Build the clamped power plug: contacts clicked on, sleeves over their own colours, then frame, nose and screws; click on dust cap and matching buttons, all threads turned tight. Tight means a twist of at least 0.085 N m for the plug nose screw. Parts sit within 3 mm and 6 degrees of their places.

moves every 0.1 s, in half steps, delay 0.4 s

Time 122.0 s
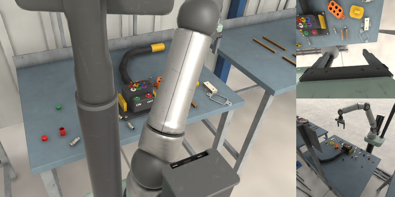C539 R559632479500600500590500543110e532559394

hold
B500496500
B500485500
B500471499
B500457499
B500448499
B500442499
B500441499
B500443499
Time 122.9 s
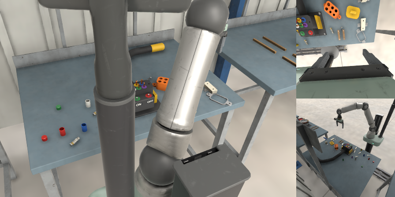C539 R567632483500600500590500543110e537559397

B500449500
B501458500
B501471499
B499486499
hold
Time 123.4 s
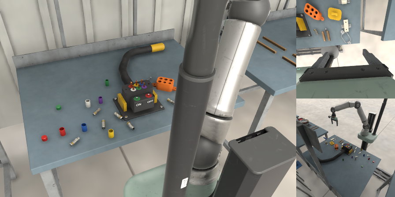C539 R594632495500600500591500542110e565559410

hold
hold
hold
hold
hold
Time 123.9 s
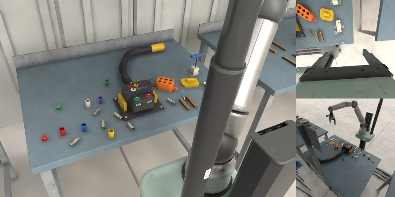C539 R606632501500600500591500542110e578559416

hold
R488502497
R470506492500502500460
R441512485500504500460
R417518481500504500460
R394522474500504500468
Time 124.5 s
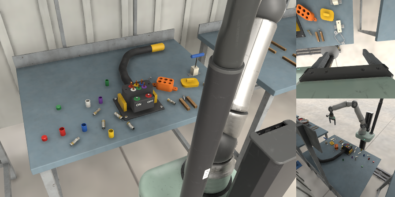C539 R606632500500600500591500542110e578559416

R383524470500506500500
R378526468500508500500
R376526469500508500500
R376526469500506500500
R376526469498506501500
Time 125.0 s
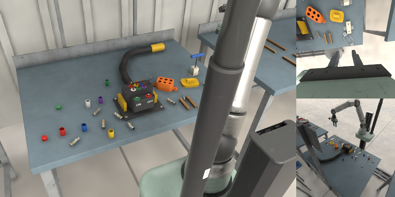C539 R588636496500600500592500540039e570554410

R377526471498506501500
R376526469501506502500
R376526469501506502500
R378526470500506500500
R389524474500506500500
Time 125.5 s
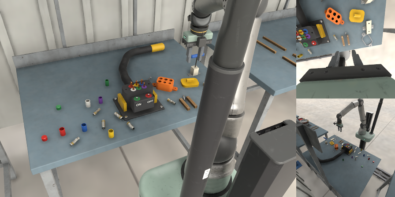C539 R550644487501600500595500533039e559551404

R406520477501506502500
R435514483
R461508491498502501500
R482504495
Re506502504
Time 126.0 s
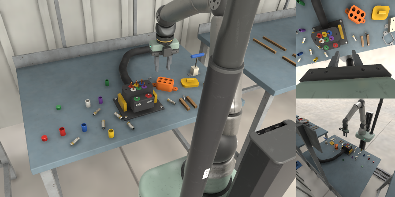C539 R518651479501600501596499527039e551551404

hold
hold
hold
R491506491499496498500
R481518478498492496500
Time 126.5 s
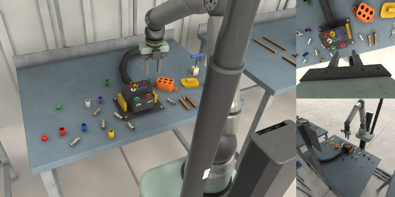C539 R510652477500600500597500526039e549552406

R464534459499486494500
R451548445498480492500
R445558437498476490500
R445566437497476488486
R445570437498478490500
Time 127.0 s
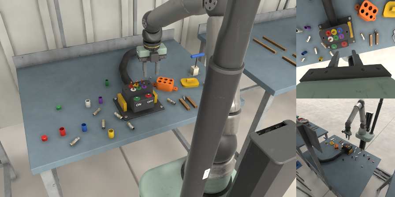C539 R508655473502600499595498530039e549552407

R447570441498478490500
R454574448498480492500
R461574458499484494500
R473558470500490496500
R485538482501494497500
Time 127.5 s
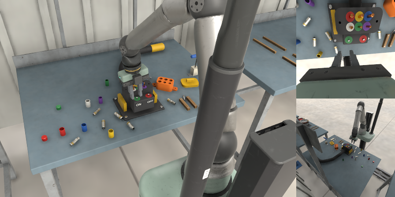C539 R493672457512599499586490549025e540555412

R494518492
hold
hold
hold
hold
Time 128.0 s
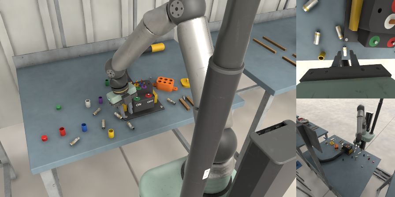C539 R485688448517598500580486559025e528562419

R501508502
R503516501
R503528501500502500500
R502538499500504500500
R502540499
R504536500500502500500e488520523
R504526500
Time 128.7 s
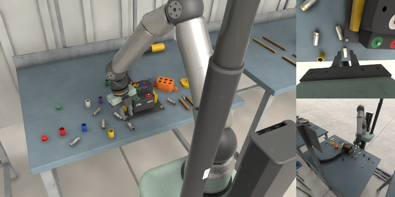C539 R485690448517599500580486559025e527563420

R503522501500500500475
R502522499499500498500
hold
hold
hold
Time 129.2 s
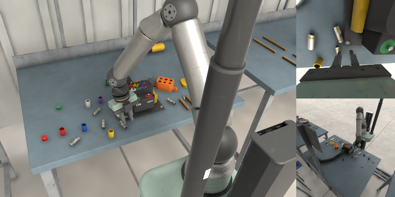C539 R486697448516599500581487557025e524566425

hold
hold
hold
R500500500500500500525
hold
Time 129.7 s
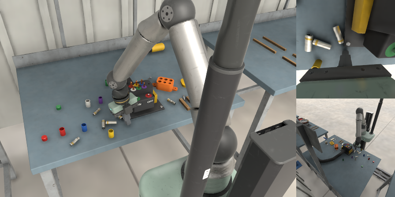C539 R486700448517599499581486557000e523568426

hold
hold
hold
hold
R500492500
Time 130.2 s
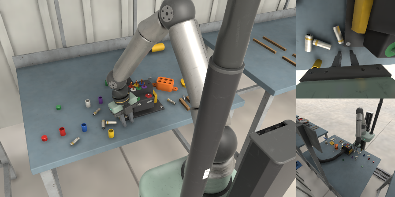C539 R486700448517598499581486557025e523568426

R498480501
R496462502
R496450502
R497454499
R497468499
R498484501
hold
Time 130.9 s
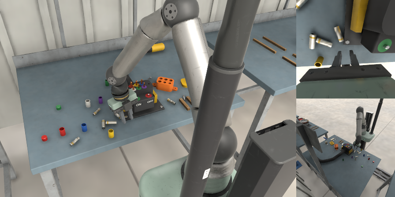C539 R486694448517598500581486557025e525566424

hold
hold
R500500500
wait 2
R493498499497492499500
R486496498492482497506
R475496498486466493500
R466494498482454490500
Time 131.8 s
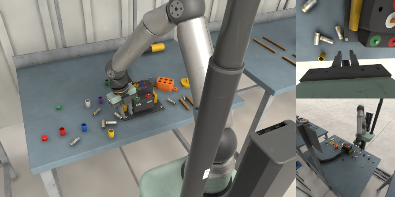C539 R485688448517598499581486557025e528562420

R459494497479446488500
R459496497479442483500
R458502499481440482500
R458504499485440481500
R461506500488444479500e446550520
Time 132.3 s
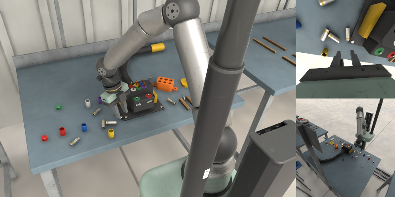C539 R480687447522597495564489576031e526566424

R463508501491450480500
R473506504495464485500
R483504501498478490500
R493502499499490494500
R498502501499496498500
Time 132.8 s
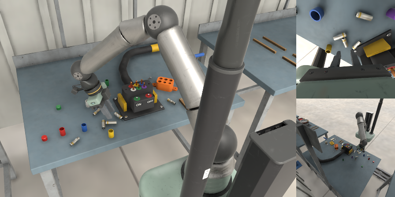C539 R469687447542591497513497599031e513578432

hold
hold
hold
R503506501
R504516500
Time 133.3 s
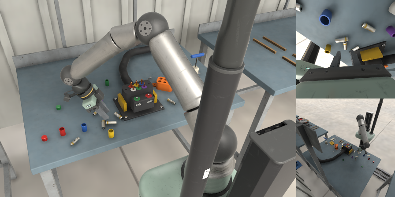C539 R464688447550586503493500600031e506583432

R507528501500498500500
R509536500
R511538499500498500500
R509536500
R507526501
R504516500
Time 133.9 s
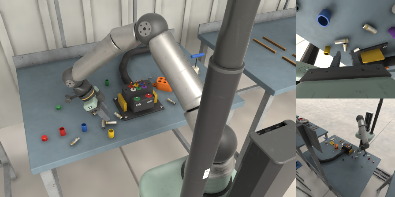C539 R465691448550587504492500600031e506585433

R502508499
hold
hold
R500500500500500500469
hold
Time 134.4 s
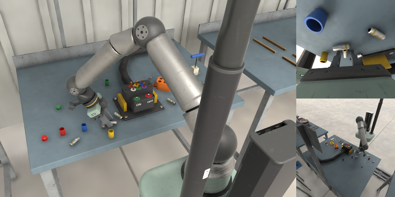C539 R468699448550586504492500600031e504588435

hold
hold
hold
hold
R501492502501500502500
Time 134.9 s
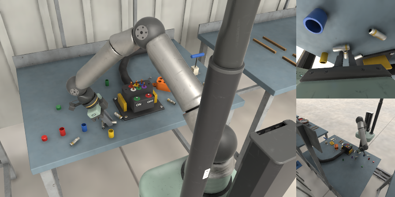C539 R468700448550586504492500600015e504588435

R502480505501498506500
R509462516499494516500
R517444527497490528500
R522430538494486540500
R525422546491484548500e631426489
R527418549490484551500e638436485
R528418547488482551500e634450481
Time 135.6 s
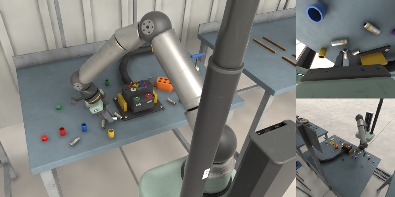C539 R469694450542591505488500599015e509583434

R528426547485480553500e620464478
R531436549482480557500e611482487
R532450551480482557500e620516518
R533460553478480558500e635554550
R537472556475478560500
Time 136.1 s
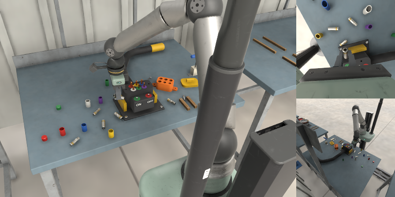C539 R476672462497600500473499596015e542565430

R538482555470478560500
R541498552468480556500
R539512546469482552500
R529516535476486539500
R519514522485490525500
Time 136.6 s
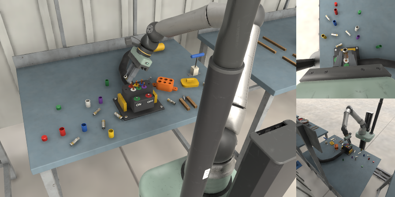C539 R485661476448582475455499589015e576573437

R508508507492494512500
hold
hold
hold
hold
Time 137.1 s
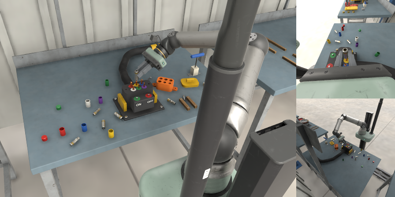C539 R493662486429552453444499583015e596606452

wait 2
R500502500
R500506500
R497510499
R497514499
R500522500
R500526500
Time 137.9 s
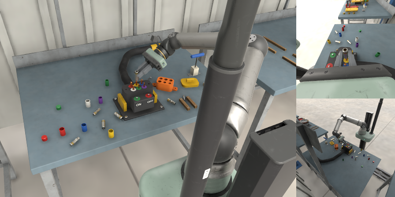C539 R493663486428550452444499583015e596607453

R500522500
R500516500501500497500
hold
R500502500
hold
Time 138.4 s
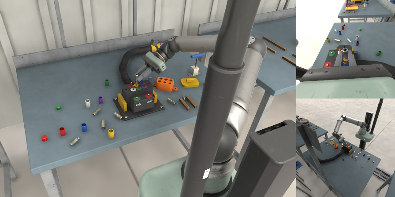C539 R493667486428550451443499582015e596610454

hold
R500500500500500500510
R500500500500500500504
hold
hold
hold
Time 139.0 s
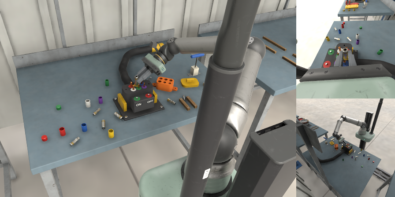C539 R493670486429551452443499582015e595611454

hold
R500492500
R500482500
R500468500
R499456498
R494456492502494499500
R485464482503486497512
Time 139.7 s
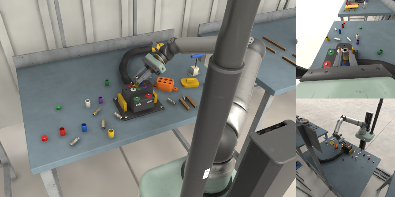C539 R493670486429551452443499582019e595610454

R469488466508470490500
R454510446515454484500
R440530437519446483500
R439542433521442484500
R440548435523440487500
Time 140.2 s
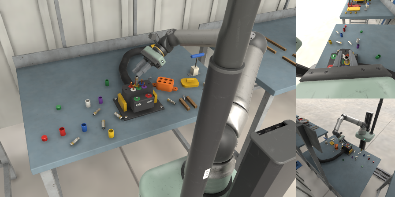C539 R491660484432552449440499580030e593604453

R441554439524442489500
R443560443524444491500
R445562446524446495500
R446562450523450498500
R451558456522456499500
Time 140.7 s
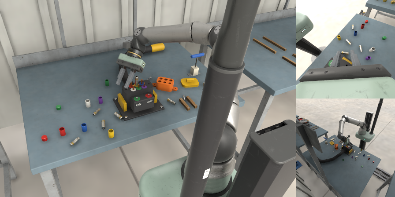C539 R476668468471570435408499540031e567602459

R464544468517468499500
R478528481510480502500
R490512492505490502500
R497504497
hold
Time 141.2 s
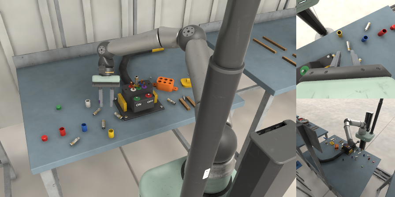C539 R462684453504584446400500492031e541605460

hold
hold
hold
R502506499
R503516497500502500500
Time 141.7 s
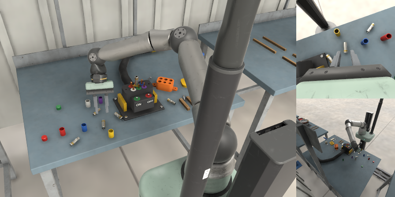C539 R458688451509587451402500482031e536606460

R503528492500504500500e504518509
R502536490
R504538489500502500500
R502536490500502500500
R501526493
R500516496
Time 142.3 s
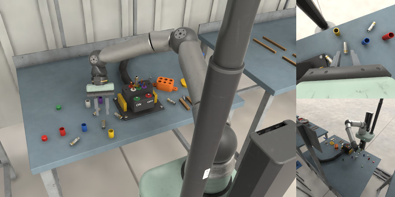C539 R459691450508587451401500483031e536607461

hold
hold
R500500500500500500469
hold
hold
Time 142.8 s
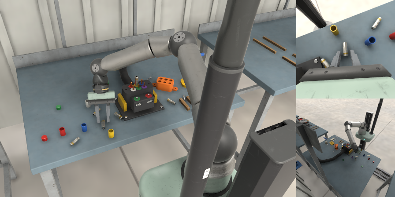C539 R459699448508587451401500485031e536611462

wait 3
R501494502
R502484505504502500500
R509466516519506502500
R519452527535510504500
R526442539548514504500
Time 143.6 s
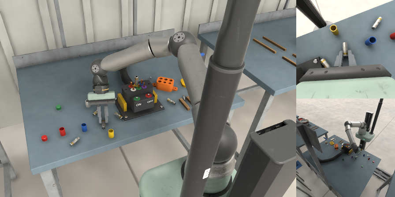C539 R459700448508587451401500485015e536611462

R531436548558518502500
R538434553564518500500
R538432555565518499500
R538430555565518497500
R539428552563520493500e487420398
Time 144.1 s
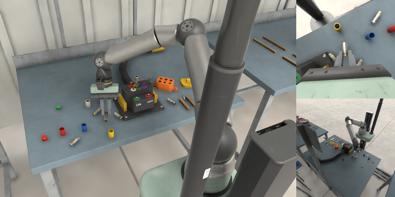C539 R463690453502596473400500492015e542594455

R541432552564520491500e478442409
R543440551565520488500e469460428
R543450551564520486500e462480456
R542462549561520485500e460500485
R536478541555518486500
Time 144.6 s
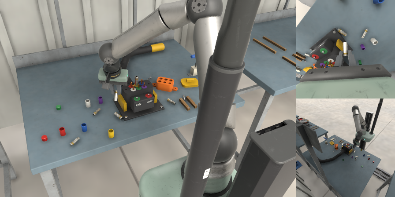C539 R474671468505595532401501511015e542564428

R528492531544514486500
R518502520526508490500
R509508509513504494500
hold
hold
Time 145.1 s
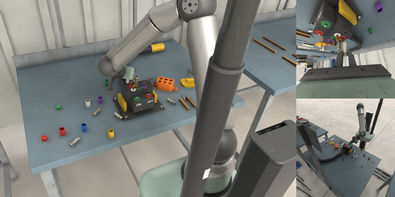C539 R484659480522565573404501528015e533560418

hold
R500504500
R500508500
R500512500
R500516500
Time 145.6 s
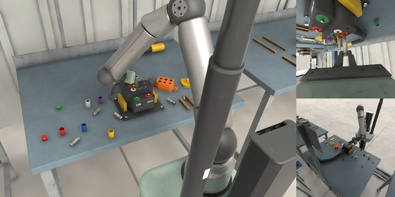C539 R487659484530550582406501533015e529563421

R500522500
R500526500
R500522500
R502516499
R502508499
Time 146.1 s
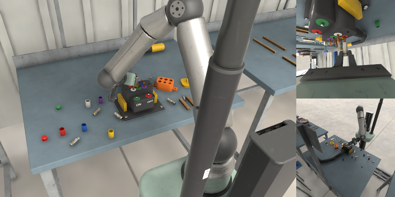C539 R487663484530550582406501533015e528564423

R500502500
hold
hold
R500500500500500500510
R500500500500500500504
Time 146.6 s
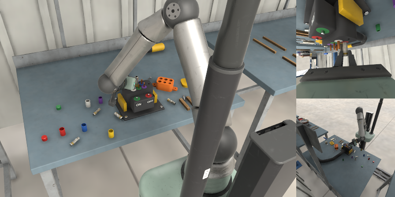C539 R487667484530550582406502533015e525567426

hold
hold
hold
hold
hold
R500492500
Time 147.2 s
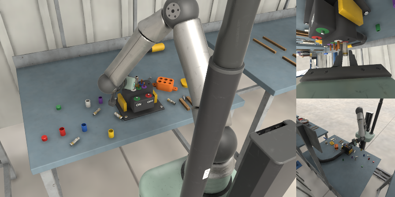C539 R487667484530550582406502533019e525567426

R500482500500500500509
R499468498
R494462496
R479470488495500502500
R461490476489500505500
R437516463485500505500e479514512
R423538452481500506500e465528525
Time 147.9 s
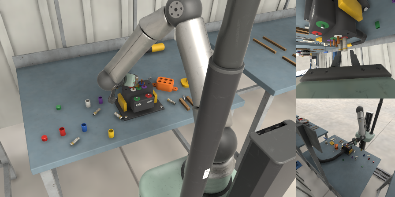C539 R487662483530550582406502533028e527565423

R418552450479500507500e458536528
R420556451480500509500e455542527
R421562452480500509500e453546526
R424566453480498509500e450548525
R432568456482498508500e452550524
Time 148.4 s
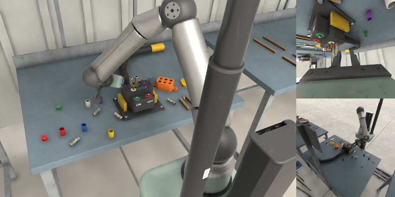C539 R472665474527561574406501533028e523566423

R441564461484500507500e456550520
R454548472489500505500
R470530483493498503500
R488514492
hold
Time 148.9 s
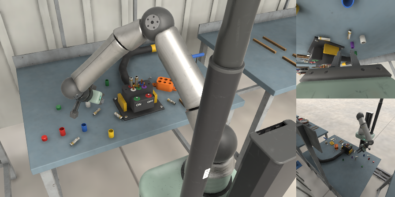C539 R452682462522576562406500533028e510579430

hold
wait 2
R501502502500508500500
R499508503500516500500
R501520506500518500500
R502530510500518500500
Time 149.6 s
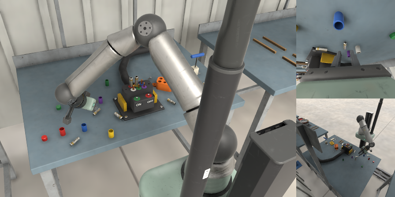C539 R447688458520579558405500532028e505585432

R506538513500512500500
R506540513
R504532509500502500500
R502522505
hold
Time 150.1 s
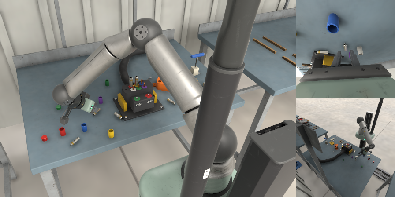C539 R447692460527579555410500544028e502589433

R501502502
R500500500500500500472
hold
hold
hold
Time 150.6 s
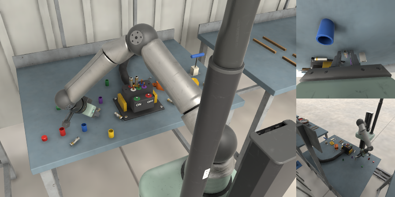C539 R448699462529579554411500546028e499594435

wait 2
R501492502
R504484500496506502500e512494508
R513476500492520506500e524490513
R521468502485536511500
R527464501481550515500
R531466501478560519500
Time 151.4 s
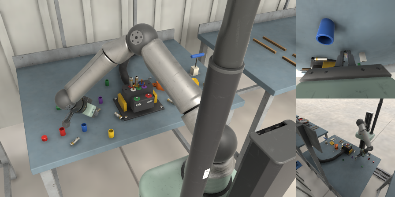C539 R448699462529579554411500546012e500594435

R534468502479564525500
R532468503482564528500e568478524
R528466505486564528500
R527466505489564529500
R527466505492564530500
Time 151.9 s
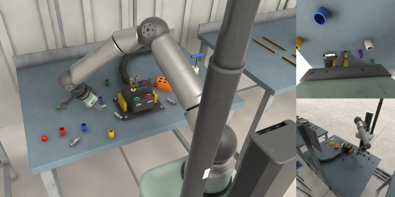C539 R454691462534589531434499575012e509589439

R526466508495564533500
R525466511502562532500
R526464513505562531500e566450467
R526464514507564530500e560448457
R527464516511564530500e548444441
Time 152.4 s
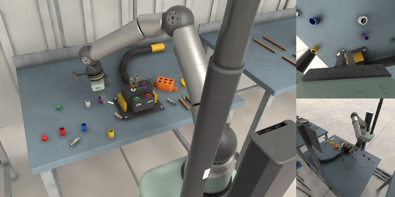C539 R462681463517599502490499600012e529580442

R527462516517562527500
R529462520520562524500
R530462522521562521500
R531464521524564520500
R534466522527564516500
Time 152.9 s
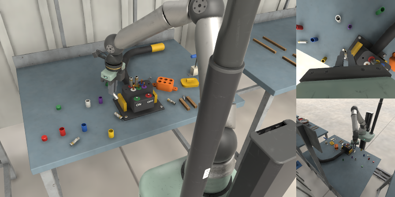C539 R469672467488599507549500587012e546566431

R536466521528564514500
R538466520530562508500
R539468517531562506500
R540476519532564503500
R544484519532564498500e473508512
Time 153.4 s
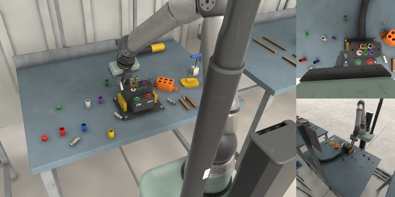C539 R477662473482591538590500544012e544552407

R543504518531562495500
R540522515530558493500
R531528510523546492500
R520522504513530494500
R512512501507514497500
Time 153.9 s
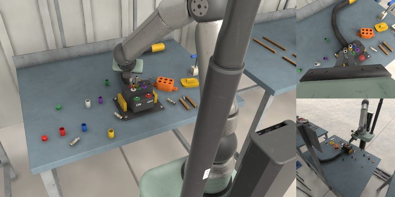C539 R487655477505577564600500492012e537551398

R503504501502504499500
hold
R500500500
hold
hold
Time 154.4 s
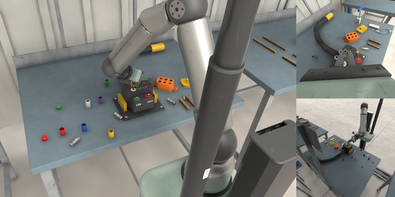C539 R496660480537561570588500452012e526557408

R500504500
R500508500
R500512500
R500514500
R500520500
R502526499
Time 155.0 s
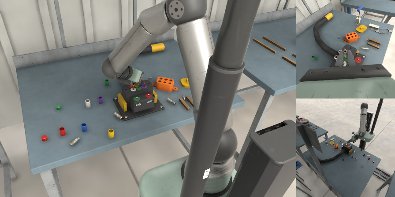C539 R496660480538562569588500452012e526557408

R502524499
R500516500
hold
R500502500
hold
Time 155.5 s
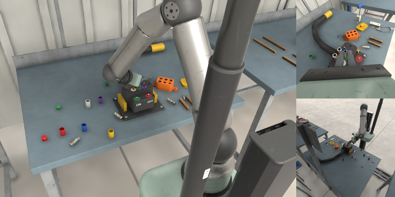C539 R496666480538562569588500452012e524559411

hold
R500500500500500500510
R500500500500500500504
hold
hold
hold
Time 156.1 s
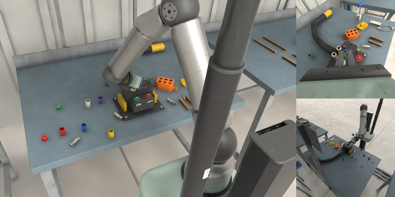C539 R496667480537562569588500452012e523560412

hold
R499492498
R497484497
R484478483
R467478467496502502500
R446488445495502502500
R431502430493502503513
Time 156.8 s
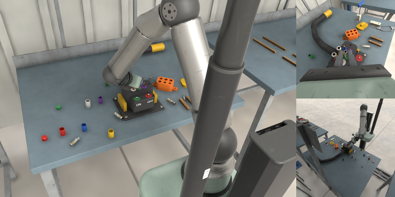C539 R496667480538562569588500452016e523559411

R422514421493500503500
R421516419493500503500
R421520419493502503500e457522502
R421524419492502506500e454526506
R422530421492502506500
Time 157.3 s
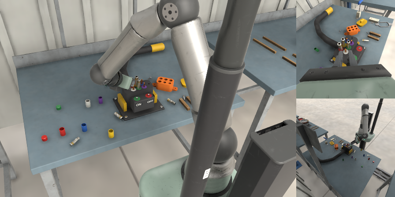C539 R485663469537565566587500451028e520559407

R423532423493502503500
R424538425493502503500
R426540424494500505500
R428542423494500505500
R427546426493502503500e441552492
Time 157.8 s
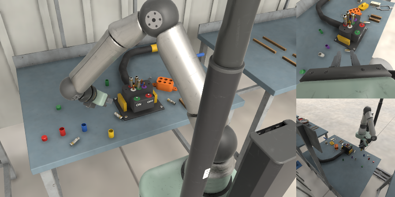C539 R463669447535571561587500450029e508565407

R430548429493502503500e444554493
R435544435494500505500
R451532450495500504500
R470522468496500502500
R487510486
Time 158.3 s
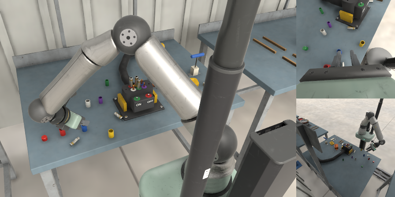C539 R443680426534576556586500449029e491577404

hold
hold
hold
R500500500
hold
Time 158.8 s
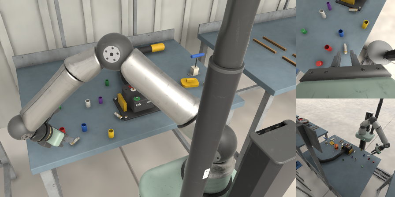C539 R431688414532579553586500448029e482586401

hold
R501508502
R502516505
R504526509500502500500
R506534513
R506538513
R505536511
R503526507
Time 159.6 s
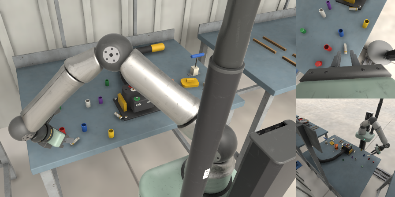C539 R432690414532579553586500448029e481587401

R502516505e498510510
hold
hold
hold
R500500500500500500471
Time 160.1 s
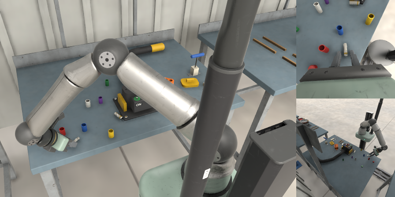C539 R433698417533579553585500448029e479591402

hold
hold
hold
hold
hold
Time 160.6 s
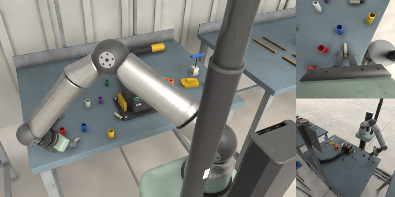C539 R433699418532579553585500448012e479592403

R503492501498500501500
R504482505496500502500
R516462515492500506500
R527448525486500508500
R540440539478500514500
R550442547471500518500
R559448557467500519500e616432552
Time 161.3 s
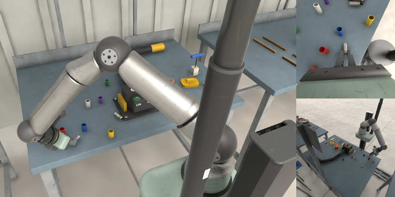C539 R434697418532580551585500448012e480590404

R562458559465498520500e621444553
R564462563463498521500
R566462562462500522500
R563462561462500522500
R563462561463498521500e612494543
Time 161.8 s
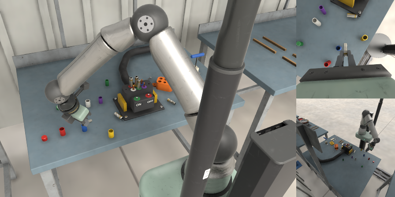C539 R445683429519592533586501448012e504571414

R564458563463498521500e611506546
R567458564463498521500e607516546
R567458564463498521500e601528548
R566458562463498521500
R566458562461498520500
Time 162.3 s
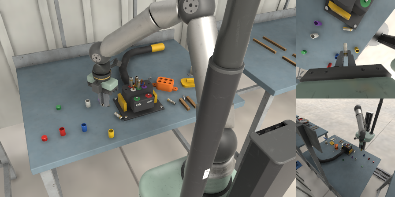C539 R464671447497600496586500450012e536563425

R566458562461498520500
R567460564463498519500e566562549
R566464562463498519500
R566482562463498519500
R562502558464498518500
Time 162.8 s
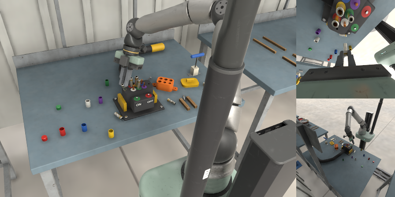C539 R482659464478589461587500451012e562571438

R546524543473500512500
R528538527484500507500
R512534512493500503500e507538521
R503524503
R500514500
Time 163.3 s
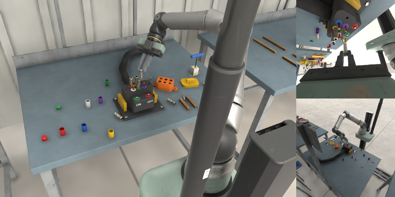C539 R498653480464568436588501452012e576590451

hold
hold
hold
hold
hold
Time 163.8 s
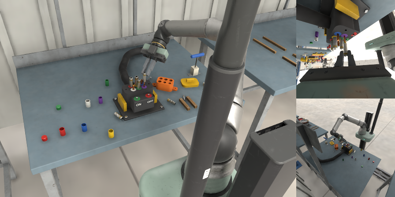C539 R502660483462562431587500452012e578599456

R499502498
R499506498
R500512500
R500516500
R500520500
R500524500
R500522500
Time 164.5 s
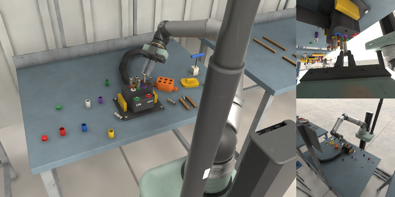C539 R502661483462562431587500452012e578599456

R500518500
hold
hold
hold
hold
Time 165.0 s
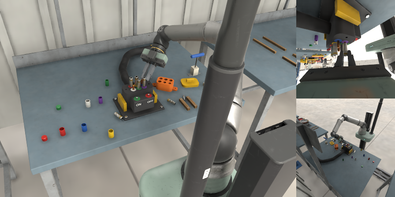C539 R502667483462562431588500452012e578601457

R500500500500500500510
R500500500500500500504
hold
hold
hold
hold
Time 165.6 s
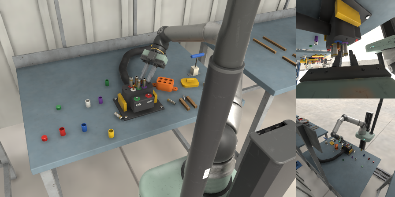C539 R502667483462562431588500452022e578602457

hold
R500492500
R503482501502498499500
R506470499504494498500
R511466499505488498500e495486494
R527474501513472494500
R543490502521456493515
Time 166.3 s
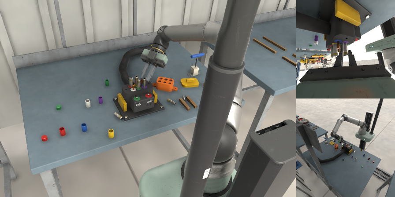C539 R502666483462562431588500452016e578601457

R550512504528444494500
R555536506531440495500
R557554509531438497500e504490494
R557562509533436500500e516492493
R553566511534438507500e526488486
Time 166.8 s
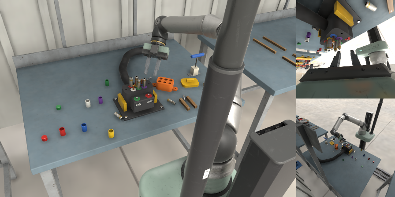C539 R509661484483572433597501476031e575596455

R551566512533438509500e534488482
R549562511530440513500e542492481
R542558510526446514500e546496481
R530542508518460511500
R518526505510474508500
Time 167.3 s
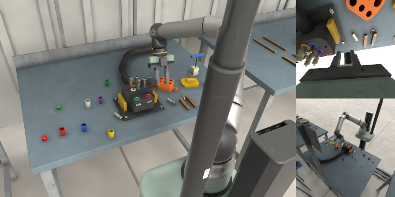C539 R523675486513588455596501529031e577593453

R507512501506488504500
hold
hold
hold
hold
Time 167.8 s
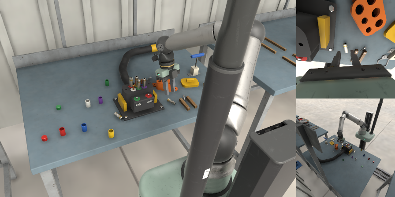C539 R533688488517597482573500568031e587592449

R500508500
R502516499500498500500
R501528497500496500500
R500538496500496500500
R502540495e504524514
R503536497
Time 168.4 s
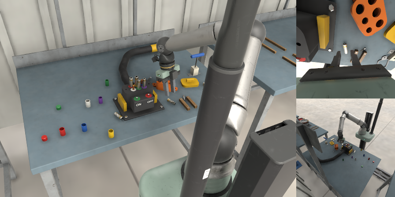C539 R533689488517597483573500568031e587592448

R504526498
R501516497
hold
R500502500
R501500502500500500469
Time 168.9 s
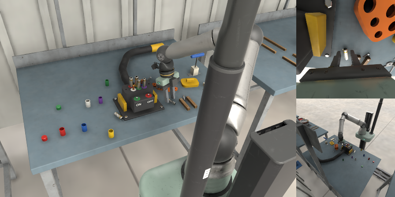C539 R534699487517597483572500570031e588597451

hold
R500500500
hold
hold
hold
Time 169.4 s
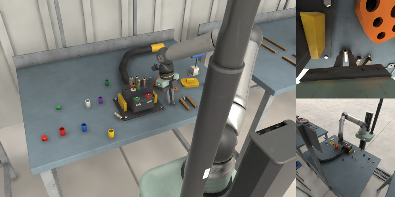C539 R534700487517597483572500570015e588598452

R497492499501500502500
R495480498502502504500
R486458498509508509500
R474436496517516514500e517452461
R464418492526522519500e521436444
R455410494530526523500e515424432
R451408494535530524500e504418423
R449410495539532524500e490414415
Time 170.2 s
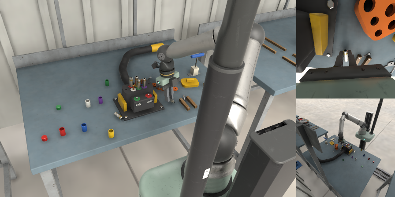C539 R532696487513598485573500568015e589594449

R447418494545534521500e463404405
R446426492549536520500e428398395
R447436494550536517500e392402389
R451446494550536512500
R456460491546534510500
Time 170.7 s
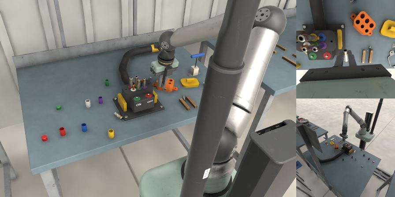C539 R520672485493599516589499546015e591573430

R463474491540530506500
R467482495539528504500
R463488497545532502500
R456492491553536500500
R456502489554538497500
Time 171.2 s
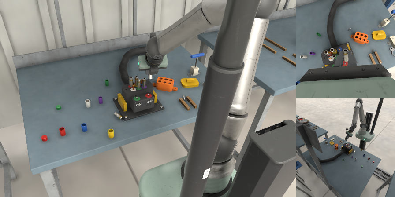C539 R506656483494580560599497514015e562550402

R457510487551538492500
R467522485542530490500
R479534488527520492500e408568553
R493534494514510496500
R497526499505504498500
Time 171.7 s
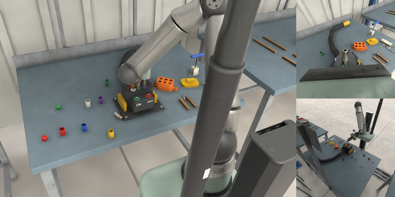C539 R496653481516547587598499482015e546559421

R502516499
R500506500
hold
hold
hold
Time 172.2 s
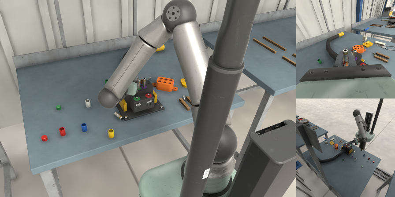C539 R490660478533524591594499466015e526574435

R500504500
R500508500
R500510500
R500514500
R500522500
R500526500
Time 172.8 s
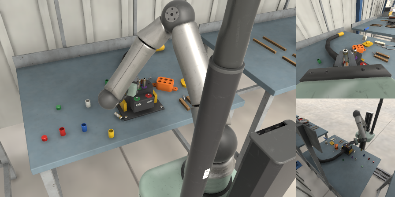C539 R490661478533524591594499466015e525575436

R500522500
R500516500
hold
hold
hold
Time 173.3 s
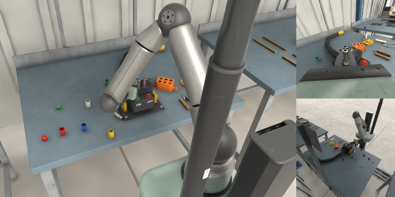C539 R490666478533524591594499466015e523579438

R500500500500500500510
R500500500500500500504
hold
hold
hold
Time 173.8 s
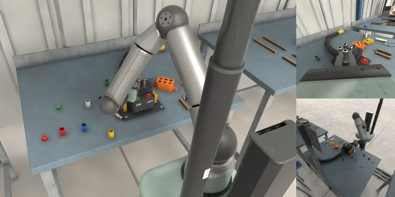C539 R490668478533524591594499466015e522580439

hold
R500492500
R500482500
R500466500
R499454498498498501500
R494456496488492503500
R485468496477486504506e555450466
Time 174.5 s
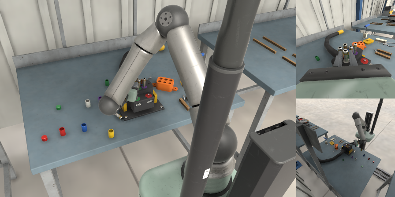C539 R490668478533524591594499466019e522580439

R476488491463476506500e568448462
R467504486450466505500e579448455
R464516479442460502500e577458461
R463526477440458499500e569474477
R465534476440458494500e556496503
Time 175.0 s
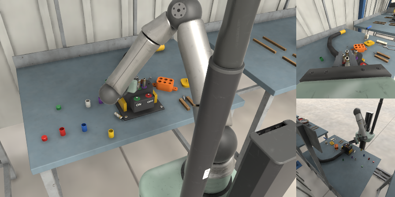C539 R489658478529530591596498470019e531569431

R468542477441460487500e544520535
R470546477443458482500e534544564
R471550476444458479500e523564584
R475556474446458474500e501584594
R478564475448458469500e476596592
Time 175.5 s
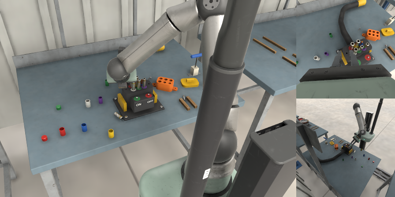C539 R480663472499575566599493510025e549560424

R479566474454458466500e452598579
R483562477460460465500e438590561
R489546485471470471500e443568539
R494528492483480481500
R498514496493490490500
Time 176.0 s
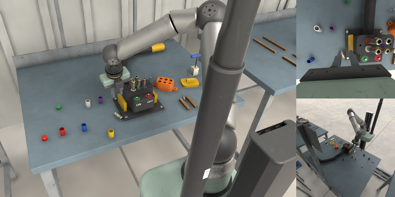C539 R473675466500597524587488548025e551579446

hold
hold
hold
hold
R502506499
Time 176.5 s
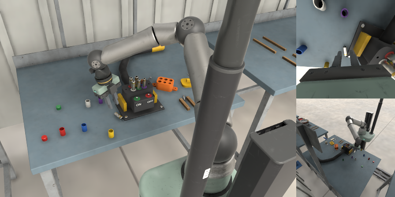C539 R469688462522597498566486574025e539595456

R502516499
R503528501498502501500
R504538500
R506540499
R504536498e500520509
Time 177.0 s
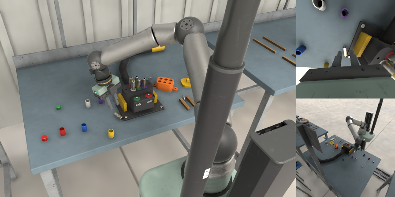C539 R470689462523597499566486573025e539595456

R503526501e501516506
R503516501e500508504
Re501502502
hold
hold
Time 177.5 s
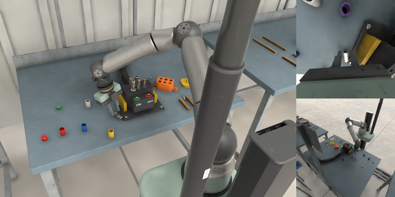C539 R471698462522597498567486573025e538600458

R500500500
R500500500500500500475
hold
hold
hold
hold
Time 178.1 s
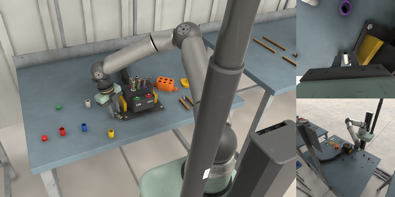C539 R471700462522597498567486573025e538601458

hold
R500496500500502500500
R495490498501504502500
R477484488497514503500
R458484480493528508500
R440492475490538511500e482516504
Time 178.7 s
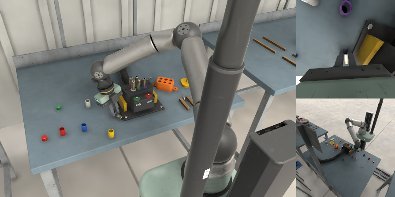C539 R471700462522598498567487573014e538601458

R434500471491542513500e478522506
R447506476493534510500e482518504
R467506485494522507500
R484510494497510503500
R495512498
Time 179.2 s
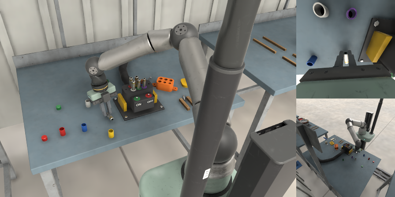C539 R461697457514598488583495555014e535601458

R500508500
R501504502
hold
hold
hold
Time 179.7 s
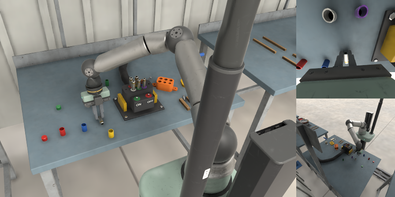C539 R454699454508598484590500543014e532605459

R500500500500500500511
hold
hold
hold
hold
hold
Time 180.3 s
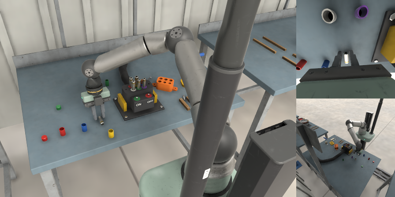C539 R454700455508598484590500543025e532605459

R502492499503500501500
R503482497506500504506
R505472491520500511500
R506468484536500516500e520420462
R511468475553500524500e516392438
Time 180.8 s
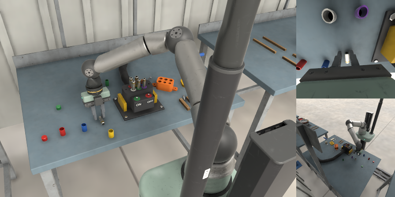C539 R454699455508598484590500543025e532605459

R514472472562500529500e497380411
R515476467564500530500e475394402
R515482467562500529500e462430421
R511486475546500523500e467468456
R504490485527500516500e476492482
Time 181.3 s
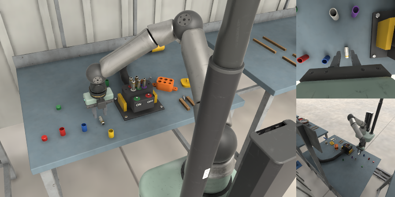C539 R456692451493598517590499543031e536588450

R502496495513500509500
hold
hold
hold
hold
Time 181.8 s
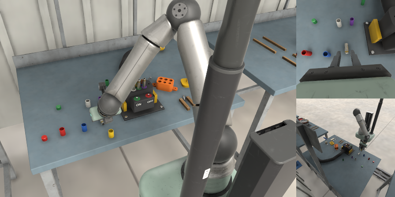C539 R459688444474580554590500543031e529572433

hold
hold
R497500499
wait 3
R499508503
R498516505502502499500
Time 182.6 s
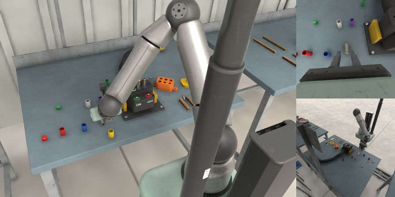C539 R459688444473579555590501543031e528572433

R498526510
R497534512500502500500
R497538512
R496536511
R497526508
R498514505
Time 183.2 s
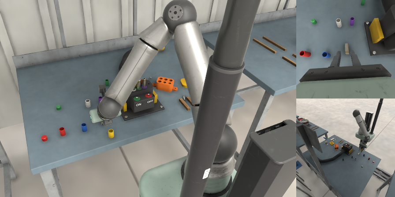C539 R459691445474579556591500542031e526575436

R499506503
R500502500
hold
R500500500500500500469
R500500500
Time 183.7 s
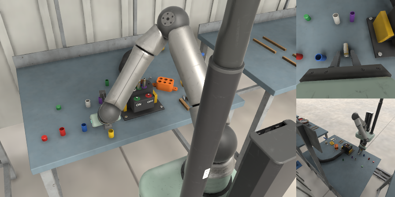C539 R458699448474579556591500542031e523582441

hold
hold
hold
hold
R501492502499500498500
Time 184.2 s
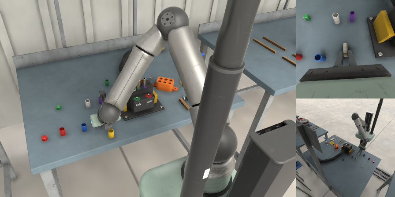C539 R458699448474579556591500542015e522582441

R504480505497502497500
R517462514487508495500
R530446526476516491500
R540432535466522487500e577442467
R544426539459524488500e587460482
R548422542456526489500e590482501
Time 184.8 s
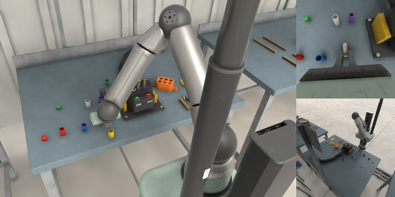C539 R459697448476581554591500541015e524580440

R548420542454528490500e587504517
R547420540453528493500e578518526
R547420540452526496500e569526530
R547422540451526498500e557532533
R546426543449528499500e546538534
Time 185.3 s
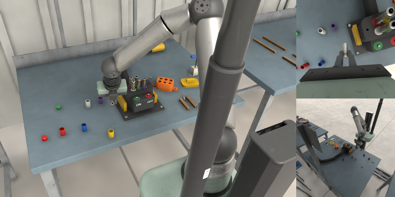C539 R470677458494596526598501520015e545568434

R548442546446530503500e539550542
R549460550443532506500e538562549
R553480553442534509500e538574553
R551494554441534511500e539584552
R549508555443534515500
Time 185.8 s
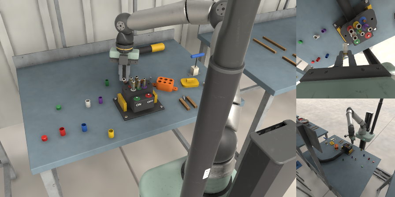C539 R481657468497599486600502496015e562575442

R543516551448532517500
R531528539463524515500
R520538524476514511500
R509534509489506505500
R503526503
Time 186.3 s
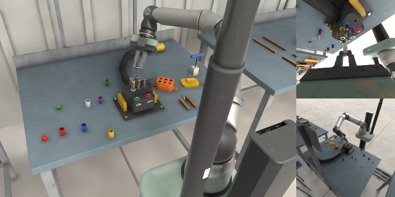C539 R495652484473574439592502461015e573594455

hold
hold
hold
R498504501
R498508501
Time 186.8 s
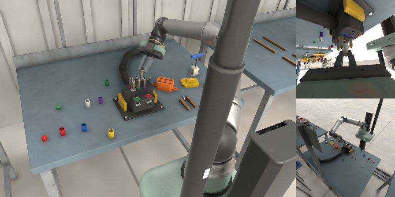C539 R499660489462562431588501452015e577607460

R500512500501500502500
R502516499e508514503
R500522500
R500524500
R500520500
R500516500
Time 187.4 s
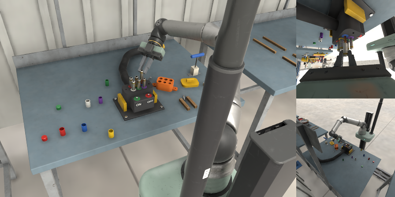C539 R499661489462562432588502452015e577608460

R500510500
hold
hold
hold
R500500500500500500510
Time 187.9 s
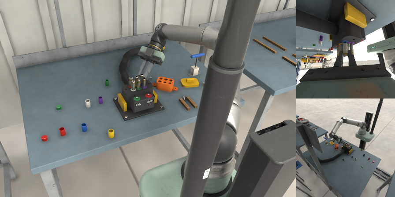C539 R499667489461562432588502452015e578611461

R500500500500500500504
hold
hold
hold
hold
R500492500
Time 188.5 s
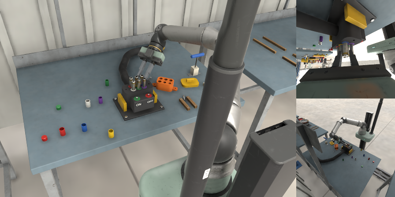C539 R499667489461562432588502452023e578611461

R500484500502502499500
R498476501511502495500
R500470500519504489500
R499472498535506480500e501422464
R499480498547510472481e495402450
R497490499552512465500e482394440
R501502502555512462500e466396436
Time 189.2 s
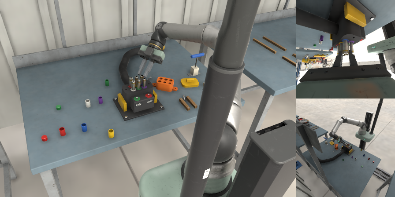C539 R499664489462565434587502452019e578608460

R502510504553510462500
R501512502548510465500
R503510501534508473500
R502506499521504484500
R503502501512502492500
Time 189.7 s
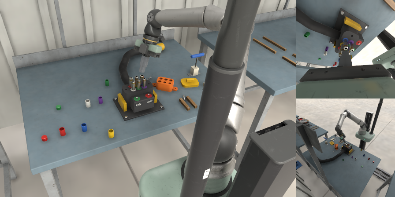C539 R499660489480594471583501444000e574582446

R500500500
hold
hold
R500506500
R500514500
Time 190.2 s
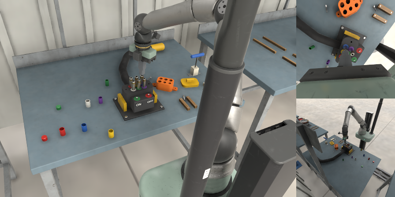C539 R499663489500600500580500440000e564569436

R498522501e502512514
R498526501
R502530499
R500536500
R500536500497500499500
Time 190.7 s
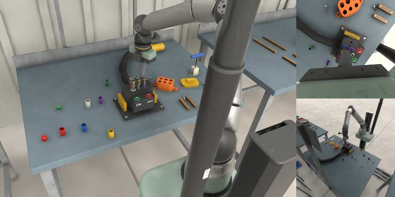C539 R499664489500600500580500440000e564570436

hold
hold
R500518500
R495502498
R478494490
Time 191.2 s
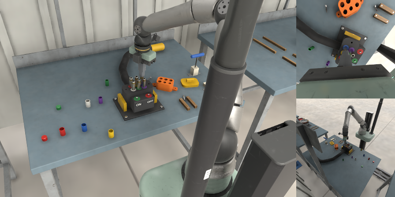C539 R499665489500600501580501440000e564571437

R464494484
R472506486
R487520495e494510511
R495526498e500514513
R497534499
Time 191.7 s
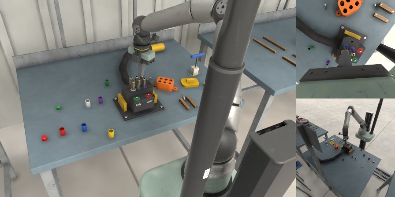C539 R497665488500600500580500440000e563570437

R497536499
hold
hold
R495518498
R492502497
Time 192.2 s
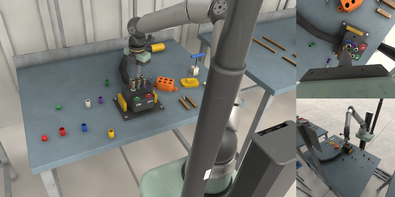C539 R494665486500600501580500440000e561571438

R475494489
R464494484
R472506486
R486520493
R495526498e500512515
R497534497
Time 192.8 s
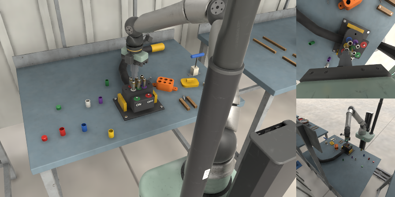C539 R490664485500600500580500440000e559571437

R497536499
hold
hold
R497518497
R499502494
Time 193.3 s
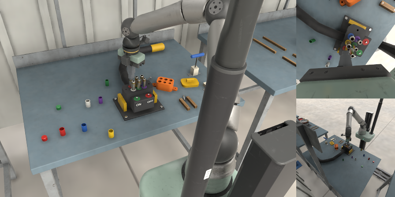C539 R488665484500600501580500440000e557571438

R507496477
R514494463
R514504472
R507520486
R503526497
R503534497e501514517
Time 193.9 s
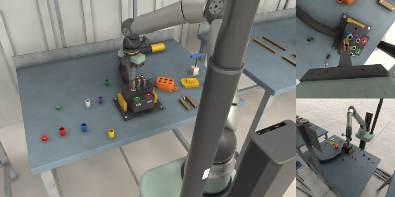C539 R488664480500600500580500440000e558570436

R503536497
hold
hold
R503518497
R508504498
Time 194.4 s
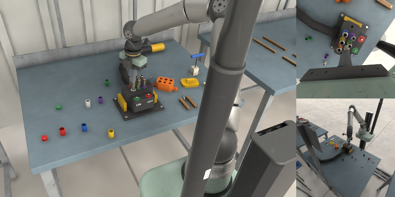C539 R490665478499600501580501440000e559567434

R522496505
R537492514
R528502514
R515518509
R506524504
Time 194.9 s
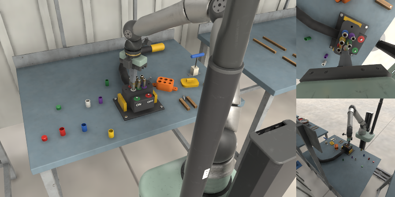C539 R490665478500600500580500440000e559568434

R506530504e503514516
R503532503
hold
hold
R506516504
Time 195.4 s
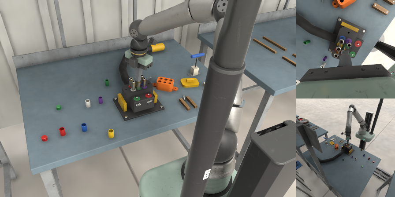C539 R495665480499600501580501440000e562567433

R510502507
R526494513
R537492518
R526504513
R512520508
R506524504
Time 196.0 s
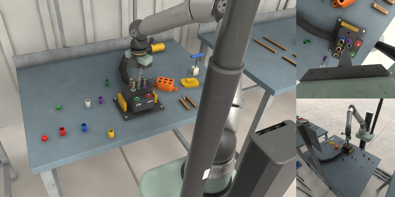C539 R496665480500600500580500440000e563567433

R505530502e504514514
R505532502
hold
hold
R505520502
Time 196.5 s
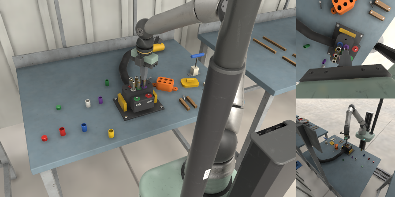C539 R501665483500600500580501440000e565567433

R503508501
R498488490499502498500
R488472473500504500500
R466474445500506500500
R452492423500508500538e474474472
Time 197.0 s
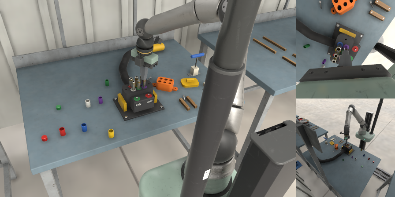C539 R501665483500600500580500440000e566567433

R445512413500510500500e469480479
R446526410500512500500e462486484
R446538410500512500500e457492487
R446542410500510500500e453496493
R447546412500510500500e449500499
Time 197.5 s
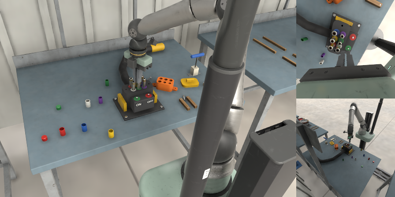C539 R495661472500600500577500436006e562562427

R448550414498510501500
R449552418498508501500
R455550426500508500500
R466540445500506500500
R480526465500504500500
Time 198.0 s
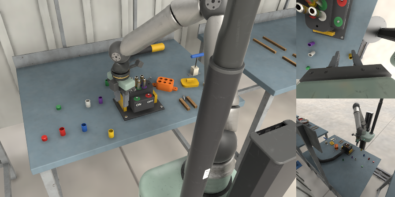C539 R479672445500600500569500428038e550560424

R491512484
hold
hold
hold
hold
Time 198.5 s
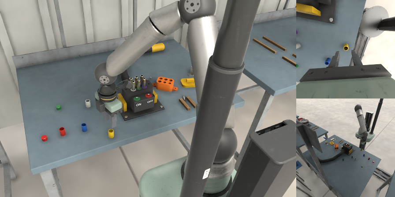C539 R469683430501600500565500424038e536563424

R501506502e502506510
R501516502
R502530499
R502538499
R500540500
R500536500
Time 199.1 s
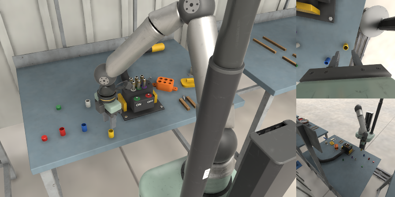C539 R469683430500600500565500424038e535563425

R500526500
R500516500
R500508500
hold
hold
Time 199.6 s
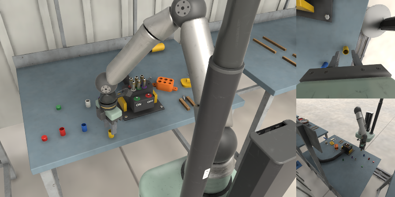C539 R469693430500600500565500424038e530567429

R500500500500500500462
hold
hold
hold
hold
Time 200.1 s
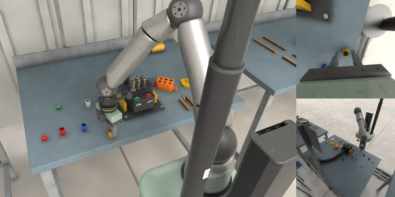C539 R470695430500600500565500424038e529568429

hold
R502490504500502500500
R504478509500506500500
R512460527500514500500e537484494
R520444548500524500500
R528432566500534500500
R530426574500540500500
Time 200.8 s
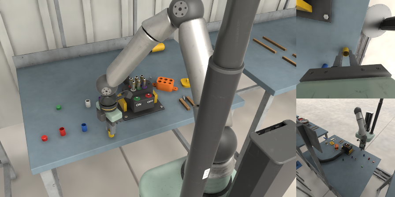C539 R470693430500600500564500423020e530568429

R532426580500540500500
R532426580500540500500e540482482
R534426579500540500500e535486484
R534428579500542500500e526490486
R533436582500542500500
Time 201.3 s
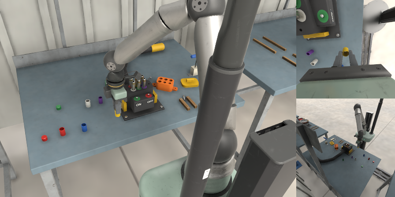C539 R476676446500600500540500408020e542561424

R535448585500544500500
R537472591500546500500
R535498587500544500500
R526512567500534500500
R517512543502522499500
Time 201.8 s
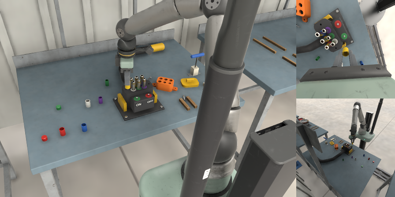C539 R485657468499600500501500400020e550558420

R509506520502510499500
hold
hold
hold
hold
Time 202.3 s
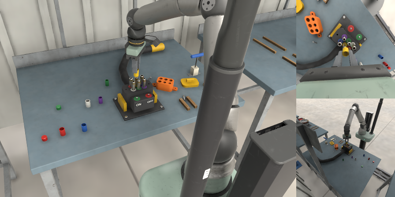C539 R493657486500600500470500405020e551562426

R500504500
R500510500
R500514500499500498500
R500518500e501508513
R498526501e502510514
R500532500e500510513
R499534498
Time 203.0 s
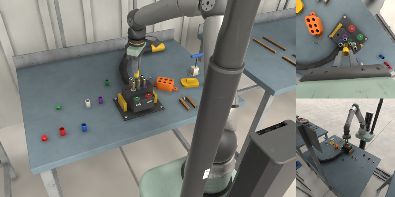C539 R493658486500600500470500405020e551562427

R500534500
R500530500
R500522500
R500510500
hold
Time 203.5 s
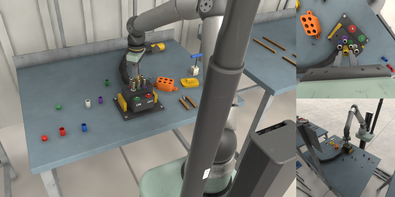C539 R493665486501600500470500405020e550565431

hold
R500500500500500500510
R500500500500500500506
hold
hold
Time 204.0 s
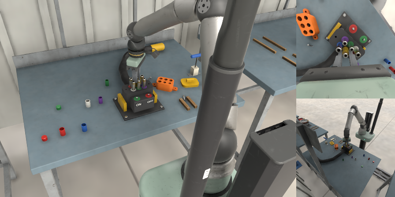C539 R493670486500600500470500405020e550566432

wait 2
R500492500
R500480500
R500464500
R498454501
R498446501e508486483
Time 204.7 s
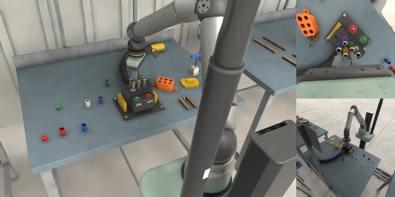C539 R493670486500600500470500405026e550566432

R495448504500500500509e508490488
R480466518500498500500
R460488532500494500500
R440516547500490500500
R429534557500488500500
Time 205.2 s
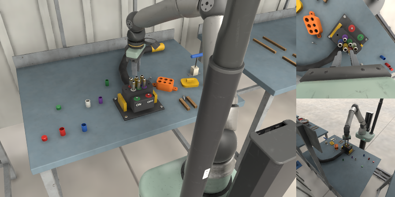C539 R493660486500600500470500405026e551563428

R423548562500486500500e446576569
R426554560500486500500e443582563
R427560557501488502500e439586554
R429566557503488501500e436590547
R436568553502488499500
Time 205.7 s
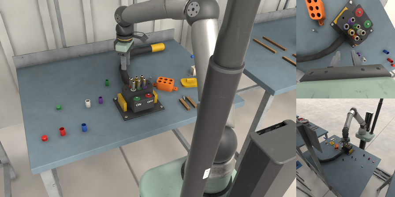C539 R478660498500600499478499403035e543572438

R443564548503490501500
R454548534501492502500
R472530521
R488514512
hold
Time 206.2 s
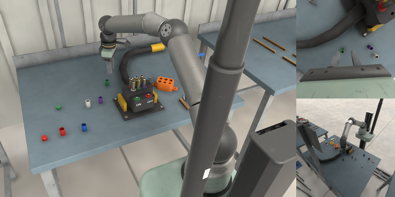C539 R460677513501600499489499401035e526596452

R500500500
hold
hold
hold
R500506500
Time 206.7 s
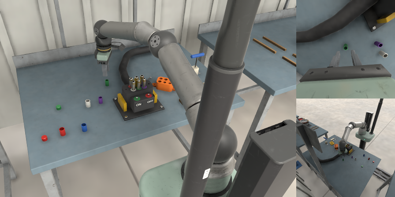C539 R454683517500600499492499400035e517608455

R500516500
R500528500
R499538498
R499542498
R500538500
R501526502
R500516500
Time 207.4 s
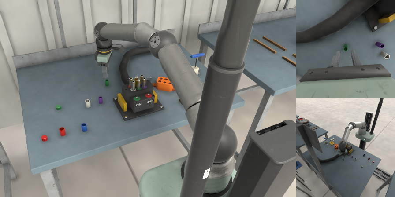C539 R454686517500600500492500400035e517609455

hold
hold
R500500500500498500465
hold
hold
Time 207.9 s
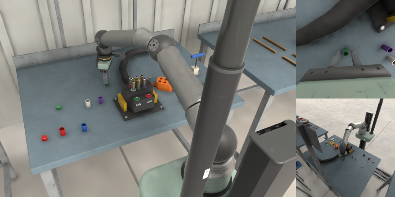C539 R454695517500600500492500400035e517612456

hold
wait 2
R502492499
R506480495502502499500
R520462482500504500500e531454495
R533444472500506500500e548432489
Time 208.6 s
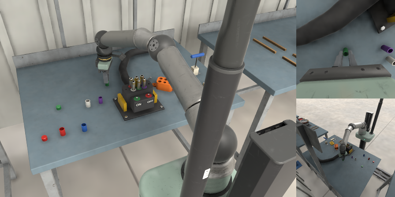C539 R454695517500600500492500400017e517612456

R548432461500510500500e557414481
R555426451500510500500
R560426448498510501500
R559426447497512499500
R559424447497512499500
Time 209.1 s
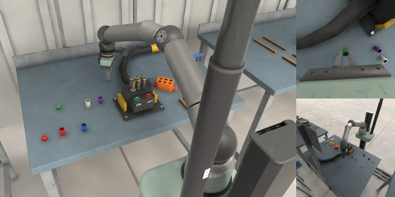C539 R458687513500600500490500401017e523603455

R559426447498510501500e554426445
R562432448500510500500e554432440
R563444445499512498500
R565468440497512499500
R564492442498512501500
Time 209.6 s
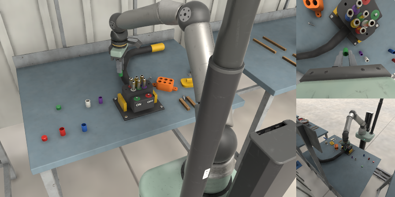C539 R476665498500600500478500402017e538578443

R551506457498510501500
R531510472
R515508489499502498500
hold
hold
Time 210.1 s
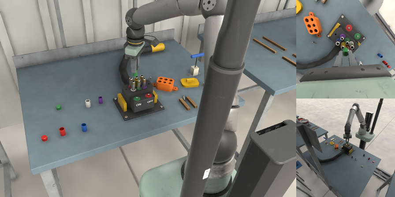C539 R493656483499600500468500405017e551561425

hold
hold
R500504500
R500506500
R500510500
R498516501e504504509
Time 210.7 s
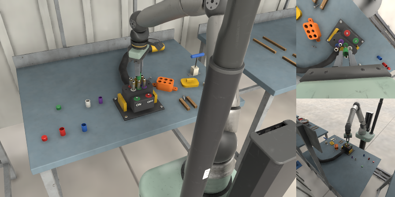C539 R496657480500600500466500406017e552559422

R498522501e505506511
R500526500e501508511
R502534499500500500500e500508513
R502544499500500500500e499512518
R500528500
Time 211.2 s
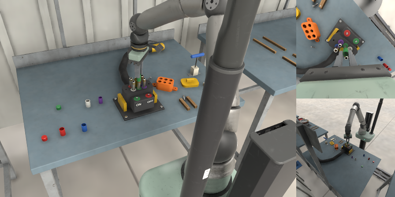C539 R496660480500600500466500406017e552559423

R500518500
R500512500
hold
hold
hold
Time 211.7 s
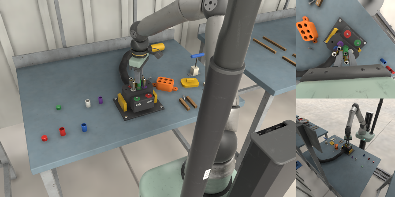C539 R496667480500600500466500406017e552562426

R500500500500500500510
R500500500500500500506
hold
hold
hold
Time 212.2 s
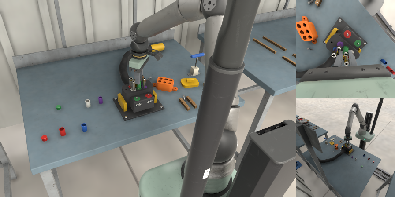C539 R496668480500600500466500406019e552562427

hold
R500492500
R500484500
R500470500
R496460500500498500500
R478462501500494500500
R460476503500486500512
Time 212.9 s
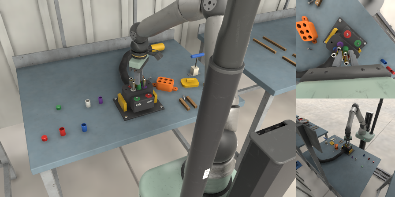C539 R496667480500600500466500406023e552562426

R435500503500478500500
R418520502500472500500e465536549
R409538504499470498500
R414550504500470500500
R416558503500472500500
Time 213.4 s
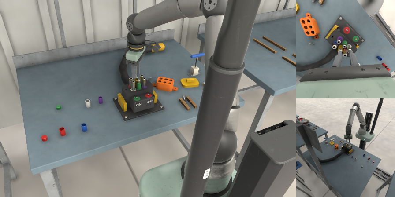C539 R493659480499600501470500405023e551561424

R418562504500472500500
R425562504500474500500e448560541
R433556502501476502500
R451542503501482502500
R468526502501490502500
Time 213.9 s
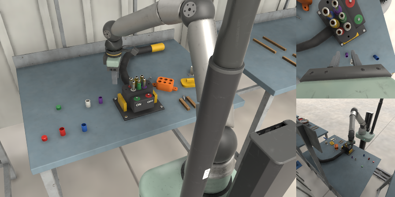C539 R468669481500600500499500400035e538573438

R487512500
hold
R500500500500500500500
hold
hold
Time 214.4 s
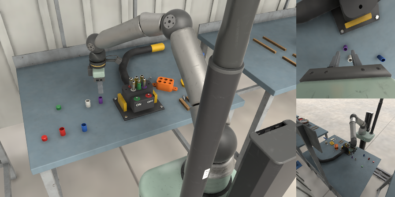C539 R452682482500600500518500402035e526586445

hold
R500506500
R500516500
R500528500
R500538500
R501540502
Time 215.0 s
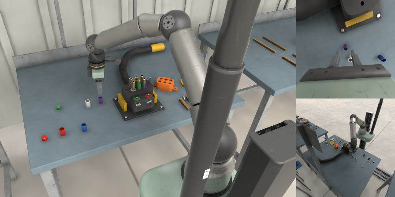C539 R452683482500600500518500402035e525586446

R501536502e494520511
R500526500e498516510
R500516500
R500506500
R500502500
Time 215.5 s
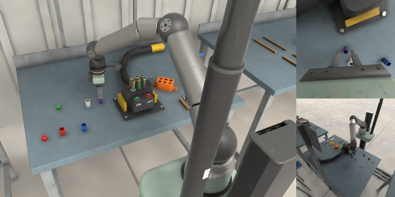C539 R452691482500600500518500402035e524589447

hold
R500500500500500500465
hold
hold
hold
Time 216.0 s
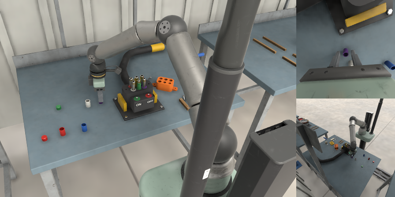C539 R452695482500600500518500402035e523592449

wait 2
R503492501
R507480501
R520458500500506500500
R535440499500510500500
R550426499500514500500e548446476
R562418500500518500500e557442470
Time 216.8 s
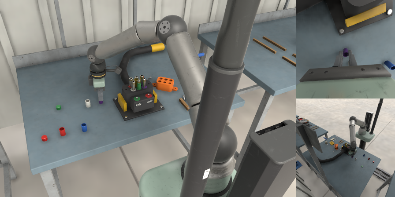C539 R452694482500600500518500402017e524591448

R566416501499518498500e556440463
R566416501497518499500e552444459
R566418501498518501500e550448455
R568422500500518500500e548452452
R575438501499522498500e546456452
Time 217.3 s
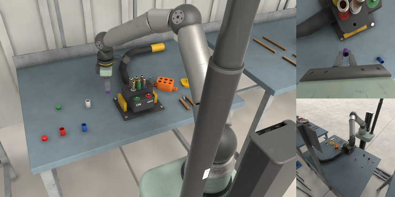C539 R463677483499600500507500400017e534579442

R584460501499524498500
R591488502498526501500
R589506501500524500500
R567514502500518500500
R539512500500512500500
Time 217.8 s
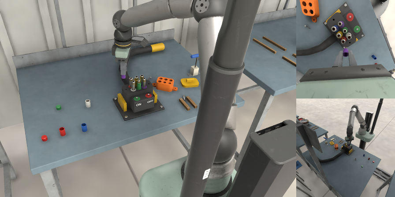C539 R482656483499600500489500401017e548564430

R520508500
hold
hold
R498500501
hold
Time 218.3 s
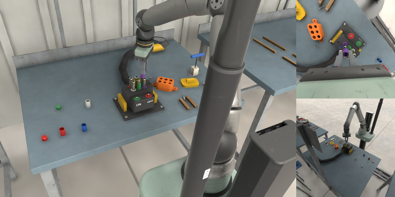C539 R501656483499600500470500405017e555558421

hold
R500504500
R500508500
R500514500e505506511
R500518500
R500526500
R500532500
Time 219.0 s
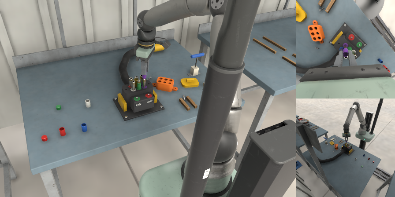C539 R502657483499600500470500405017e556558421

R500534500
R500534500
R500528500
R500522500
hold
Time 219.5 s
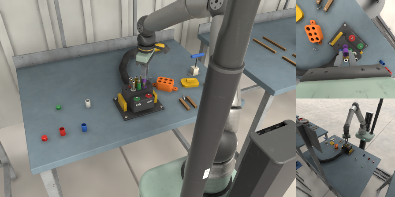C539 R502663483499600500470500405017e556560424

R500504500
R500500500
hold
R500500500500500500510
R500500500500500500506
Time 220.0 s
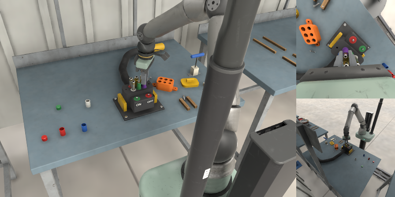C539 R502670483499600500470500405017e555562427

hold
hold
hold
hold
R500490500
R500480500
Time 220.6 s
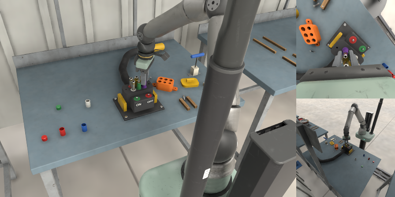C539 R502670483499600500470500405023e555562427

R500466500
R496456500500498500500e508490483
R474458496500486500500
R451470494500472500515
R421490490500456500500
R400506488500444500500
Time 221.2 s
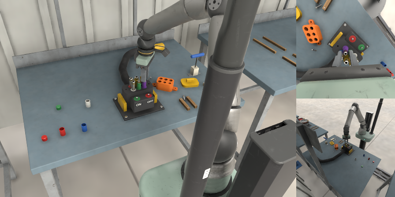C539 R502664483499600500470500405023e555561425

R393520487499440498500e456542553
R395530486500442500500e452548555
R398538487500442500500e444552552
R398546487500442500500e438558548
R399552487500444500500e434562543
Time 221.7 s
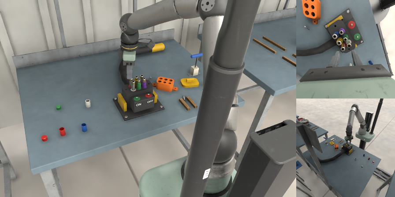C539 R483660481499600500507500400038e550564429

R402552488501446502500e433564535
R407552490503448501500e432566529
R414552491503452501500
R437540492501464502500
R460526494500478500500
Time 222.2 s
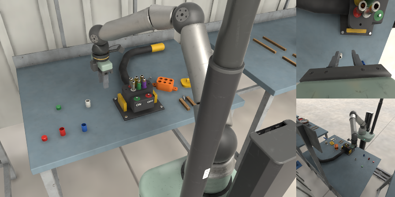C539 R455672477500600499558499419038e534579443

R482512499500490500500
hold
hold
hold
hold
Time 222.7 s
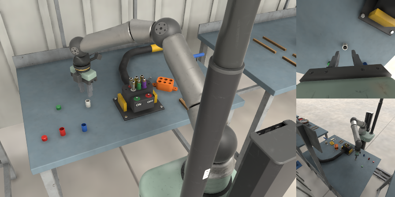C539 R437683475500600500582500443038e519594448

R500506500
R500516500
R500528500
R501538502
R500540500
R502536499
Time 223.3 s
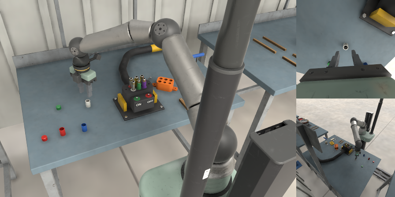C539 R437683475500600500582500443038e518594448

R500526500
R501516502e502512508
hold
hold
hold
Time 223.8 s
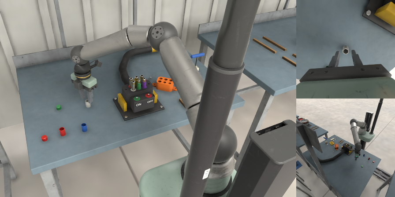C539 R437693475500600500582500443038e516598449

R500500500500500500462
hold
hold
hold
hold
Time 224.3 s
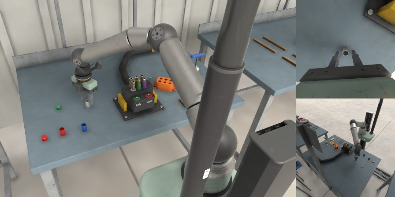C539 R438695475500600500582500443038e517600450

hold
R502494499
R506484499500498500500
R522464501500496500500
R540448501500494500500
R560436501500494500500
R572432503500492500500e572444489
R578430502498490501500
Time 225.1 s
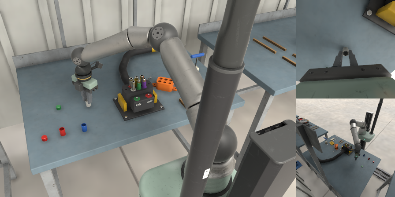C539 R438693475500600500582500443020e517599450

R579430504497490499500
R579432504499490498500
R579434504500490500500e570452470
R580436503500490500500e571456468
R580440503499490498500e567460465
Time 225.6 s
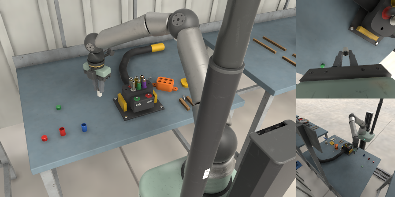C539 R454676476499600500586501449020e534584447

R578460502499490498500e561468465
R576480503499492498500e555478471
R558498502498494501500
R538506500500496500500
R518506501
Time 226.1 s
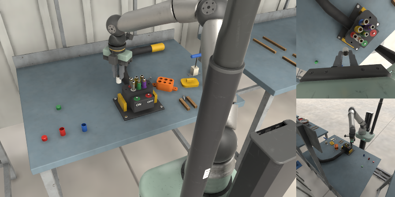C539 R476658477499600500591501458020e553571438

hold
hold
hold
hold
R500504500
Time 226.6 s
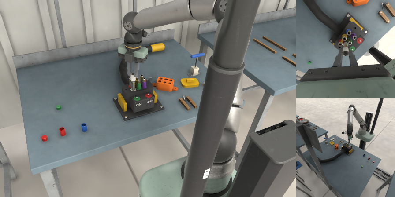C539 R490657477500600500593500463020e563567433

R500510500
R500514500
R501518502
R498526501
R498532501
R500534500
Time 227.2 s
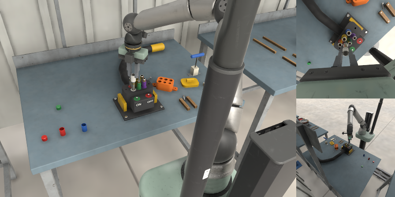C539 R490658477500600500593500463020e563567433

R500534500
R500528500e500514515
R500520500
R500510500
hold
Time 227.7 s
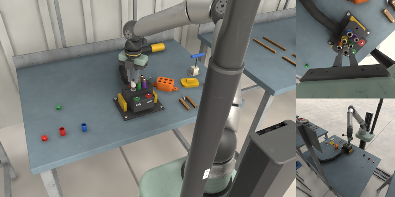C539 R490666477500600500593500463020e562569436

hold
hold
R500500500500498500510
R500500500500498500506
hold
hold
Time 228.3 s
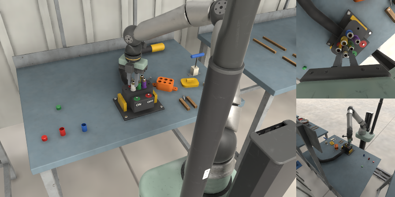C539 R490670477500600500593500463020e561571438

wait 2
R500492500
R499482498
R492470493498502501500
R480464485498504501500
R458474466495506502500
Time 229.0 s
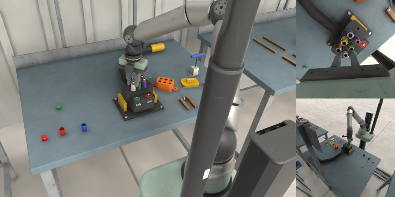C539 R490670477500600500593500463026e562571438

R435492448493508503512e468502506
R422512439491510504500e458510515
R419526434491512504500e449516519
R416534433491512504500
R416538433489510505500
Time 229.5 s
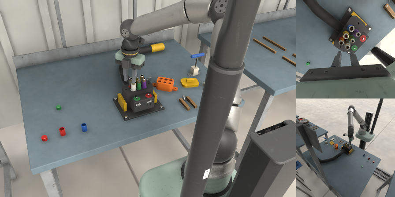C539 R485663473499600498592500461026e559569435

R417542434490510507500e442528518
R421546437492510506500e442530518
R425548442492510506500e439532517
R431548446494510505500e442532513
R450538459495508504500
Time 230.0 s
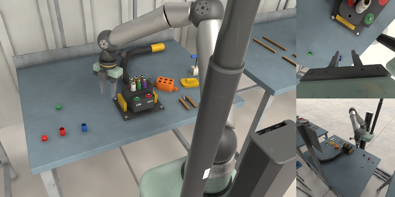C539 R463669455495599489588500452038e545573440

R469522475497504503500
R486510489
hold
hold
hold
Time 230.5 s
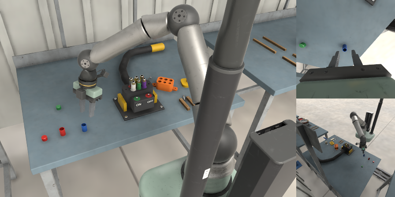C539 R444682440489598484583500444038e530581443

hold
R500506500
R500516500
R499528498
R498536496
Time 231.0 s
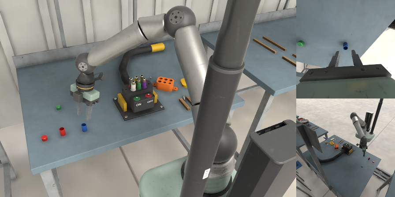C539 R442683439488598483582500443038e528582443

R496540495
R498538496
R499526498
R499516498
hold
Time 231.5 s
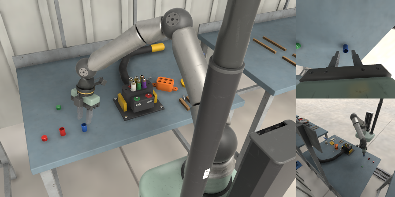C539 R442690438488598483582500443038e526584444

hold
R500500500500500500462
R500500500
hold
hold
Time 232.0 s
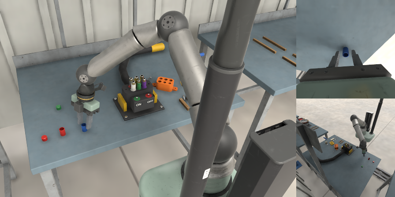C539 R441695438488598483583500443038e523587445

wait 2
R503492501
R507484506e515496504
R519470518500498500500
R534456531500496500500
R548446542500494500500
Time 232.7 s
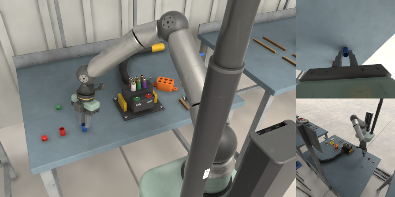C539 R441695438488598483583500443020e523587445

R559442552500494500500
R563442557497494499500e571482501
R563442557497492499500e570486499
R563442557500492500500e564484495
R563440557502494499500e559482490
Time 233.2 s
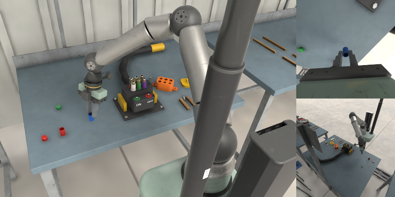C539 R450684445488598483584501446020e533582445

R563442557499494498500
R564444559499492498500
R566444558500492500500
R566450558500492500500e547496492
R568464561500492500500e542506501
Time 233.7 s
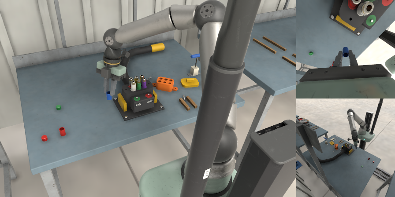C539 R468667461490598482588500452020e551577444

R569480565500492500500e539510504
R569498561500492500500e535516510
R565510556499494498500e530520513
R549514544501496497500e520518511
R530512526502496499500
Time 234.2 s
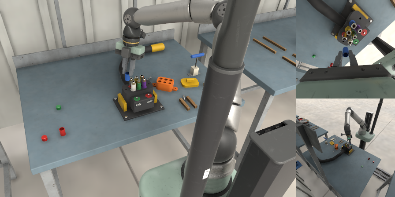C539 R486655478491598481591501459020e564575441

R512506512
hold
hold
hold
hold
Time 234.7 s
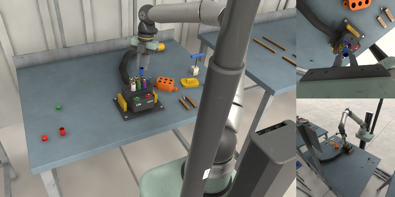C539 R499657489492598481593500463020e572579444

R500504500
R500510500
R500514500
R500518500
R500526500
R500532500
R500534500
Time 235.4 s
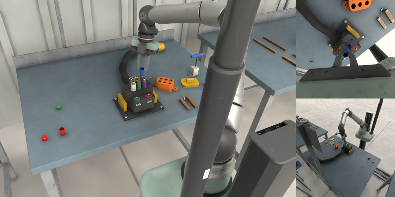C539 R499658489492598481593500463020e572580444

R500534500
R500530500
R500520500
R500510500
hold
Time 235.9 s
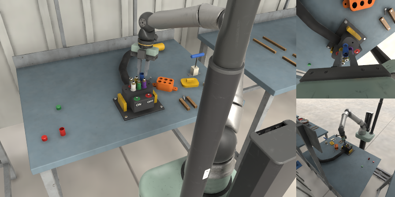C539 R499665489492598481593500463020e571582446

hold
R500500500500500500510
R500500500500500500506e506504504
hold
R500500500
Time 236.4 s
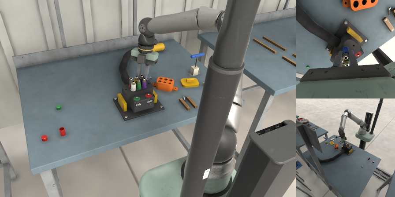C539 R499670489492598481593500463020e571584448

hold
hold
hold
R500492500
R499482498
R494468496
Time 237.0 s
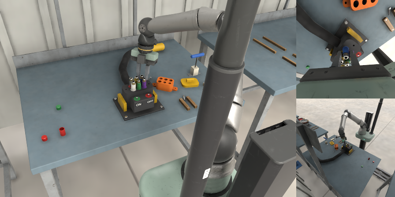C539 R499670489492598481593500463026e572584448

R484458490498500501500
R461460472
R438472456496500502512e472490495
R421486442496498502500e461498502
R414500438496498502500e452500506
R411512435496500502500e447504509
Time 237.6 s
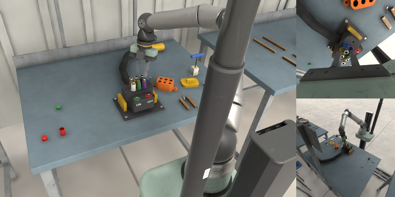C539 R498664488492598481593500463026e571581446

R411522435495500502500e444510512
R412526437495498502500e440514514
R412526437496498502500e438516513
R413528439496500502500e434520510
R413530439495500502500e433524508
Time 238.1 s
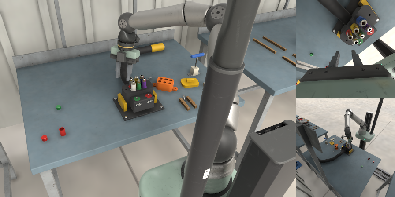C539 R477661473491597478593500464038e560580446

R414532436495498502500e430526506
R414534438496498502500e429528504
R415536440496500502500e426532501
R415538440496500502500e427534498
R420538440496498502500e429536495
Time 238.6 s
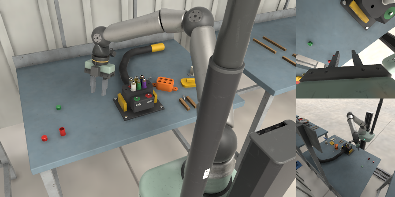C539 R453669456490596473594500465038e542585449

R425536446497498503500
R445528461
R467518476498500501500
R484508490
hold
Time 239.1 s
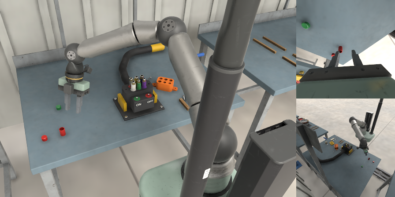C539 R429679439490594469594499466038e521594449

hold
hold
R500500500
hold
hold
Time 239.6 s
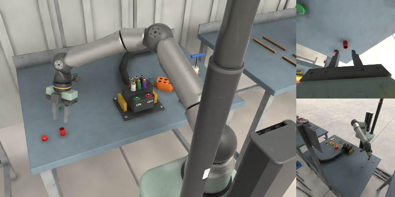C539 R421683433489594468594500467038e513598448

R499506498
R498516496
R499528494
R499536494
R498540495e493522508
R497536493e493522508
R498526495
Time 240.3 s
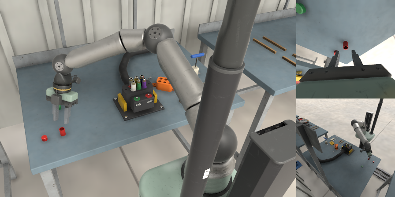C539 R421685432489594468594500467038e512599448

R498516496
hold
hold
R502500499500500500462
hold
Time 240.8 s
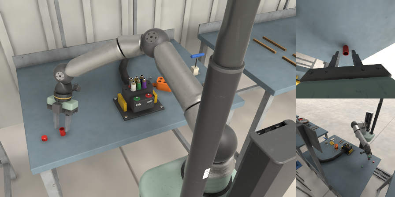C539 R420694431489594468594500467038e510604449

hold
hold
hold
hold
R501492502
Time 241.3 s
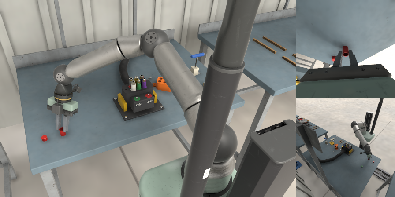C539 R420695430489594468594500467020e510604449

R507482506500496500500
R523468516500484500500
R539456528500474500500
R557448542500464500500e544488515
R568446553500454500500e550492519
R574446556499450498500e547490516
R576446555499450498500e544486511
R577450557500450500500e544488509
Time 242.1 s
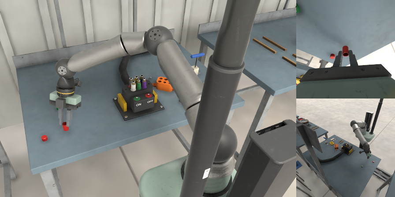C539 R425688434492594467597500477020e514601450

R578452561500448500500e541488508
R578454561499446498500e538490507
R578458561499446498500e537490505
R579460563499446498500e538488502
R580460565502446499500e540488501
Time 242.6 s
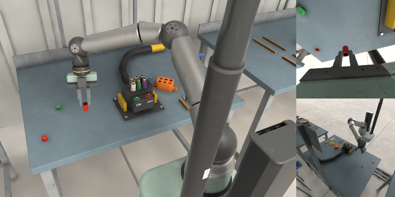C539 R445674449507594467597501522020e528598454

R580460565502446499500e542488501
R580464565500446500500e542488501
R575476563500448500500e542490501
R568488557501454497500e538494500
R550498541501464497500e526488495
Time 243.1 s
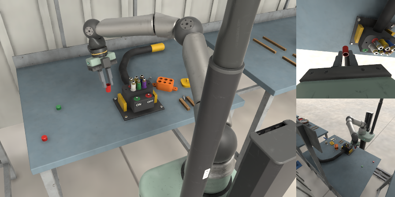C539 R467662466522594474574501567020e539595455

R531506525500478500500e513482490
R515506513500490500500e505486491
R504502505
hold
hold
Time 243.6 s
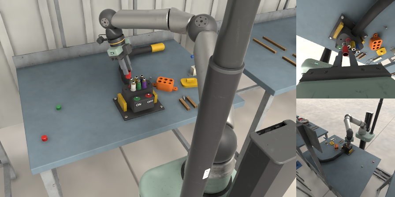C539 R485656481531594486541500591020e550592455

hold
R500504500
R500508500501500502500
R500512500
R500516500
R500524500
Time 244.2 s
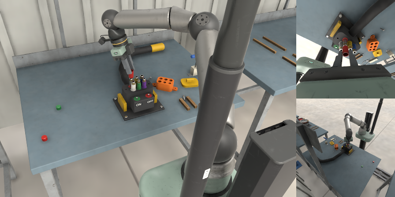C539 R487657483532594488534500594020e550590454

R500530500
R500532500
R499532498
R500528500e502514508
R500520500e502514508
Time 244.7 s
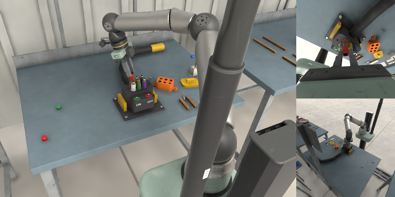C539 R487661483532594488534500594020e551591455

hold
R500502500
hold
hold
R500500500500500500510
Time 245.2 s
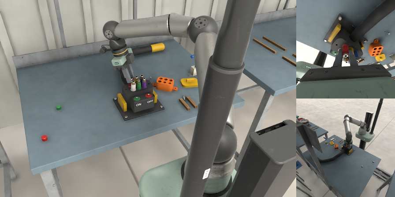C539 R487669483532594488534500594020e551595457

R500500500500500500506
hold
hold
hold
hold
R500492500
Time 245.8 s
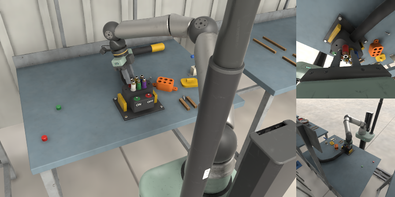C539 R487669483532594488534500594029e551595457

R500482500500500500540
R500466500500500500540
R503456501500502500540
R515458500501514502500
R531470501501528502500e533482490
R549484502502546504500e552484489
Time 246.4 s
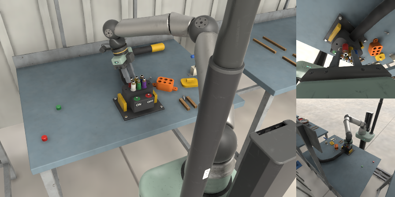C539 R487666483532594488534500594050e551594456

R563498504504562505500e568480484
R572504504504570505500e575476477
R573506506504570505500e574476470
R574510508506570504500e570476466
R574512508506570504500e566474461
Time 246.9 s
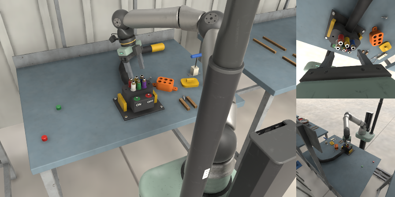C539 R496658484525595482558500582074e558588453

R572516509506570504500e561474459
R574518508507572501500e555476457
R575520510506572499500e550476455
R575520510506570499500e541476455
R575520510506570499500e535476456
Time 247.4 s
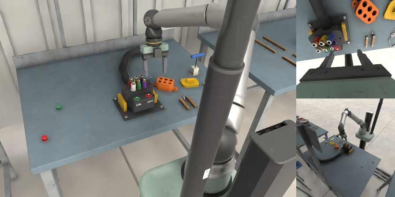C539 R516661486507597476596500527074e577581444

R576520512507570497500e528476456
R576522512507570497500e521478460
R576524512506570495500e515480465
R577526511505570496500
R578528513505570496500
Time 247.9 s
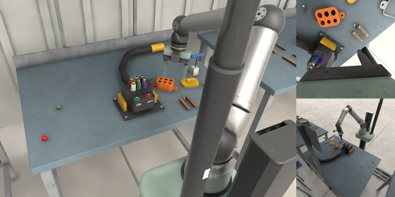C539 R537666488493598483592500460074e590575432

R579528510504570494500
R579530510503570492500e500492487
R579532510503570492500e502498495
R579534510501570493500
R579532510498572492500
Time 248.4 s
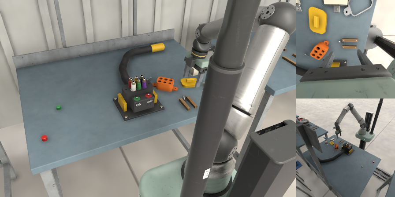C539 R558673491489599494547500412074e594570423

R579534510498570492500
R578534508498568492500e506512513
R571530507499562494500
R553524505500546496500
R532514503498530496500
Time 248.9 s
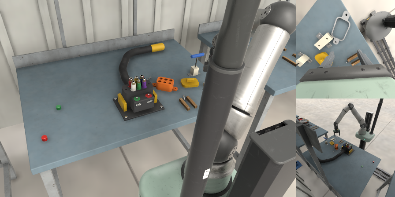C539 R580682494495600500481499402074e593569422

R515506500
R504502500499504498500
hold
hold
hold
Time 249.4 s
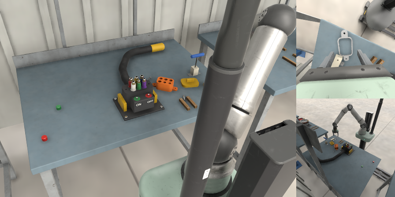C539 R594689495500600500440500420074e594572426

R500506500
R500516500
R499530498
R499538498501502502500
R500540500
R500536500e509520516
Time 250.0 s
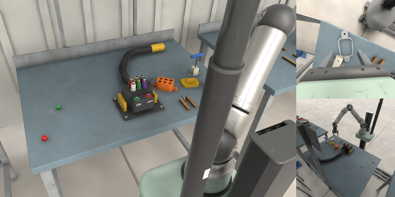C539 R595689495500600500440500420074e594572426

R500526500e507514510
R500516500e505508506
Re502502504
R500502500
hold
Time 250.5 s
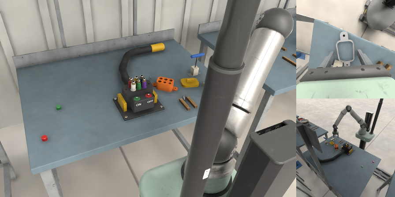C539 R595699495499600500439500421074e596577431

hold
R500500500500500500460
R500498500500500500460
R500500500500500500460
R500500500500500500490
R500500500500500500490
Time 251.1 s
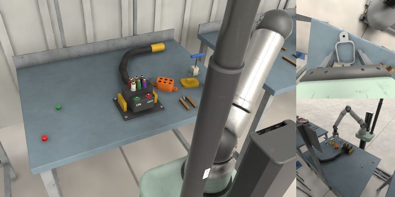C539 R595701495499600500439500421074e596578432

R500500500500500500490
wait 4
R500492500
R499482498
R495468498500498500500
R484458499500496500500
R461454496500488500500e482474480
R438452493500480500500e473470479
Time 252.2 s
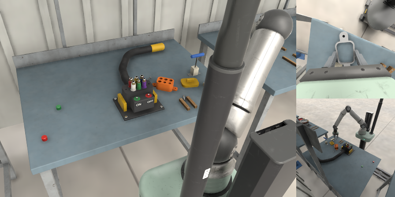C539 R595700495499600500439500421056e596577431

R419452491500474500500e465468481
R405454489500470500500e462470484
R402454488500470500500e462472484
R403454489500470500500e463476486
R403456489498470501500e464480488
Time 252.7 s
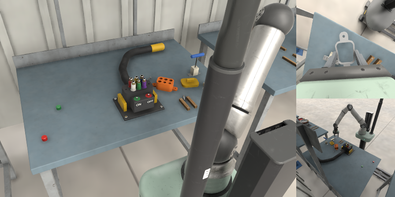C539 R587689494500600500446500416056e592571426

R403456489498470501500e465482490
R402456488500468500500e466484489
R402456488500470500500e467486491
R403456489498470501500e469488494
R403456489498470501500e471492498
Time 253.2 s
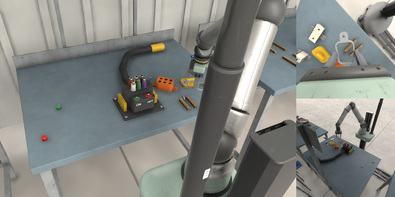C539 R560677491500600500472500404056e581563422

R402462488501468502500e471496504
R400470488501468502500e472500511
R397480490500468500500e469508523
R396494488500468500500e467516533
R400506488500468500500e465520538
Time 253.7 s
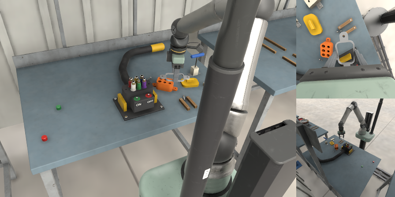C539 R533664488500600500502500400056e572560420

R406514488500472500500e465522538
R430516492500480500500
R458512495501486502500
R483506497
hold
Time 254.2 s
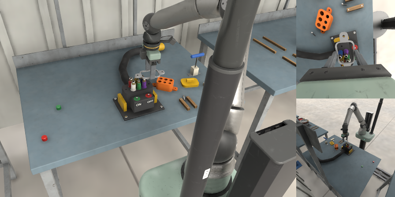C539 R505660484500600500532500405056e563562427

R500500500
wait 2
R500502500
R500506500
R500510500
R500514500
R501518502
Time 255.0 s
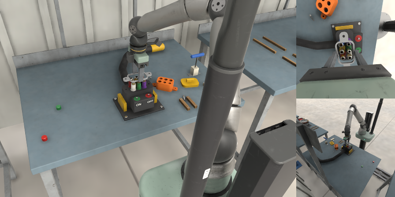C539 R495663483499600500542500409056e558565431

R501520502
R500518500
R500514500
hold
hold
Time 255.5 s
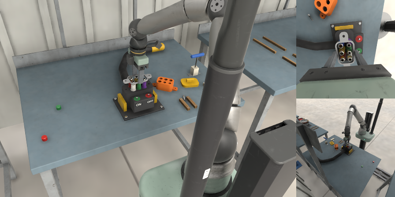C539 R495666483499600500542500409056e558566433

hold
R500508500
R500520500
R500528500
R500530500
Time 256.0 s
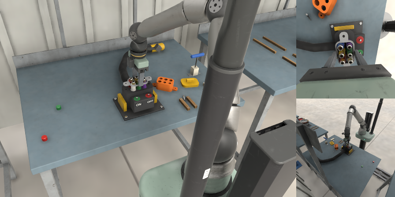C539 R495669483499600500542500409056e557567434

R500522500e502512514
R499512498
R502506499
hold
hold
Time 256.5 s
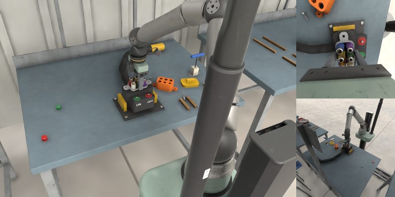C539 R495675483499600500542500409056e556569436

R500502500500500500510
R500502500500500500507
hold
hold
hold
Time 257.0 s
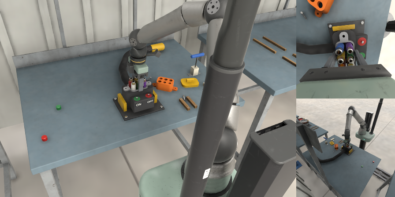C539 R495676483499600500542500409058e557570437

hold
R501490502
R505476506500502500512
R516450515500508500500
R527432525500516500500
R542442540500526500500
R556466556500534500500e522502499
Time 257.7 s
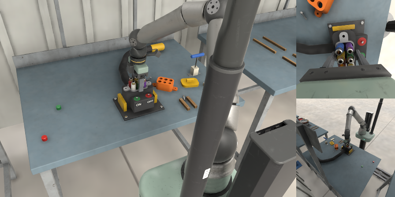C539 R495675483499600500542500409063e557570437

R565504565500538500500e524518518
R567538566500540500500e519528531
R567560564499540498500e513534538
R567566564500540500500e512540541
R563568561500538500500e514544540
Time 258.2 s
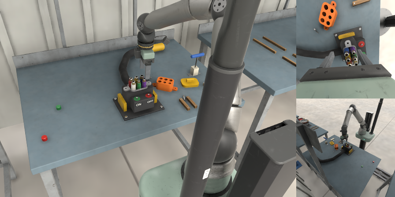C539 R504662492499600500524500403075e561566432

R559562557502534499500e513544538
R541546543502526499500
R527530525502516499500
R512514512
R503504503500502500500
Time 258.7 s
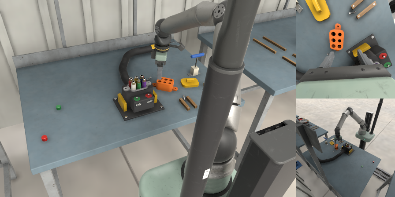C539 R522677510499600499487499401075e565576443

hold
hold
hold
R500506500
R500516500
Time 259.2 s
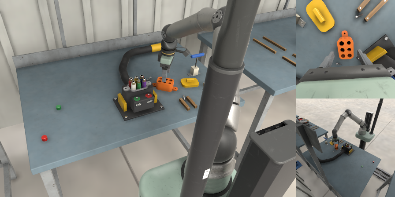C539 R529684516500600500473500404075e567582447

R500528500
R500538500
R500542500
R499536498500502500500
R499526498
R500516500
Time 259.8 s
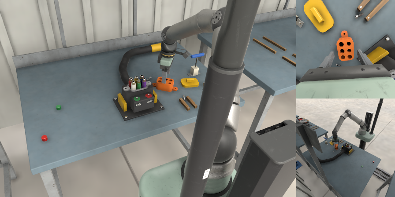C539 R529687516500600500473500404075e566583448

hold
hold
R500500500500500500460
R500500500500500500460
R500500500500500500460
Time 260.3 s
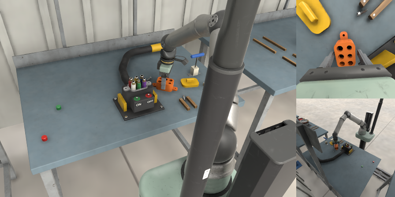C539 R529696516500600500472500404075e565587451

R500500500500500500490
R500500500500500500490
R500500500500500500490
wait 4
R497492499500498500500e506498499
R496480495e506492495
R491458489500494500500e501476482
R480434481500488500500e498462472
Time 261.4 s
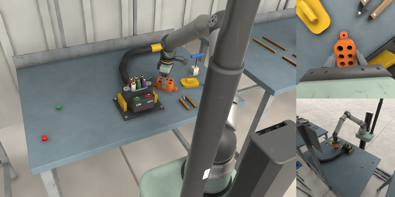C539 R529696516500600500472500404058e565587451

R470416472500482500500e497454464
R465410466500478500500e494452459
R463408462500476500500e493454457
R462410460500476500500e492456458
R457416458498474501500e490462458
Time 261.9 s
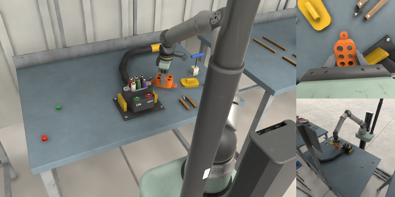C539 R526687514500600500477500403058e566582447

R451424454498472501500e487466462
R442448445500466500500e486472469
R436472437500462500500e485478476
R433494434500460500500e482488484
R437508439500462500500e481494493
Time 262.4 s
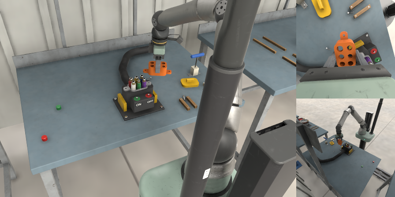C539 R516663504499600500500500400058e564569435

R452514454500470500500
R470512472498482501500
R488508488498492501500
R497502497
hold
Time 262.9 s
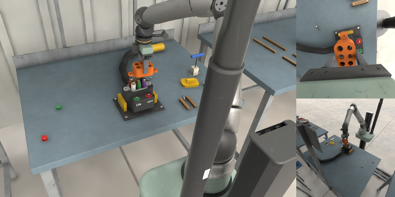C539 R499656487500600500534500406058e560564429

R500500500
hold
hold
R500502500
R500504500
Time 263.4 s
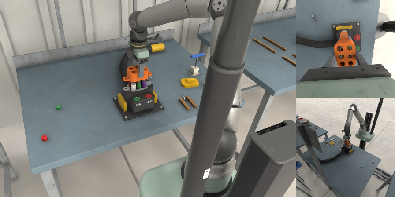C539 R495658483499600500542500409058e558564430

R500508500
R500514500
R500518500
R500520500
R500518500
R500512500
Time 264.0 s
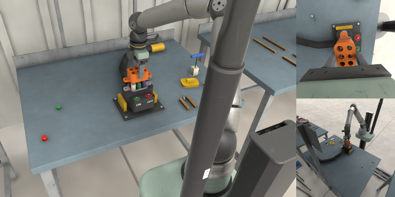C539 R495660483499600500542500409058e558564430

R500506500
hold
hold
hold
R500506500
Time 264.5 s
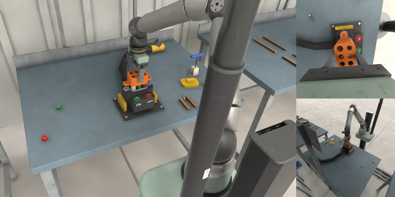C539 R495664483499600500542500409058e558566432

R500514500
R500522500
R500524500
R500518500
R500510500
hold
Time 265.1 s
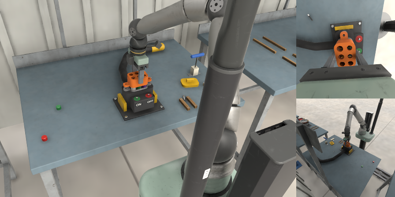C539 R495666483500600499542500409058e557566432

hold
R500502500500500500510
R500502500500500500506
hold
hold
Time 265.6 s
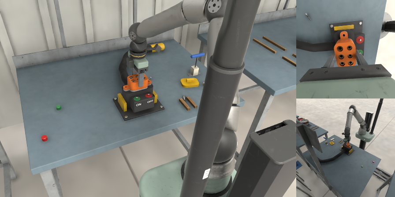C539 R495670483500600500542500409058e557567434

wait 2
R500492500e506500499
R500480500e507496497
R500466500e506490489
R501456502
R506458519500496500500
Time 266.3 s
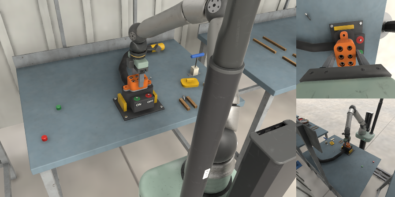C539 R495670483500600500542500409064e557567434

R512468541498490501462
R520486568499484503500
R526502587499480503500
R530522594499478503500e515558561
R526538591499478503500e512568565
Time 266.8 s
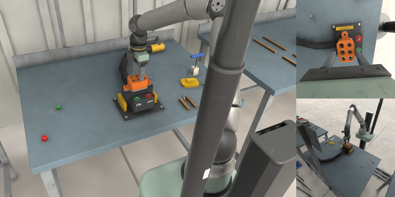C539 R495661485500600500543500410064e558565431

R526554587499478503500e506572561
R524564581498480501500e500574557
R523568580500482500500e496578554
R523570580501480502500e492580550
R524566577499482503500e488582545
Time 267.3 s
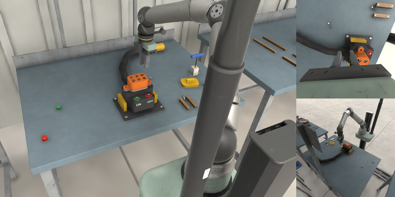C539 R502663507497600498559500419026e562578445

R522560571499484503500e483580539
R517546552500488500500e486564526
R510528531502492499500e490540516
R503512516e494516505
Re496502502
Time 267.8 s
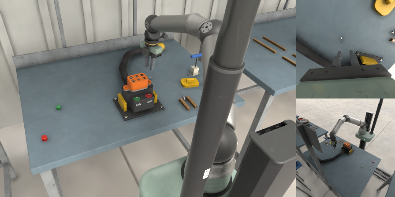C539 R508681529496600495573500432026e560600459

R500500500500500500500
hold
hold
hold
R499506498500504500500
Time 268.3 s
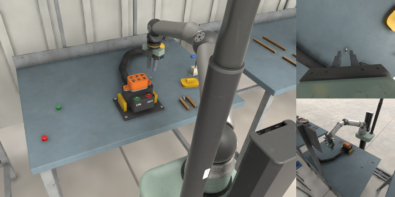C539 R511688537496600495577500437026e557610464

R499516498500508500500
R502528499500510500500
R504538498500512500500
R501540497500510500500
R501536497500506500500
R500526500
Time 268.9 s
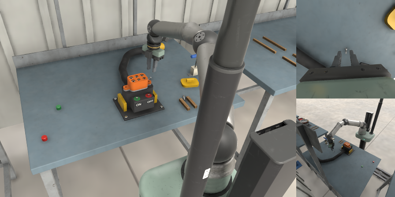C539 R511690537496600495576500434026e557610464

R500518500
hold
hold
R500498500501500502474
R500500500
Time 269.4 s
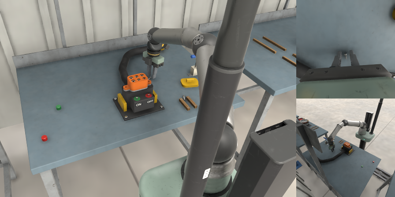C539 R511699537496600495571500429026e558614465

R500500500500500500500
hold
hold
hold
R499492498502500499500
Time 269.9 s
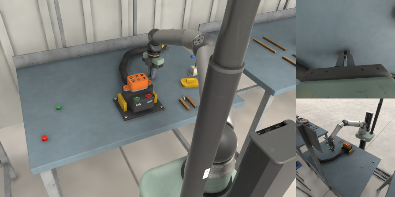C539 R511700537495600496571500429008e558614465

R497480493505500496500
R490462478510502489500
R481446463519502480500e485416467
R474432448527502472500e469396452
R471428436531502466500e448392440
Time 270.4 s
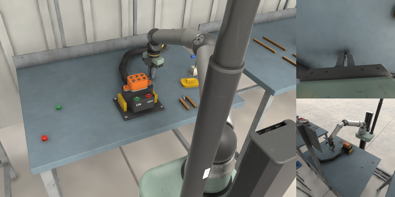C539 R511699536496600497571500429008e558613465

R469426433532502464500e434400433
R467424434532502464500e429416431
R467422434533504465500e429432431
R467422434534504463500e433446434
R467422432534502463500
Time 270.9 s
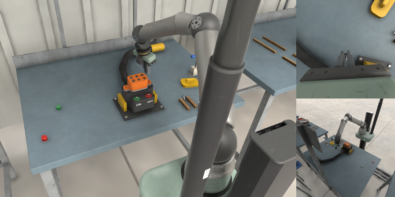C539 R505683523520596519569500428008e551590454

R466424430534502463500
R464434426535504460500
R461446423536504457500
R455466417537504457500
R456486414539504456500
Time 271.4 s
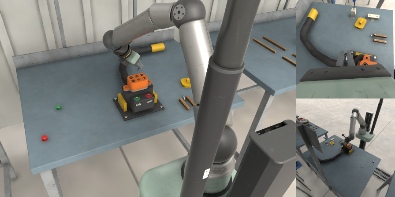C539 R496662505549574546568500427008e533572436

R462508427533504461500
R471526447522504472500e416546475
R486544474513502485500e429536469
R495552489e446530474
R502544499e469522490
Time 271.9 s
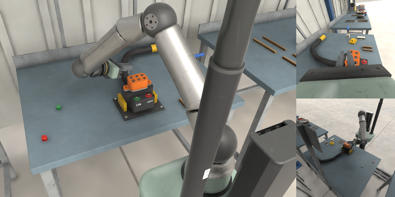C539 R485651483572530563566500425008e511574425

R500530500
R500514500
hold
hold
hold
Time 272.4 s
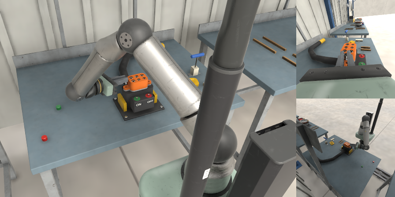C539 R482662478575517564565500424008e494583419

R500504500
R500508500
R500514500499500498500
R500518500
R500518500
R500514500
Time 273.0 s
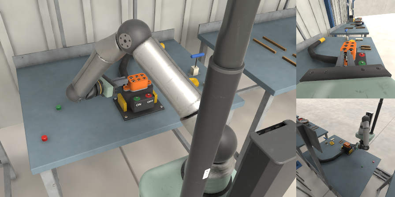C539 R482664478575518564565500424008e494584420

R500508500
hold
hold
R498504501
R498508501
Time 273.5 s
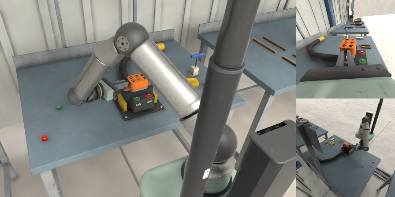C539 R482668478575517564565499424008e492587421

R500508500
hold
hold
hold
R500498500500500500510
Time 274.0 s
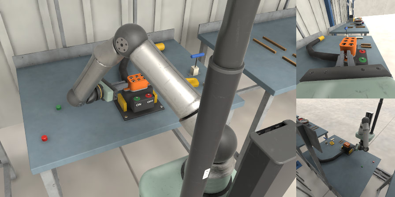C539 R482669478575517564565499424008e491588421

R500498500500500500507
R500500500
hold
hold
hold
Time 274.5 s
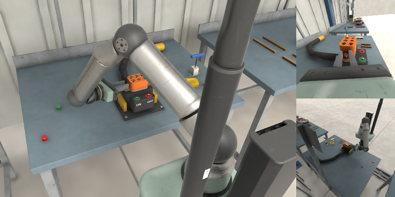C539 R482669478575518564565499424016e491588421

R500492500
R500482500
R500468500
R503458501499500503500
R516456506494494507500
R531462515486488513510
R555474525475478522500
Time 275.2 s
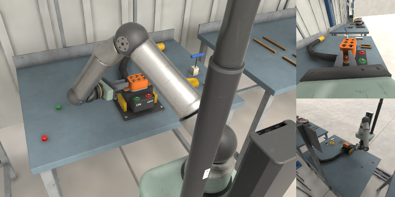C539 R482667478575518564565499424015e492587420

R575488534466470531500
R586496535459466534500
R586504533455464532500
R585514532454464530500
R583526528453466526500
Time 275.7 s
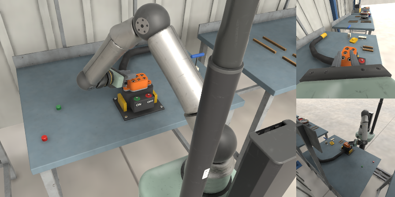C539 R491657482563536569574498433025e506571416

R578542526451468522500
R574554523454468519500
R572558522456470515500e569512545
R571558520457470511500e583524566
R576558522456470509500e595538578
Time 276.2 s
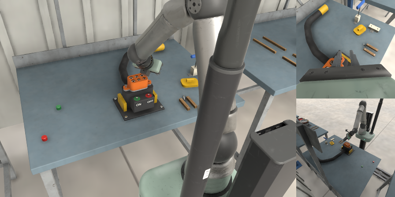C539 R515661490526577558592498461025e538553406

R578560522455470507500e604552582
R579558519454470506500
R576554516457470502500
R559542513467478500500
R538526507478486499500
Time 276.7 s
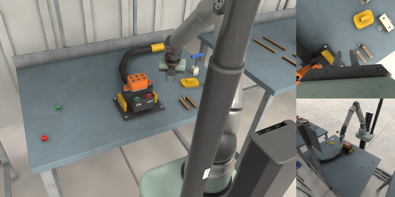C539 R535677496504597525599499488025e559557419

R521512502488492499500
R507504501
hold
hold
hold
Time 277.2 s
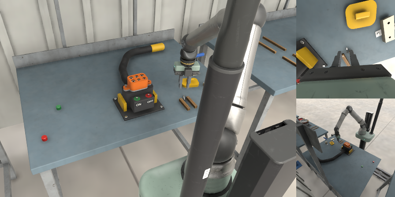C539 R551688500500600494600500509025e577573437

R502506499500502500500
R502514499500506500500
R502528499500508500500
R501536497500508500500
R499540498
R499538498
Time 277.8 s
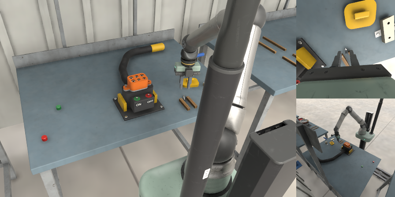C539 R551689500501600494600500508025e578574438

R500528500
R502518499
R500508500
hold
hold
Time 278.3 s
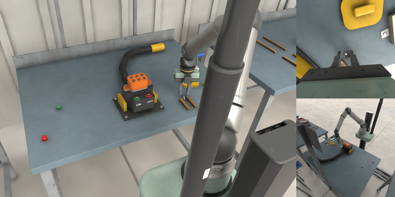C539 R551699499500600493600500504025e577578442

hold
R500500500500500500474
hold
hold
hold
hold
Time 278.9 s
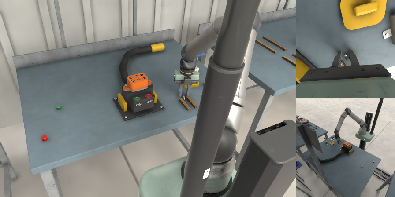C539 R551700499500600494600500504025e577580443

hold
R500492500502498499500
R496484500504494500500
R487470501512482501500e506476475
R479462503521468503500
R470458503529454506500
R461460502534446511500
R460464503533442515500
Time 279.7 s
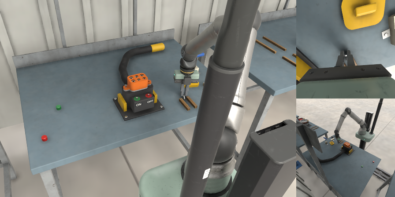C539 R551699499500600495600500506008e577578441

R459466501533442520500
R455466498530442523500
R454466497528442527500e611540478
R452466496525440530500e637576488
R454464495522440534500
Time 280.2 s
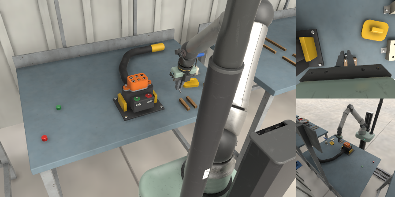C539 R542688500489597520588500548008e581569430

R453462493518442536500
R454462490515442537500
R455462488509442540500
R458462484505440540500
R459462482501440541500
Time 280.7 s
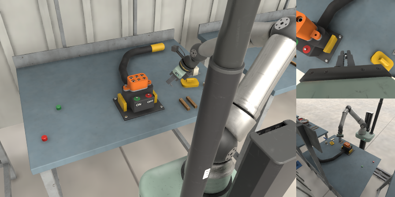C539 R530678499451583527549500587008e610583425

R458462480497440541500
R460468481493440538500
R462476480490442535500
R465490481485444533500
R469502481483448530500e415572563
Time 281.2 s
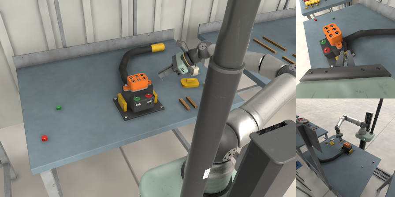C539 R518667495418557496495500600008e628627432

R478508486486460522500e429554546
R489506490491476513500
R496502495496488506500
hold
hold
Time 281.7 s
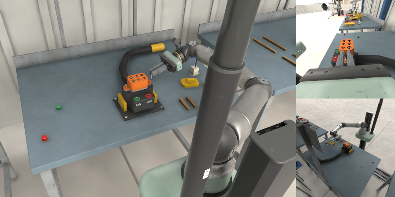C539 R508662490419525446445500583008e611652450

hold
R500504500
R500508500
R500514500
R501518502
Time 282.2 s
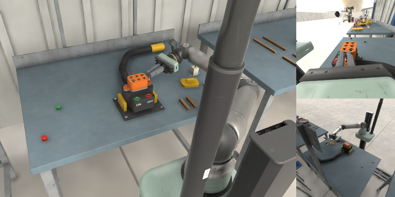C539 R507663489425518436435500576008e604656454

R501518502
R500514500
R499508498
hold
hold
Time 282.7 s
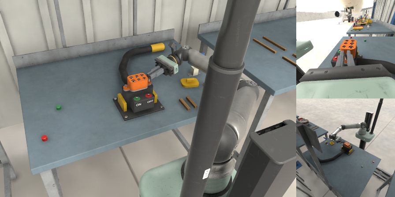C539 R507666489425518436435500576008e604657453

hold
R500506500
R500510500
hold
hold
hold
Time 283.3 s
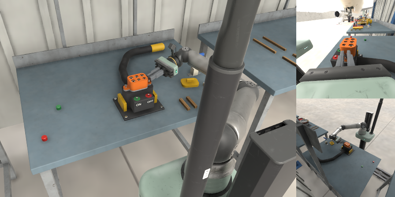C539 R507668489425518436435500576008e604658453

R500500500500500500510
R500500500500500500507
hold
hold
hold
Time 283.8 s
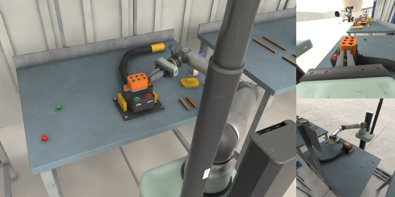C539 R507669489425518436435500576009e604658453

hold
R502492504501502497500
R507484510503508497540
R523476527509522487540
R539474546516536477540
R552474562518548468540e563426460
R560478574517556461529
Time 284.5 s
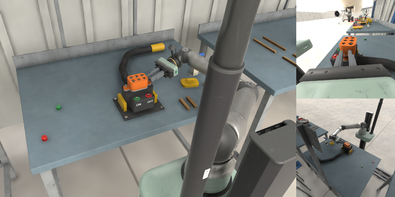C539 R507669489425518437436500577015e604658453

R566480578514558458500
R571482578511558456500
R574486576505558454500
R575488573499558454500
R574492572495558456500e470388483
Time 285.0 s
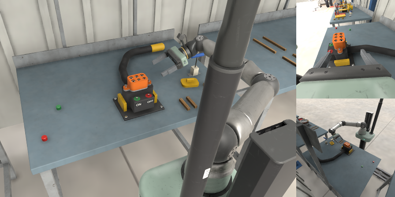C539 R518662503415544470467500594096e618641445

R576496571491560456500e451398494
R579500567485560456500e433414508
R578502565479558459500
R577504564475558461500
R576506560473558464500
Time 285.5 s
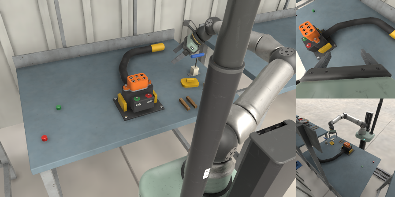C539 R538659523438577513522500598096e618608437

R571508554469556470500
R564510548469550475500
R547510536474538481500
R530510523481526487500
R516508510489514494500
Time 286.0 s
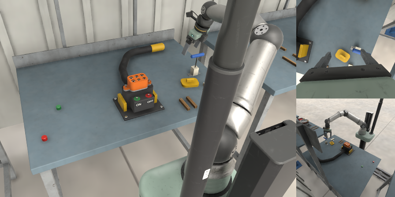C539 R560659541482597518570500571096e597594444

hold
hold
hold
hold
hold
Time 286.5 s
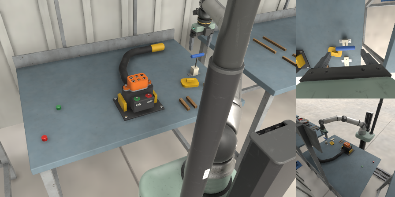C539 R572661550499600501589500545096e579607459

R499508498500502500500
R497520499
R497534499
R497544499
R499546498499502503500
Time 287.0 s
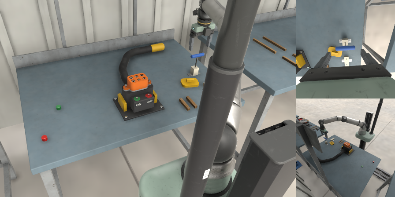C539 R572661550499600501589500545096e578607459

R500542500e516518501
R500530500500500500500
R500518500
R500508500
hold
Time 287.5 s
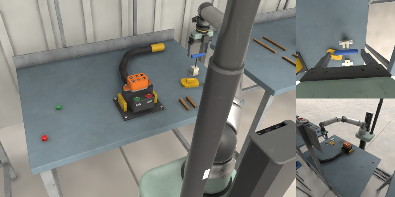C539 R571671549499600500590501543096e581609459

R500500500500500500460
R500500500500500500460
R500500500500500500460
R500500500500500500490
R500500500500500500490
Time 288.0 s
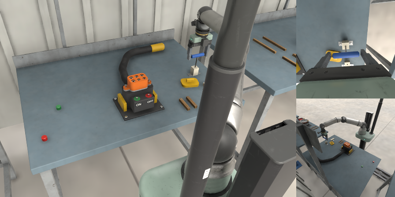C539 R571675549499600500590501544095e583611460

R500500500500500500490
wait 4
R500488500
R500474500
R500456500
R500446500
R500452500
R497466499
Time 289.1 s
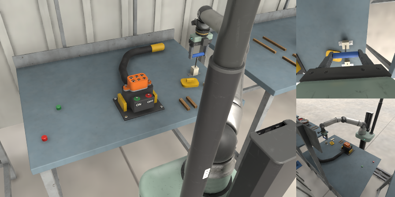C539 R571673549499600500590501543079e582611459

R490478492500490500500
R478482477500478500500
R459474459500460500500
R439464444500444500500e526442462
R430460433499434498500e523444459
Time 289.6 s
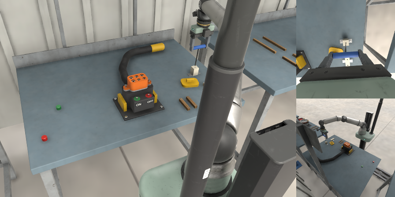C539 R571662549499600500590501544079e579607459

R426462430500432500500e515446460
R424464429498430501500e510452465
R423466427498428501500e507458468
R423470427500428500500e505466472
R422474426500426500500
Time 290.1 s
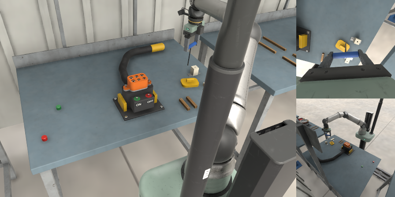C539 R557653535500600500559500581079e585594451

R422480426499426498500
R420484426497426499500
R420490426498426501500e498490495
R420492426500426500500e499496498
R423496427500428500500
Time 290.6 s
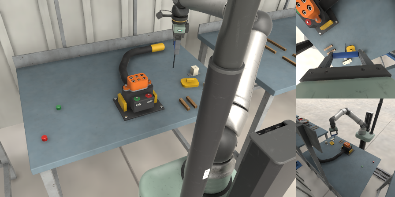C539 R535645515500600500494500600079e587582441

R428498434500434500500
R447498452500450500500
R468500468498468501500
R484502485498484501500
hold
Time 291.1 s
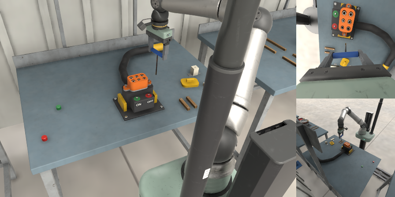C539 R513643495501600501431500572079e585579439

hold
hold
hold
hold
R500504500
R500508500
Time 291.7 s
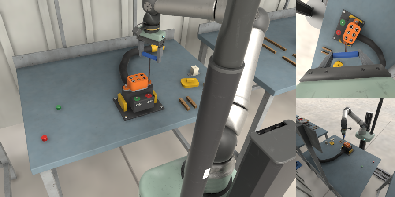C539 R507643489501600500417500556079e583579440

R500508500
R500506500500508500500
R500506500500548500500e493488490
R499504498500592500500
R499506498500612500500e475464474
R500506500500616500500
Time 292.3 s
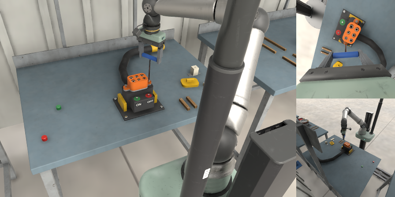C539 R507645489501600500418500557079e583579441

R500502500500614500500
R500502500500606500500e470470474
R500502500499566498500
R500502500499524498500
hold
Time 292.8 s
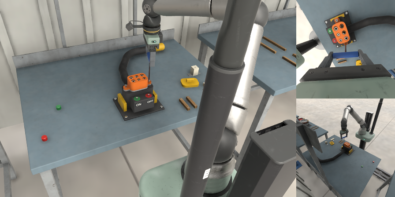C539 R507645489500600500493500600079e578572435

hold
R502502499500544500500
R500502500500590500500e476478480
R500502500499606498500
R500502500499608498500
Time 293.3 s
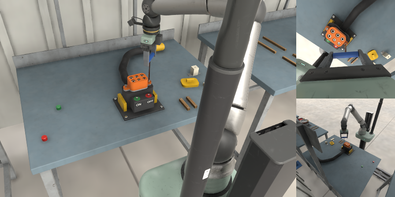C539 R507645489501600499534500594079e573568431

R499502498500608500500e470482478
R499502498500608500500
R500502500499610498500
R500502500499610498500e473488484
R500502500500608500500
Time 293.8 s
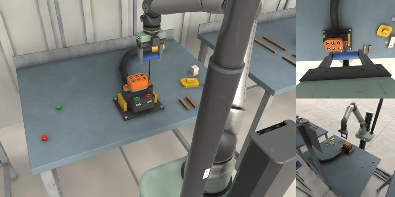C539 R507645489500600499593501537079e567562426

R500502500500608500500
R499502498499608498500
R500502500500608500500e480492489
R500502500500608500500
R500502500498608501500
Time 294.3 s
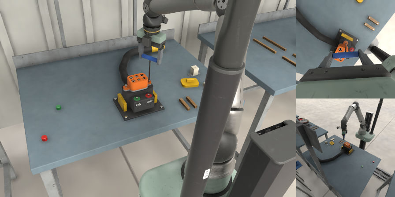C539 R507646489499600500579501439079e560559421

R500502500500608500500
R500502500500602500500e486498493
R500502500500564500500
hold
R500502500500502500500
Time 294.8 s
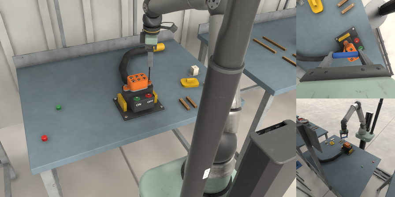C539 R507646489499600500488500401079e553556417

hold
hold
R500498500500490500500
R500492500500476500500
R500492500498440501500
R500498500498404501500
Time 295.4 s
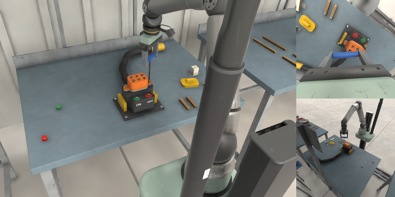C539 R507646489499600501452500413079e551556416

R500500500500386500500e522506514
R499500498500382500500
R500500500500384500500
R498500501500384500500e525510517
R500500500500384500500
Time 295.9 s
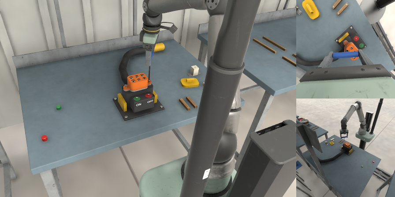C539 R507645489499600500493500400079e553556417

R502500499500384500500
R500500500500384500500e529514520
R500500500500382500500
R501500502498384501500
R499500498500384500500e533522524
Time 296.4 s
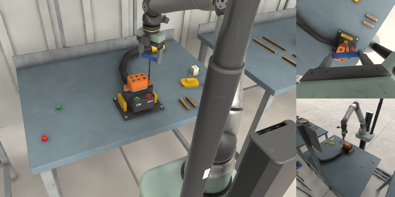C539 R507645489500600500586500449079e559558421

R500500500500384500500
R503500501500384500500
R500500500500384500500e536530530
R500500500500384500500
R500500500500384500500
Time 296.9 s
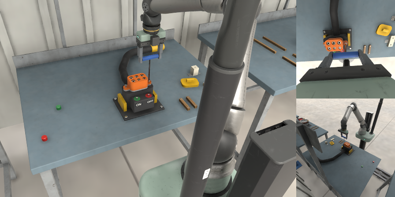C539 R507645489500600499584500555079e568563426

R498500501500382500500e532538532
R500500500500382500500
R501502502500384500500
R500500500500384500500e528544531
R500500500500384500500
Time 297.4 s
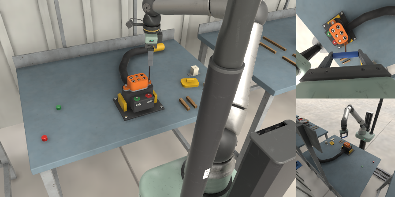C539 R507645489501600500489500599079e577571434

R500502500500384500500
R497502499500390500500e517544527
R498504501500432500500
R500508500500480500500
R499506498500514500500
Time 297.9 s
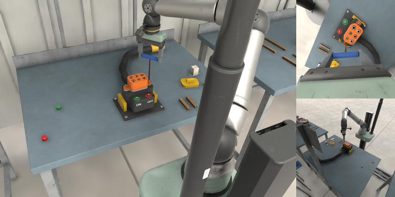C539 R507645489500600500406500534079e585582442

R500502500500538500500
R500502500500570500500e491476484
R500502500500598500500
R500502500500608500500
R500502500500610500500e479460474
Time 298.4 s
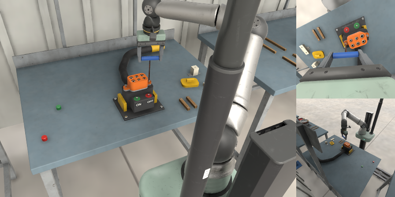C539 R507646489500600501401500487079e587588446

R500502500500610500500
R500502500500610500500
R500502500500612500500e471464471
R500502500499612498500
R500502500499610498500e469470475
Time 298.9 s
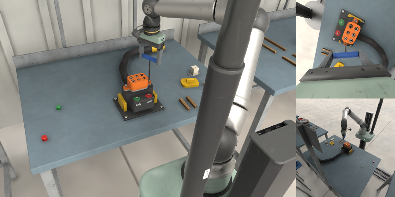C539 R507646489500600500427500568079e582578440

R500502500501610497500
R500502500500610500500
R500502500500610500500e470476477
R500502500499610498500
R499502498499610498500
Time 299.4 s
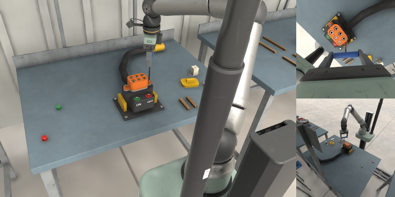C539 R507646489500600499523501597079e574568432

R499502498499610498500e471482480
R499502498500610500500
R500502500498612501500
R500502500500612500500e475490485
R500502500499610498500
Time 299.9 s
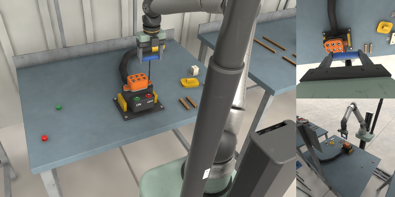C539 R507646489500600499596500529079e565561425

R500502500500610500500
R500502500500610500500
R500502500500610500500e481496491
R500502500500612500500
R500502500500610500500
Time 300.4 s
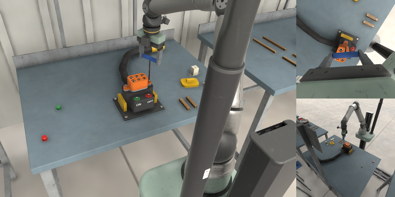C539 R507646489499600500572500431079e558558420

R500502500500610500500
R500502500498604501500
R500502500500564500500
R498502501500522500500
hold
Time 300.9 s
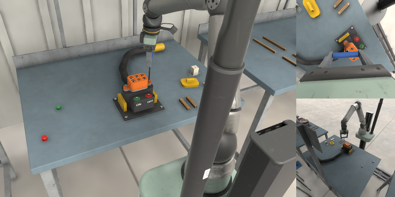C539 R507646489499600501476500403079e552556416

hold
R500496500500492500500
R500492500500478500500e510500502
R500494500500440500500e519502507
R500498500500402500500
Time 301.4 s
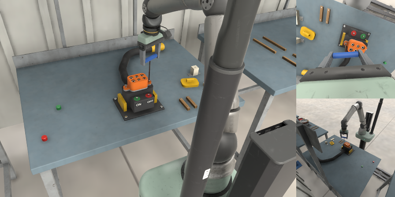C539 R507646489500600501432500426079e549556415

R499500498500386500500
R499500498498384501500
R500500500498382501500e525508515
R500500500500382500500
R500500500500384500500
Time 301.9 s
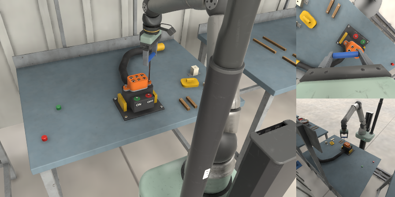C539 R507645489500600501470500405079e552556416

R500500500500384500500e528510518
R501500502500384500500
R502500499500384500500
R499500498500382500500e531516521
R500500500500382500500
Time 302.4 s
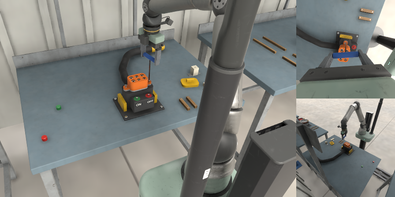C539 R507645489500600500572500430079e557558419

R501500502498384501500
R498500501500384500500e532524527
R500500500500384500500
R502500499500384500500
R500500500500382500500e536532530
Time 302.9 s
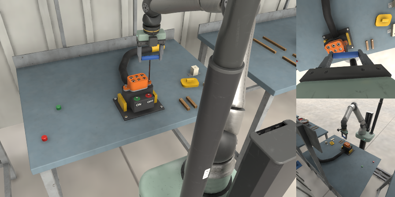C539 R507645489500600500594500534079e566561425

R500500500500382500500
R501500502500384500500e534538531
R500500500500384500500
R500502500500384500500
R500502500500384500500e528544531
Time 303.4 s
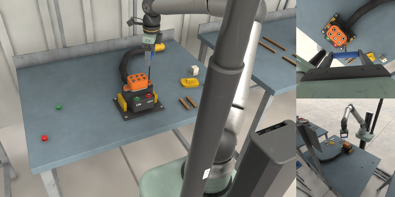C539 R507645489501600500512500599079e575569432

R498500501500384500500
R501500502500392500500
R500504500500432500500e513530518
R500508500
R497506499500514500500
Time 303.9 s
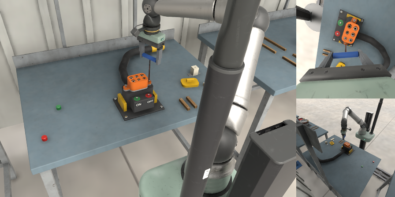C539 R507645489500600500417500555079e583579440

R499502498502538499500
R500502500500572500500
R500502500500600500500e483464477
R500502500500612500500
R500502500500614500500
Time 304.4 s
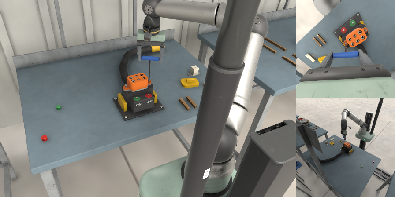C539 R507646489500600500401500511079e586585444

R500502500500616500500e471462471
R500502500502616499500
R500502500500616500500
R500502500499616498500e466470474
R500502500499614498500
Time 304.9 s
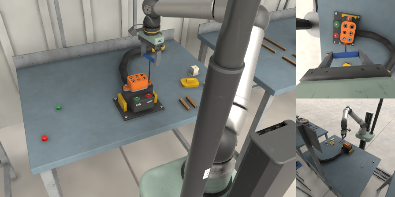C539 R507646489500600500447500585079e580575438

R500502500499614498500
R502502499499616498500e468476477
R500502500499616498500
R501502497500614500500
R499502498500614500500e471484480
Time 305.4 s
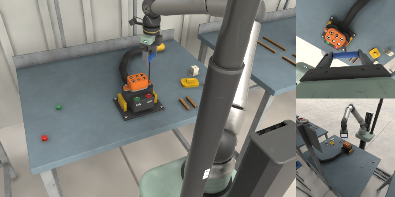C539 R507646489500600499551501586079e572566430

R499502498499616498500
R500502500497616499500
R500502500500614500500e474490487
R500502500500614500500
R500502500500616500500
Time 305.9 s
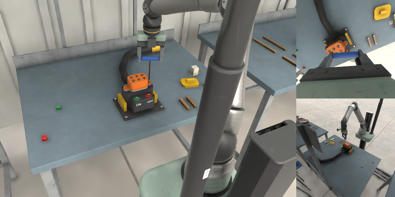C539 R507646489499600500600501494079e563560423

R500502500500616500500
R500502500500614500500e481496491
R498502501498614501500
R500502500498614501500
R500502500500608500500
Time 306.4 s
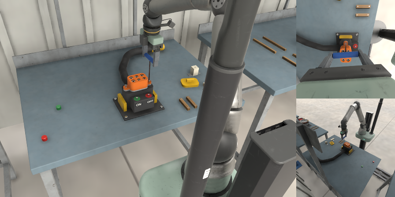C539 R507646489499600500550501414079e555557418

R500502500500568500500
R498502501
hold
R500502500500500500500
hold
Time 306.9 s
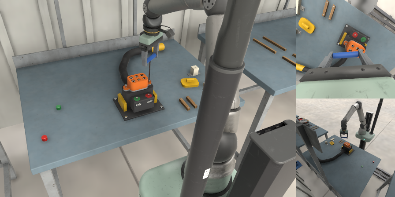C539 R507646489499600501439500421079e550555415

hold
R500496500500490500500
R498492501500476500500
R500494500500440500500e516504506
R500498500500402500500
R500500500500386500500
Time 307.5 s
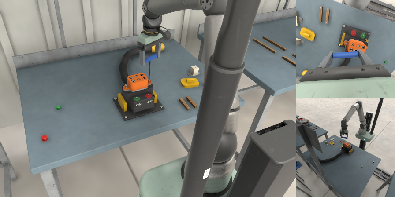C539 R507646489500600501431500428079e549555415

R499500498500384500500
R500500500498384501500e525506517
R500500500498384501500
R500500500500384500500
R499500498500384500500e526512514
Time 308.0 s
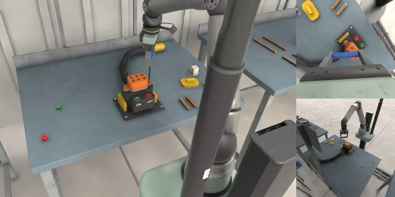C539 R507645489499600501479500402079e552556416

R502500499500384500500
R503500501500384500500e531514519
R500500500500382500500
R501500502500382500500
R500500500500384500500e532518523
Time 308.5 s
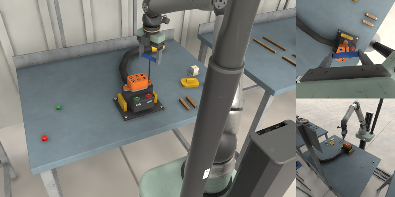C539 R507645489499600499584500446079e559558420

R500500500500384500500
R501500502500384500500e536526525
R500500500500384500500
R500500500500382500500e535530528
R500500500500384500500
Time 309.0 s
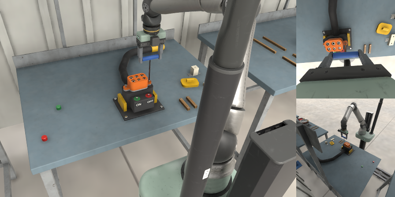C539 R507645489500600499586500552079e567562426

R501500502500384500500e534536531
R500500500500382500500
R500500500500382500500
R497500499500384500500e528544531
R498500501500384500500
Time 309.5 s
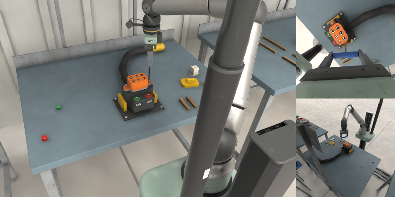C539 R507645489501600500503500600079e576570433

R501502502500392500500
R500504500500434500500
R500508500
R499506498500514500500e501502502
R500504500500538500500
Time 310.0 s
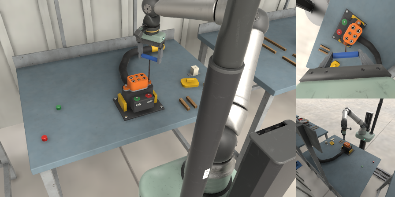C539 R507645489501600501412500547079e584581442

R500502500500570500500
R500502500500600500500
R500502500500614500500e478460471
R500502500500614500500
R500502500500614500500
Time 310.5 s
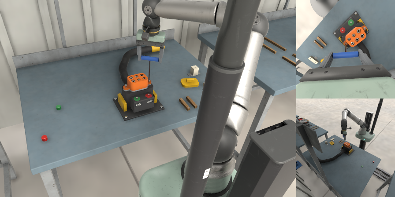C539 R507646489500600501402500522079e585584443

R500502500502614499500e470462472
R500502500501614497500
R500502500500616500500
R500502500500616500500e468472473
R500502500499614498500
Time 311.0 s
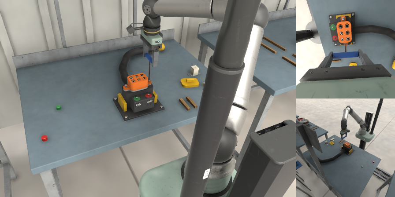C539 R507646489500600500468500595079e578573435

R500502500499614498500
R499502498499614498500e468480477
R499502498500614500500
R500502500500616500500
R499502498500616500500e473488484
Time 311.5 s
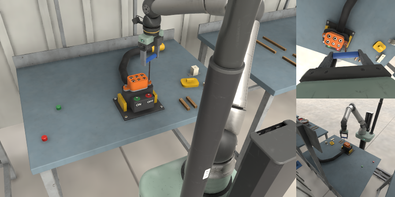C539 R507646489500600499569501572079e569564428

R500502500498614501500
R500502500498614501500
R497502499499614498500
R497502499499614498500e477492488
R500502500500614500500
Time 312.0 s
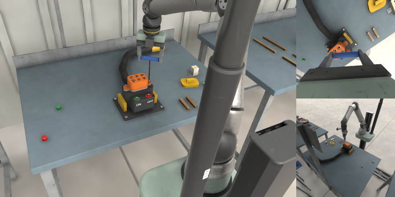C539 R507646489500600500596500472079e561559422

R500502500499614503500
R500502500500616500500
R500502500500616500500e483498492
R500502500500606500500
R500502500500566500500
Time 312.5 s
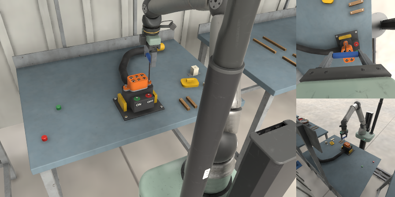C539 R507646489499600500520500402079e554557418

hold
hold
R500502500498500501500
hold
R500500500500498500500
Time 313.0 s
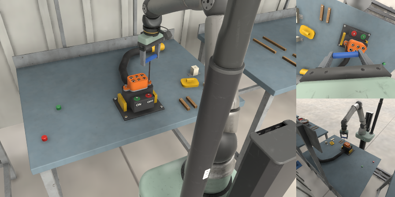C539 R507646489500600501432501426079e549556415

R500496500500490500500
R500492500500476500500
R500494500500440500500
R500498500500404500500
R500500500498388501500e524506513
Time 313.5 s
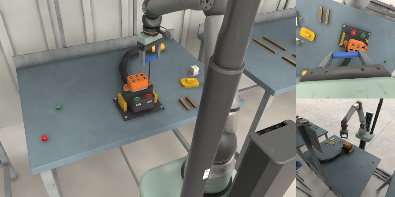C539 R507646489500600501431500427079e549556415

R500500500498384501500
R500500500500382500500
R499500498500382500500e524506513
R500500500500384500500
R503500501500384500500
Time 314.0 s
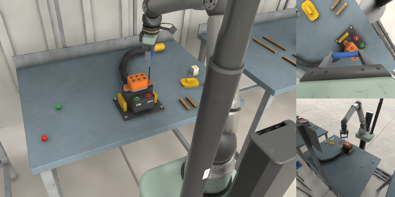C539 R507645489499600500490500401079e552556417

R500500500500384500500e528512518
R500500500500384500500
R502500499500384500500
R500500500500384500500e532518523
R500500500500384500500
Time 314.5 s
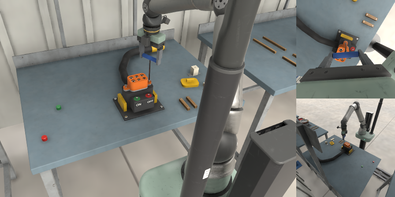C539 R507645489500600500578500438079e558558420

R501500502500384500500
R500500500500382500500e534524526
R502500499499382498500
R501500502500384500500e536532530
R498500501500384500500
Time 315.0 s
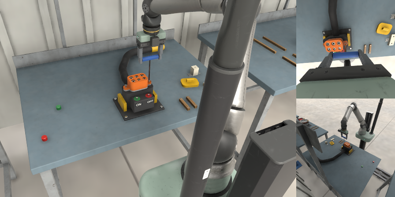C539 R507645489500600499586500551079e567562426

R501502502500384500500
R500500500500384500500e532538532
R500500500500384500500
R500500500500382500500
R499500498500382500500e525546530
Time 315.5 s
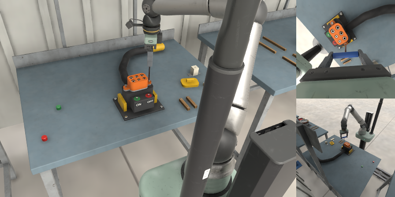C539 R507645489501600500492500600079e576570433

R500502500500392500500
R500506500500434500500
R499506498
R500506500500512500500
R500506500498538501500
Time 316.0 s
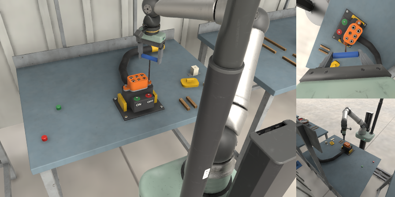C539 R507645489500600501407500537079e584581441

R500502500500572500500e487476486
R499502498500600500500
R500502500500614500500
R500502500500616500500e472460473
R500502500500614500500
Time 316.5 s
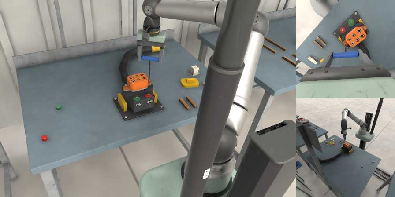C539 R507646489500600500402500521079e585583443

R500502500500614500500
R500502500499614498500e466468474
R500502500499616498500
R500502500499614498500
R499502498499614498500e467476476
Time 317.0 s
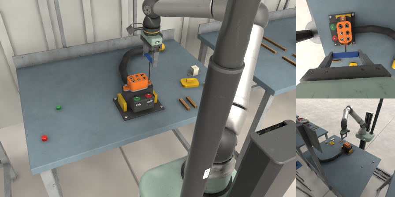C539 R507646489500600500468500595079e578572435

R500502500499614498500
R500502500500616500500
R499502498499616498500e471482480
R499502498499614498500
R500502500500614500500
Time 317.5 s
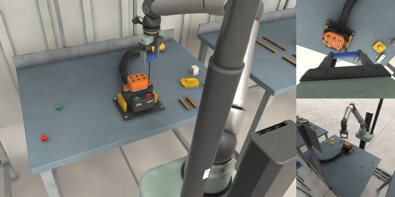C539 R507646489500600500561500580079e569564428

R500502500500614500500
R500502500500614500500e476492487
R500502500500614500500
R500502500500614500500
R498502501500614500500
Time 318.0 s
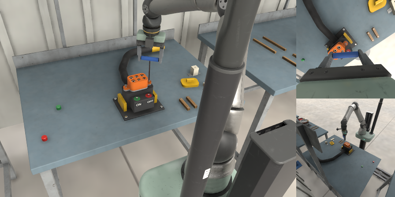C539 R507646489500600500596500472079e560559422

R500502500500616500500e483496492
R500502500500616500500
R500502500500614500500
R500502500500606500500
R500502500500566500500
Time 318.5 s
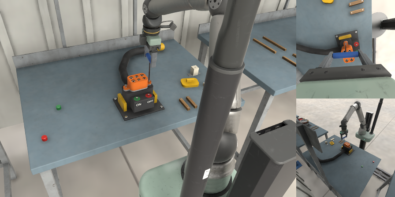C539 R507646489499600500530500405079e553556418

hold
R498502501500504500500
hold
hold
R500498500500490500500
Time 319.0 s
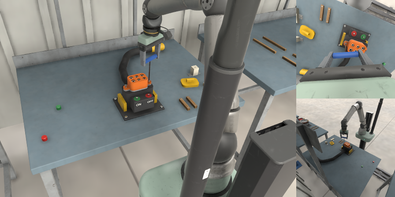C539 R507646489500600501433500426079e549555415

R500492500500476500500
R500492500500438500500
R500498500498402501500e522504510
R500502500498386501500
R500500500500384500500
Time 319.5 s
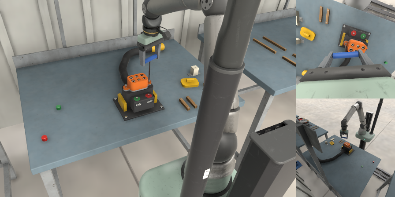C539 R507646489500600501433501426079e549556415

R499500498500384500500e524506513
R500500500500384500500
R503500501498382501500
R499500498500382500500
R500500500500384500500e528512518
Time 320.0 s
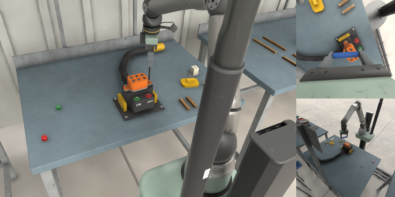C539 R507646489499600500512500401079e553556417

R500500500500384500500
R501500502500384500500
R500500500500382500500e532516523
R500500500500384500500
R503500501500384500500
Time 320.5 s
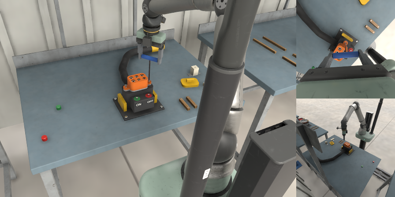C539 R507646489500600500594500467079e560559421

R500500500500384500500e534526526
R500500500499384498500
R501500502500384500500e536532530
R500500500500382500500
R500502500500382500500
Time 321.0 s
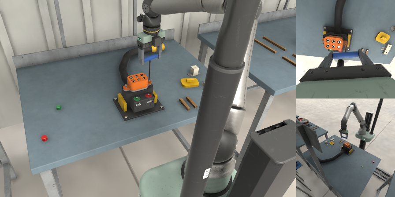C539 R507645489500600500572500570079e568563427

R498500501500384500500e532538532
R500500500500384500500
R501500502500384500500
R499500498500384500500e525546530
R500502500500392500500
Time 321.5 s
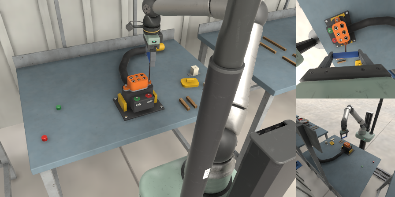C539 R507646489501600500469500595079e577572435

R500506500500432500500
R499506498500478500500
R500506500500514500500
R500504500500538500500
R500502500500572500500e487476486
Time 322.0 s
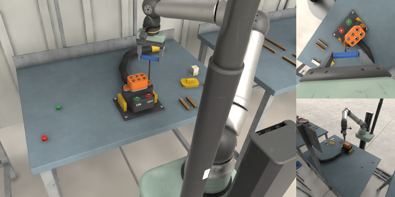C539 R507646489500600501402500518079e585583443

R500502500500600500500
R500502500500612500500
R500502500500614500500e472460473
R500502500500616500500
R500502500500616500500
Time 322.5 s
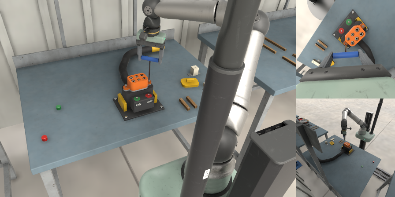C539 R507646489500600501407500537079e584581442

R500502500499614498500e466468474
R500502500499614498500
R500502500499614498500e465474476
R499502498499616498500
R500502500499616498500
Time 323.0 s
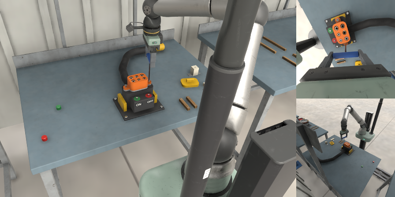C539 R507647489500600500489500599079e576570433

R499502498499614498500e469482479
R499502498499614498500
R501502497500614500500
R500502500500614500500e475488483
R500502500498614501500
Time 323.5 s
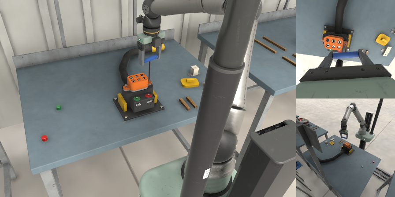C539 R507647489500600499583500556079e567562426

R500502500498614501500
R499502498499614498500
R498502501499614498500e478494490
R500502500498614501500
R500502500500614500500
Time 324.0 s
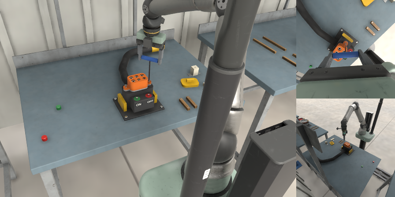C539 R507647489499600500588501452079e559559421

R500502500500614500500
R500502500500616500500e483496492
R500502500500608500500
R500502500500566500500
R500502500500522500500
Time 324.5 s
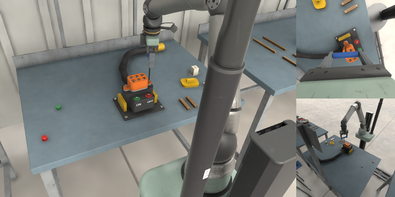C539 R507647489499600500499500400079e552556417

hold
hold
R498498501500492500500
R498494501500476500500
R500494500498440501500
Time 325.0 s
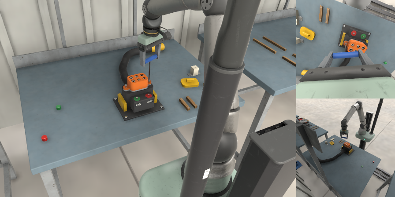C539 R507647489500600501432500427079e549555415

R500496500498404501500
R500500500500388500500e523506512
R500500500500386500500
R500500500500384500500
R500500500500384500500e524506513
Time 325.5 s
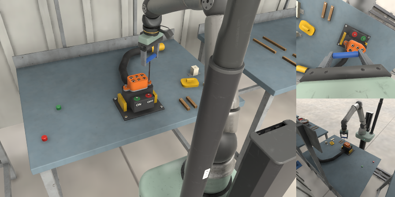C539 R507646489499600500450500414079e550556415

R499500498500386500500
R502500499500386500500
R500500500500386500500e528510518
R500500500500394500500
R500504500500434500500
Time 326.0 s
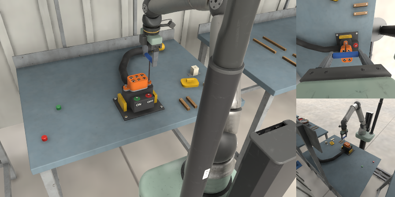C539 R507646489499600500553500415079e555557419

R499506498
R500506500500514500500
R500504500500536500500
R500502500500556500500
R500502500500570500500
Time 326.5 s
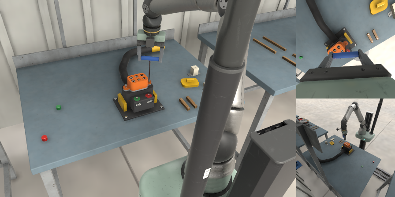C539 R507646489500600499600500492079e562559422

R500502500500576500500e486496493
R500502500500572500500
R500502500498546501500
hold
hold
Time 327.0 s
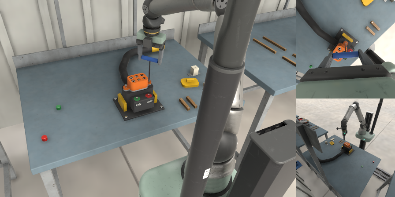C539 R507647489499600500590500455079e558558421

hold
R500502500500548500500
R500502500500590500500
R500502500500568500500
hold
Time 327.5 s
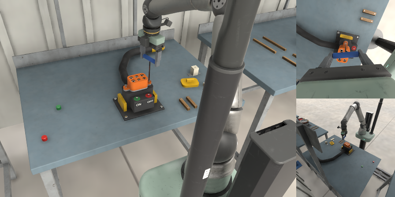C539 R507647489499600500569500427079e557558420

hold
hold
R500502500500484500500
R500500500500470500500
R500496500500476500500
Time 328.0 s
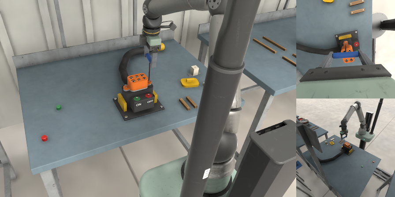C539 R507647489499600500532500405079e554557418

R500490500
R500482500e506500499
R500478500
R500478500
R498478501500498500500
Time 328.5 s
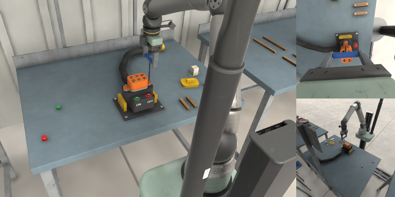C539 R507647489499600500545500410079e554557418

R497470499500494500500
R494462496500488500500
R480462489500468500500
R465472485500446500500
R452484478499426498500
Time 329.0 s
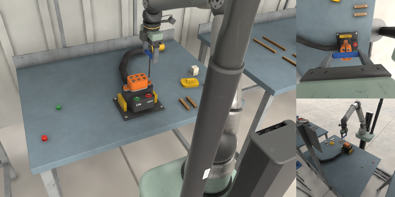C539 R507642489499600500545500411079e555556417

R446494474499414498500e498508514
R444502473500410500500e500510520
R444506473498410501500e497512523
R444512473498414501500e494514525
R449522475500420500500e495516527
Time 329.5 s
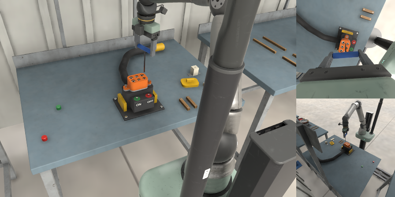C539 R500633486500600500577500436079e554555416

R463532482501440502500
R478538490501464502500
R489532496500484500500
R497522499
R500512500
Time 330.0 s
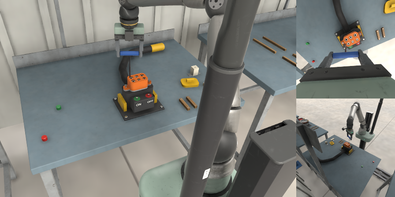C539 R485636478500600499599500513079e553559422

R500504500500500500500
hold
hold
hold
R500504500
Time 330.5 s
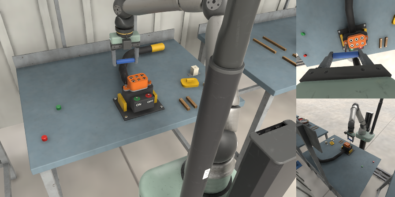C539 R482643477500600499596500529079e552561425

R500508500
R500510500
R500508500500508500500
R500506500500548500500
R500504500500590500500e484490483
R500506500500610500500
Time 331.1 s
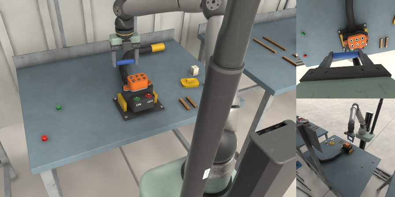C539 R482644477500600499596500529079e552561426

R500504500500614500500
R500502500500616500500
R500502500500608500500e484492483
R500502500500566500500
R500502500500522500500
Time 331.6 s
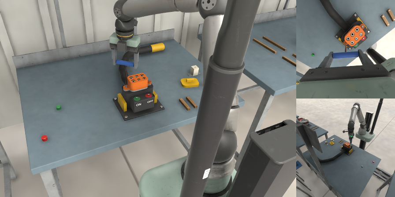C539 R482645477499600499593500463079e549560423

hold
hold
R500498500500492500500
R500492500500478500500
R500492500500442500500
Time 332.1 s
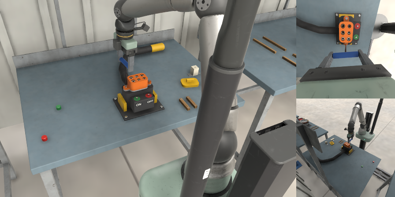C539 R482645477499600500553500415079e545558419

R500498500500406500500
R500502500500390500500e522512523
R500500500500388500500
R502498499500388500500
R500500500500388500500e525514526
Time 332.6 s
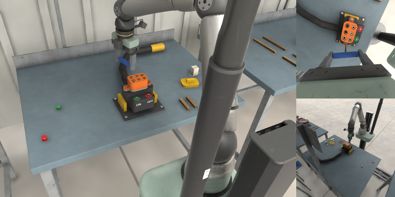C539 R482644477499600500577500436079e546558419

R500500500500386500500
R501500502500388500500e525520530
R500500500500388500500
R500500500500388500500e526526532
R500500500500388500500
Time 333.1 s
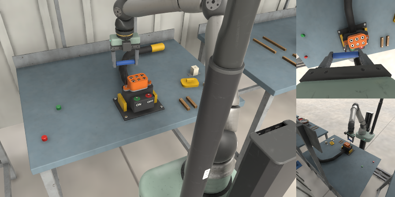C539 R482645477500600499593500536079e552561425

R501500502500388500500
R500500500500388500500e525532535
R500500500500388500500
R501500502500388500500
R500500500500388500500e520538535
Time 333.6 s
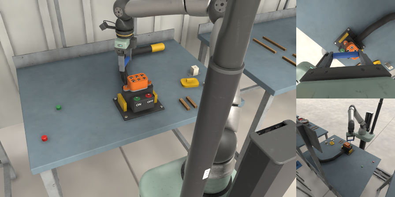C539 R482644477500600499513500599079e559567434

R500500500500388500500
R500502500500388500500e518542534
R497500499500386500500
R498502501500394500500
R500504500500436500500
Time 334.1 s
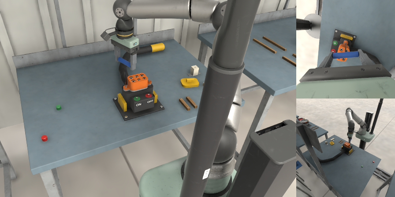C539 R482644477501600500420500559079e565577443

R502508499
R500506500500514500500e503502501
R500502500500538500500
R500502500500572500500
R499502498500600500500e488464475
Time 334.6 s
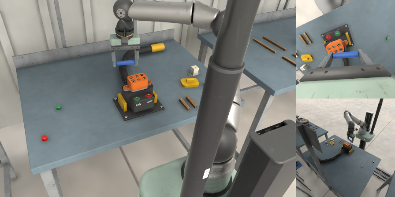C539 R482645477500600501402500482079e568586450

R499502498500612500500
R500502500500614500500
R500502500500616500500e481464467
R500502500500616500500
R500502500500614500500
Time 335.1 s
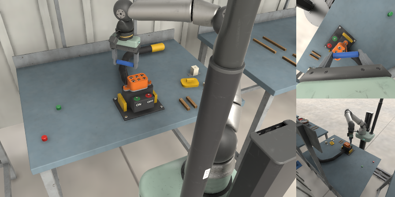C539 R482646477500600501405500532079e567581447

R500502500501614497500e474468468
R500502500499614498500
R500502500499614498500
R502502499499614498500e473474470
R501502497500616500500
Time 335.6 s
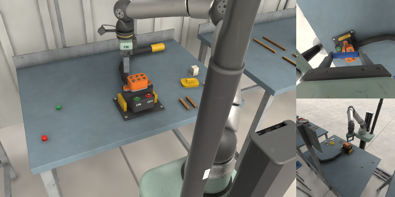C539 R482646477500600500495500600079e561571437

R500502500500616500500
R499502498499614498500e474486477
R498502501499614498500
R500502500500614500500
R499502498500614500500
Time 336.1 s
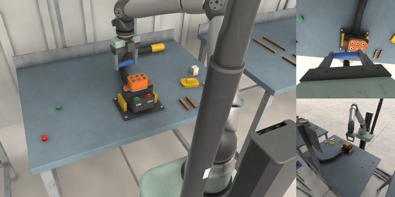C539 R482646477499600500586501550079e554563428

R500502500500614500500e481490482
R500502500500614500500
R500502500500616500500
R498502501500616500500
R498502501500614500500e485496487
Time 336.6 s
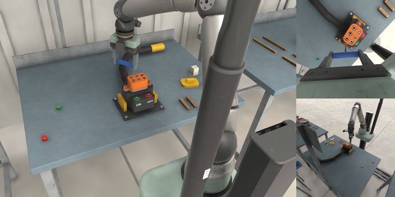C539 R482646477499600500585500447079e547559421

R500502500500614500500
R500502500500606500500
R500502500500566500500
R500502500500524500500
hold
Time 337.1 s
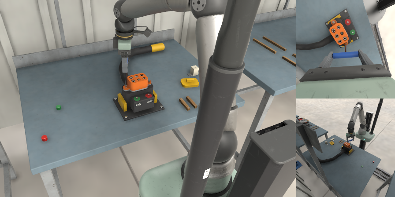C539 R482646477500600500492500400079e542557416

hold
R498496501500490500500
R498492501500476500500
R500494500500440500500
R500498500500402500500e518504516
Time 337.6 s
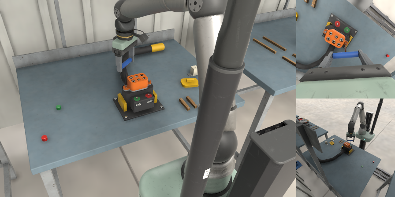C539 R482646477499600501453500412079e540556414

R500500500500386500500
R500500500498384501500
R499500498500384500500
R500500500500384500500e523510520
R502500499500382500500
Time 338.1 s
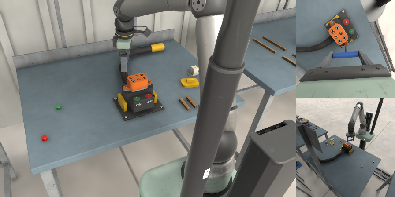C539 R482645477499600500506500400079e542556416

R503500501500384500500
R500500500500384500500e523514527
R500500500500384500500
R501500502500382500500
R499500498500382500500e525520530
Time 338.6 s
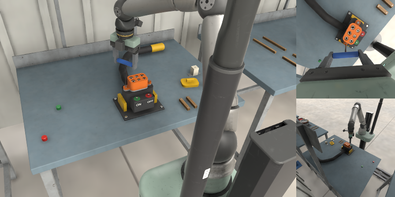C539 R482645477499600500592501461079e547559421

R500502500499384498500
R503500501500384500500
R500500500500384500500e528526533
R500500500500384500500
R499500503500382500500
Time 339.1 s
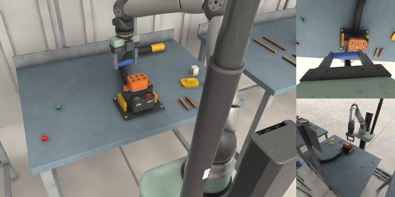C539 R482645477500600499576500565079e554563428

R500500500500382500500e525534535
R500500500500384500500
R501500502500384500500e523540536
R499500498500384500500
R500502500500384500500e518544536
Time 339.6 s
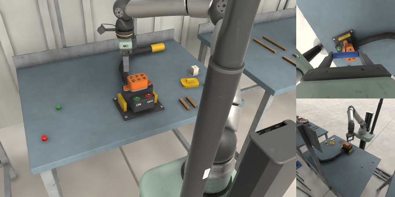C539 R482645477501600500476500597079e561570437

R500500500500384500500
R500502500500390500500
R500504500500432500500
R498508501500480500500
R500506500500514500500e501502502
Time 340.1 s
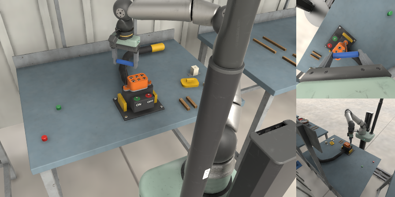C539 R482645477500600501402500522079e567581446

R500504500500538500500
R500502500500572500500
R500502500500600500500e488464473
R500502500502614499500
R500502500500616500500
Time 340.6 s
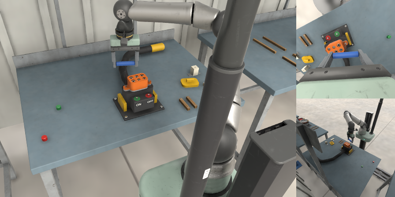C539 R482646477500600501401500490079e568586450

R500502500500616500500e481462469
R500502500500616500500
R500502500500616500500
R500502500501616497500e473468466
R500502500501614497500
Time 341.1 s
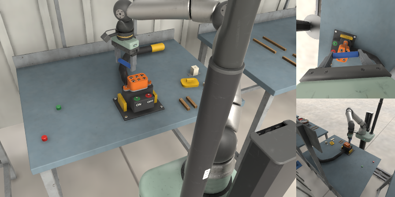C539 R482646477500600500436500577079e565576443

R500502500499614498500
R502502499500616500500e473476470
R499502498500616500500
R499502498499616498500
R499502498499614498500e474484477
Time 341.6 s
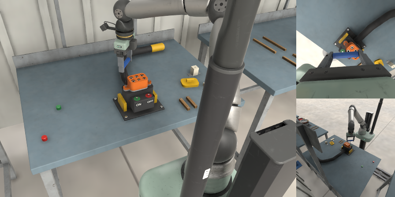C539 R482646477500600500539500592079e558567434

R500502500500616500500
R500502500498616501500
R500502500500614500500
R499502498500614500500e480492481
R500502500500616500500
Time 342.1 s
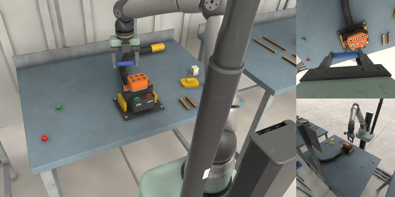C539 R482646477500600500600500507079e551561425

R498502501500616500500
R498502501500616500500
R500502500500616500500e483494488
R500502500500616500500
R500502500500606500500
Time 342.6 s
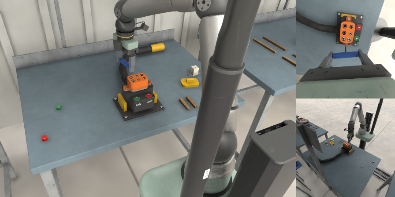C539 R482646477499600500552500414079e545558419

R500502500500566500500
R500502500500524500500
hold
hold
R500498500500490500500
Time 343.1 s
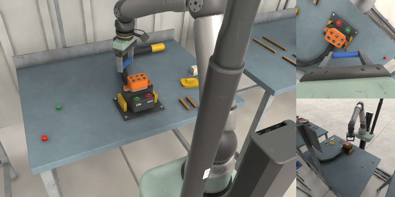C539 R482646477499600501454500411079e540556415

R498494501500476500500
R498492501500438500500
R500496500500402500500e518506516
R502500499500386500500
R502500499498384501500
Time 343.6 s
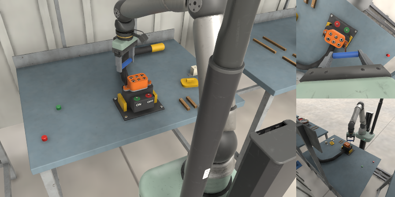C539 R482646477499600501454500411079e540556414

R499500498500384500500
R500500500500384500500e521508521
R500500500500382500500
R501500502500384500500
R500500500500384500500e522514525
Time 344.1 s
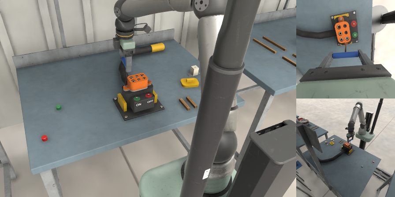C539 R482645477499600500545500410079e544557417

R500500500499382498500
R501500502500382500500
R500500500500384500500e527518530
R502500499500384500500
R501500502500384500500
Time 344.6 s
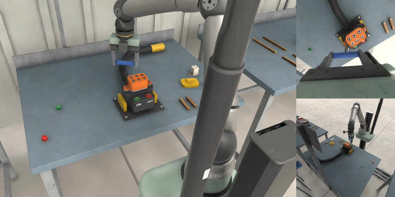C539 R482645477500600499600500500079e549560423

R499500498500384500500e527526534
R500502500500384500500
R501502502500384500500
R500500500500382500500e525534535
R500500500500384500500
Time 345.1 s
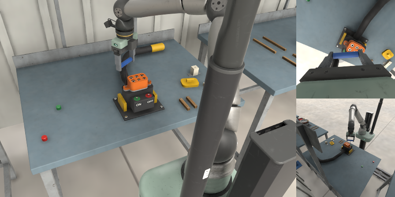C539 R482645477500600499554500584079e556565430

R501500502500384500500e523540536
R499500498500384500500
R500500500500384500500e518542536
R500500500500384500500
R498502501500390500500
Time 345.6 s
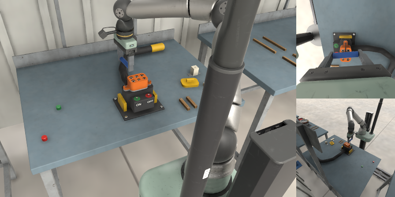C539 R482645477501600500440500580079e563573440

R500504500500432500500
R500508500500480500500
R500506500500514500500e501502502
R500502500500538500500
R500502500500572500500
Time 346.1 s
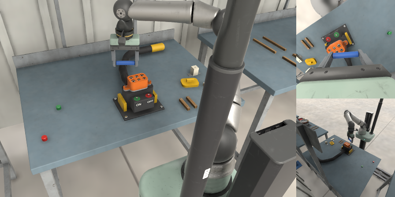C539 R482645477500600501401500488079e568584449

R500502500500600500500e488464473
R500502500500612500500
R500502500500614500500e481462467
R499502498501616497500
R500502500501616497500e476464467
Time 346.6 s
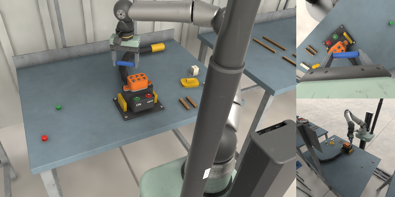C539 R482646477500600500403500525079e567583448

R500502500500616500500
R500502500500614500500
R500502500499614498500e474470468
R500502500499614498500
R502502499500614500500
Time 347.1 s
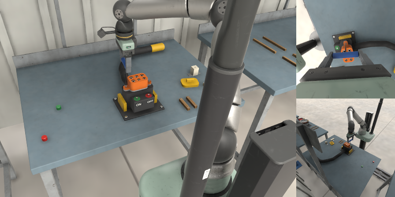C539 R482646477501600500477500597079e562572439

R499502498501614497500e476480471
R499502498499614498500
R500502500500614500500
R500502500500614500500
R500502500500616500500e477488480
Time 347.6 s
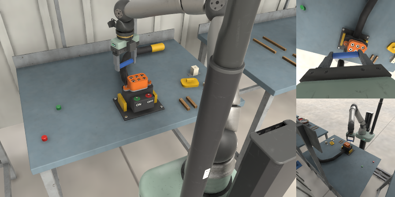C539 R482646477500600500576500565079e555564429

R500502500500616500500
R500502500500614500500
R498502501500614500500
R498502501500614500500e483496486
R498502501500614500500
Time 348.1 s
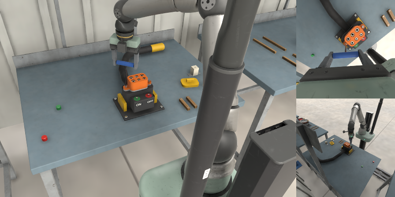C539 R482646477499600500593500463079e548559422

R500502500500614500500
R500502500500616500500
R500502500500606500500
R500502500500566500500
R498502501500524500500
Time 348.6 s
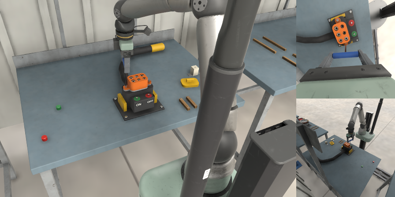C539 R482646477499600500510500401079e543557417

hold
hold
R500498500500490500500
R500494500500476500500e511498504
R500492500501440502500
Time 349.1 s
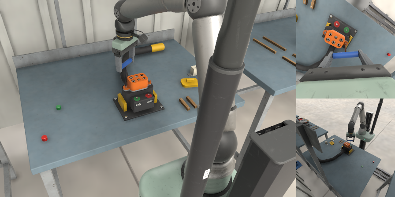C539 R482646477500600500449500414079e539556414

R500496500501402502500
R499500498500386500500
R499500498499384498500e521508521
R500500500500384500500
R501500502500384500500
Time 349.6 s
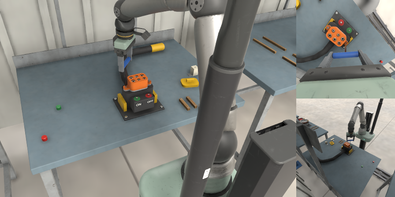C539 R482645477499600500480500402079e541556415

R499500498500384500500
R500500500500382500500e523512522
R502500499500382500500
R501500502499384498500
R500500500499384498500e524518529
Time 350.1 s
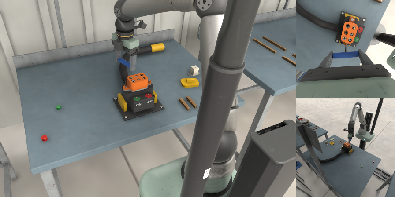C539 R482645477499600500579500438079e546558419

R500500500498384501500
R502500499498384501500
R500500500500384500500e528522531
R498500501500382500500
R501500502500382500500
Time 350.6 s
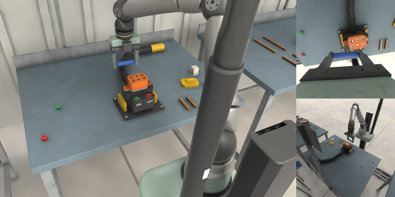C539 R482645477500600499590500543079e552561426

R500500500500384500500e527530534
R500502500500384500500
R500502500500384500500e526536537
R499500498500384500500
R500500500500384500500
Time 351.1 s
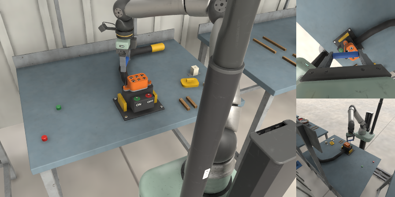C539 R482645477501600500501500600079e559568434

R501500502500384500500e520544535
R500500500500384500500
R498502501500392500500
R497504499500432500500
R500508500500478500500
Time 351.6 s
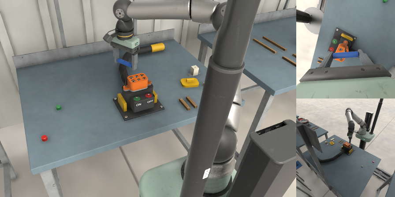C539 R482645477501600501411500546079e565577444

R500506500500514500500
R500502500500538500500e499492494
R500502500500572500500
R500502500500600500500
R500502500500612500500e484460470
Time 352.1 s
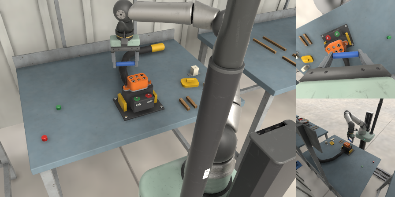C539 R482646477500600501401500486079e568585450

R500502500500614500500
R500502500500616500500e481462467
R500502500502616499500
R500502500501616497500
R500502500499614498500e474470468
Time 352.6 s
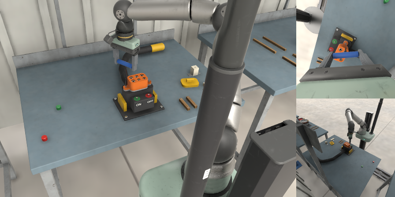C539 R482646477500600500422500563079e565578444

R502502499500614500500
R502502499500616500500e475476470
R500502500499616498500
R500502500499614498500
R499502498499614498500e475482474
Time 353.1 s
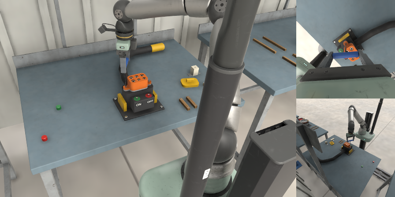C539 R482646477500600500520500598079e559568435

R499502498500614500500
R500502500500614500500
R500502500500616500500e477488480
R498502501500616500500
R498502501500614500500
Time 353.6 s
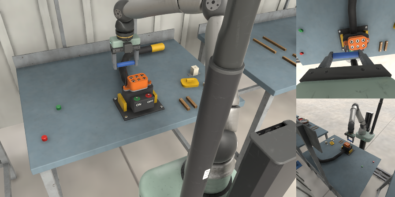C539 R482646477500600499596500527079e552562426

R498502501500614500500
R500502500500616500500e482494484
R500502500500614500500
R500502500500614500500
R500502500500616500500
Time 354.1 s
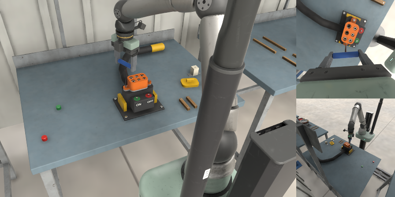C539 R482646477500600500568500427079e546558420

R500502500500608500500
R498502501500566500500
R498502501500522500500
hold
hold
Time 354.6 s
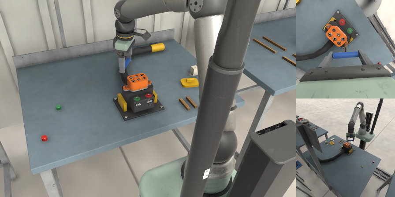C539 R482646477499600500467500406079e540556415

R500498500500492500500e509500505
R500494500500476500500
R500492500500438500500
R498496501500402500500
R500500500500386500500
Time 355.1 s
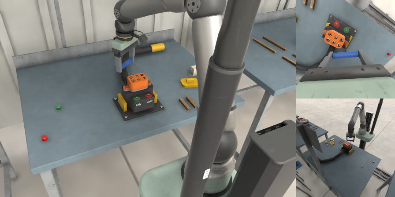C539 R482646477500600500449500414079e539556414

R500500500500384500500e522506519
R499500498500384500500
R500500500498384501500
R502500499498384501500
R500500500500384500500e523512522
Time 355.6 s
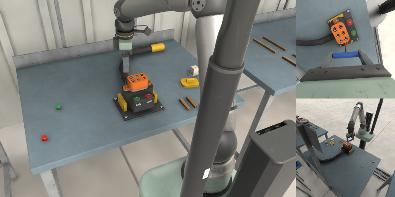C539 R482645477499600500523500403079e542557416

R500500500500384500500
R500500500500382500500
R500500500500382500500e525514526
R502500499500384500500
R503500501500384500500e527520530
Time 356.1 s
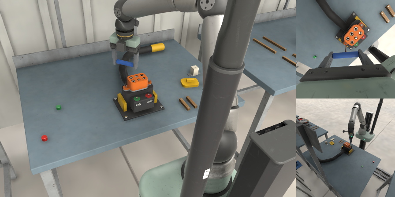C539 R482645477499600499597500477079e548559421

R499500498500384500500
R500502500500384500500
R500502500500382500500e527528536
R500500500500382500500
R501500502500384500500
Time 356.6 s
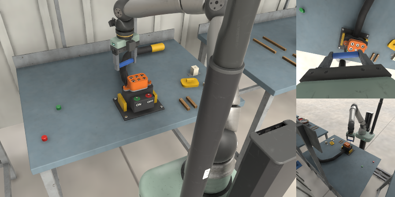C539 R482645477500600499564500577079e554563429

R498500501500384500500e526538537
R500500500500384500500
R500500500500384500500
R499500498500384500500e520542535
R500502500500384500500
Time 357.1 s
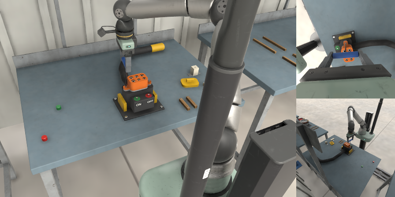C539 R482645477501600500459500591079e561571438

R501502502500392500500
R498504501500432500500
R498506501
R500506500500514500500e500502500
R500502500502538499500
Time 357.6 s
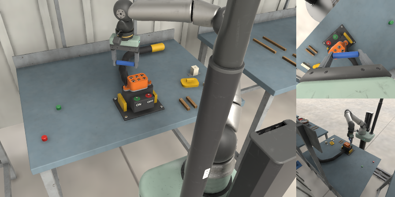C539 R482646477500600501400500505079e567582447

R500502500500572500500
R500502500500600500500e488464475
R500502500500614500500
R500502500500616500500
R500502500502614499500e481462467
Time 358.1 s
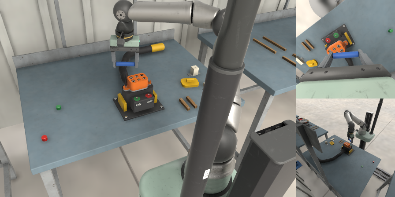C539 R482646477500600501400500506079e568584449

R500502500502614499500
R500502500500614500500
R500502500500616500500e473470466
R500502500499616498500
R500502500499614498500
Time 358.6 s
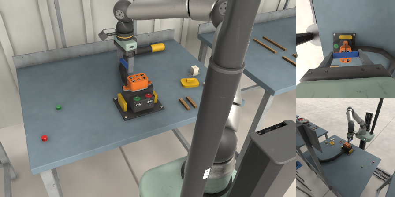C539 R482646477500600500457500590079e563574440

R500502500499614498500e474476472
R501502497500614500500
R501502497500616500500
R499502498499616498500e474488477
R498502501499614498500
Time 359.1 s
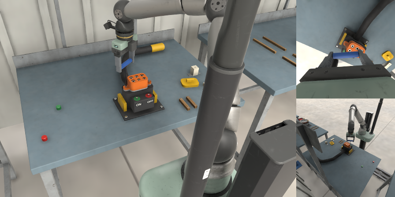C539 R482647477500600499561500579079e556565431

R500502500500614500500
R500502500500614500500
R498502501500616500500e482492484
R498502501500616500500
R500502500500614500500
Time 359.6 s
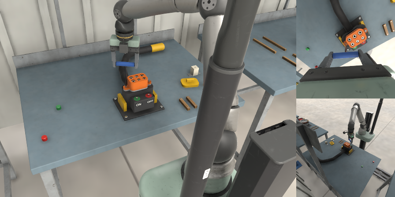C539 R482647477500600499598500483079e549560423

R500502500500614500500
R500502500500614500500
R500502500500614500500e486496489
R500502500500608500500
R500502500500566500500
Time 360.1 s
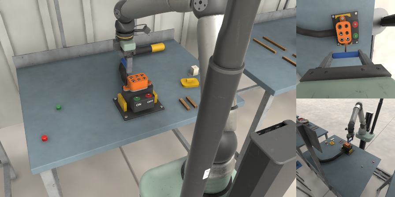C539 R482647477499600500530500405079e543557418

R498502501500522500500
hold
R500502500500500500500
hold
hold
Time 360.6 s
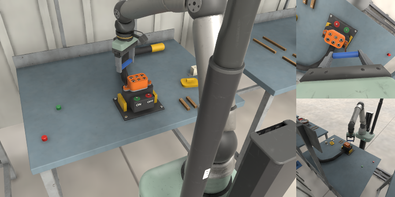C539 R482647477499600501449500414079e539556414

R500498500500490500500
R500492500500476500500
R500492500500440500500
R498498501500402500500
R498500501500386500500e520508519
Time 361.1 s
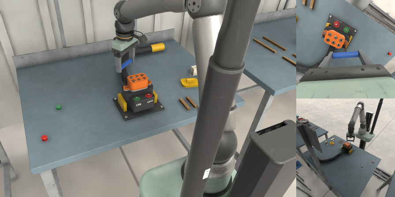C539 R482647477499600501449500414079e539556414

R500500500500384500500
R502500499498384501500
R499500498498384501500
R500500500500382500500e522508523
R500500500500382500500
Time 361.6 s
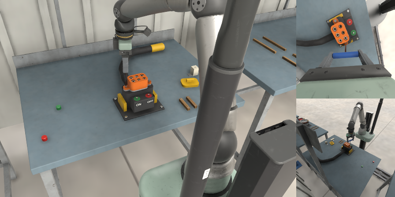C539 R482646477499600500522501403079e542557416

R502500499500384500500
R500500500500384500500e524514524
R500500500500384500500
R501500502500384500500
R500500500500382500500e527520530
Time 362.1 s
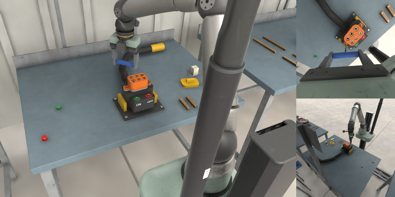C539 R482646477499600499597500477079e548559422

R500500500500382500500
R503502501500384500500e528524531
R500500500500384500500
R500500500500384500500e527530534
R498500501500384500500
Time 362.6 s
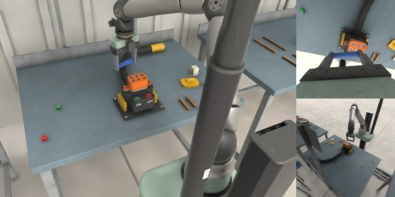C539 R482646477500600499564501577079e554563429

R500500500500384500500e527536536
R500500500500382500500
R501502502500384500500
R500500500500384500500e520542535
R499500498500382500500
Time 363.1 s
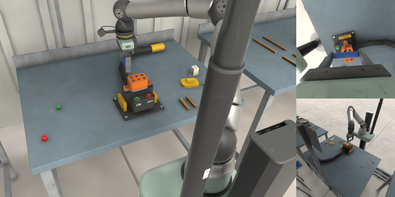C539 R482646477501600500460501592079e561571438

R500502500500392500500
R498504501500434500500
R500506500
R500506500500512500500
R500506500500538500500e499492494
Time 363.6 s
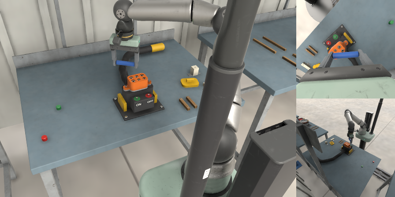C539 R482646477500600501400500506079e567582447

R500502500500570500500
R500502500500594500500
R500502500500606500500e485464472
R500502500500608500500
R500502500500608500500
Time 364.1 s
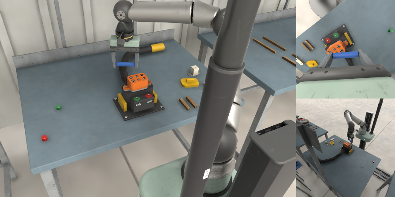C539 R482647477500600501400500507079e568584448

R500502500502608499500e477466469
R500502500501606497500
R500502500499606498500
R500502500500608500500e476472471
R500502500500608500500
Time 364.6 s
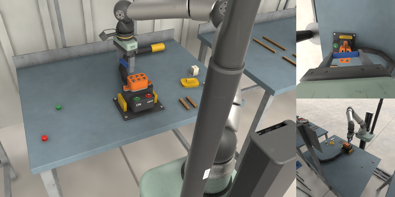C539 R482647477500600500452500588079e563574440

R500502500499608498500
R499502498499608498500e474480472
R499502498500606500500
R499502498500606500500
R499502498499608498500e477488480
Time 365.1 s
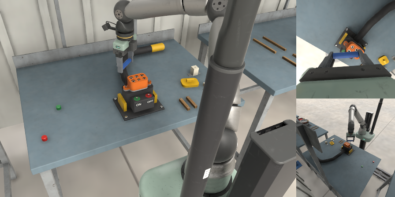C539 R482647477500600499549501587079e557566432

R500502500499606498500
R500502500498606501500
R500502500500608500500
R500502500500608500500
R500502500500600500500e485494487
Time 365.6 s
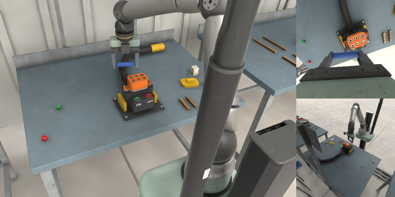C539 R482647477500600500600500503079e550561424

R500502500500562500500
hold
R500502500500504500500
hold
hold
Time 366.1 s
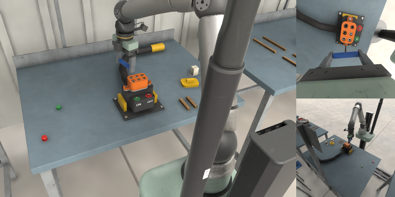C539 R482647477499600500561500420079e545558419

R500502500500534500500
R500502500500564500500
R500502500500546500500
R500502500500518500500
hold
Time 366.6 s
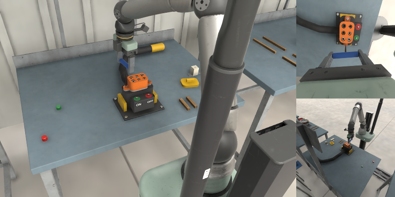C539 R482647477499600500554500416079e544558419

hold
R500502500500484500500
R500500500500468500500
R500496500500474500500
R500490500
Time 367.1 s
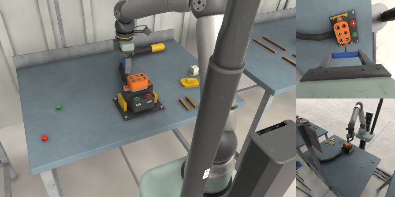C539 R482647477499600500529500404079e542557417

R500482500
R500476500
R500478500
R500478500
R504470505500498500500
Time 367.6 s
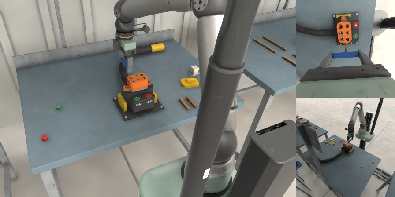C539 R482646477499600500544500410079e543557417

R511462510500494500500
R531468525498484501500e520502506
R553478544500472500500e529504515
R571490560500464500500
R577498564500460500500
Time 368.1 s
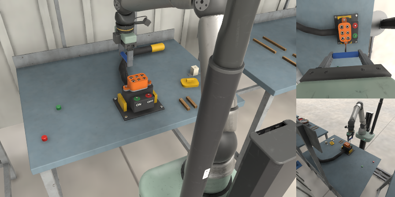C539 R482639477499600500544501410079e544556415

R583508566500460500500
R584514567500460500500
R582522568499458498500
R581526566499458498500e539530542
R580528565502460499500e543532542
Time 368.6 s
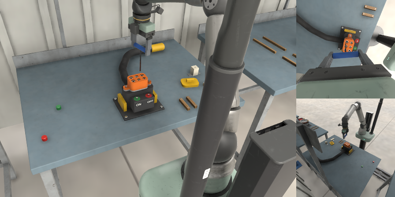C539 R499634492499600500569500428079e551557419

R583528566503460501500
R581528566500458500500
R580530565500458500500
R578532565500460500500
R580532565502460499500
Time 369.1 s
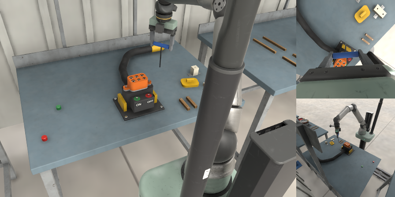C539 R520640508500600499590500456079e561564429

R578534565502460499500
R579536563500460500500
R577538564500460500500e528570547
R577540564502462499500e523574546
R574538561502464499500e514578544
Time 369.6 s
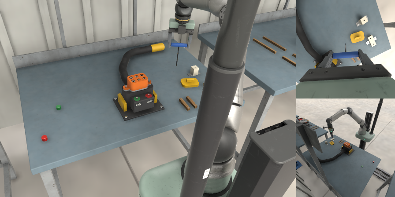C539 R544649528500600499600500498079e570576442

R567536555502466499500
R550528541500474500500
R531516525499484498500
R514506511501492497500
hold
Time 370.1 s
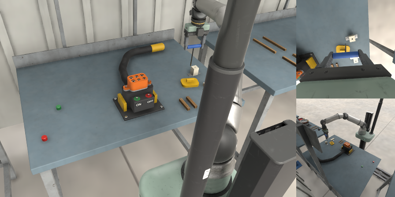C539 R565660545500600499594501533079e576596454

hold
hold
hold
R500504500
R499510503
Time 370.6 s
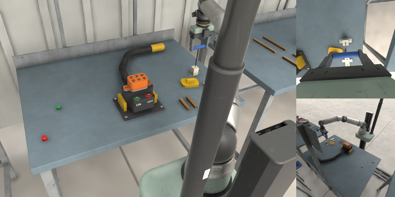C539 R571663550501600499590500543079e575606460

R501514502
R500514500
hold
R500502500
R500500500
hold
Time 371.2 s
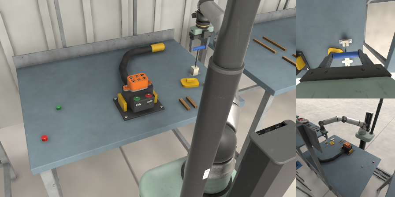C539 R571664550501600499590500543079e575607460

R500502500
R500510500
R500522500
R500534500
R500538500
R500530500
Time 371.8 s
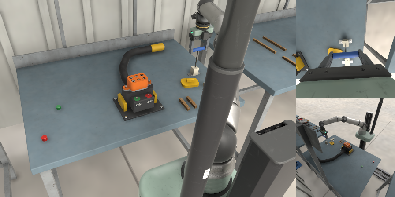C539 R571666550501600499590500543079e575607460

R500516500
R500508500
hold
hold
hold
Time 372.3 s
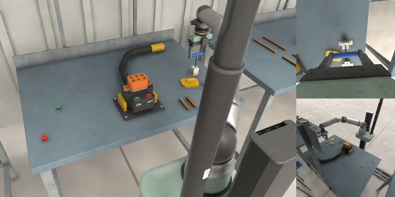C539 R571674550501600499590500543079e577609460

R500500500500500500517
hold
hold
hold
hold
hold
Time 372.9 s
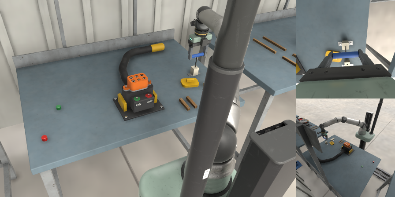C539 R571675550501600499590500543093e577609460

R500492500
R500484500
R500470500
R499462498
R494460487500504500500
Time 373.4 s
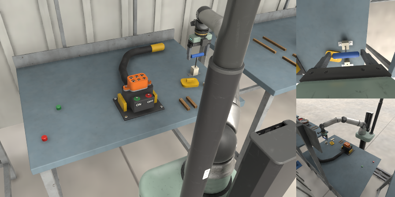C539 R571675550501600499590500543096e577609460

R489466476501508502460
R484488459501514502500
R479516444500520500500
R477544436500520500500e531448462
R477564440500520500500e526466470
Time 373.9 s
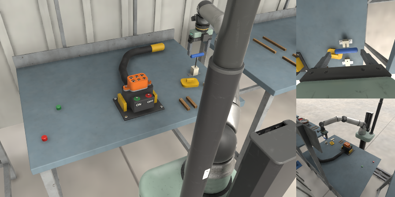C539 R570667549501600499591500542096e576605459

R480572447500518500500
R482568456500516500500
R488552468500510500500
R494532481498506501500
R496514491
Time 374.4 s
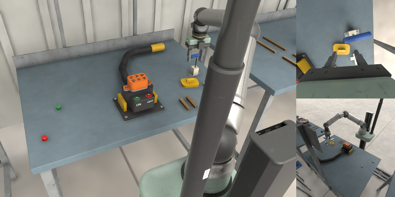C539 R565674535500600500596500526056e583591449

hold
hold
hold
hold
R500506500
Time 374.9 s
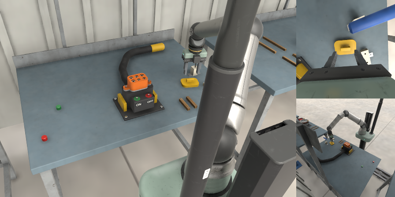C539 R562685527500600500598500517056e584589448

R499516498
R499528498
R499538498
R500542500
R500536500502502499500
R500526500
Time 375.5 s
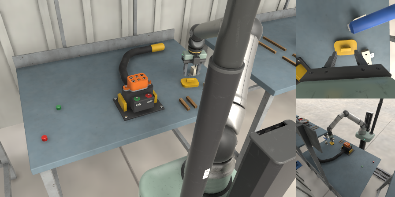C539 R562688527500600500598500518056e584590448

R500516500
hold
hold
R500500500500500500460
R500500500500500500460
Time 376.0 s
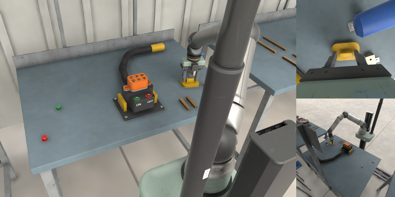C539 R562697527500600500599500517056e584593451

R500500500500500500460
R500500500500500500490
R500500500500500500490
R500500500500500500490
hold
hold
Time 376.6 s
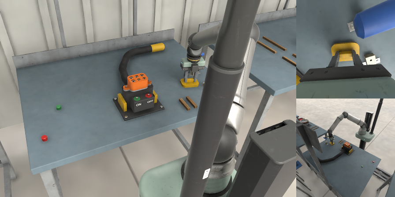C539 R562698527500600500599500517039e584594451

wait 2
R499492498
R493482494498498501500
R478466486498496501500e499480487
R461454476498496501500e492468482
R442444465496494502500e483458477
R430438457494492501500e475454474
R426438454496492500500e470454474
R426438453496492500500e470458474
R428438454494490501500
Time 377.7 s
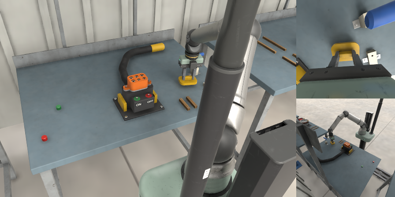C539 R557691524500600499598500519039e583589448

R426438454494490501500
R426438454496492500500
R426438453496492500500
R426442453494492501500
R424450453494492501500e474482486
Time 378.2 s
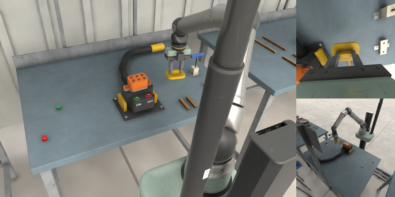C539 R538674511500600495596501527039e575577441

R418464451494490501500e472488491
R417480448494490501500e467492495
R417498448496490500500e466498502
R426510453496492500500
R444514464496494500500
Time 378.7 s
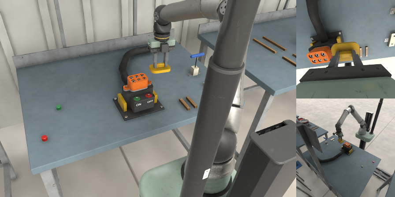C539 R519659500500600491594503533039e566569435

R466514478497496499500
R485508491498498501500
hold
R500500500
hold
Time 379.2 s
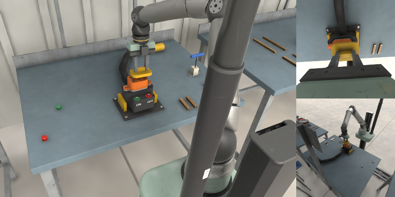C539 R497657486502599486591504542039e557568435

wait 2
R500502500
R500506500502500499500
R500508500
R500508500
R501506497
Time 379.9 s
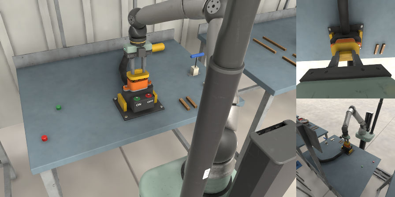C539 R495658484502599485590505543039e556569436

R499502494
R498500495
R499500494500498500500
R499502494507498501500
R499504494514500502500
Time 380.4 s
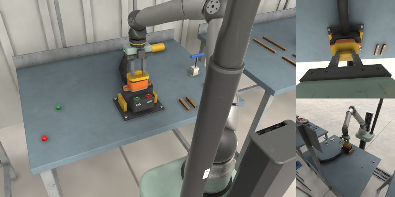C539 R495660484502599486590504543039e556569436

R501504493514500502500
R500504496512500501500
R500504496507500501500
R501506497504500500500
hold
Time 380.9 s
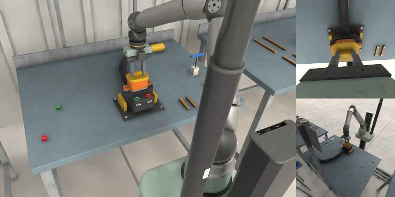C539 R494661483501600493590502543039e556566433

hold
hold
R500508500
R500516500
R500520500
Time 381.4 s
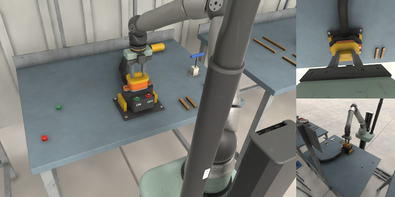C539 R494662483500600501590500543039e556564429

R502522499
R502524499
hold
hold
R502516499
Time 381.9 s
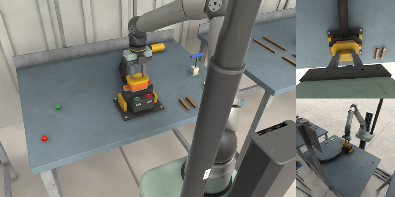C539 R494663483500600501590499543039e556564430

R502510499
R502502499
R502498499
R502496499
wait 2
R502496499500500500511
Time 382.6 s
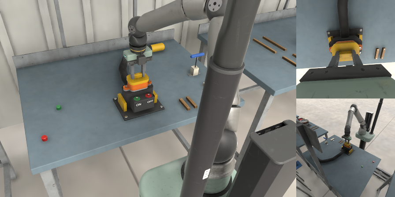C539 R494663483500600501590500543039e556564430

hold
hold
R498500501
hold
hold
hold
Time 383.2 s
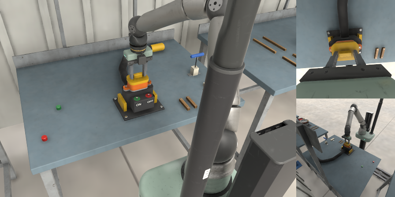C539 R495663483500600501590499543050e556564429

R500492500e507502501
R500482500
R497468499
R488458497
R464466494500504500500
R437482492500506500488
R411500488500508500500
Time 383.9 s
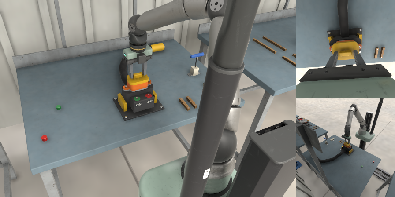C539 R495661483500600500590500543050e557564429

R399516485500508500500
R394528485500508500500e434538539
R396534484500510500500
R396538484500510500500
R395540482500508500500
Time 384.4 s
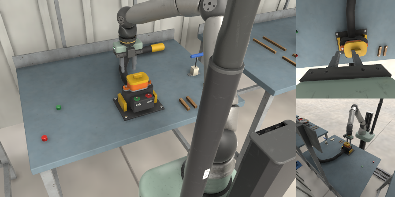C539 R482654481500600501592500539038e549564430

R397542486501508502500
R399542485501508502500
R400546484501508502500e422560512
R401550486501508502500e420568508
R404552487501508502500e417572501
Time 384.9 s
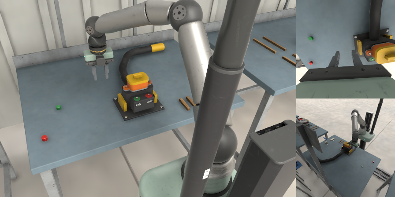C539 R453663477501600500595499532038e529576438

R403552485501508502500
R407554485500508500500
R415552486500508500500
R438538489
R462524493501502502500
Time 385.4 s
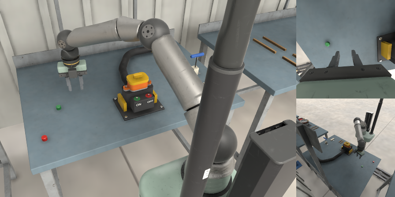C539 R428675473500600500597500525038e506594440

R482510499501502502500
hold
hold
hold
hold
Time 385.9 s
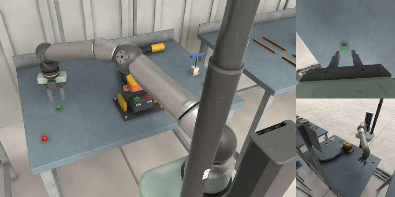C539 R406688469500600500598500519038e488612435

R500508500
R501516502
R501528502
R501538502
R500542500
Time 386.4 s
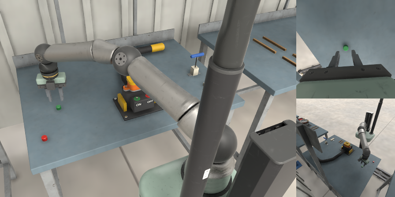C539 R405688469500600500598500518038e487613435

R500538500
R500526500
R500516500
hold
hold
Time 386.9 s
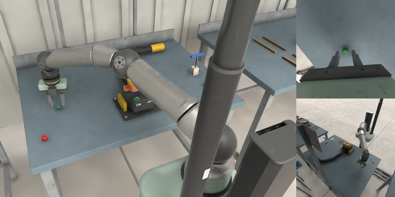C539 R405697470500600500598500518038e487617435

R500500500500500500462
hold
hold
hold
hold
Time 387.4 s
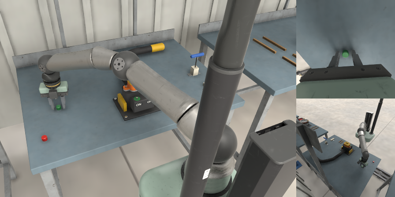C539 R405700470500600500598500518037e486619436

hold
R503492501
R511482499
R533468500e537452518
R559458499
R581448498
R592448495
R599448496
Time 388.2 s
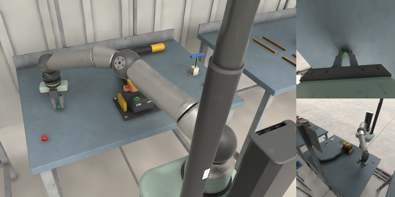C539 R406698470500600500598500518020e487617436

R602448497e589418501
R599446496e588424495
R600448498e584428486
R600448498e582432478
R598448497e580438472
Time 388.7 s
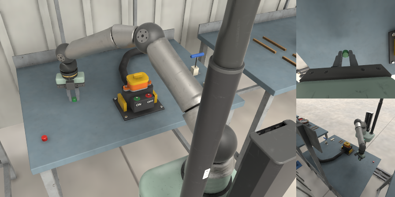C539 R428685469500600500598500518020e507593440

R598448497e578442464
R599448496e575444457
R600450498e572448452
R598458499e566454448
R594484499e555466457
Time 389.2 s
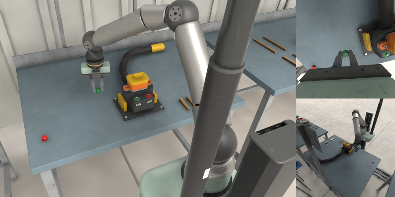C539 R456671468500600500598500518020e531573436

R585516499e542480472
R565552499e525498497
R546574499e511512519
R529566500e505514524
R515544500
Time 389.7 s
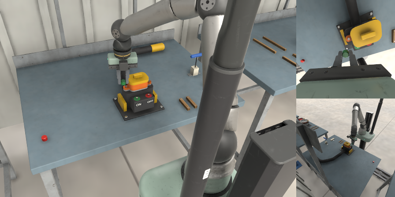C539 R483660467500600500598500518020e549560423

R506520499
hold
hold
hold
hold
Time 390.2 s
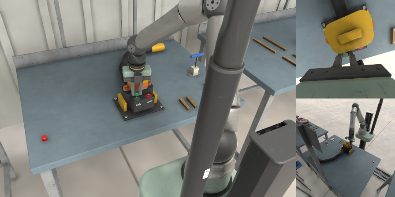C539 R494675467500600500598500518020e553561426

R500504500
R500510500
R500514500
R500514500
R500510500
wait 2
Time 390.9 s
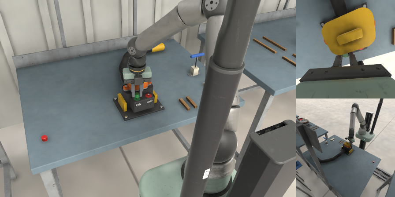C539 R494677467500600500598500518020e552562427

hold
R500506500
R500512500
R500516500
R500520500
R500522500
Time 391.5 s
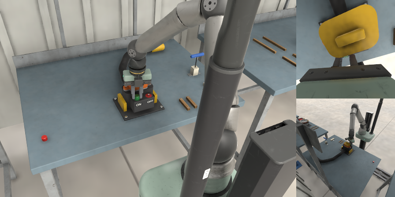C539 R495679467500600500598500518020e552563428

hold
R500520500
hold
hold
R500514500
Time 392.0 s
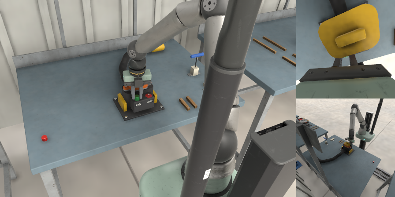C539 R495680467500600500598500518020e552563428

R500508500
R500502500
R500498500
R500496500
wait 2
R500496500500500500510
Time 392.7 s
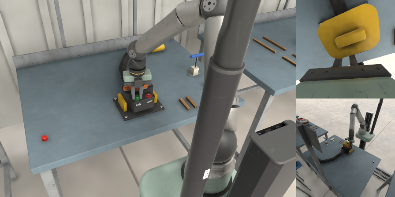C539 R495680467500600500598500518020e552563428

R500496500500500500506
hold
hold
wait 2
R500492500
R500482500500500500511
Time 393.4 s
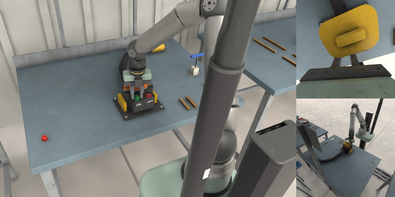C539 R495679467500600500598500518026e552563428

R500468500
R497456499
R485454491498504501500
R468462484498508501500e494492487
R441478472497514499500e477502502
R421494461495520498500
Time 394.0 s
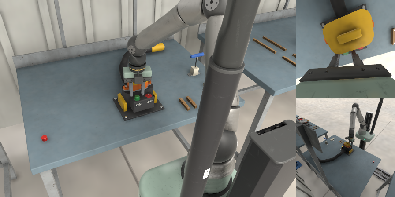C539 R494674467500600500598500518037e552561425

R407504455496524500500
R401506453496526500500
R401508453494524501500
R402514454494524501500e440526518
R401516453495524502500e438530517
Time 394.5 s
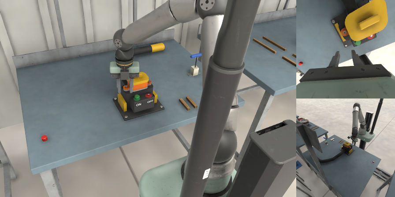C539 R480667460500600497600500506037e548560423

R401520453495524502500e433532513
R404524454495524502500e431534507
R404526454496524502500e430536506
R405528455496524502500
R405532455495524502500
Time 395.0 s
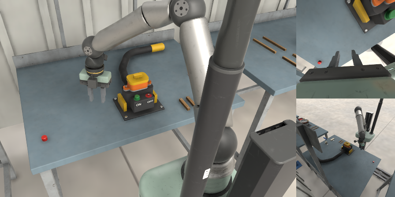C539 R453670447499600492598500482037e530566427

R407536455495524504500
R408538456495522504500
R410538457495522504500
R419536462497520503500e439550486
R438526471499516503500e456538489
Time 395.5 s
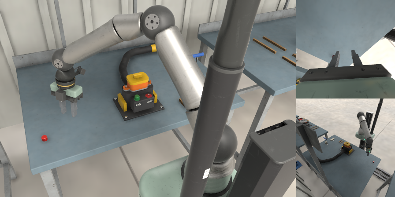C539 R426678435495599488592499460037e510577428

R461516483499510503500
R481506493
hold
hold
hold
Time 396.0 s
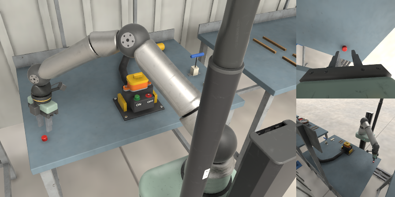C539 R406687425491599486583500444037e493590425

hold
R500506500
R499516498
R499530498
R498538496
R498540496
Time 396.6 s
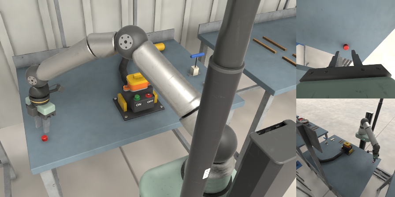C539 R404688424490599486582500443037e491591424

R498536496
R499526498
R500516500
R500508500
R500502500
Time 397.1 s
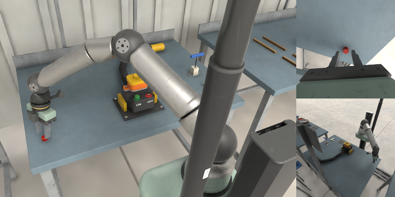C539 R404696423490599486583500443037e489594424

hold
R500500500500500500462
R500500500
hold
hold
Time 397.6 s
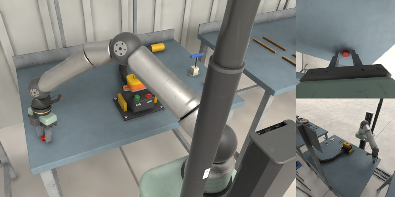C539 R404700423490599486583500444037e488597425

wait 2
R503492501500502500500
R509482505500504500500
R529468515500512500500
R551458525499522498500
R570450532500532500500e564434506
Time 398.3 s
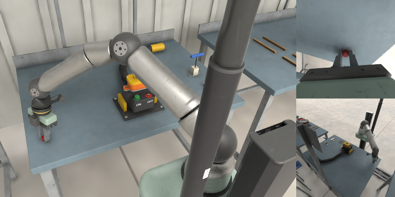C539 R404700423490599486583500444020e488596425

R582450540500536500500
R588448543498538501500
R587450542497538499500
R590452543499538498500
R588454543501540497500
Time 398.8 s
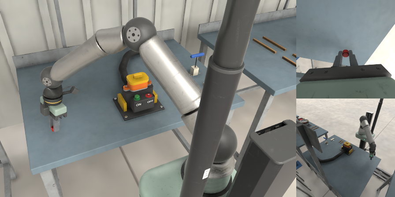C539 R414691428488599488572501431020e497585425

R590454543499540498500
R591458544500540500500e569454473
R593460545500540500500
R593462545499540498500
R593464545499540498500
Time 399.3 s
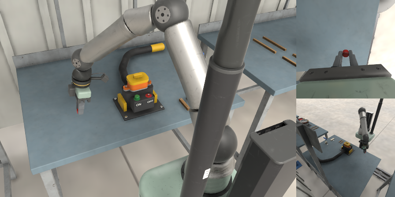C539 R441676441484599494539500408020e518567420

R593466545500540500500
R596468546500542500500
R596470546499542498500
R596472546499542498500
R596474546502542499500
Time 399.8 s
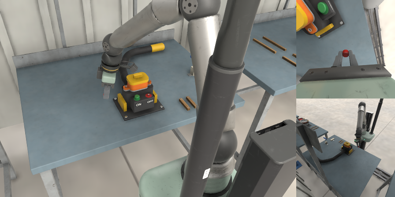C539 R467665454483598500501500400020e535556411

R596478546502540499500
R591484544499538498500
R570504534499530498500
R548526522500522500500
R525546511
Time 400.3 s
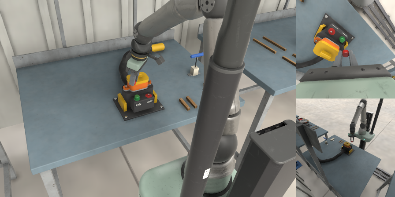C539 R493657466484598507462500408020e545550401

R507560506e500512538
R499564503502500499500e498516543
R500560500
R499544498
R499528498500500500500
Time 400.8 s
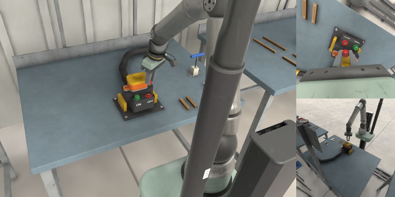C539 R507663473486599509443500418020e547550402

R500514500
hold
hold
hold
R500504500
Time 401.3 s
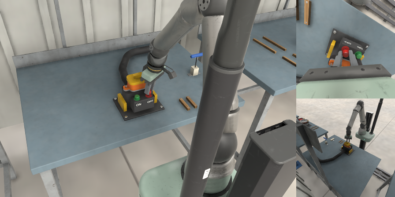C539 R507675473486599510443500418020e546554411

R500510500
R500514500
R500514500
hold
hold
hold
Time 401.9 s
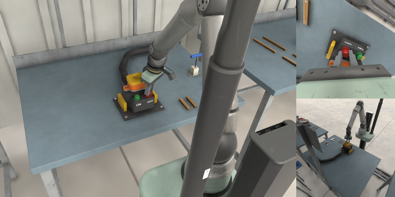C539 R507677473486599510443500418020e546554412

R500506500
R500512500
R500516500
R500520500
hold
hold
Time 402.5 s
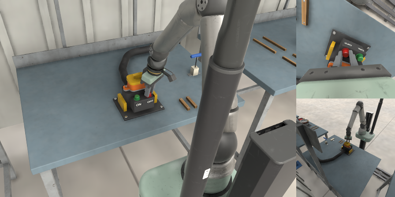C539 R507679473486599510443500418020e546555413

R500514500
R500508500
R500502500
R500498500
R500496500
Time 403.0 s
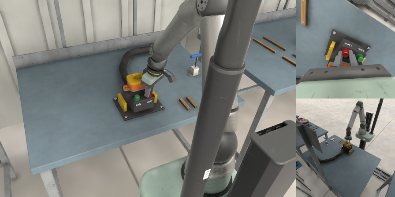C539 R507679473485598511443500418020e545555414

hold
hold
hold
R500502500
R500502500500500500510
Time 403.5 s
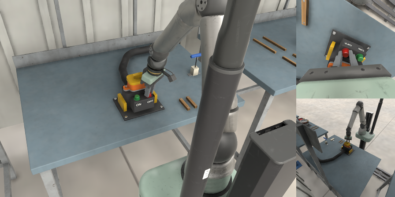C539 R507679473486599510443500418020e545555413

R500502500500500500506
R500498500
R500486500
R500474500499500498500
R500480500494500492500
R500494500489500485500
R500502500487500482500
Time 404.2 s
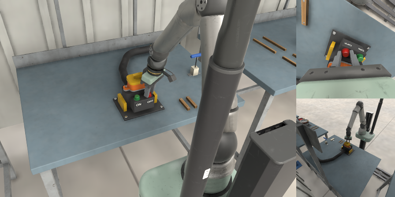C539 R507679473486599510443500418026e545555413

R499502498488500483500
R500502500493500490500
hold
R500500500499500498500
R500500500500500500473
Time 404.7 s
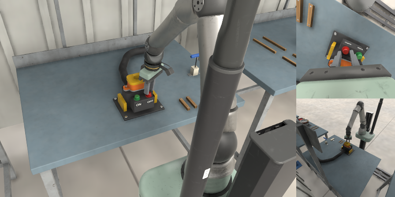C539 R507675473495600503443500418026e543555413

hold
hold
hold
hold
hold
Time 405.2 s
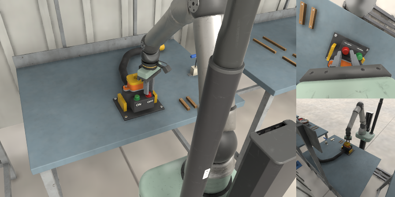C539 R507675473500600500443500418015e541556415

R500512500
R500522500
R500528500
R500534500
R500536500
hold
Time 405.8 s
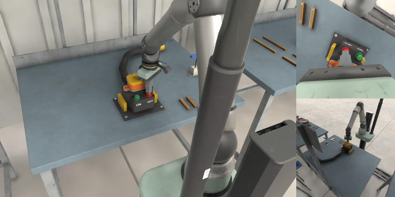C539 R507676473500600500443500418000e541556415

hold
R500524500
R501510497e506502504
R504476489e514488483
R510440478e520474451
R518416463
R522418452500500500540
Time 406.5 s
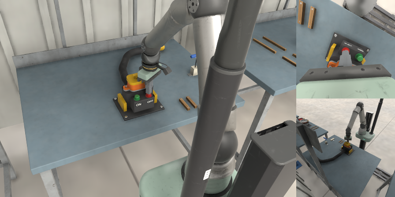C539 R507677473500600500443500418000e540557416

R518436459500500500540
R513460470499500498540
R507484486497500499523
R503496497
hold
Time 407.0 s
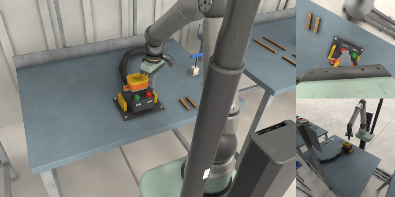C539 R511661466500600500443500418006e546550401

hold
hold
hold
hold
hold
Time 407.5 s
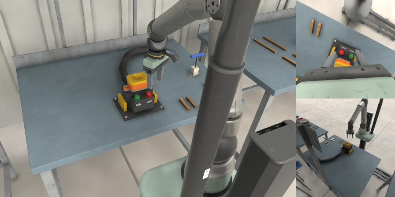C539 R513656462500600500443500418060e548548395

hold
hold
hold
hold
hold
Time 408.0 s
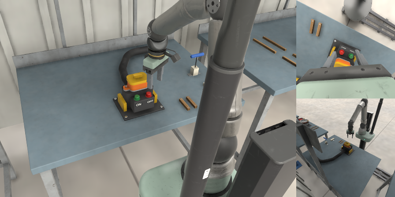C539 R513656462500600500443500418060e548548395

hold
hold
hold
hold
hold
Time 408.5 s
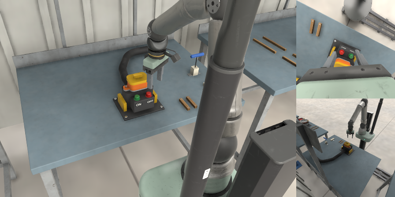C539 R513656462500600500443500418060e548548395

done
